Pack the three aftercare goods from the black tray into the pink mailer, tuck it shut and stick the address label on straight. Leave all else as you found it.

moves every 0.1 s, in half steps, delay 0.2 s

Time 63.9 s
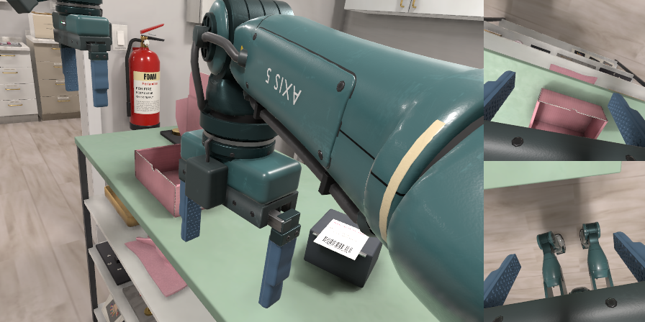C523 R506562318500600500570500428110e529518247 L441540390500600500430500571110e383513353

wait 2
B500502498
B500505497
B500508495
B500510494
B500513492
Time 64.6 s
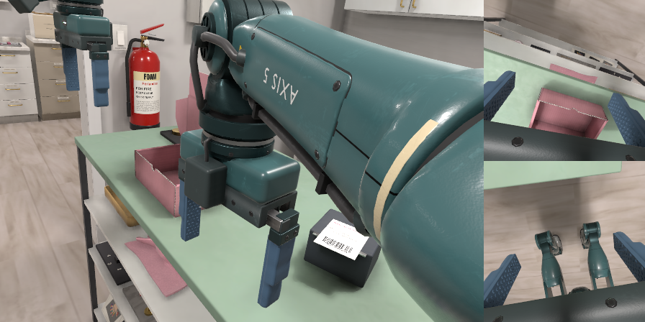C523 R505562318500600500569500428110e528518247 L441540391499600500430500572110e383513354

B500515490
B500517488
B500519487
B500521486
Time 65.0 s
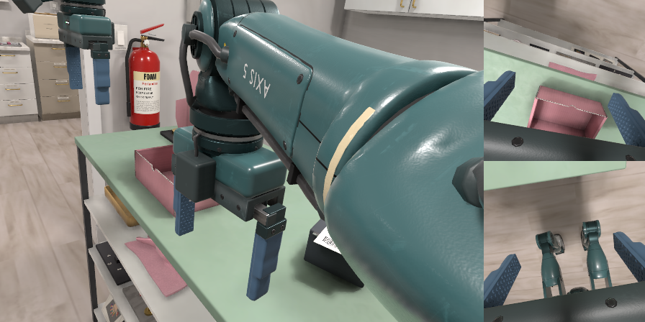C523 R503562320500600500568500426110e525518248 L440540395500600500432500574110e381513359

B500524485
B500526484
B500528482
B501529481
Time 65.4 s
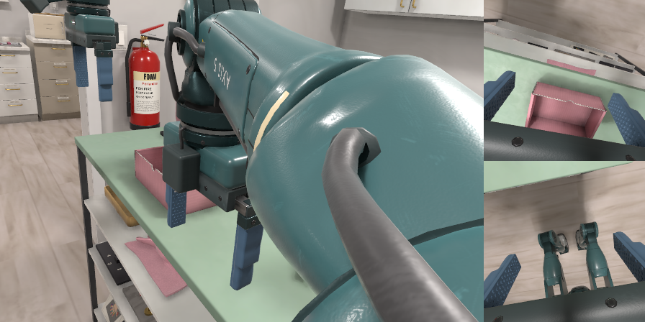C523 R499562324500600500564500423110e518518251 L440540401499600500436500577110e380513367

B501531479
B500532479
B500533478
B501535477
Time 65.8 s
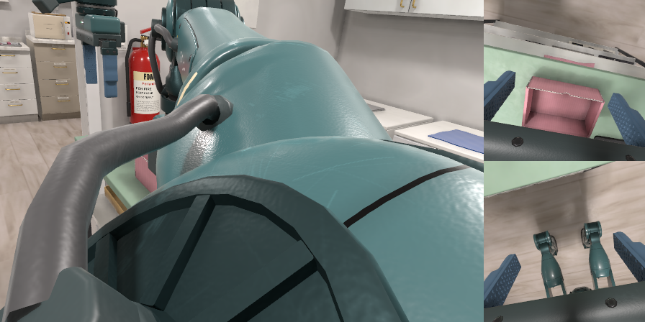C523 R494562330500600500559500419110e507518256 L440541411499600500441500581110e378513382

B501536476
B500538476
B500539475
B501539474
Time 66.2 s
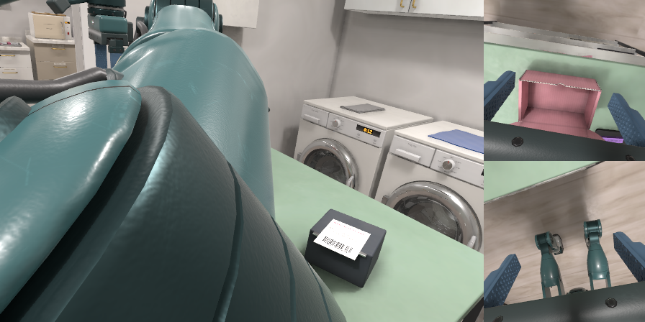C523 R490562335500600500554500416110e499518260 L441541420499600500446500584110e377513393

B501539474
B501540474
B501541473
B501541473
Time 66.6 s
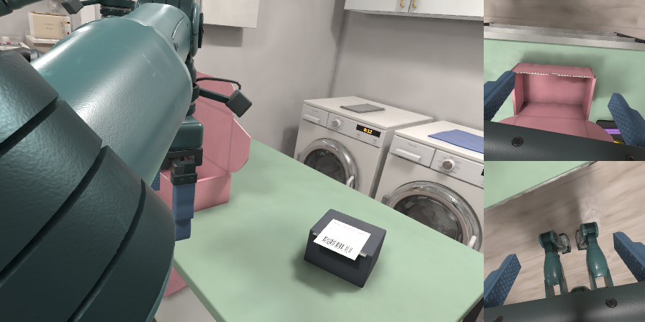C523 R485562342500600500547500412110e489518267 L442540430499600500453500588110e376513409

B500541473
B500540474
B501541473
B501540473
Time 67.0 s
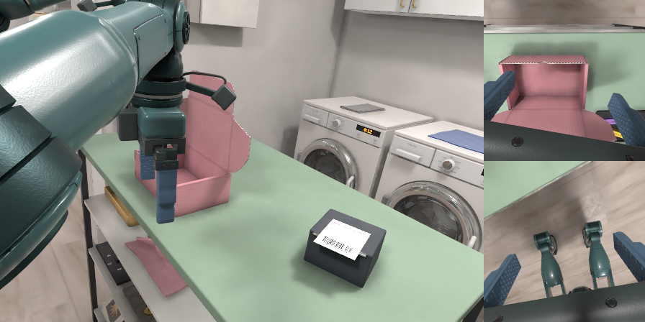C523 R480562350500600500540500408110e478518275 L445540442499600500460500592110e377513425

B501539474
B500538475
B500538476
B501536476
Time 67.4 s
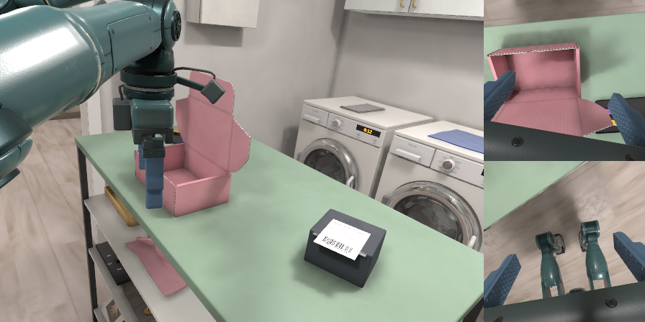C523 R476562360500600500532500405110e466518285 L449540453499600500468500595110e381513445

B501535477
B501534478
B500532479
B500531479
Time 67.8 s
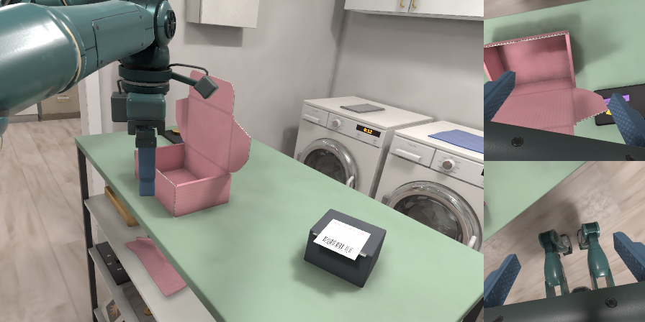C523 R473562366500600500526500403110e459518292 L452540462499600500474500597110e383513456

B500529481
B500528482
B500526483
B500524484
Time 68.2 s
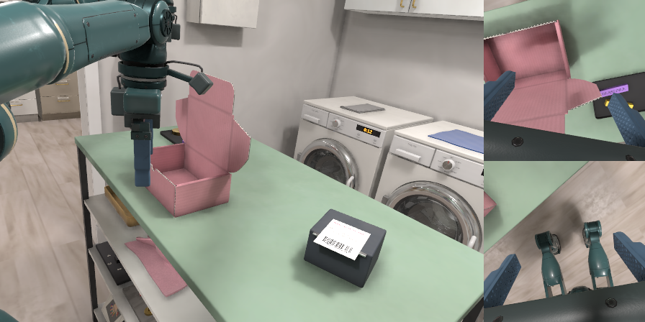C523 R471562373500600500520500402110e453518300 L456540469499600500480500598110e386513468

B500521486
B500519488
B500517489
B500515490
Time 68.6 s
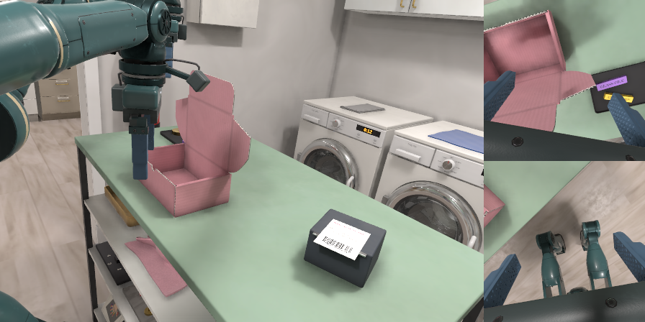C523 R470562378500600500515500401110e448518306 L459541475499600500484500599110e390513477

B500512492
B500510494
B500508495
B500505496
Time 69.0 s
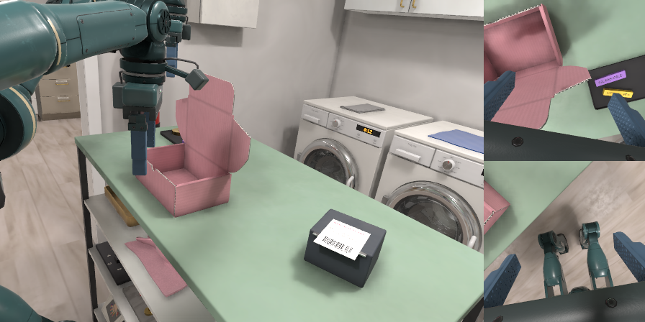C523 R469562381500600500513500401110e445518310 L461540478499600500487500599110e392513483

hold
hold
hold
hold
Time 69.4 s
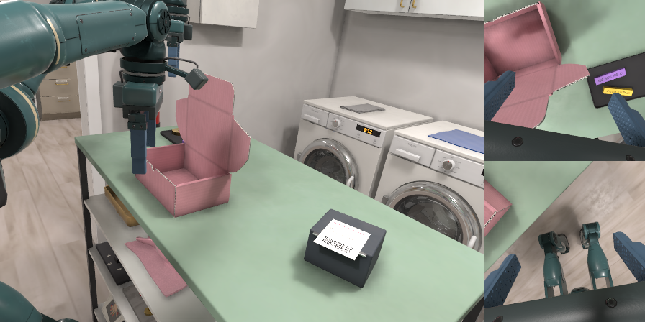C523 R469562382500600500512500401110e444518311 L461540479499600500488500599110e393513485

R520502494502504502500 L493506523509508496500
R542502486503510507500 L486510546519514490500
R566504479504516509500 L483514562523518486500
R579506474504520511500 L481514570526522485500
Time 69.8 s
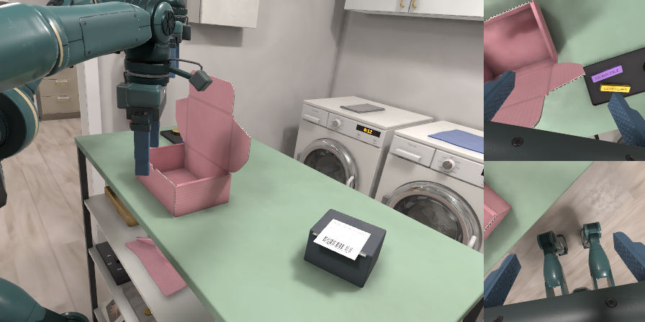C523 R472562381498600500510501400110e444519311 L460541482502600505492496600110e392513486

R581508472504520511500 L483514574526524485500
R575508475504520509500 L483514574526522485500
R560506478505516507500 L486514575528522485500
R542506484503510505500 L489514571528524485500
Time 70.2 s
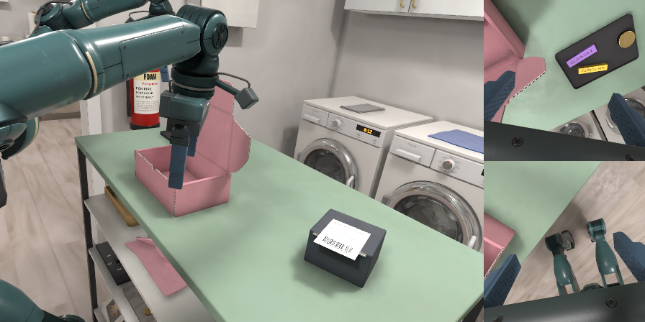C523 R488563376490599504495504400110e449525314 L456545497515596522507477597110e381518493

R524502491502506502500 L494516568527524487500
L499516565527522487500
R500500500 L506516560529522488500
L511518557529522488500
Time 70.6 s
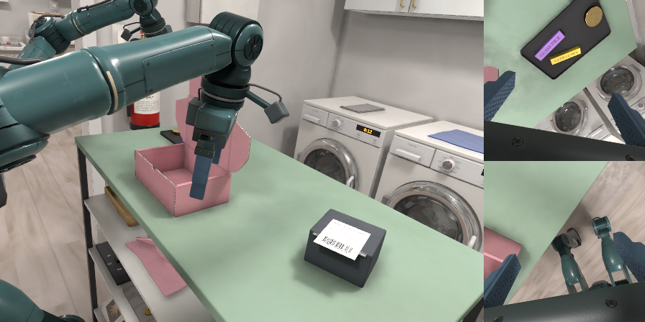C523 R496564373487599507488506401110e452529317 L455548512530588536520457588110e371528501

L518518553529522488500
L523518546530520486460
L530518541530520486460
L535518538530520486460
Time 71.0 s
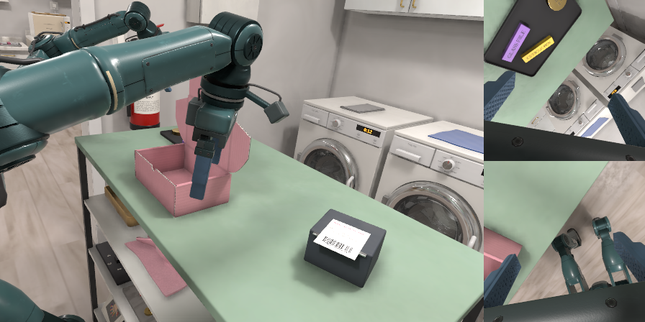C523 R496564373487599507488506401110e452529317 L458552524545575548528437573110e366540507

L538516534530520486460
L541516529530520486460
L544516525530518486460
L545518522531518486465
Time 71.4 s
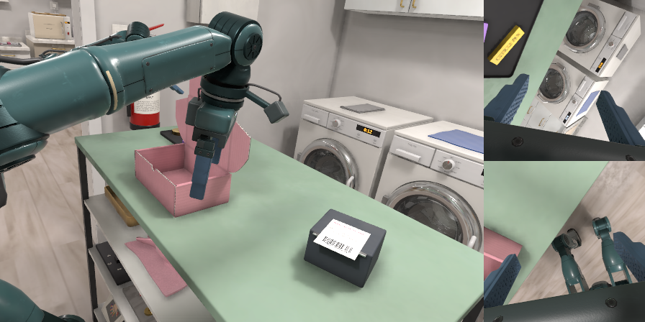C523 R496564373488599507488506401110e452529317 L467556532562556555530418550072e365556511

L543518517531518486500
L544520515531520486500
L542520513531520488500
L539522510531518488500
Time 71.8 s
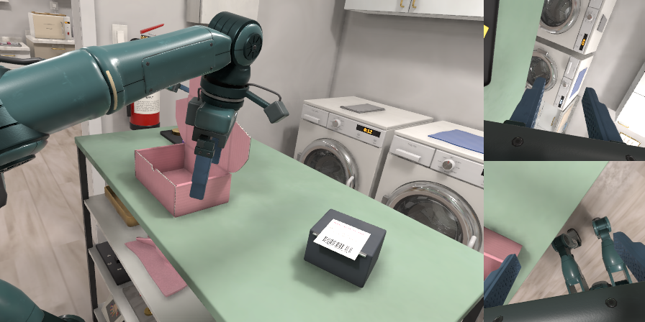C523 R496564373488599507488506401110e452529317 L475559535573539556527408528040e366564512

L536522505533518490500e500536498
L534526503532520492500e498530498
L533528501532522492500e496528497
L529530500532522494500e496524497
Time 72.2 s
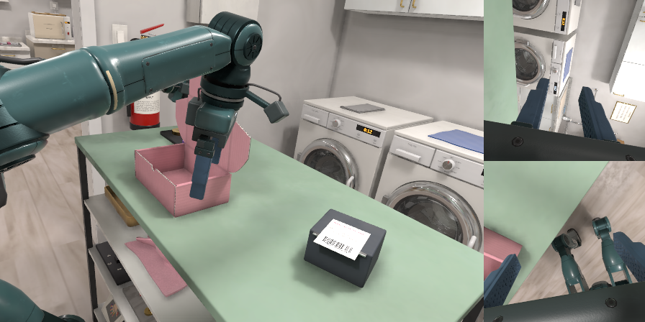C523 R496564373488599507488506401110e452529317 L484563537583520552522402502037e366574512

L525530497533520497500e498520498
Re496492501 L526530495533520499500e503522496
L524528495533520501500
L522526494533520501500
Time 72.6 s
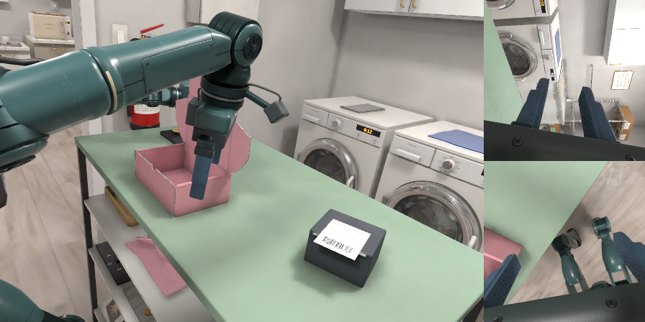C523 R496564373487599507488505401110e452529317 L490569537591505541517405475037e366578511

L520526494533518501500
L520524494533518501500
L520522494535518501500
L517520495534518503500
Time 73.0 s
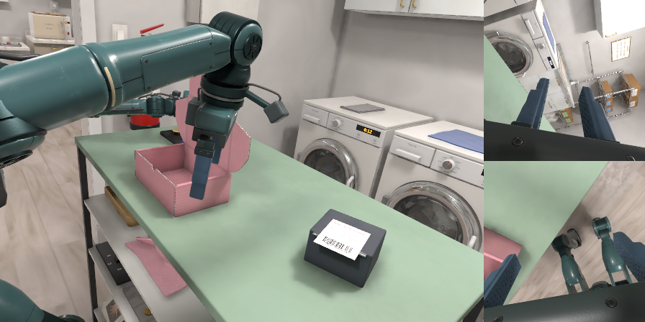C523 R496564373488599507488505401110e451528317 L495575535596497528512414451037e367583511

L517520497534516503500
L515516497535516501500
L515516497535516501500
L515514497536516503500
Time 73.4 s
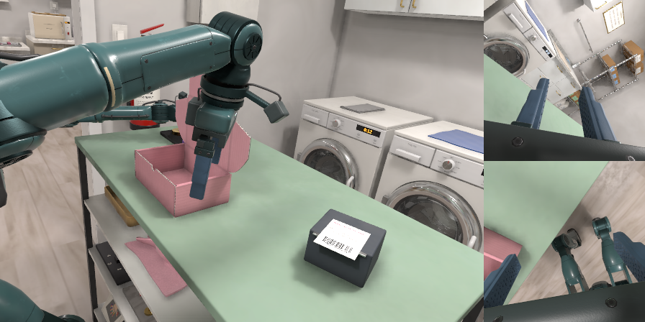C523 R496564373488599507488506401110e451528317 L499579534599493515505430429037e370586510

L515512497534516505500
L515512497534516505500
L517512495534514505500
L518512493534516505500
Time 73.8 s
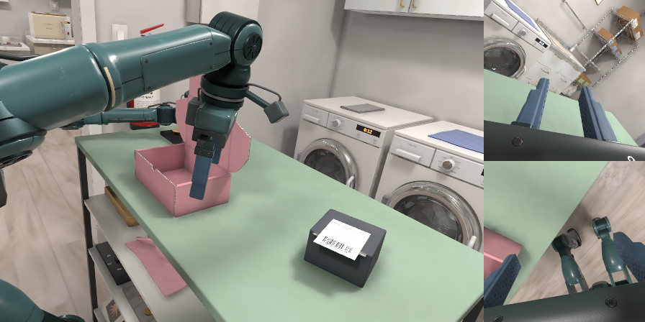C523 R496564373488599507488506401110e451528317 L502582534600493501497451413037e375587510

L518512493533516507500
L518516493533516509500
L518516492534516513500
L519518490532516515500
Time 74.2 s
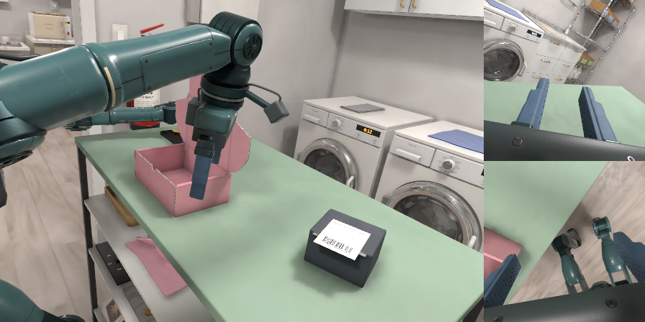C523 R496564373488599507488505401110e451528317 L506584532599499488488474404037e381587509

L517516489532514515500
L515518489529514516500
L514518491529514518500
L512516492528514520500
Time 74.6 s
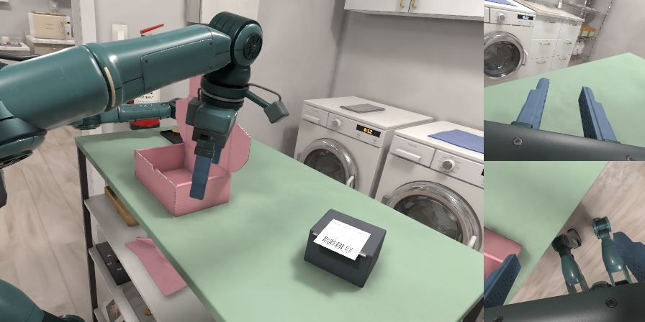C523 R496564373488599507488505401110e451528317 L510588530597513478478497402037e389585508

L510516492528514522500
L508514493528512522500
L503512495530512525500
L498510498528512524500
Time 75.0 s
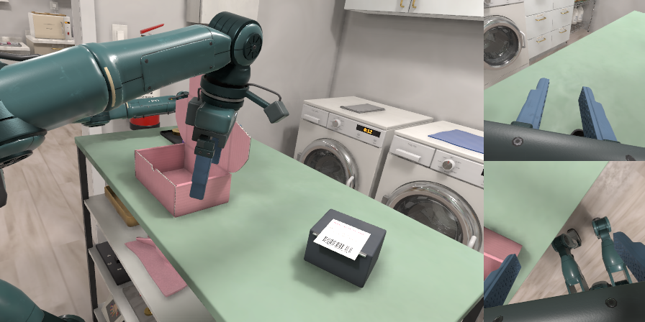C523 R496564373488599507488505401110e451528317 L513591528591533473468513406037e396582507

L496510497528512524500
L494510499528512524500
L490506498525512526500
L486504499525512526500
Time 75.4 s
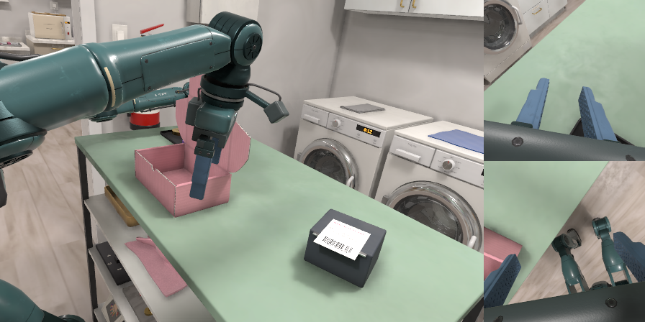C523 R496564373488599507488505401110e451528317 L513593528581554475456526414037e402576505

L482504498527512526500
L482504498525512526500
L478502499525512526500
L476502499525514526500
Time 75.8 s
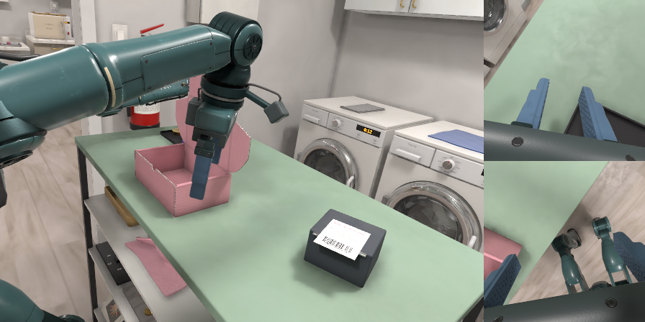C523 R496564373488599507488505401110e451528317 L509594528565574483442533426037e408570503

L473502501523514525500
L473500503523514527500
L469500502523514527500
L469500502523514527500
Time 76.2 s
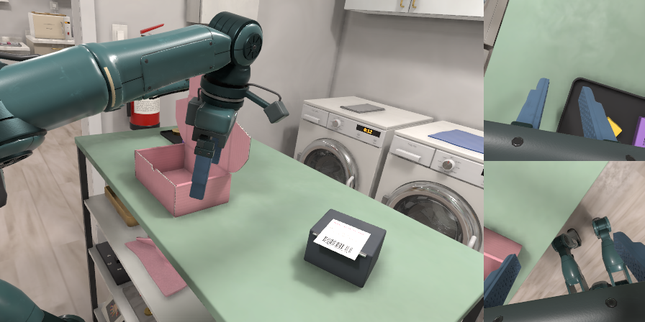C523 R496564373488599507488505401110e451528317 L504595528550586491430534437037e410566502

L466500505523514529500
L467498503523514529500
L467498503523514527500
L466500505521514527500
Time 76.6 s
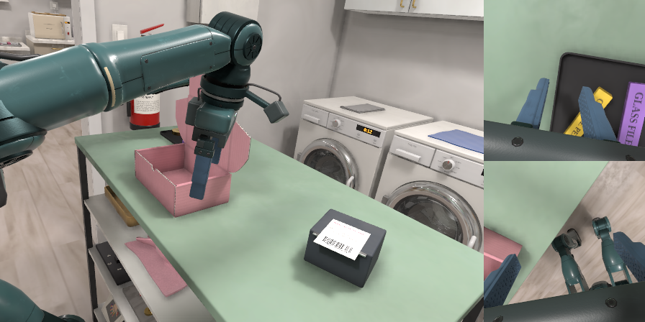C523 R496564373487599507488505401110e451528317 L497595529531595503418528450037e413563500

L468500508521514529500
L468500508522514531500
L467500510522514531500
L467502510521512529500
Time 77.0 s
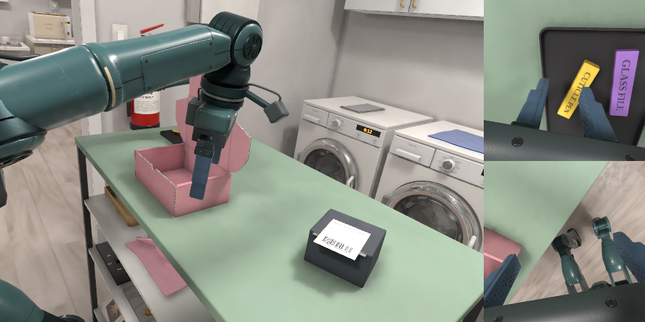C523 R496564373487599507488505401110e451528317 L490595530511598517409517463037e414560499

L471502510517510524500
L480502508514510519500
L489500506508506512500
hold
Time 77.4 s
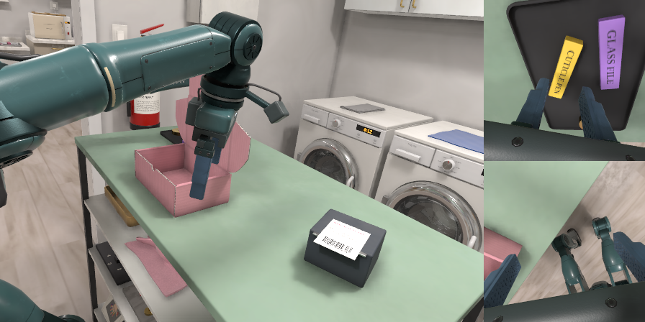C523 R496564373488599507488505401110e451528317 L484595532494595531404503472037e415559498

hold
hold
L505518505500502500500
L510534510502504500500
L508540512
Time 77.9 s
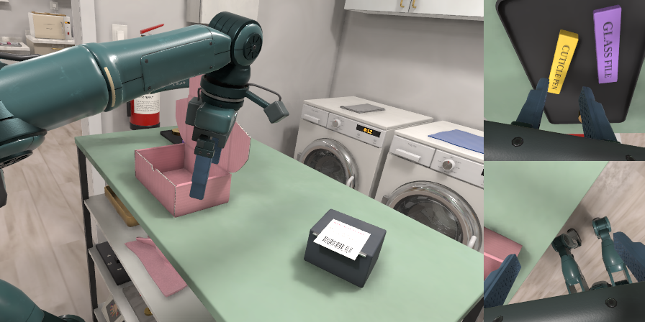C523 R496564373488599507488505401110e451528317 L483595533491594533403500474037e416559497

L504536509500502500500
L500530508
L499524506
L500514502
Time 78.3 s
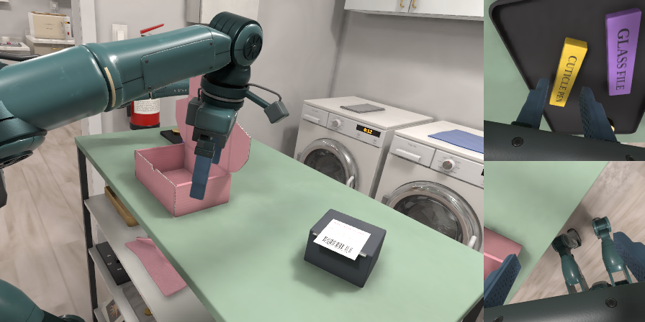C523 R496564373488599507488506401110e451528317 L484603535492594533403500476037e417562497

hold
hold
L500500500500500500476
hold
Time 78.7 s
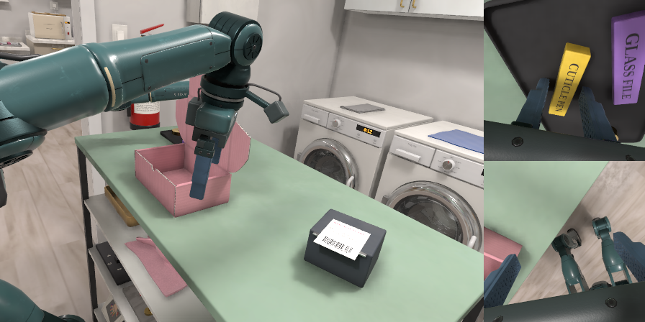C523 R496564373488599507488506401110e451528317 L484606536492594533403500476037e416564497

hold
hold
hold
hold
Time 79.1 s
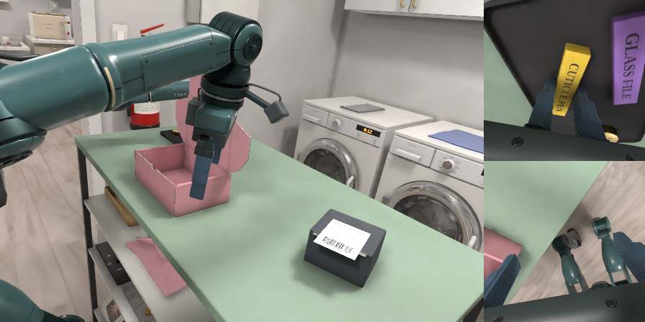C523 R496564373488599507488506401110e451528317 L484606536492594533403500476021e416564497

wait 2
L493478496500508500500
L483456492498516498500
L464436484495520495500
L450428475491520494500
L441426467489520492500
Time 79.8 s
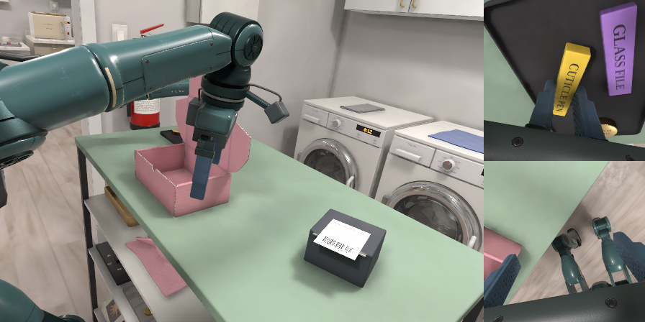C523 R496564373487599507488505401110e451528317 L483601535495594534402501482021e413562500

L437426458489520492500
L438428452489518492500
L441430449488518489500
L444430443488518489500
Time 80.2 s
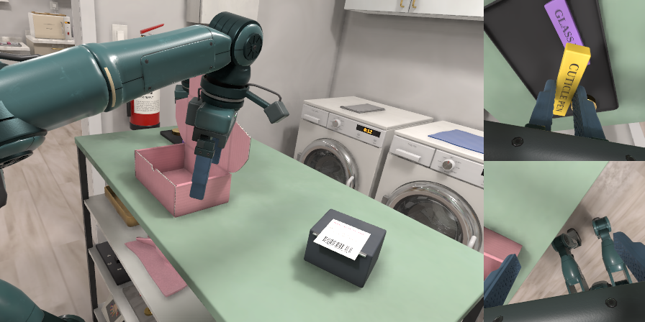C523 R496564373487599507488506401110e451528317 L471586528505596528400506497021e397559507

L448432438490518490500
L455432429492520490500e464482505
L463436425492522490500e469472502
L470438416492524490500e482470498
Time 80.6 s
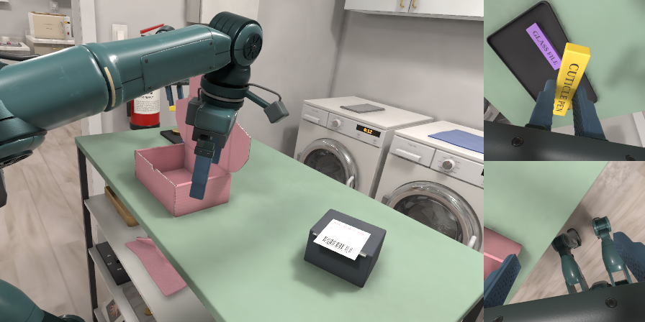C523 R496564373487599507488505401110e451528317 L457570514518596520402515512021e384557510

L480444408494526491500e495468495
L496454403497528493500e510468492
L507464399501530494500
L520480396505530497500
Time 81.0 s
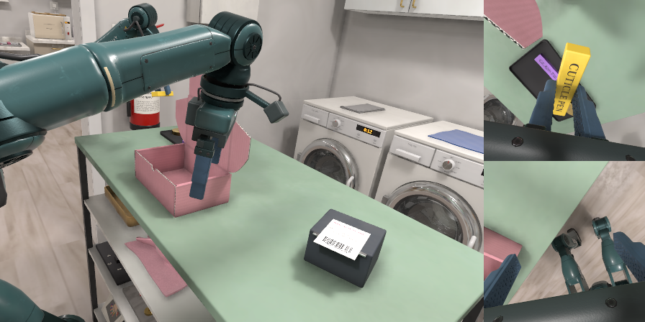C523 R496564373487599507488505401110e451528317 L451557496527595513407523528021e381551510

L531498398508530500500
L542520407512530502500
L545536411516530503500
L546550424517528506500e555480473
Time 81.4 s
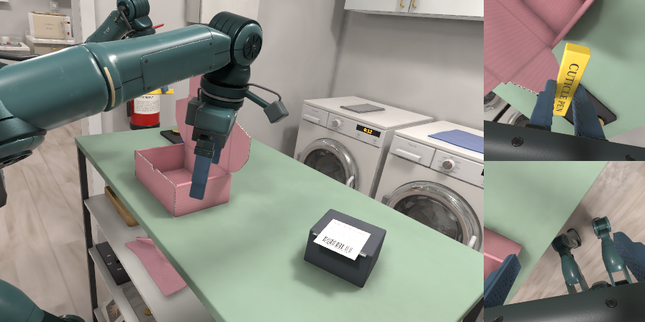C523 R496564373488599507488505401110e451528317 L455554477531595511414522547021e388546507

L547562432517526508500e555484471
L547572440516524510500
L547576449514522509500
L548574457511518506500
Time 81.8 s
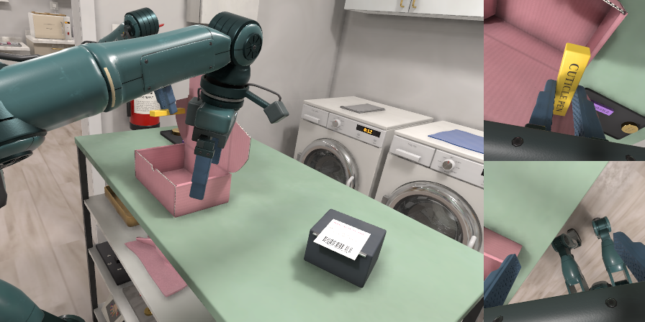C523 R496564373488599507488505401110e451528317 L465565460529594517426511566021e401542501

L547568463507514504500
L539552469504512501500
L531536478502510500500
L519518490
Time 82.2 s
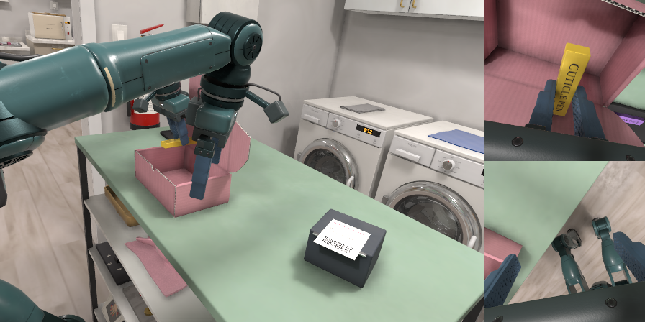C523 R496564373488599507488505401110e451528317 L475580450526594521435501576021e413544495

hold
hold
hold
L501518496
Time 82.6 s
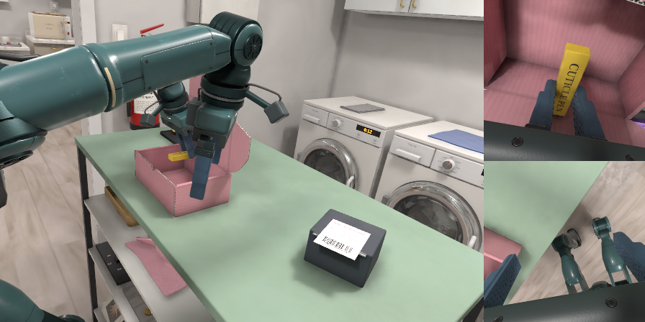C523 R496564373488599507488505401110e451528317 L479585447527594521438500579021e417545493

L502540492500502500500
L502556492
L501562494500502498500e504518503
L501556496
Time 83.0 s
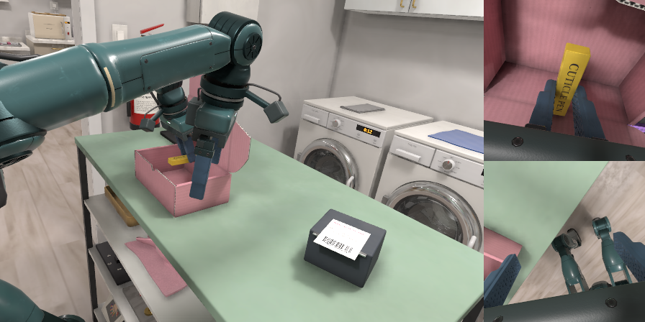C523 R496564373488599507488506401110e451528317 L480589446527594521439500579021e417547493

L500546498
L500536498
L500530500
L500524500
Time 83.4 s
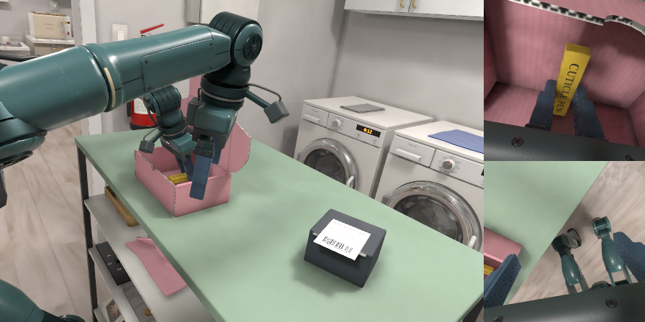C523 R496564373487599507488506401110e451528317 L480601446528594520440500580021e418551494

L500518500
L500510500
L500504500500502500510
hold
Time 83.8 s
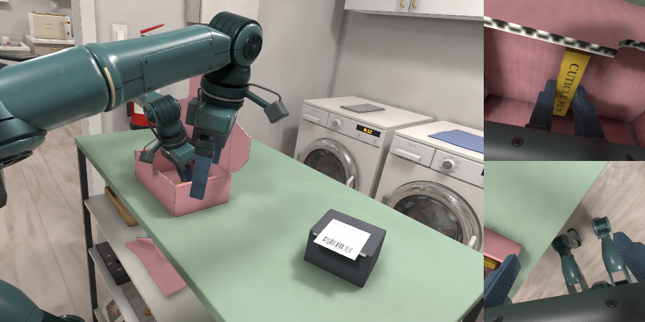C523 R496564373488599507488505401110e451528317 L480606445528594520440500580021e419553494

hold
hold
hold
hold
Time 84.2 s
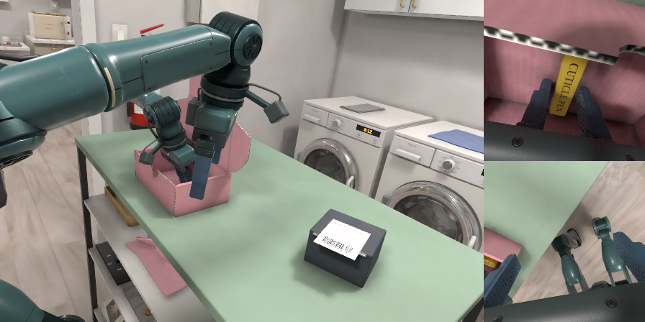C523 R496564373488599507488505401110e451528317 L480607445528594520440500580031e418554494

L495474503500494500500
L488448510500486502500
L470430526497482504500
L452426543497478504500
L439428559495476503500
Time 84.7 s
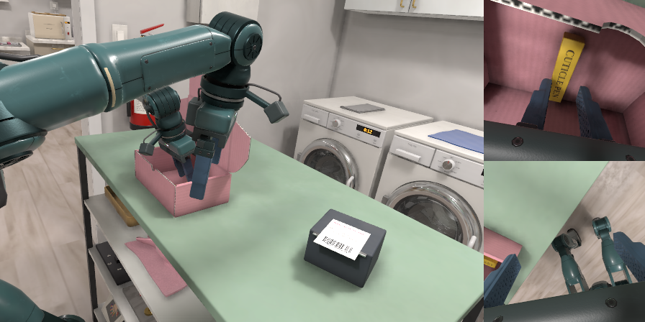C523 R496564373487599507488506401110e451528317 L478600447526594522435500576031e418552494

L435440566495476503500e433488537
L435452576495476505500
L436460581493476505510
L440466590491474504500
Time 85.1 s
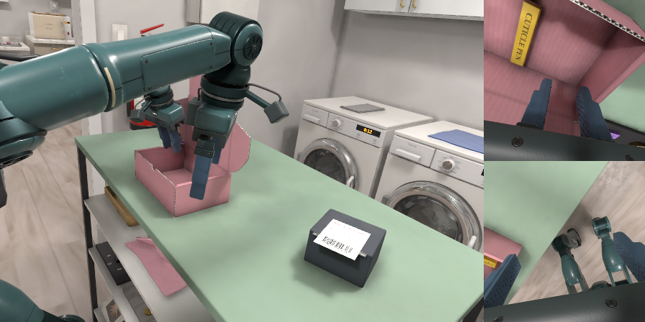C523 R496564373487599507488506401110e451528317 L465585460521595522423502564031e406548501

L448470593491472504500
L460478596489468504500
L473482599487464501500
L491490594488464500500
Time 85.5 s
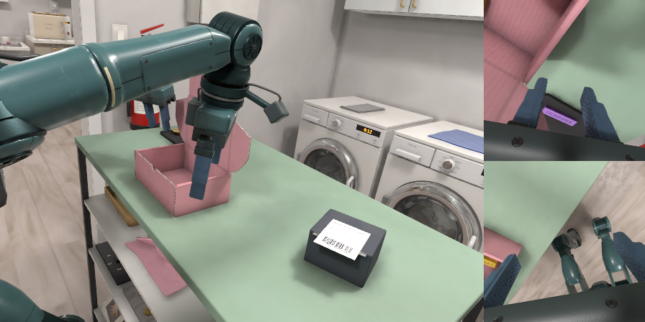C523 R496564373487599507488506401110e451528317 L453578479514597519412504547041e390552508

L506496587488464500500
L525502577490464500500
L539506569492462498500e517490495
L549512557494464499500e528484492
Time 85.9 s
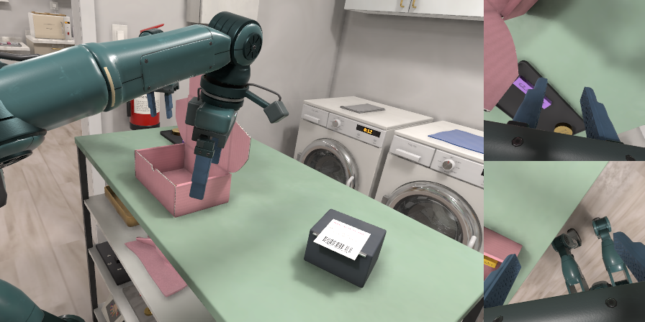C523 R496564373488599507488506401110e451528317 L452576498510599512403507522041e382556511

L559514551498462500500
L565518542500462502500
L565520532502462502500
L558524524505462503500
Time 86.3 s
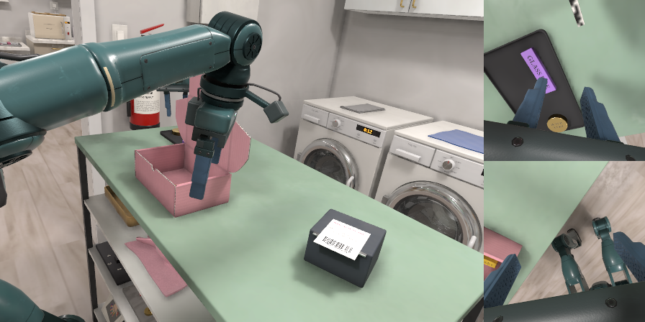C523 R496564373488599507488505401110e451528317 L463578510507599510401508493041e388554509

L551526519507464506500
L542526513507464508500
L531526508507464508500
L520526504506464509500
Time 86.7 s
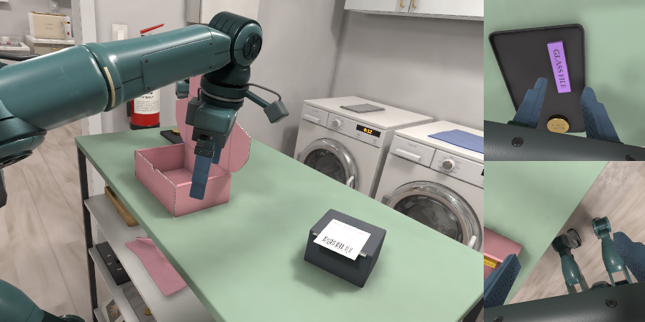C523 R496564373488599507488505401110e451528317 L475583516500599513406505466041e401551504

L509526504505464507500
L504522501503468505500
L500518500502474502500
L500510500500486502500
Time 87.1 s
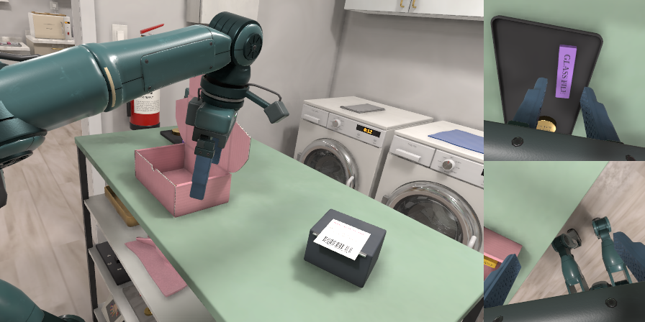C523 R496564373488599507488505401110e451528317 L478589517491598515418501442041e410551499

hold
hold
hold
L490514510
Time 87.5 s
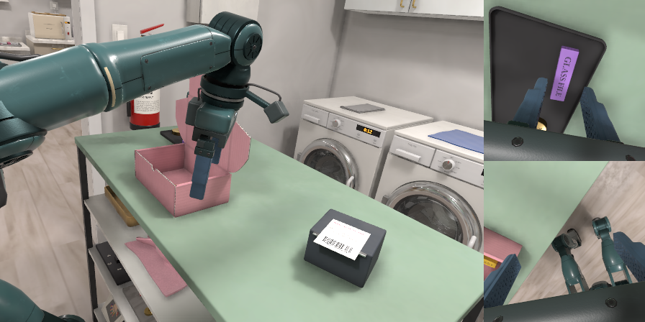C523 R496564373488599507488505401110e451528317 L478590517488598513424500435041e412552499

L482530519
L479544522
L484548519500498498500
R500500500 L489544512
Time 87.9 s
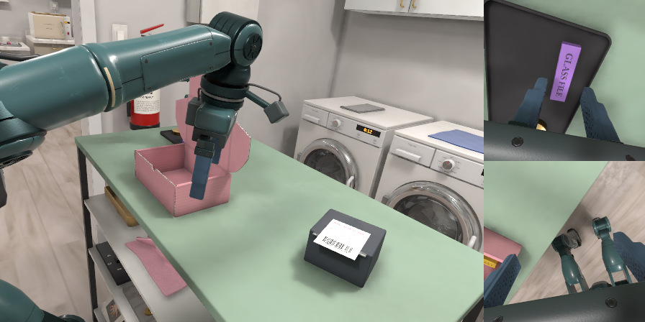C523 R496564373488599507488505401110e451528317 L476595519488598513424500435041e410554500

L494536507
L497530504
L497526504
L498514502
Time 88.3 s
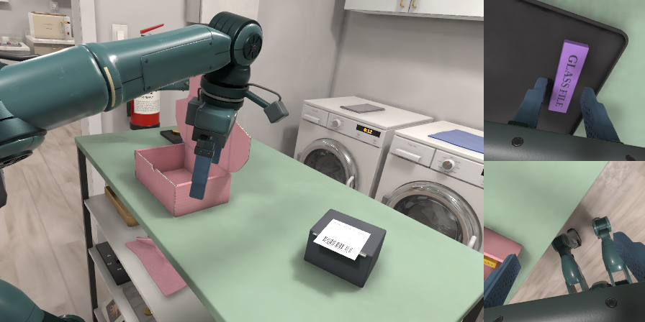C523 R496564373487599507488506401110e451528317 L474604522489598513424500435041e406558503

hold
hold
L500500500500500500473
hold
hold
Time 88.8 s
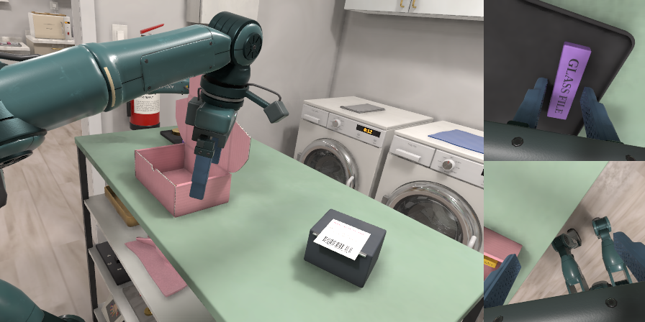C523 R496564373488599507488506401110e451528317 L474606522489599513424500435041e405559504

hold
hold
hold
hold
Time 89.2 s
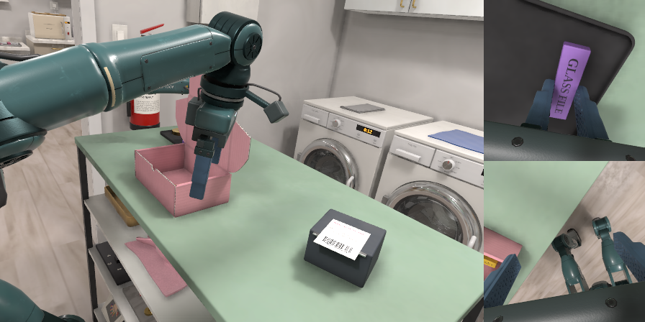C523 R496564373488599507488506401110e451528317 L474606522489599513424500435025e405559504

hold
L498482500498512500500
L496464501498526500500
L490452500496534497500
L484452499493536496500
L477452495491536496500e469484512
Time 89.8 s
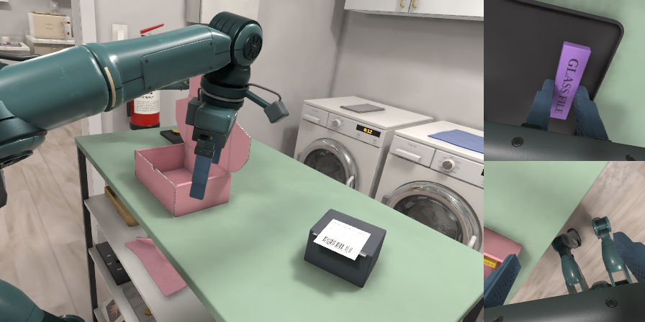C523 R496564373487599507488505401110e451528317 L473601522491599514417500445025e404558504

L474454488489536496500e463486513
L470456479489536494500
L467458473487536493500
L463460462487534493500
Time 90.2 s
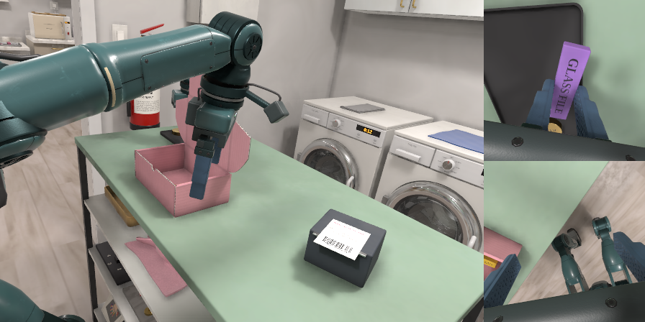C523 R496564373487599507488506401110e451528317 L468591520498600509405501469025e397555506

L462458449487534495500
L459460432487534495500
L460462416487534493500
L467468403489532494500
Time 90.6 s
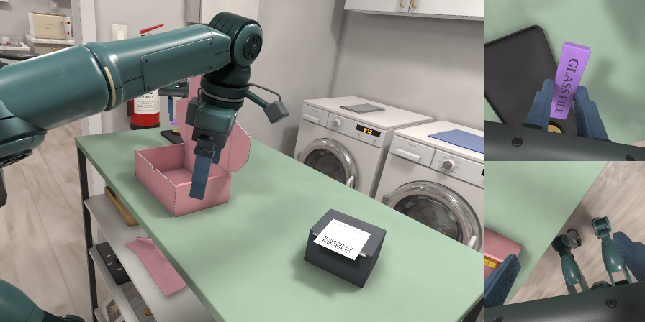C523 R496564373487599507488505401110e451528317 L460582511504600500400504495025e388555509

L473474394493532496500
L484484390498530498500
L496494393505530497500e522482492
L509504406511532498500e533476488
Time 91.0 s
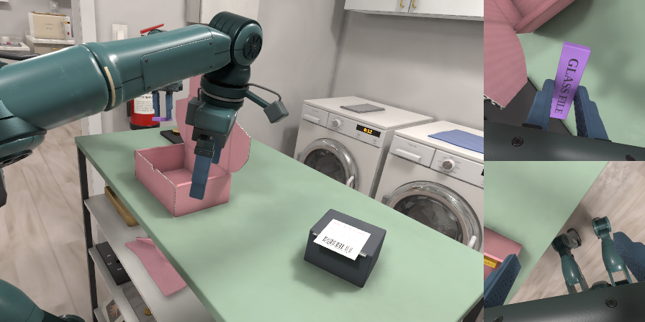C523 R496564373487599507488505401110e451528317 L453576490507600493402508519025e383556510

L518510422513534499500
L527516440515534499500
L530520455515534497500
L534520466515536497500
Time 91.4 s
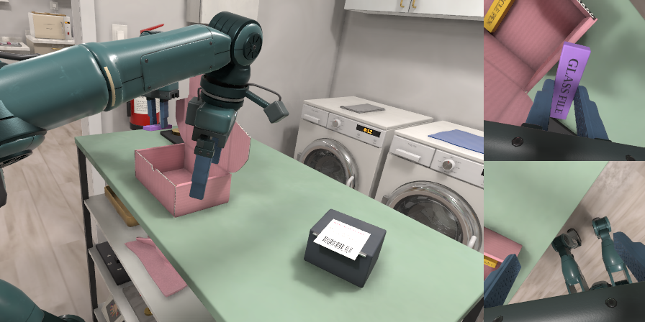C523 R496564373487599507488505401110e451528317 L455577471508600500410507543025e390552508

L536518473513536497500
L543518472511536496500
L545516469509536498500
L539512467506532499500
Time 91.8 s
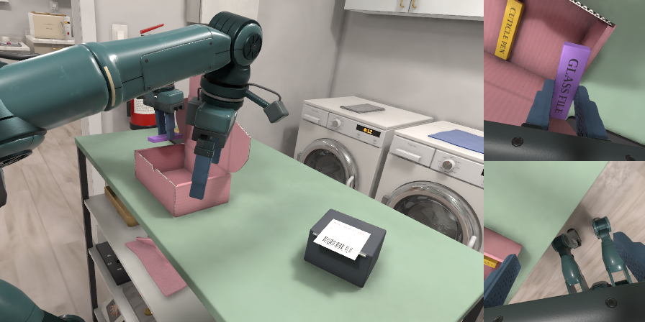C523 R496564373488599507488505401110e451528317 L462581464511599509425502566025e399550505

L533508468504524499500
L521504480502514498500
hold
hold
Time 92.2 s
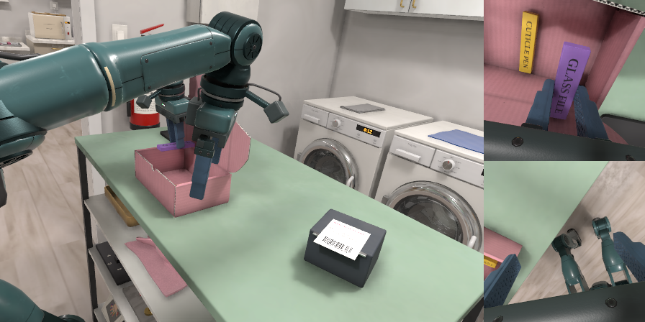C523 R496564373488599507488505401110e451528317 L470584458513599511440499580025e407549501

hold
hold
L500520500
L500542498500498500500e495508505
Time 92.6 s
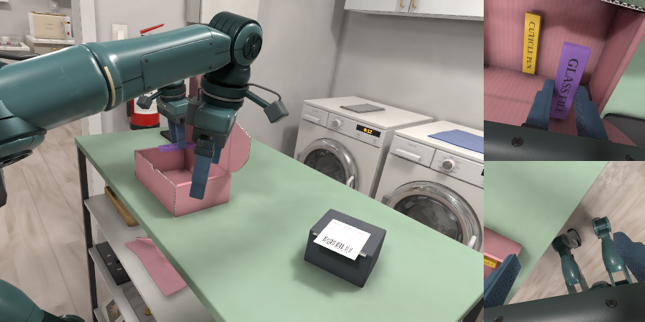C523 R496564373488599507488505401110e451528317 L471584457514599511441500581025e408549500

L502562498
L502566500498498498500
L500564500
L500550500
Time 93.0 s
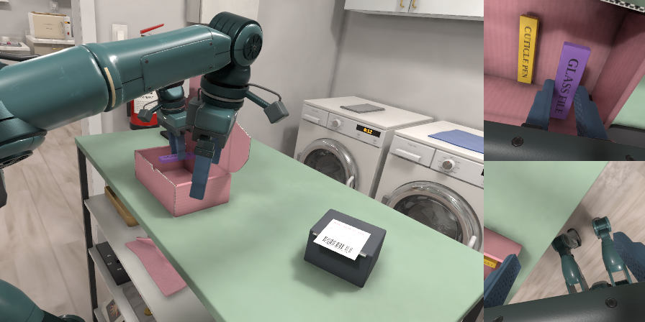C523 R496564373487599507488506401110e451528317 L471594457513599510440500580025e408551501

L500538500
L500532500
L500526500
L500518500502498500500
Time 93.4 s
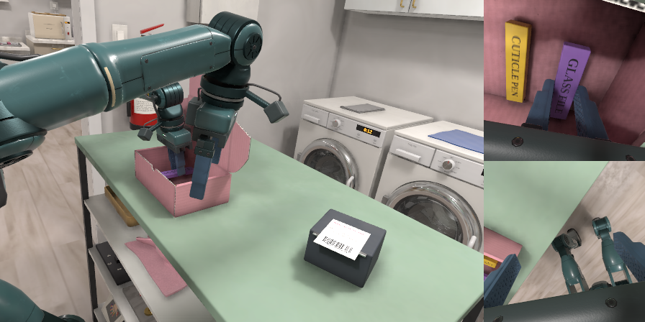C523 R496564373488599507488506401110e451528317 L471604457514599510440501580025e407555502

L500510500
L500504500500500500510
L500504500498502500509
hold
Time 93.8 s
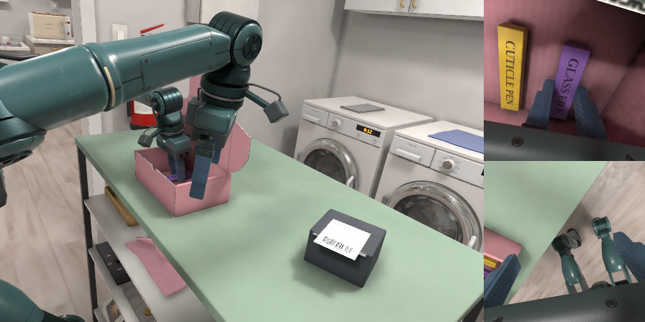C523 R496564373488599507488506401110e451528317 L471607457514598511439500579025e407557502

L500500500500500500500
hold
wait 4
L498474500500494500500
L495448503498490500500
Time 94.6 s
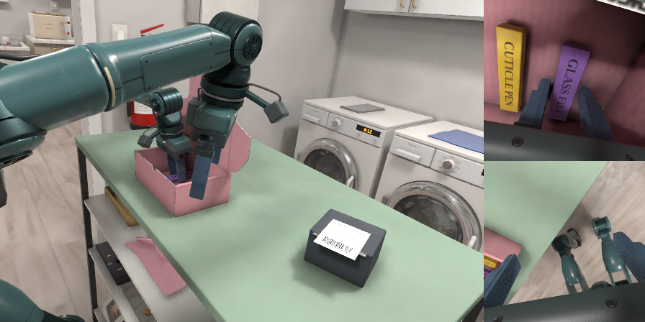C523 R496564373488599507488506401110e451528317 L471607457514598510439501580034e407557502

L488422508496486497500
L481404512495482495500e476468505
L476398517495480493500e470466508
L475398523494480491527
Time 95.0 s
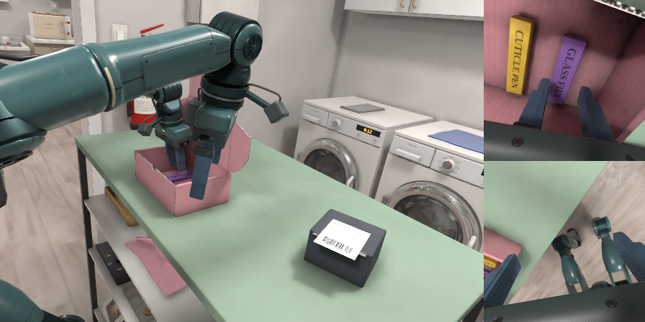C523 R496564373487599507488506401110e451528317 L470597458515598510434502575034e406554502

L475402532493482486500
L475404542493480484500
L479408553493478484500
L485416562493478484500
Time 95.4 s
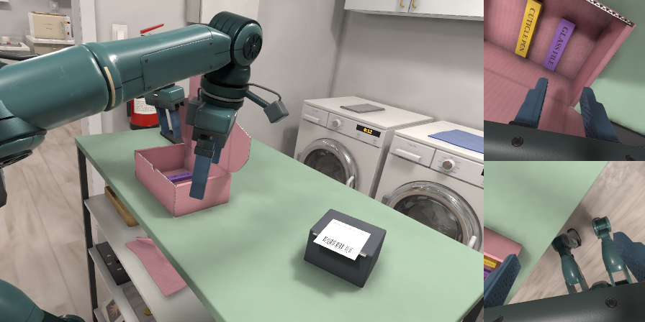C523 R496564373487599507488506401110e451528317 L464576463521597508425511565044e399548504

L490432576493476484500
L497446591493474482500
L505470601495472485500e465510511
L510492608496470491500e469512510
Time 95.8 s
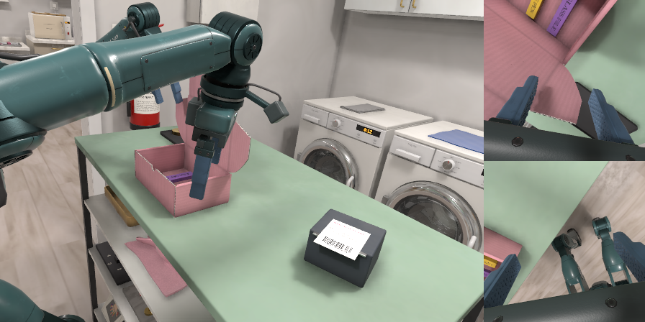C523 R496564373487599507488506401110e451528317 L461558476532594507417524551061e391548507

L513512607497472495500
L513526605498472500500
L511540604501472506500
L508546600500474510500
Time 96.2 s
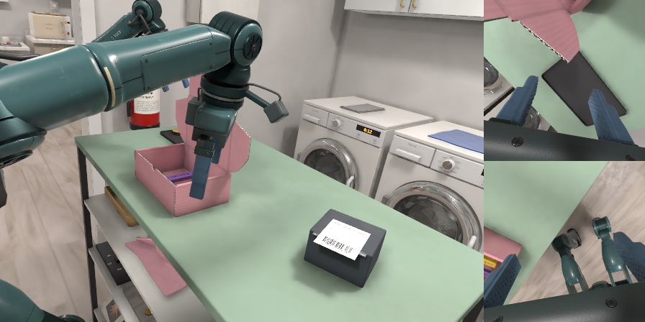C523 R496564373488599507488506401110e451528317 L463554498538592511411533531061e385550509

L504554597500472512500
L501558592499472514500
L496562589498472518500
L493564584498470520500
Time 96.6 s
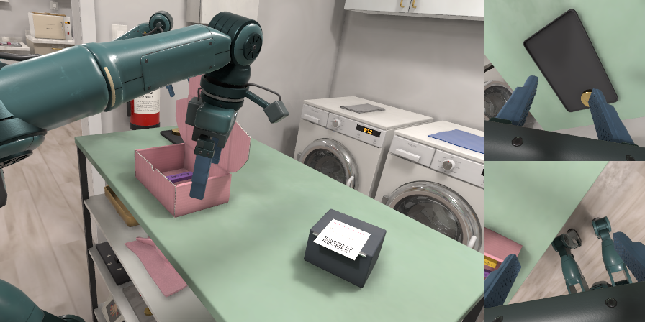C523 R496564373488599507488506401110e451528317 L464565523528595517404526509061e386554509

L490564580499470522500
L485566572499470522500
L483564560498468520500
L482562549498468518500
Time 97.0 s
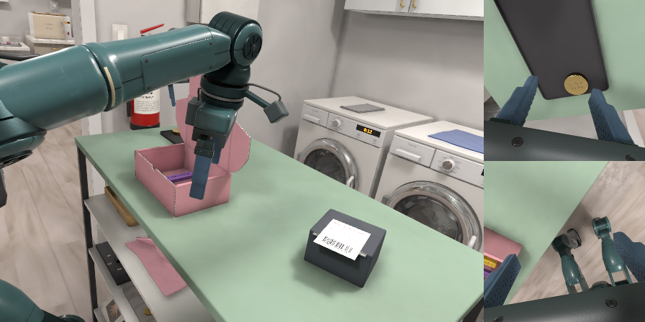C523 R496564373488599507488506401110e451528317 L463576539512598518401514490061e390554508

L484554536500472512500
L489544522498476508500e516504493
L496526509499486504500
hold
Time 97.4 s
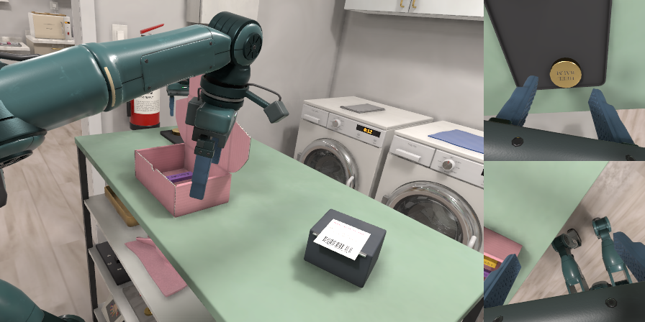C523 R496564373488599507488505401110e451528317 L459589550495598517405501468061e397556507

hold
hold
L496514507
L493530513
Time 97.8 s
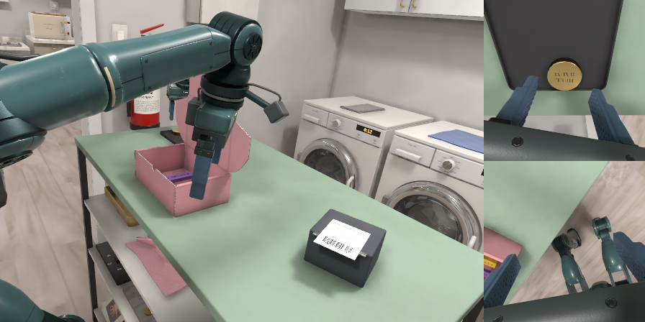C523 R496564373488599507488506401110e451528317 L459593551493598516407499462061e399556506

L491540514500500498500
L494540511
L496534507
L497530504
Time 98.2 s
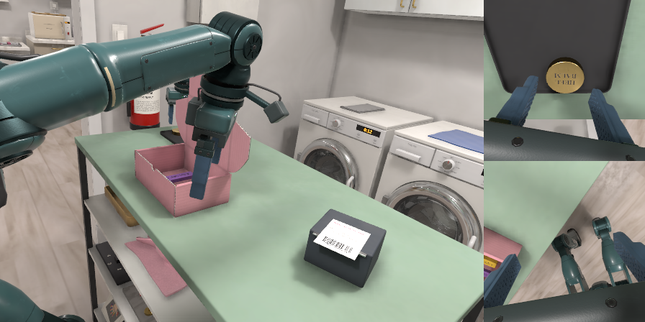C523 R496564373487599507488505401110e451528317 L458598553493598516407500462061e397558507

L499524504
L500520502
L500512502
hold
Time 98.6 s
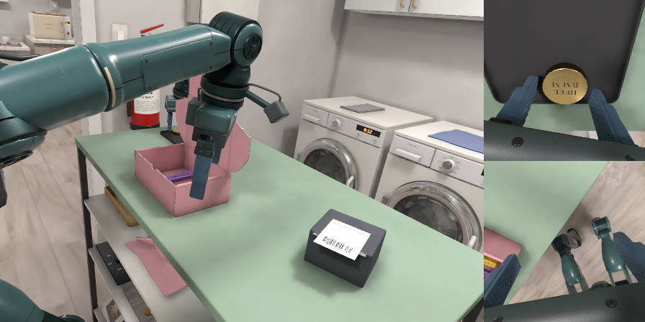C523 R496564373488599507488506401110e451528317 L457605554494599516407500462061e396560508

hold
L500500500500500500479
hold
hold
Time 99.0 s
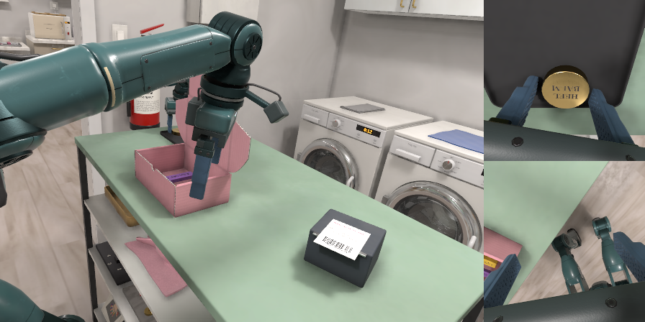C523 R496564373488599507488506401110e451528317 L457606554494599516407500462061e396561508

hold
hold
hold
L497480487
L494458472500498500500
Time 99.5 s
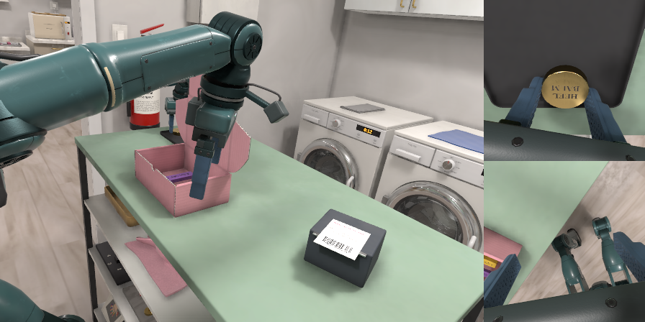C523 R496564373488599507488506401110e451528317 L457606554494599516407500462050e396561508

L488442449498498500500
L484440427496498499500
L483442415496496499500
L484448409496496501500
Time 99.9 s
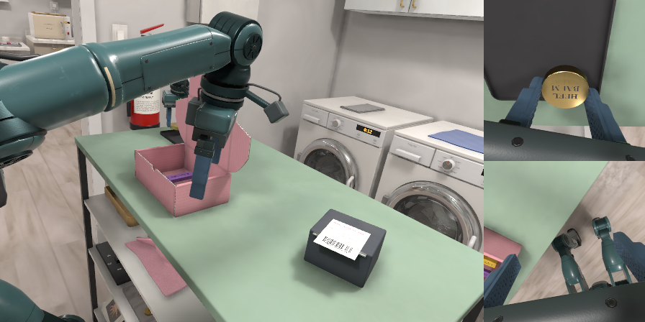C523 R496564373487599507488505401110e451528317 L454596544494599515408501461050e389559510

L486452401494498501500
L486456399492498498500
L488458399e490484500
L493462396494498499500e493470496
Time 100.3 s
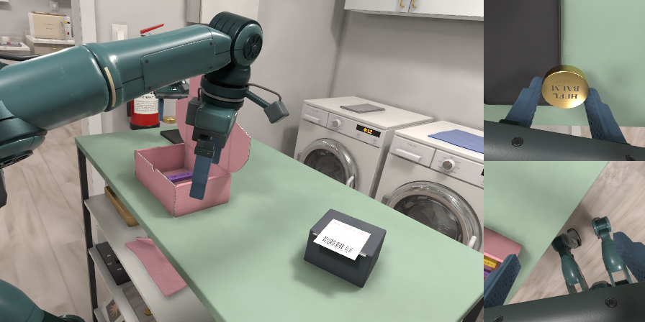C523 R496564373487599507488505401110e451528317 L451586526494599513409500459050e385559510

L495466395492498498500e497468495
L496468393492498498500e508470493
L498472391492498498500e518474492
L502474390494498499500e520474490
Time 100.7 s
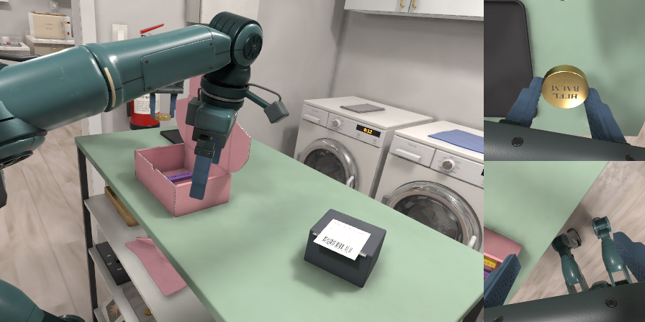C523 R496564373487599507488505401110e451528317 L449578502496600509409500458050e383553510

L506478391494498499500
L509482389494498499500
L515486389495496497500
L519490388495496497500
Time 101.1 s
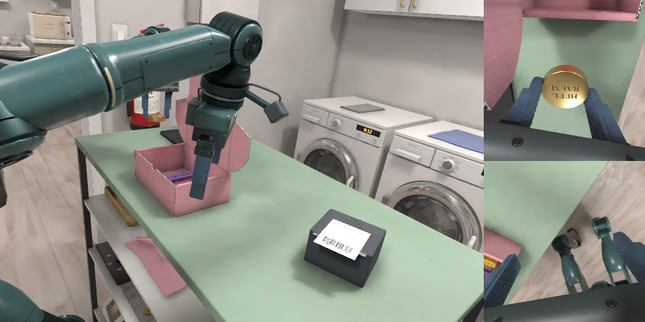C523 R496564373487599507488505401110e451528317 L450574482497600506410500456050e387548508

L525496391494496499500e552462468
L532502394496496499500e557460461
L542510398500494500500
L553518405502492500500
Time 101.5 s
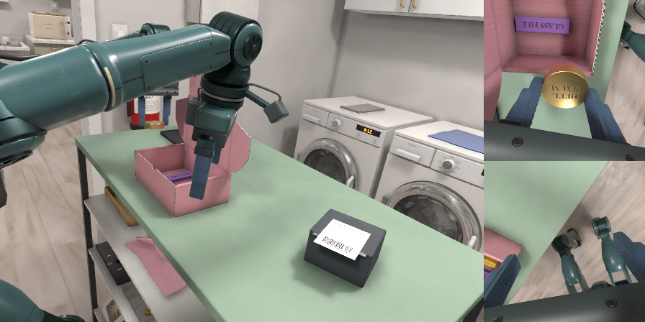C523 R496564373488599507488505401110e451528317 L454572459498600503411500454050e397541503

L563528421505490503500
L572534437511488506500
L577538453515486507500
L575538463513486507500
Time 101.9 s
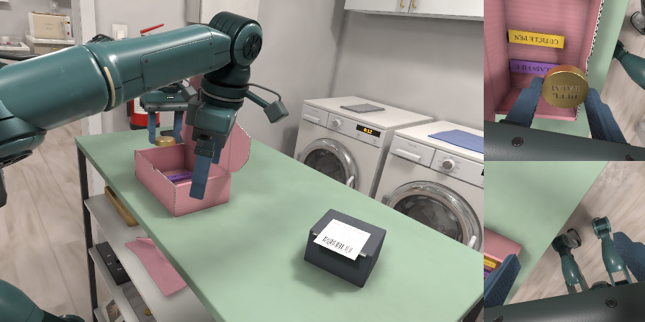C523 R496564373488599507488505401110e451528317 L466577441496600506415500448050e413535491

L561530472509490504500e550502437
L543522478505492503500e534502452
L523510486
hold
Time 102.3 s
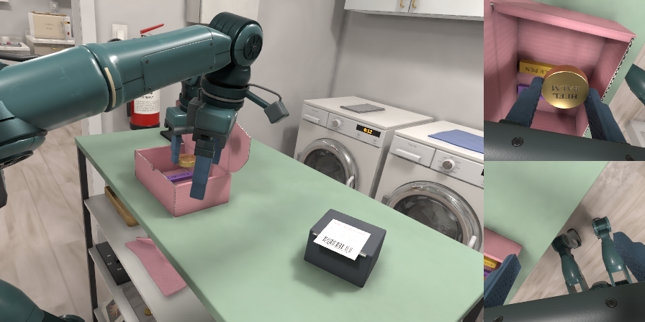C523 R496564373488599507488505401110e451528317 L481584432489598514420500440050e429535473

hold
hold
L500520502
L500540502
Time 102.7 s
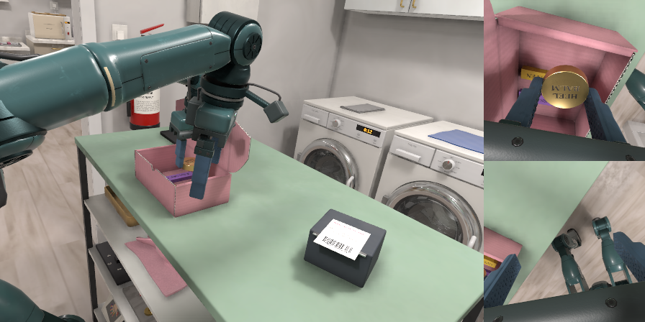C523 R496564373488599507488505401110e451528317 L482584432489598514420500440050e430535473

L498558502498500500500
L498564502
L500560502
L500550502
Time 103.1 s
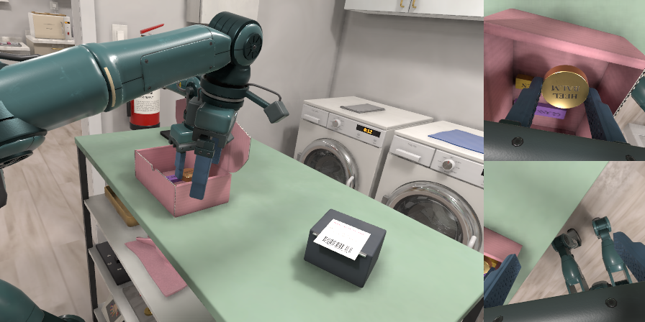C523 R496564373487599507488506401110e451528317 L481594432490599514420500440050e431539474

L500538500
L500528500
L500524500
L500520500
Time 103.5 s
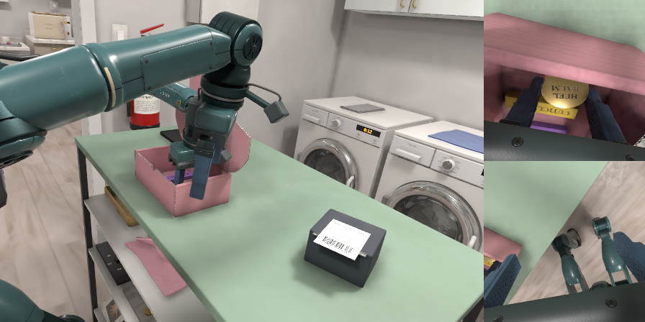C523 R496564373488599507488506401110e451528317 L482604432490599513420500440050e432543476

L500512500
L500504500500500500510
hold
hold
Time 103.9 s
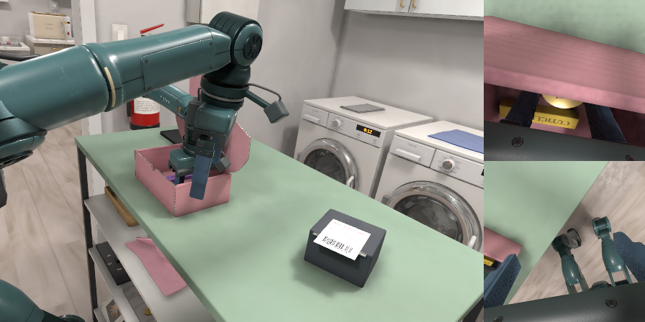C523 R496564373488599507488506401110e451528317 L481607432490599513420500440050e432545476

hold
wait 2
L500480500
L500456500
L499432496e489464494
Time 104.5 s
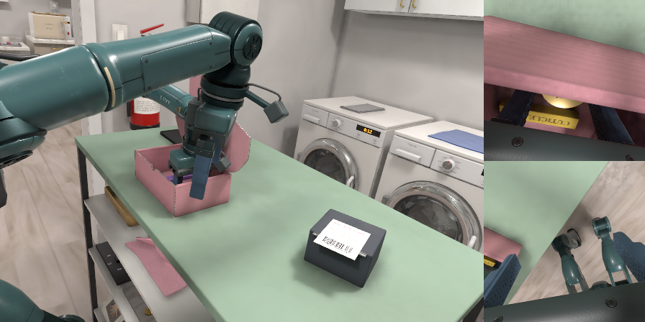C523 R496564373487599507488505401110e451528317 L481606433489599513420500440060e432545476

L495416493
L484410489
L477412483
L473420480
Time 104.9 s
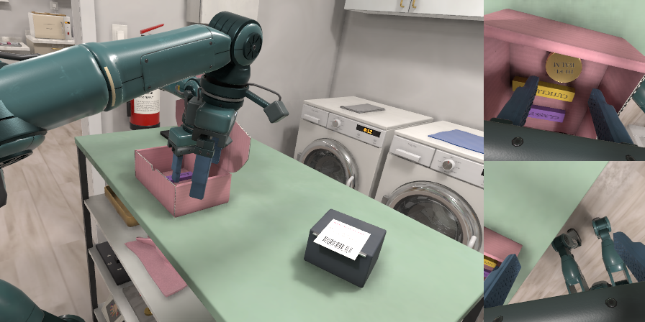C523 R496564373488599507488505401110e451528317 L481591431490599513420500440060e431539475

L475428481
L479442485e482462486
L486460489e480460486
L493478494
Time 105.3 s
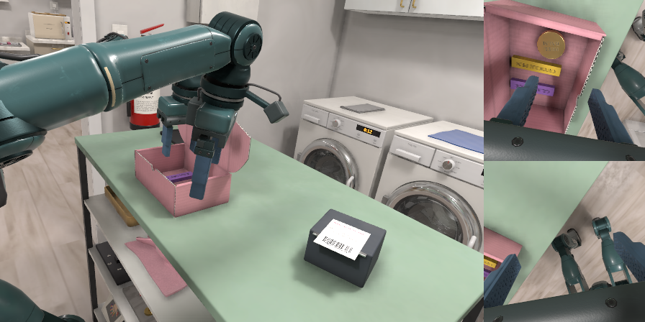C523 R496564373487599507488505401110e451528317 L475575427490599514420500440060e428531473

hold
hold
hold
hold
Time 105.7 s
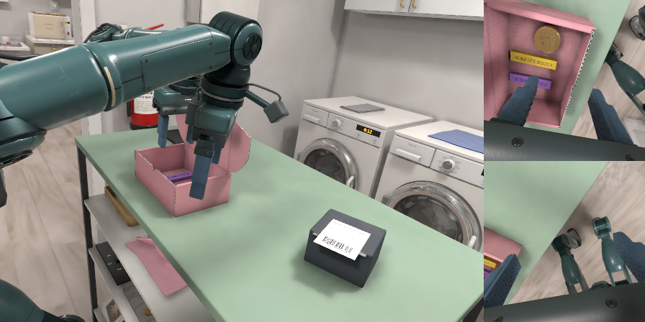C523 R496564373488599507488505401110e451528317 L474571427490598514420500439060e425526471

R500494500e500494500 L500494500e498492502
R500482500e500482500 L500482500e498480502
R500468500e500468500 L500468500e500468502
R500456500e500460502 L500458500e500460502
R500448500e499454506 L500448500e498454500
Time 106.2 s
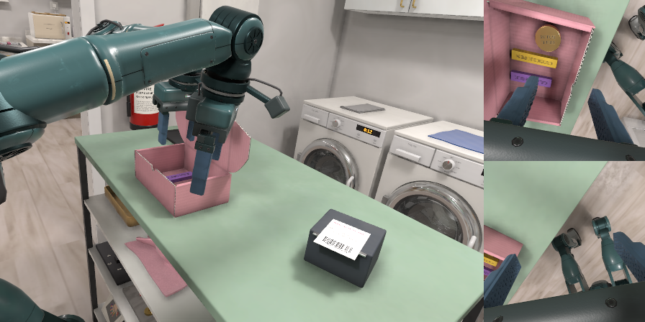C523 R496560373487599507488506401110e451524317 L474567427490598514420500439060e425522471

R500448500e499456504 L500448500e498454500
R500452500e500456502 L500450498e498454500
R500458500e500458500 L500456498e500458500
R500458500e500458500 L500458500e500458502
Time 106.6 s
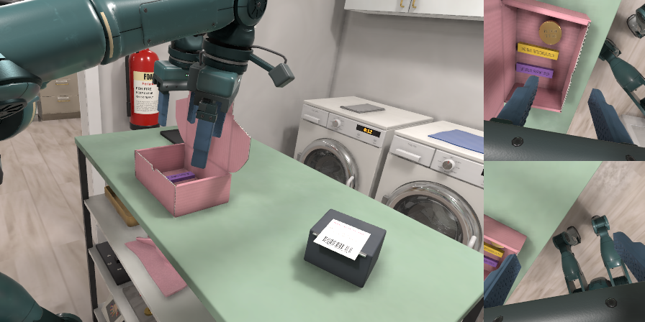C523 R496550373488599507488506401110e451517318 L474557427490598514420500439060e425515470

R500458500e500458500 L500460500e500458502
R500460500e500458500 L500460500e500458502
R500460500e500458500 L500460500e500458502
R500458500e500458500 L500458500e500458502
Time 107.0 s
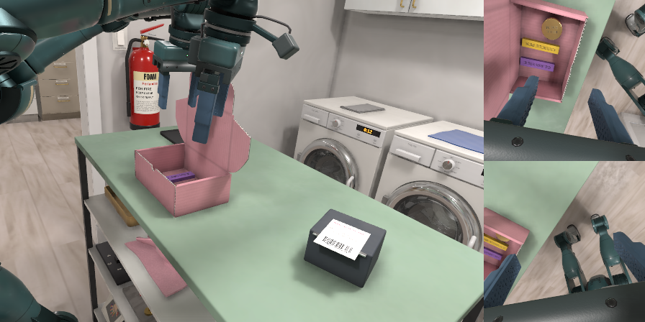C523 R496541373487599507488505401110e451507318 L474548426490598514420500439060e425506470

R500456500e500456500 L500456500e498456502
R500460500e500458500 L500460500e500458502
R500462500e500460500 L500462500e500460502
R500468500e501462496 L502468500e499462504
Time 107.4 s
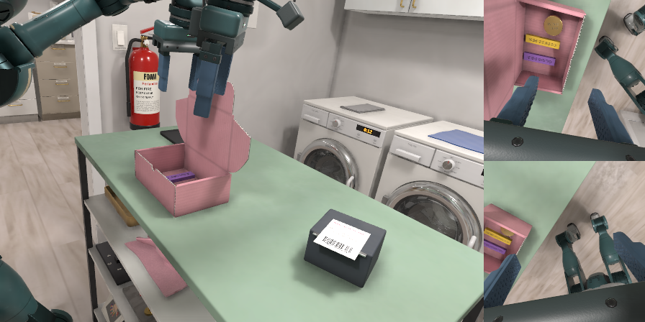C523 R496532373487599507488505401110e451498318 L474539426490598514420500439060e425496470

R500478500e501470494 L500478500e499470504
hold
L500500500500500500500
hold
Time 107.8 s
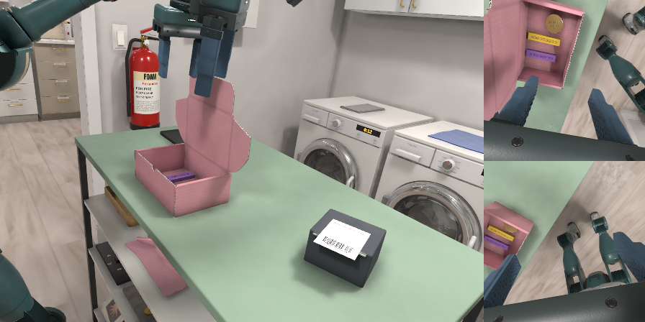C523 R496526373488599507488506401110e451490317 L474533426490599514420500439060e425488471

hold
hold
R500498500 L500498500 B500500501
B501499509
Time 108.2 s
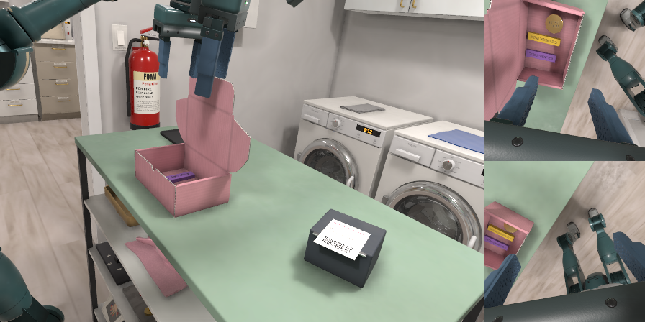C523 R496526373488599507488506401110e451490317 L474533427490599514420500439060e425488471

B503498523
B505497538
B507496551
B509495562
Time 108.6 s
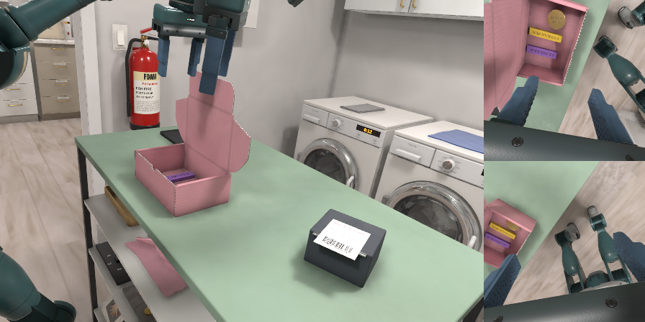C523 R497526381487599506494506400110e456490322 L472533432489599513424500435060e421488474

B510494569
B510494572
B510494572
B509494567
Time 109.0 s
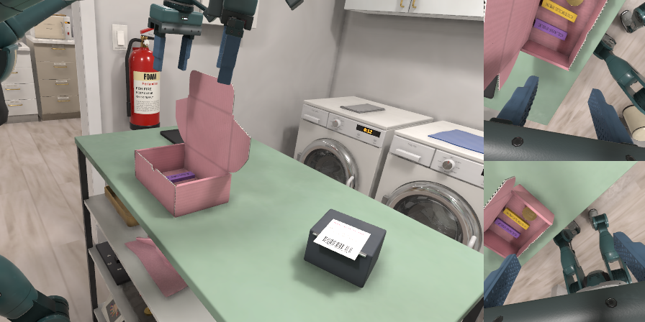C523 R498526402486599504511505401110e466490334 L464533448487599511437500423060e409488479

B508495560
B507496549
B505497535
B503498520
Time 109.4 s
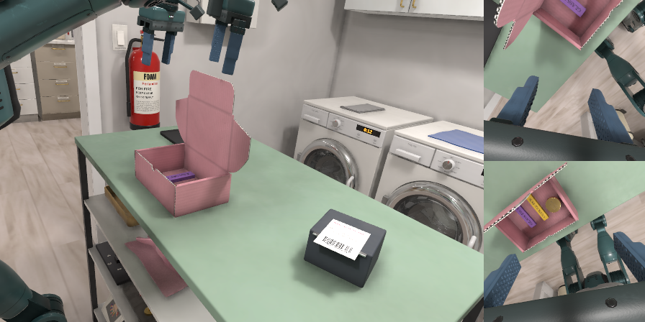C523 R495526425486599501530505405110e476490354 L453533464485599508453500412060e392488484

hold
hold
hold
hold
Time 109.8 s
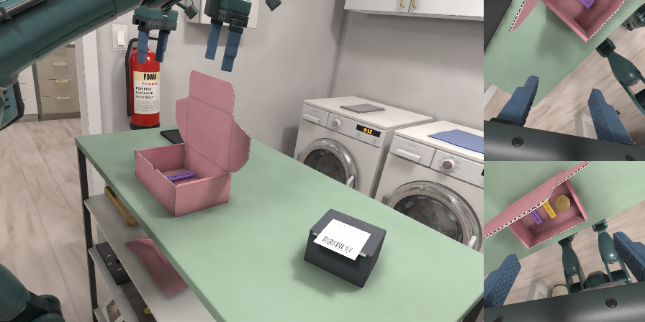C523 R493526431486599500535505407110e479490361 L449533468485599507457500410060e386488485

R521508498500506498460 L505506507498504498476
R546516495500512498460 L509512514497506495500
R569524494501520494460 L512516521493508492500
R577530494502528488460 L515520526491512492500
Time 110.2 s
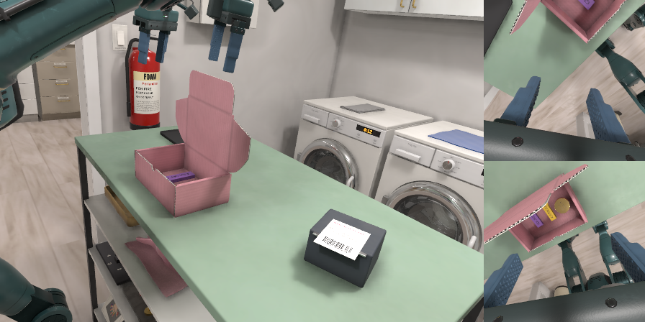C523 R496527431487599501532505406100e480490361 L450534469486599507455500410051e386489485

R572532497503532486460 L516522530492514490500
R562530499503534486460 L518524530492514490500
R549530500502534490467 L516524530492514490500
R541530500501536494500 L515524528492514488500
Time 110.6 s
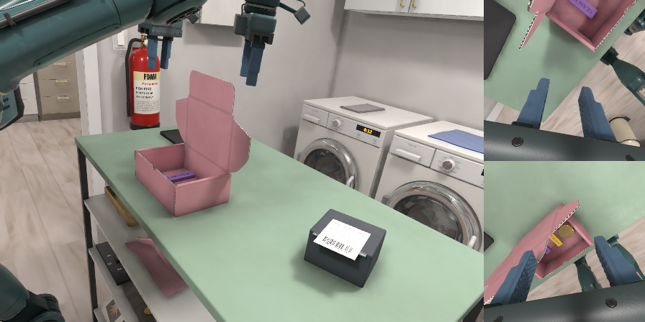C523 R511533430494600505513505401064e482494361 L453538475492600502448498415036e384493489

R533530501500536498500 L515524528492514488500
R522530501500536502500 L515524528492514490500
R515530499499534504500 L517524528492514490500
R511528498501534506500 L515524528492514488500
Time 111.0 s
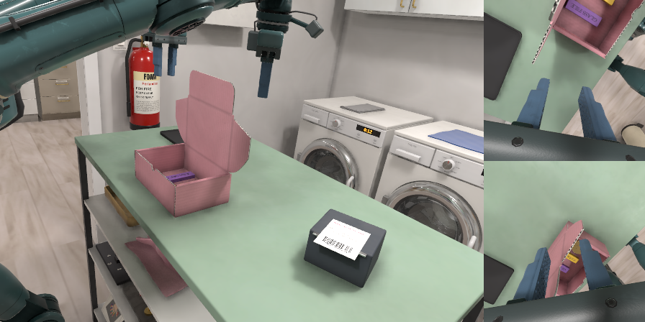C523 R519540431499600506486506401036e483497362 L456543481500600496439497421036e383498493

R503526495502534511500 L515524528492514488500
R497524493504534511500 L515524528492514490500
R491524492503534513500 L513524525492514490500
R488522489503532513500e510500471 L512524521492512488500
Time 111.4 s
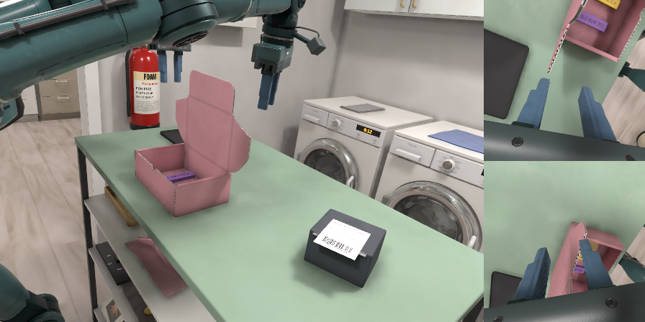C523 R521546430495600507461505408036e485501362 L460548487507599490430498428036e381503496

R484520487505532513500e512496462 L511522517492512490500
R479518485507534514500 L510522512494512491500
R479520485507532514500 L507518506495510493500
R478520487506532511500 L504514501495506495500
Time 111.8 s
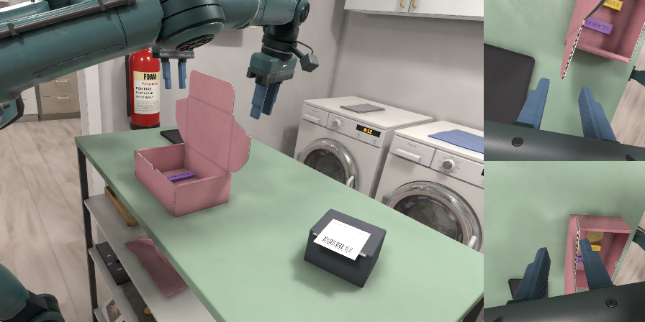C523 R518551427488598513439503421036e487501356 L463553491513598483423499436036e380508498

R483518492505528507500 L502506498496504497500
R489516496503522505500
R494510499502514502500
R500504500
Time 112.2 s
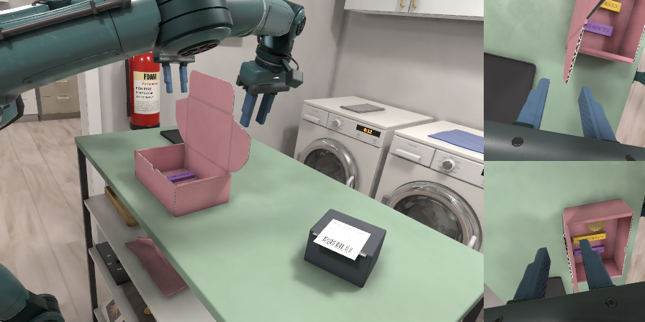C523 R514555425484597520423501436036e490501347 L463556491516597479420500440036e380511499

hold
hold
R495522505498500502490 L504520489500498500490
R492542511 L508538481
R491550512 L508546481
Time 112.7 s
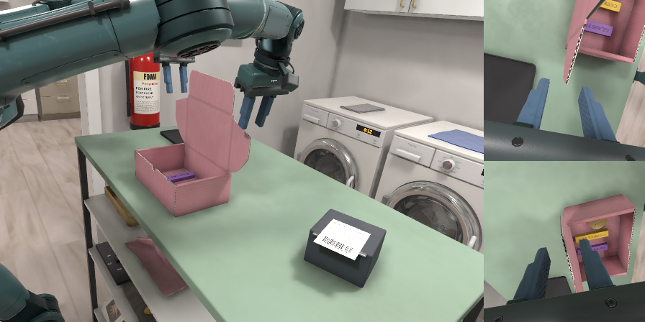C523 R514556425485597521420500439036e490502345 L463556491515597479420500439036e380511499

R494544509500500502500 L507542485
R494536507 L506536489
R494530507 L506530491
R497518504 L503518495
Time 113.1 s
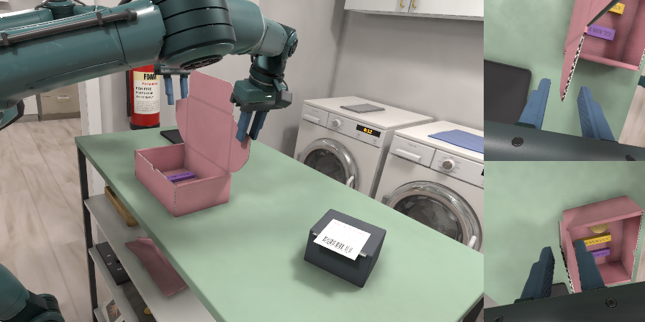C523 R512565427483597520420499440026e491506347 L465564487516597479421500439029e381514499

hold
hold
R500500500500500500474 L500500500500498500474
hold
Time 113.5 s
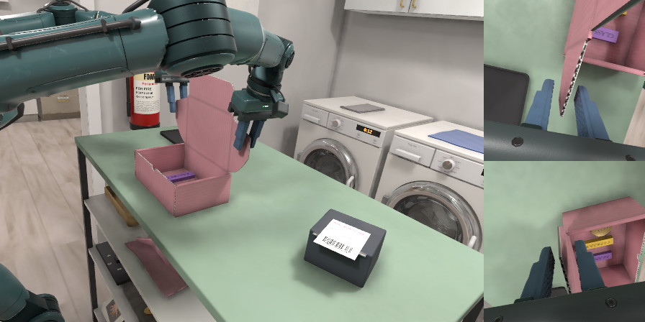C523 R512569428483597520420498440026e492507348 L466568486516597479421500439026e382516499

L500500502
hold
hold
hold
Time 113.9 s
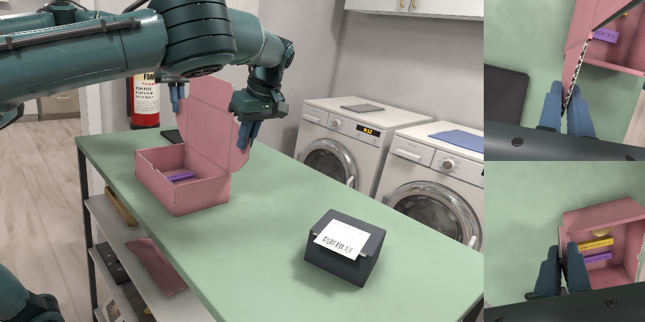C523 R512569428483597520420498440004e492507348 L466568486516597479421500438004e382516499

R500498500500502500500
R496498497500512500500 L496500497500488500500e492490500
R491500494500524500500e497482485 L493498492500476500500
R487500493500532500500 L490498490502468500500
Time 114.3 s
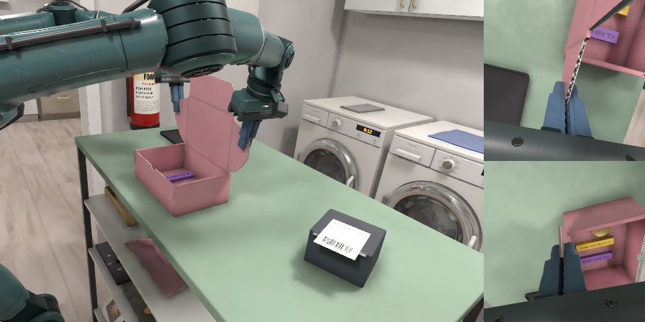C523 R511569428483597520419498441002e492507348 L466568486516597479422500438002e382516499

R487498495500536500500 L490500490500464500500
R485498495498536500500 L490500488500462500500
R485498495500538500500 L493498486500462500500
R484500497500538500500 L493498486500462500500
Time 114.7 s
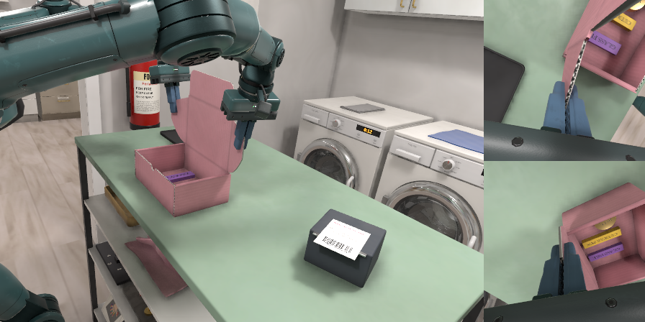C523 R509569427489597523408499461002e491504343 L464569484521597484439500421002e378513500

R484500499498538500500 L495498487500462500500
R484500499498538500500 L495500485500462500500
R484500499498536500500 L497498485500464500500
R484500501498536500500e494488499 L497498483500464500500
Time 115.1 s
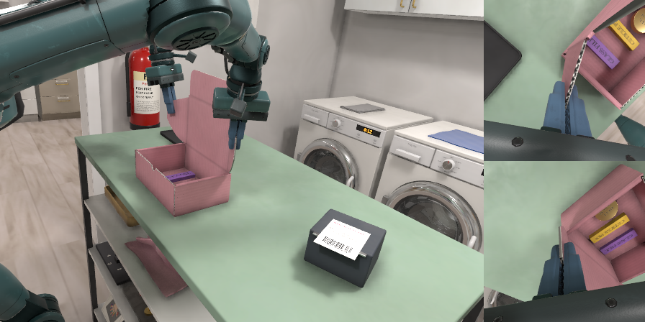C523 R506569426496597525401499489002e490499340 L462568481524597491464500407002e375511500

R483500503498538500500 L497498483500462500500
R483500503498538500500 L499498484500462500500
R485500503498538500500e492486511 L499498484500462500500e510480490
R485500505498536500500e496494509 L501498484500464500500e513478488
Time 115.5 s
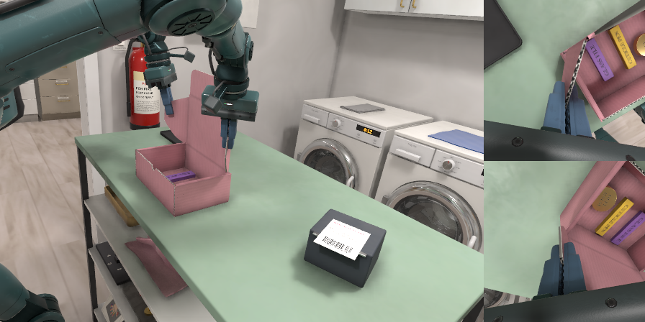C523 R502569426503597525401499517002e488496340 L461568478526596498491500400002e374508500

R485500505498538500500 L504498482500462500500
R486500507498538500500 L504500482500462500500
R486500507498536500500e492488521 L503500484500464500500
R486500507500536500500e496498518 L505500485500464500500
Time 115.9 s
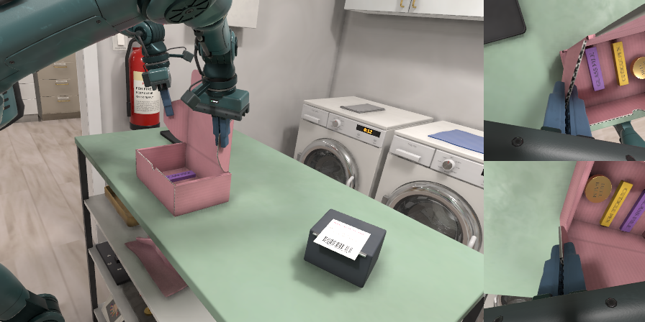C523 R499569427510597523410499544002e486493342 L461568475526597505519500402002e377504498

R486500509500538498500e492494519 L506500483500464498500
R486502509503538496500 L504500482501464494500
R484504507506534493500e489486516 L502502482504464493500
R481506504508532489500e494492509 L500504480507466487500
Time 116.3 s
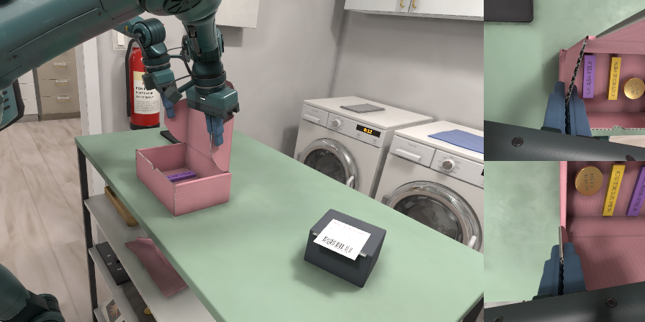C523 R496569429518596519428500569002e484490347 L462569471524596514548500412002e382501494

R480510500513532484500e497496505 L498508479510468484500
R480514498516526481500e498498502 L494512480513474478500
R480518496521520478500e502502500 L490516481515480475500
R479522492522514474500e504506501 L488518481518486473500
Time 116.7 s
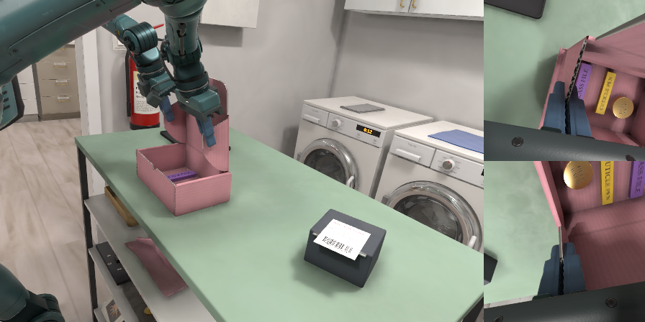C523 R492570429531593522443499582002e483489348 L462570467530592525565500424002e384498492

R482524490522510472500e505508507 L487520483518490471500
R484528489522504472500e510522512 L485524485520494472500
R486528489523502470500e519538516 L486526487523498470500
R486530489521502470500 L488528489522500472500
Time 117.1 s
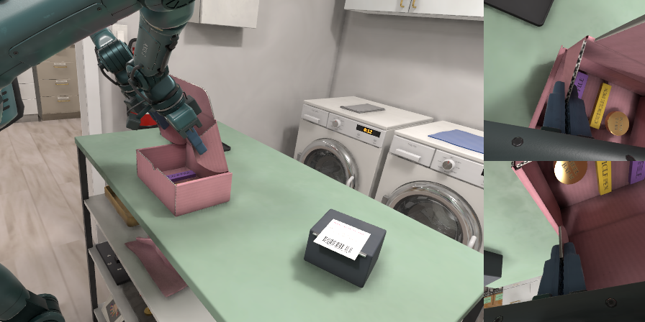C523 R488575427549580534450494586002e484490348 L459574464545580540572494430002e387496490

R488530489521500470500 L488528491522500472500
R491530492519496467500 L487528493526502473500e554536478
R494530491517494469500 L489528496527506477500e555538473
R496528491512494472500 L493526496524506481500e550538474
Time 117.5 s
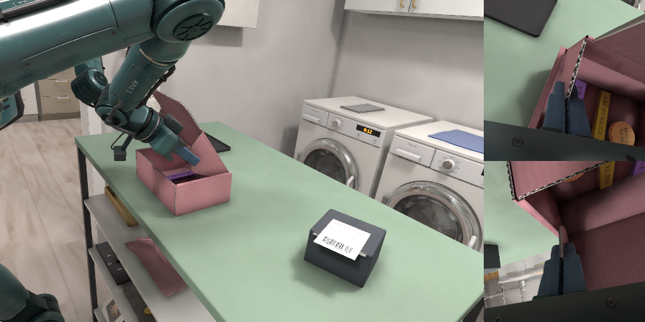C523 R485581425564561546448491585002e487498353 L456580462561561551570490429002e394501488

R497522493509496475500 L495520497520504484500e541536478
R498514498505498485500 L496512499512502490500e523524488
hold
hold
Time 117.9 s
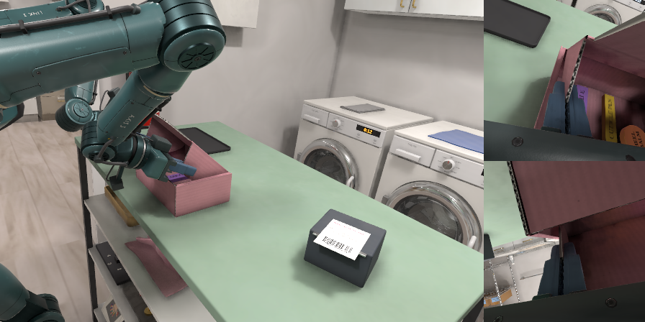C523 R484586423572543554443492582002e488507361 L454585461570543557566492425002e405509483

hold
R500500500498500500513
hold
hold
R502500498 L502500500502500500500
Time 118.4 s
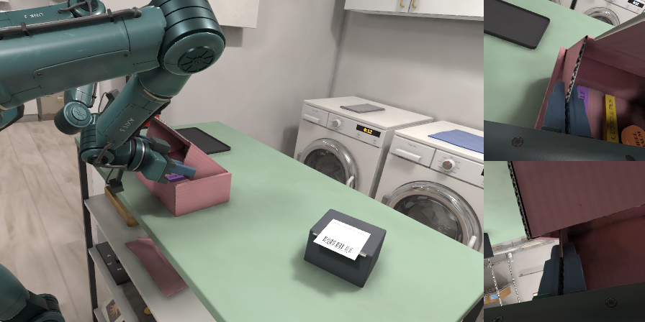C523 R484586423572543554443493582008e487508362 L454585461571542557565492425002e405510483

hold
hold
R491494494497500504500
R473484482494500511500
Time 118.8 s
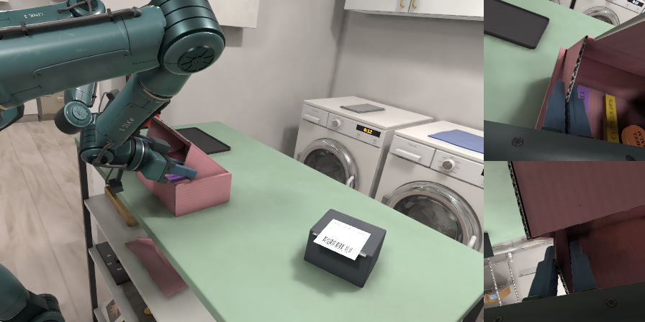C523 R484586423572543554443493582015e487508362 L454585461571542557565493424002e405510483

R463478474490500516500e497464477
R463476470488498518500
R465476482484500517500
R465470503482502519500
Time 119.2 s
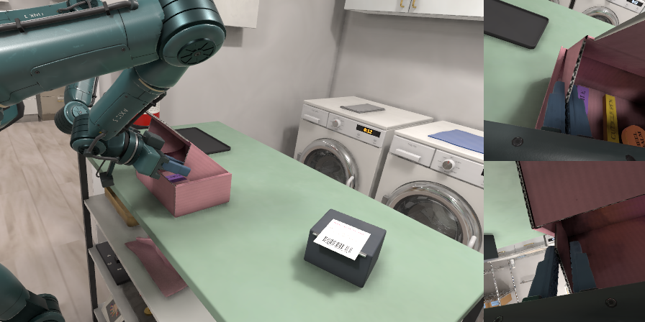C523 R479583419569550552443493582015e487504359 L455585461571542556565493424002e405510483

R453458519480504518485
R438444524480502518500e465444513
R428430520479498520500e463440502
R430422514479494524500
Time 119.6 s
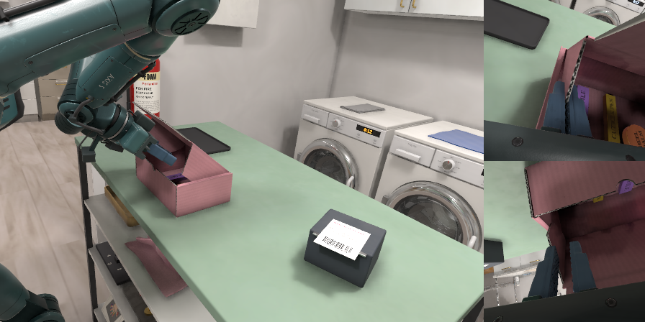C523 R471576419562565544445497583015e484495357 L455585461570542557565493424002e406510483

R448422514480492528500
R473426521480490528500
R497438526482492527500
R510454529485494521500
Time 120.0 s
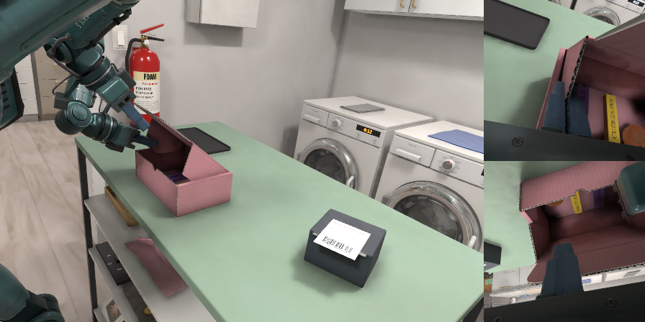C523 R457560422549580534442500582000e478484354 L454585461570542557565494425002e406510482

R512474521491496514500
R506490509
hold
hold
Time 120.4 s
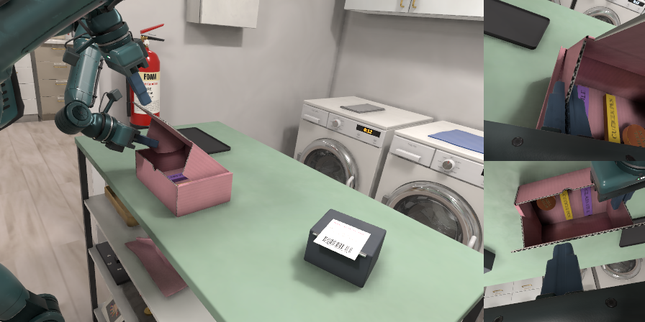C523 R457550428534590527438500578000e480485351 L454585461570542557565494425002e406510483

R508514502500500498500
R513526505
R513530505
R511526506500500498500
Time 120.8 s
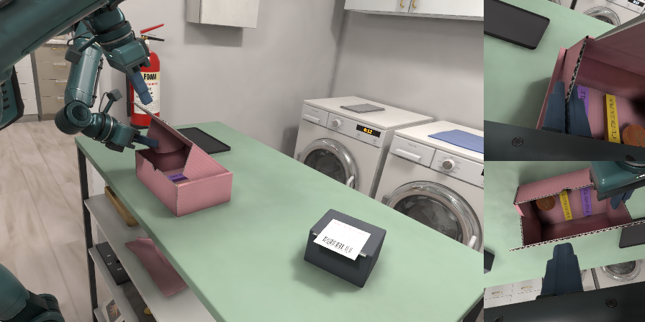C523 R458550428534590527438500578000e480486351 L454585461570542557565493425002e406510483

R504524501504500493500
R496524497509500488500e492492509
R491526494513500484500
R491528494516500481500
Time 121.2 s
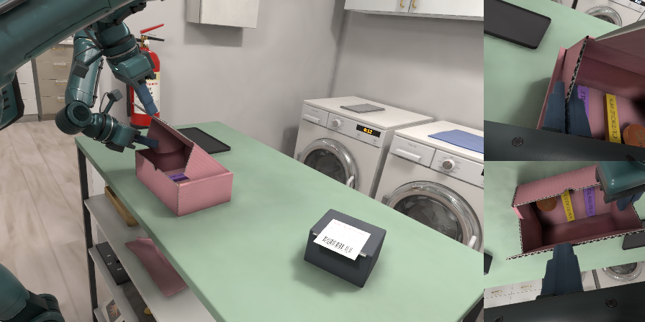C523 R460556429536589528438501578000e481488353 L454586462570543558566494425002e406510483

R493530496515500479500
R495532497515500479500
R494528499514500482500
R496522499513500484500 L501496494498504500513
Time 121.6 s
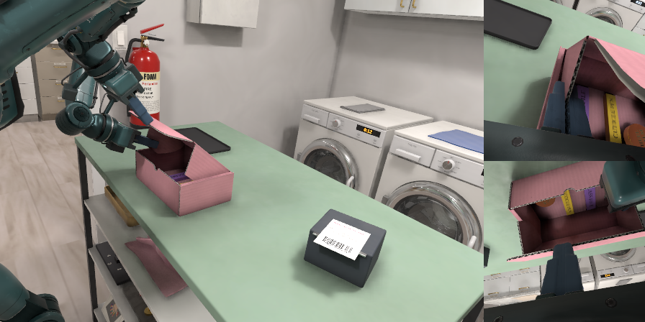C523 R458561427548580537438501578000e478486356 L454586462569542558566494425002e406511482

R500504502
R502488502 L499496494
R502488502500500500500
L497496495
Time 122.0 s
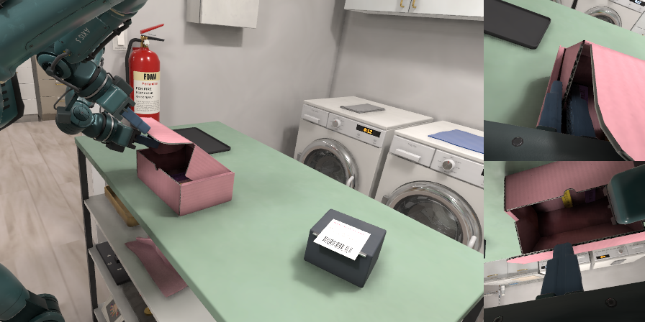C523 R457565427556570544438500578000e476486362 L455586461570543557566494425012e406510483

R500500500 L484488487495500505500
L470482475489500512500
L465480472489500516500
L466482477486500518500
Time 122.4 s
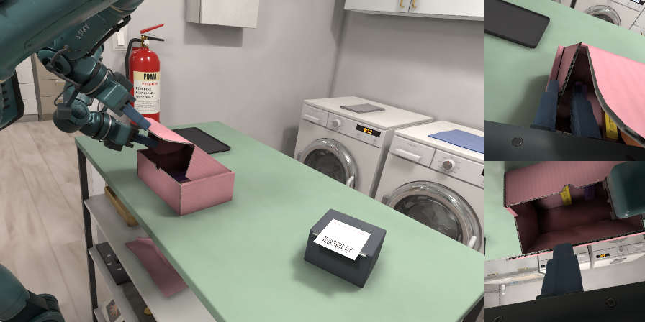C523 R457563427556570544438500578000e476486361 L453584460570544556565493425015e405509483

L469488492485500523500e460464516
L472494508482500527500e442460525
L469492520481498531500
L464488525481496533500
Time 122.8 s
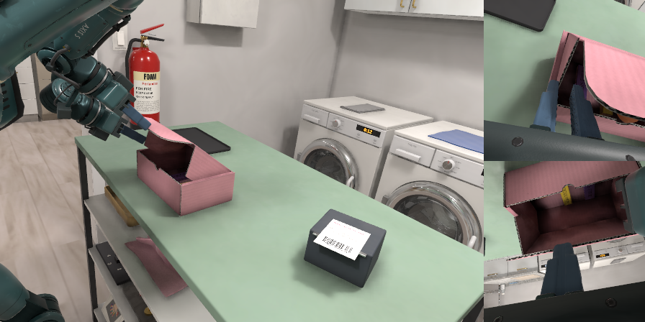C523 R457563427556570544438500578000e476486361 L446581455563559551566495425015e399503486

L473476531484494529500
L490466537484494527500
L522456539485494521500e448472505
L551454541486496518540e476480497
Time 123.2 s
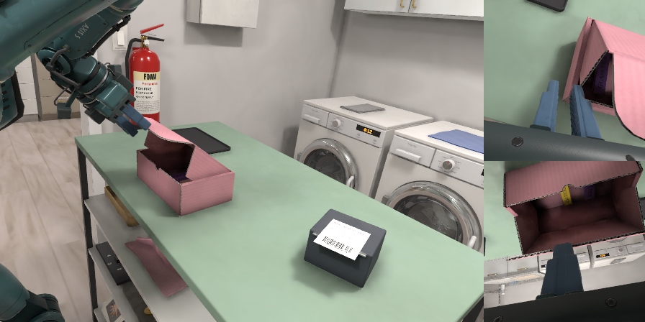C523 R457563427556570544438500578000e476486360 L439578460546577544569500427015e382496492

L575458534487498514540e508490491
L588466527488500510540e531500488
L598476518488502508540
L600486509489504506540
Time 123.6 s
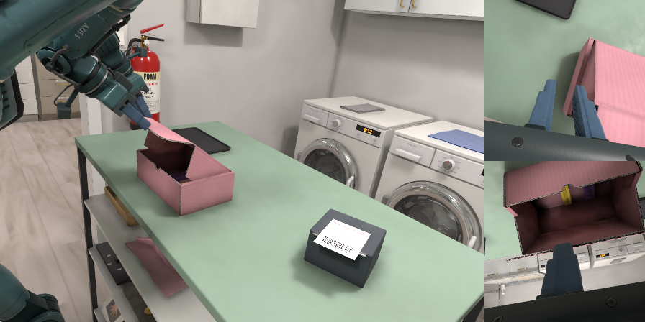C523 R457563427556570544438500578000e476486361 L448568468534587536571502429026e376491492

L602500499488508508536
L599514488486508509500
L587534473485510513500
L569552461485510515500
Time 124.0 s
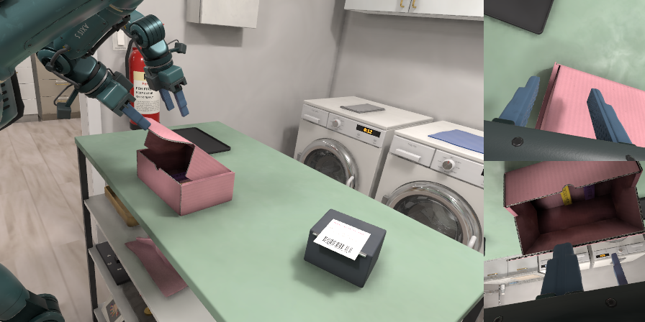C523 R457563427556570544438500578000e476486361 L470565471529592527569500427062e389495488

L549566453486510518500
L537570450488508520500
L531556459490506516500
L526538473492504511500
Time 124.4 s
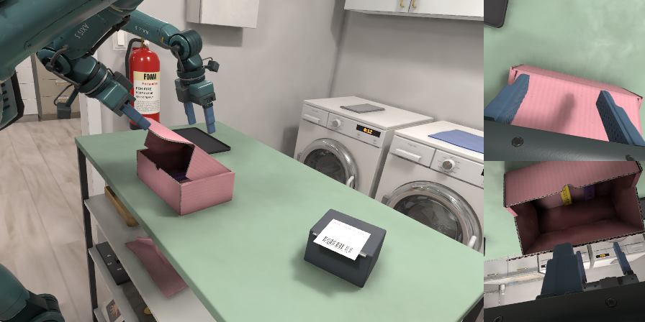C523 R457563427556570544438500578000e476486360 L487576462518598513563499422080e409509478

L515518489
hold
hold
hold
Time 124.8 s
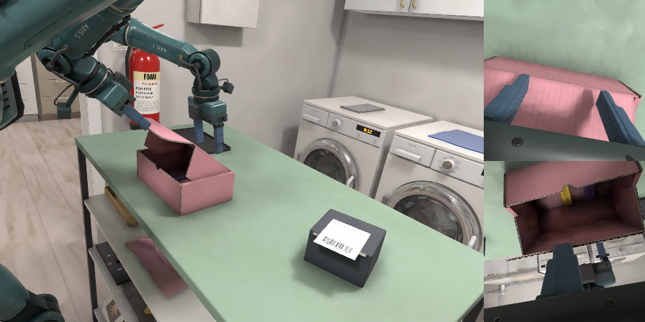C523 R457563427556570544438500578000e476486360 L491583457511599508561500421080e414514474

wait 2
L497508504500498502500
L497516505502496502500
R502500502 L493520503
R502502502 L495518497500498500500
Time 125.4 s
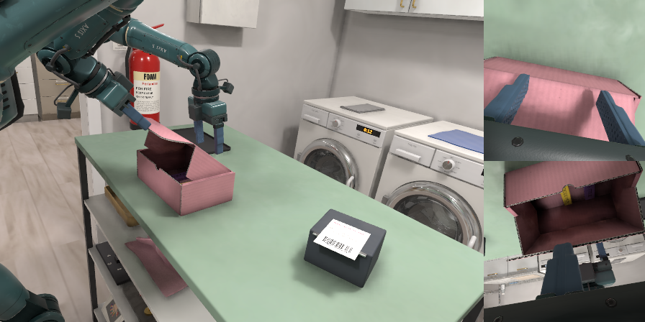C523 R457563427556570544438500578000e476486360 L491583458511599508562500421080e414514474

R504510503500496500500e498500502 L495512497
R504520503500494498500
R503522505503496496500
R505524505505498497500
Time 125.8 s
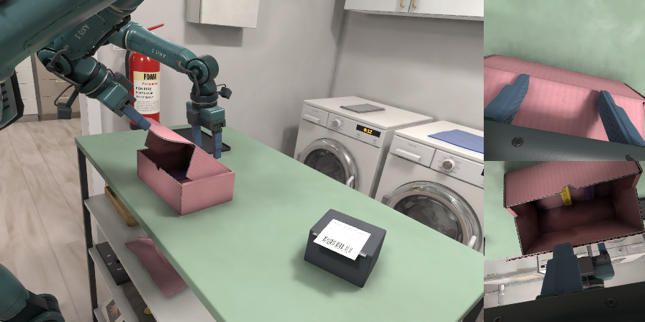C523 R457564427555571544437500578000e476485360 L490586458511599509563500422080e414515475

R505526505505500495500
R505530505506500493500
R507532506503500496500
R511532506498500502500
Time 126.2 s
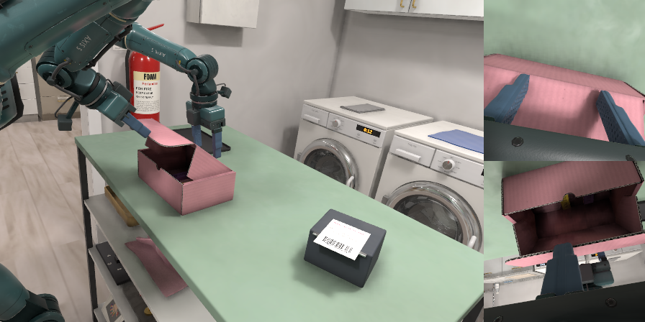C523 R457569427557567548435500576000e477489365 L490586458511599510563500422080e414515475

R512532509495502505500
R514532511495502505500e507516508 L496506497
R516532511495500505500e507516504 L497502495
R518530514494500507500e510516500 L495500495
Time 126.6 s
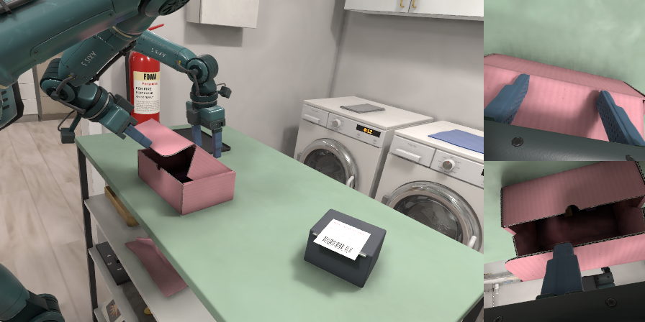C523 R458575428556569547435500576000e478492367 L490586458511599510563500423080e414515475

R518526514492500511500e511514494 L493498492
R518520514489500514500e513510488 L490494490
R520516514489500516500e511508486 L490492488
R520514514489500516500 L490492490
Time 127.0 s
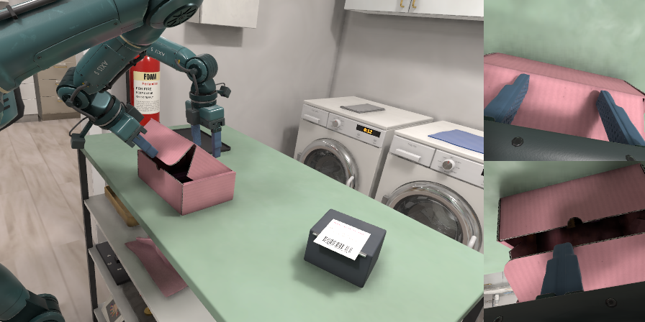C523 R461581430550575542435500576000e480496366 L489585457511599509563500422080e413514475

R516510511489500514500 L491492492
R512506509492502511500 L495496495
R512506509494500509500 L495496495
R511504508494500507500 L493496494
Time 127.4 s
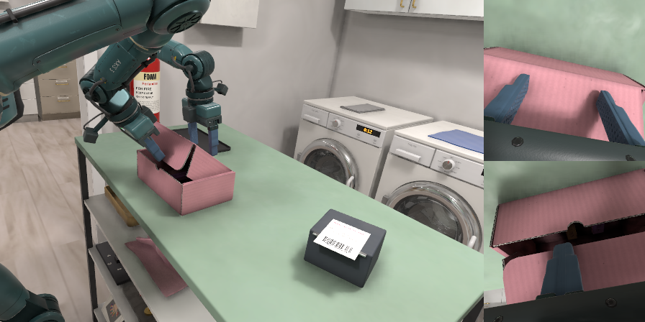C523 R464584433543583536435500576000e482497364 L487584456511599509563500423080e413512476

R507502506
R504500503500500502500
hold
hold
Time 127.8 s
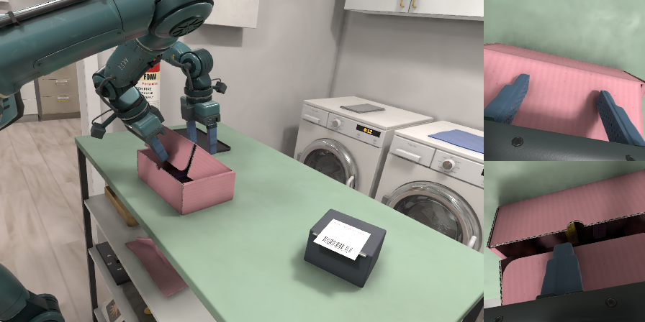C523 R465584434538586533435500576000e483498364 L487583455511599509563500423080e412512476

R504502501 L498504500500498502500
R504506501 L496504501
R504508501 L494506499
R502508500 L493508496
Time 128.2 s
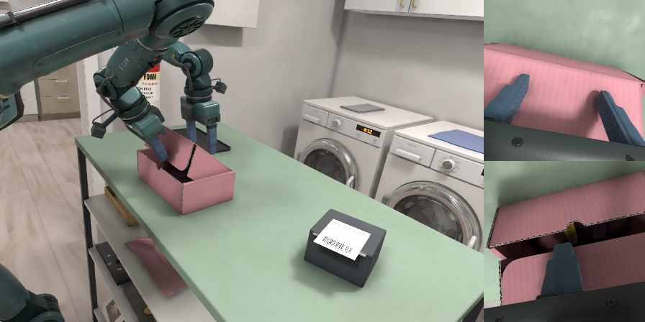C523 R465584434538587533435499576000e483498363 L487583455511599509564500423080e412512476

R502508502 L491508496
R502508500 L493508496
R500508500 L493510494
R498508498 L493512494
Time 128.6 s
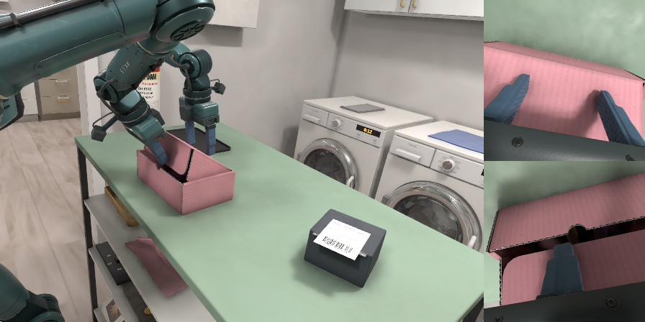C523 R465586434538587533435499576000e483499364 L486583455511599509564500423080e412511477

R498506498 L493512494
R499500494 L491512494
R501492478505506505500 L493514494
R507482458512510511500e519490439 L495514495
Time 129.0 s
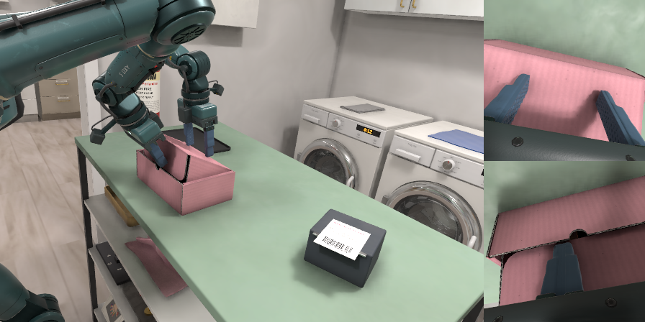C523 R465588433538587533435499576000e483500364 L485584454511599509564500423080e411512477

R527478440517512518500e530494396 L495516495e503500496
R546480426520514523530e534504356 L493512494
R563482421519514524500e523516339 L483494484500500500500
R569486424517514524500e509530338 L467478471
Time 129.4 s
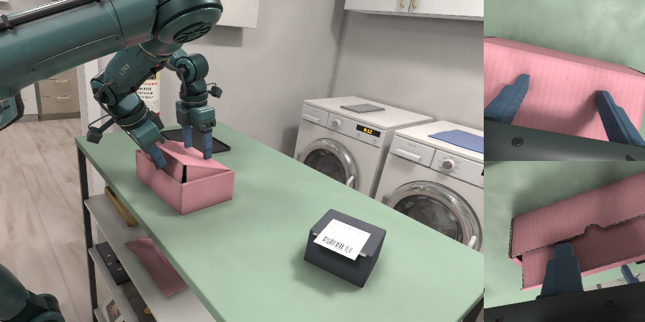C523 R467585425533587537440489580000e487499352 L484586453510599509564500423080e411512477

R572490429517514524500e498558340 L453472460
R576494430518514522500e485576348 L448482454
R579498433518514520500e470574369 L466508468
R581500433520514521500e458560387 L484528487
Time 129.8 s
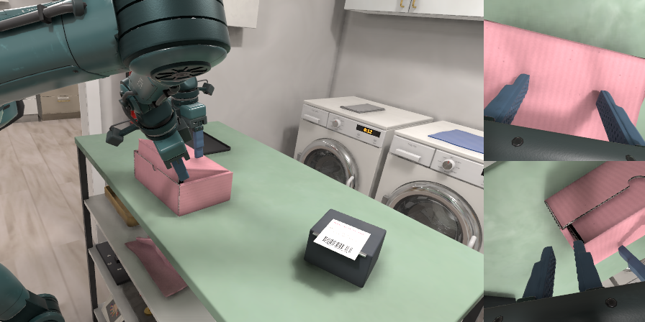C523 R482581410521586546453468582027e491506317 L477583448511599509564500423080e409506478

R582504437522516521500 L495532497
R584506438525518519500 L496530499
R582508439525520517500 L498522500
R580508441525520515500 L500514500
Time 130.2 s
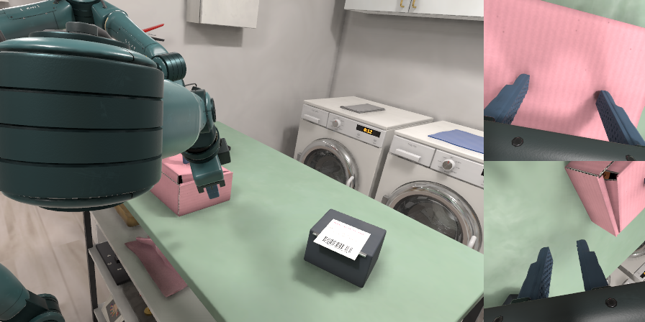C523 R499581396513581557469449580030e483520291 L472586443511599509564500423080e408506478

R577508445526520514500
R576508448526522512500 L500500502
R576510448526524512500 L500484502
R576508448526524512500 L502468502500500500460
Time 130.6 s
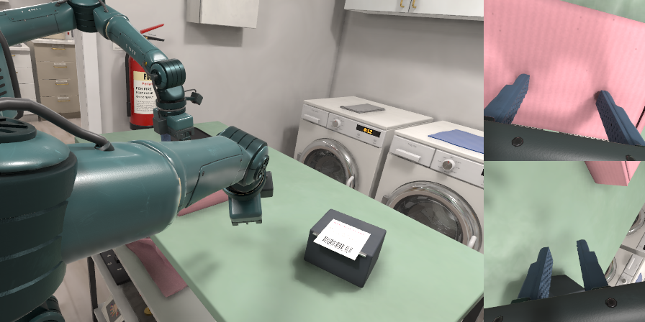C523 R517582384513571569488432572030e475527280 L472589443510599509564500423080e409508478

R578504449526522512500 L506460509500500498460
R580504447526522512500 L514458521503500496460
R580502451526522514500 L525454538505500495466
R577502455524522513500 L534450552508500491500
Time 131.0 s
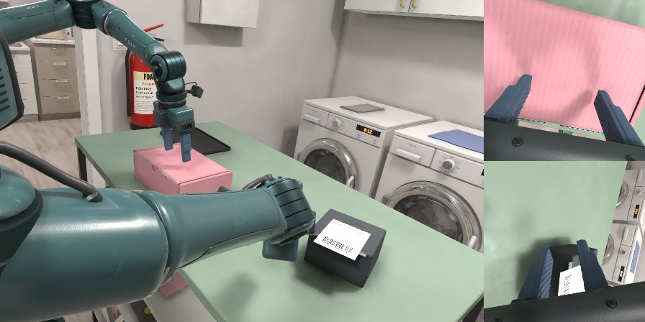C523 R534584373520558579507419558030e472530277 L472584444511599509564500423070e407505479

R564500466520518510500 L536450554508500491500
R546500477516512510500 L530454551506500491500
R525500489 L524464540504500493500
R509500498 L518474530503500495500
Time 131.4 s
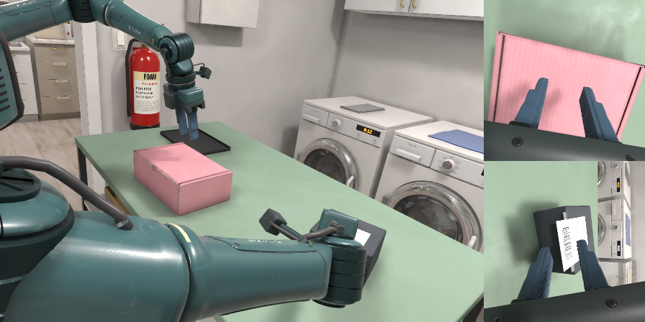C523 R551585363528545585524411539030e476532281 L479572455516598515564501423036e404501480

L509486514
L503494505
L500500500502500500500
hold
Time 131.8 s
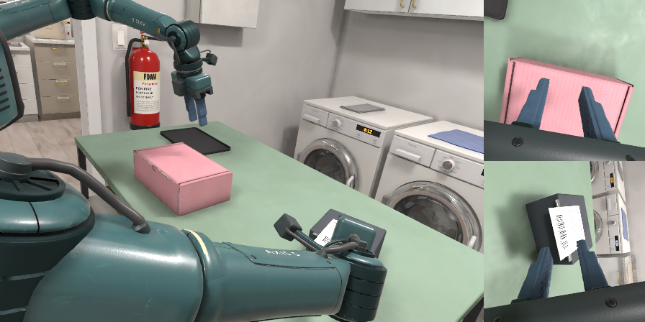C523 R553585363528544585526411537030e476533281 L483567460520597516564500423036e403501480

R500502502500500500492
R501514513
R505526526
R508526532500502500500
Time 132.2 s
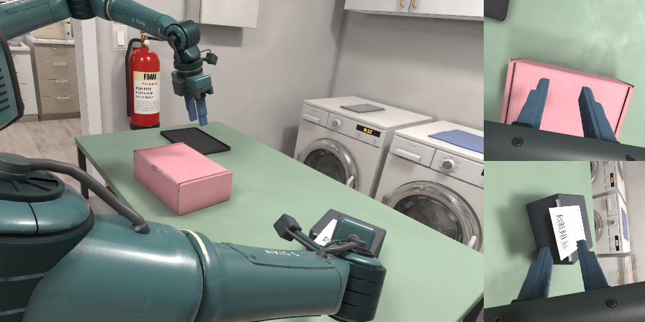C523 R553585363528544585526411537025e477533282 L483567460520597517564501423036e404501480

R508520530
R508512528e518498522
R509508524500500500478
R505502513
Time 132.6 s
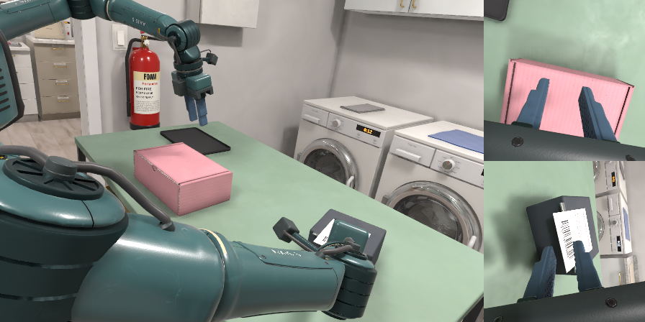C523 R554590369529544585526411537022e480534286 L483567460520597517564501423036e404501480

R501498504
R500492498
R498496498
R497504495
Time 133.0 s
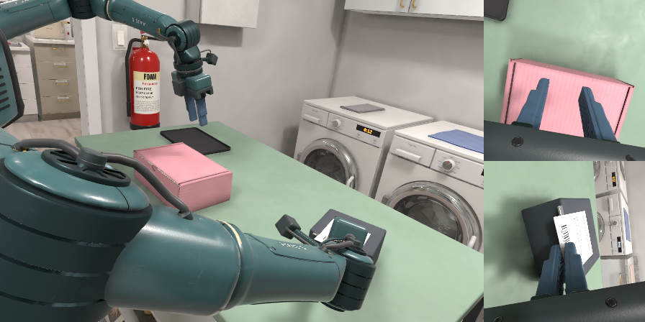C523 R556590372529544585526411537003e482534288 L483567460520597517564501423036e404500480

R498502498
R498500498
R496498497
hold
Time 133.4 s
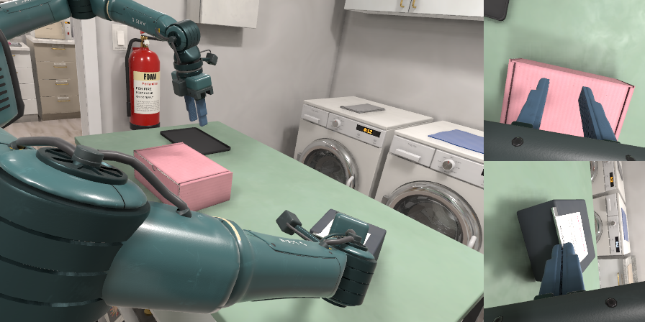C523 R556589372529543585526411536000e482534288 L483567460520597517564501423036e404500480

hold
hold
hold
R500480500
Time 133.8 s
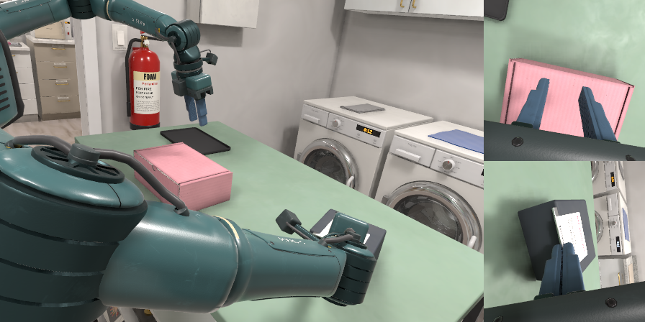C523 R556588372529544585526411537000e481533288 L483567460520597517564501423036e404500480

R500458500
R500448500
R498448502
R487458516504502501500
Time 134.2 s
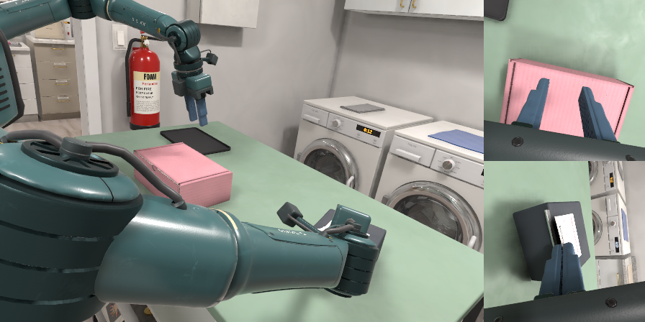C523 R556584372529544585526411537000e481532287 L483567460520597517564501423036e404500480

R473470533506504499500
R454484552507506497500
R437490567509508496500
R427496577509508496500
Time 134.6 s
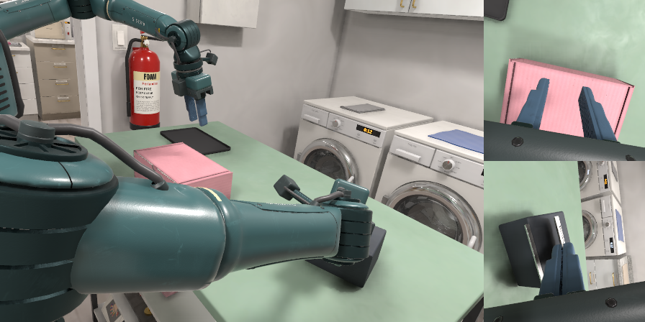C523 R553575375530542586527410535000e479529284 L483567460520597517564501423036e404500480

R427500577507508497500
R424500578505508497500
R425498574505510497500
R423498576502510498500e529484539
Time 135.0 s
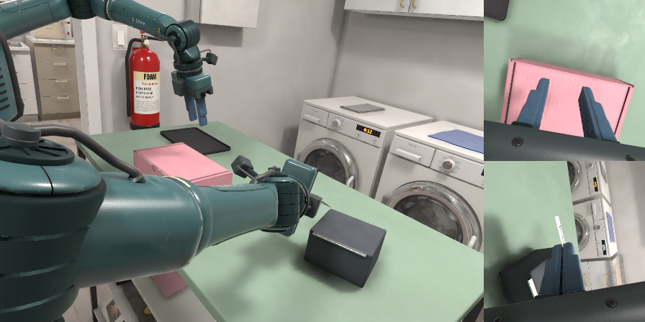C523 R538574390536536586526408528000e478529283 L483567460520597517564501423036e404500480

R424500572500510500500
R422502570498508500500
R422498570498508500500
R420496571498508502500
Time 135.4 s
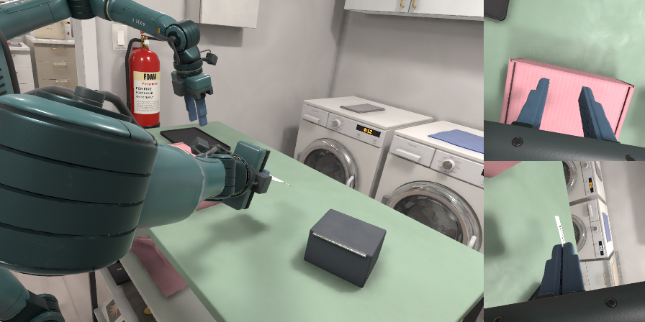C523 R521574406543534584527407525000e484525291 L483567460520597517564501423036e404501480

R418496569496506501500
R417494566496506501500
R417494566495504503500
R415494566495504503500e521488613
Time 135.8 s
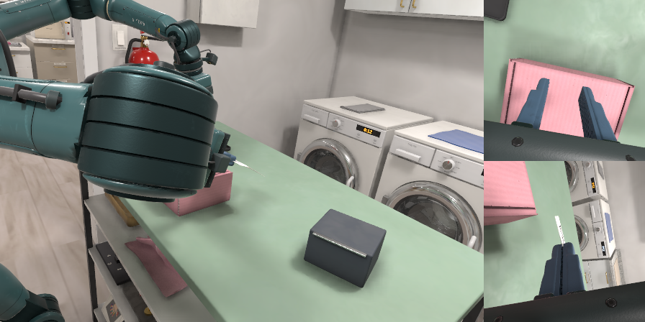C523 R501574422547537580529408526000e493523313 L483567460520597517564501423036e404501480

R413496564495502503500e510490620
R418494559497502504500e501492613
R425496554e495498603
R440496543500502502500
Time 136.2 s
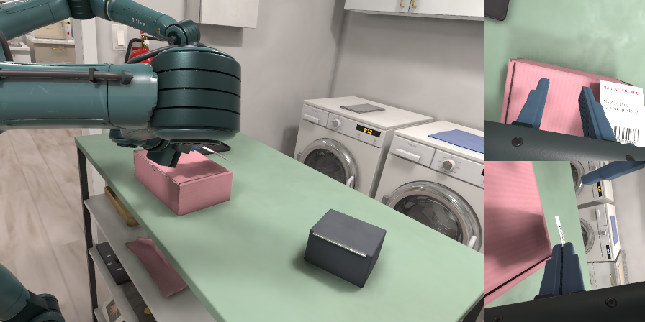C523 R484573433549540578531409528000e496521332 L483567460519597517564501423036e404501480

R455498531
R476498516
hold
hold
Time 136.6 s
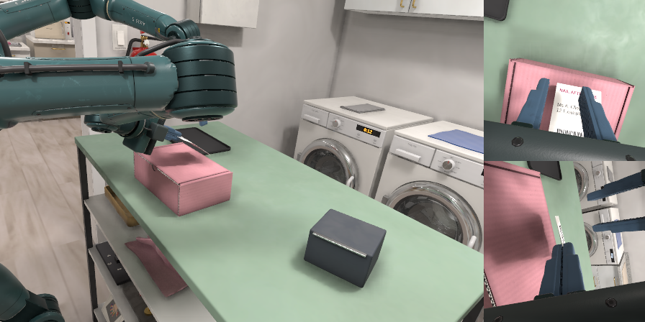C523 R471572442549542576533410528000e494521351 L483567460520597517564501423036e404500480

hold
R496520499501500496500
R492538498504502493500 L500502498
R491538496506502493500 L499518485
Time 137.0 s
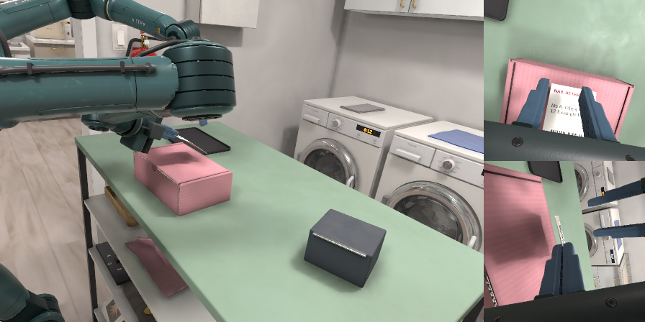C523 R470572443549541577533410528000e494523352 L483567460520597517564501423036e404500480

R493528494508500491500 L497538473
R493526492508500489500e497526516 L498552469
R491526492508500489500 L498558471500498498500
R491524494508500489500 L498558479e516518493
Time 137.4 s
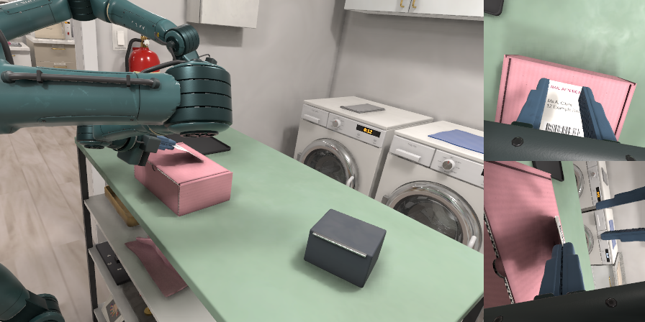C523 R468579442552535578527407523000e493530356 L482573457520597517564501423036e406503479

R493524494509500488500 L499554487e513516495
R495522497509500488500 L501542494
R496522497509500488500 L498536498
R496514497 L500526500
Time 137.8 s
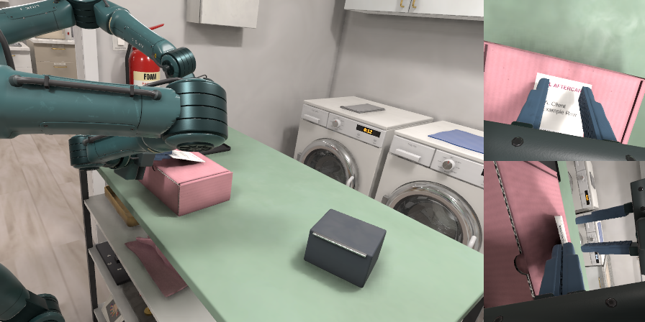C523 R467584441554526580521404518000e492535358 L482583453520596517565500424036e409506478

R498504498502500498513 L500522500
R500496500 L500514500
R500496500500500500500
R500496500
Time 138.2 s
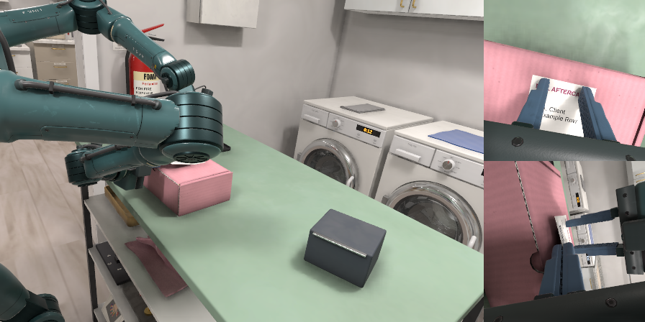C523 R466586440555519581515402513007e491539360 L482589452521596517565500424036e410509478

R497494495
R489492483
R482490470
R480490461e504512482
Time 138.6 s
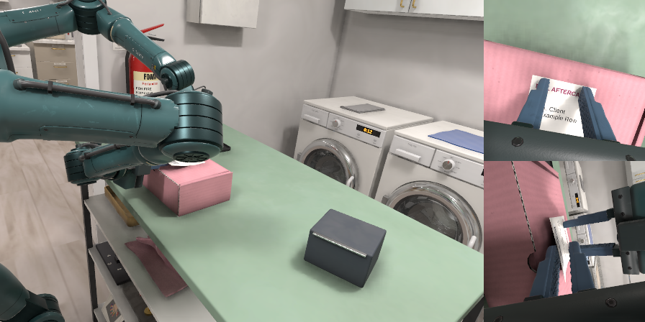C523 R466586440555519581515402513013e491539360 L482589452521596517565500424036e410509478

R488486459e507518465 L500508500
R519474457500504500500e515494446 L500496500
R554462456500508500500e521462427 L495486497
R578452461500508502500e519438410 L477484481
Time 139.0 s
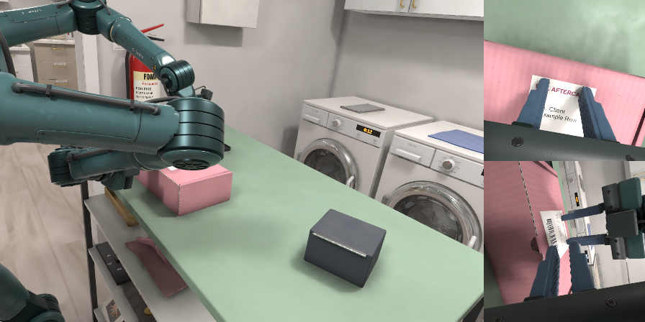C523 R462583432555520581515402513013e493541355 L482589452521596517565500424036e410509478

R589448465498508502540 L462494468
R598446471500508502540 L471512473
R597450475500506502540 L486526489
R587458475502500502540e484472390 L495522495
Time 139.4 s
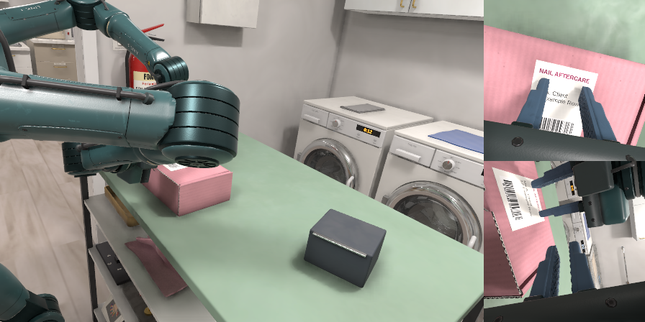C523 R477573424560521577517402513015e496530337 L478587449520596517565500424036e408506478

R570468470502492500540e475494386 L498508498
R547488453502490498540e467514383 L498494498
R528500436501490496540e455530380 L493482494
R505504438501492496540 L477482481
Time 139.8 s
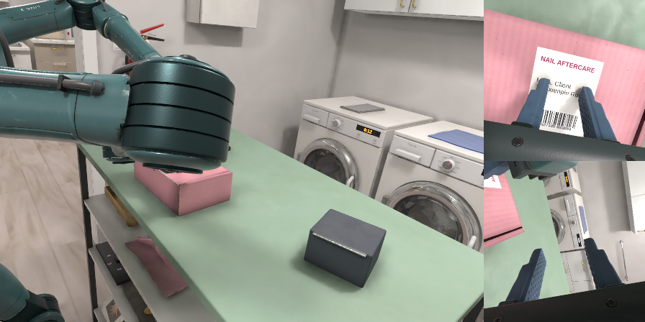C523 R496564419559521578518402513051e494523313 L476589447521596518565500424036e409506478

R493500447500496498540 L462496468
R494500472500500500532 L471514473
R500502492500500500500 L486526489
L496522497
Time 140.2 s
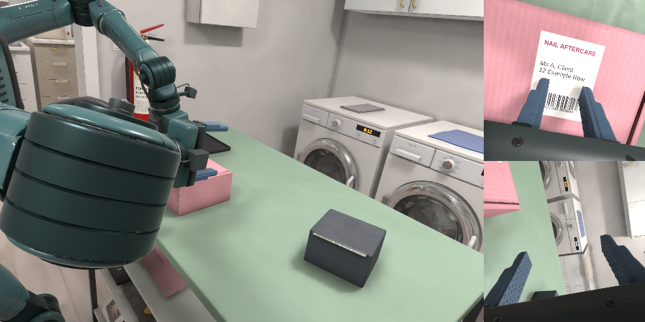C523 R498564406555519581515402513087e485528292 L471587443520596517565500424036e407504478

L498506500500500500540
L498488502498500500540e494488501
L492464509498500500540
L481434523500500500540
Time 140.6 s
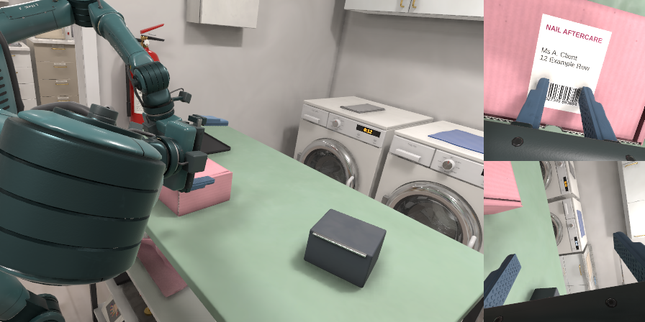C523 R498564405555519581515402513110e484528291 L469590442521596517565500424041e408504478

L468420534500500500540
L462418543500500500540
L462426547500500500533
L467440540
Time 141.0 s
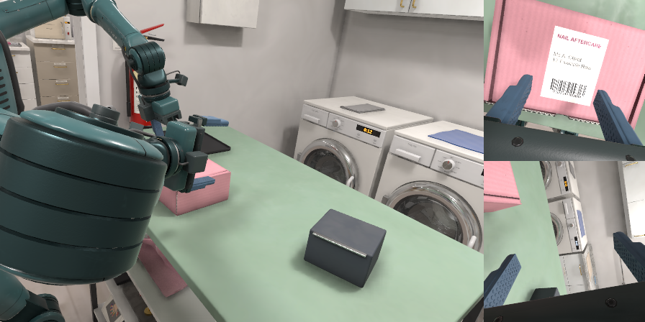C523 R498564405555519581515402513110e484528291 L465578446521596517565500424078e400498481

L475460530
R500500500 L486478518500500502500
hold
hold
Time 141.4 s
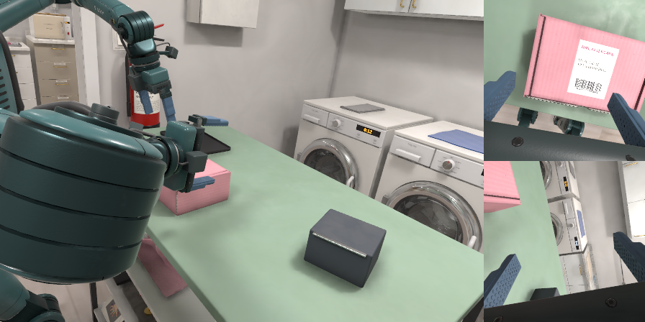C523 R498564405555519581515402513110e484528291 L458565454521596517565499424110e387493487

hold
hold
hold
hold
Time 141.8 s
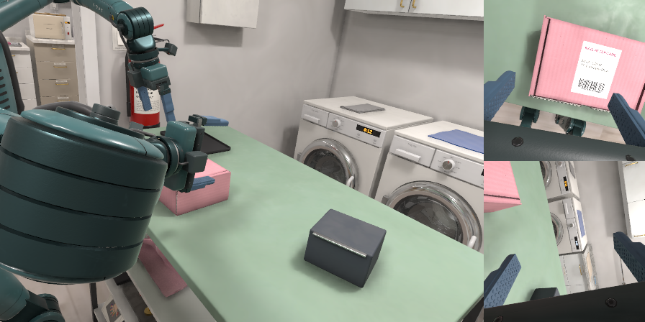C523 R498564405555519581515402513110e484528291 L458564455520596517565500424110e387493488

hold
hold
hold
hold
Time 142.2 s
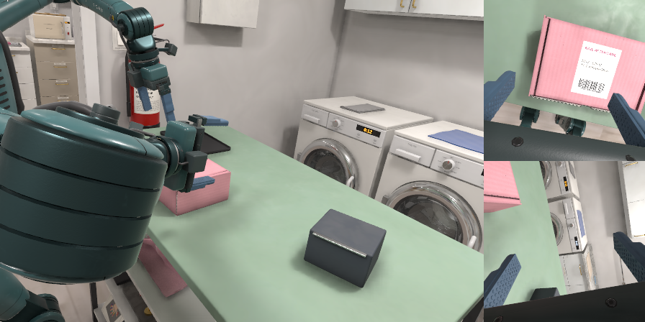C523 R498564405555519581515402513110e484528291 L458564455520596517565500424110e387493488

hold
hold
hold
hold
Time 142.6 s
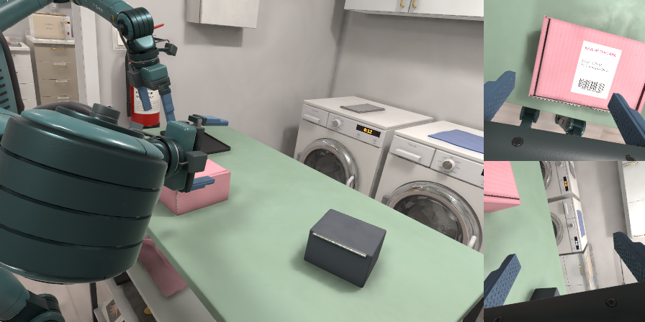C523 R498564405555519581515402513110e484528291 L458564455520596517565500424110e387493488

done
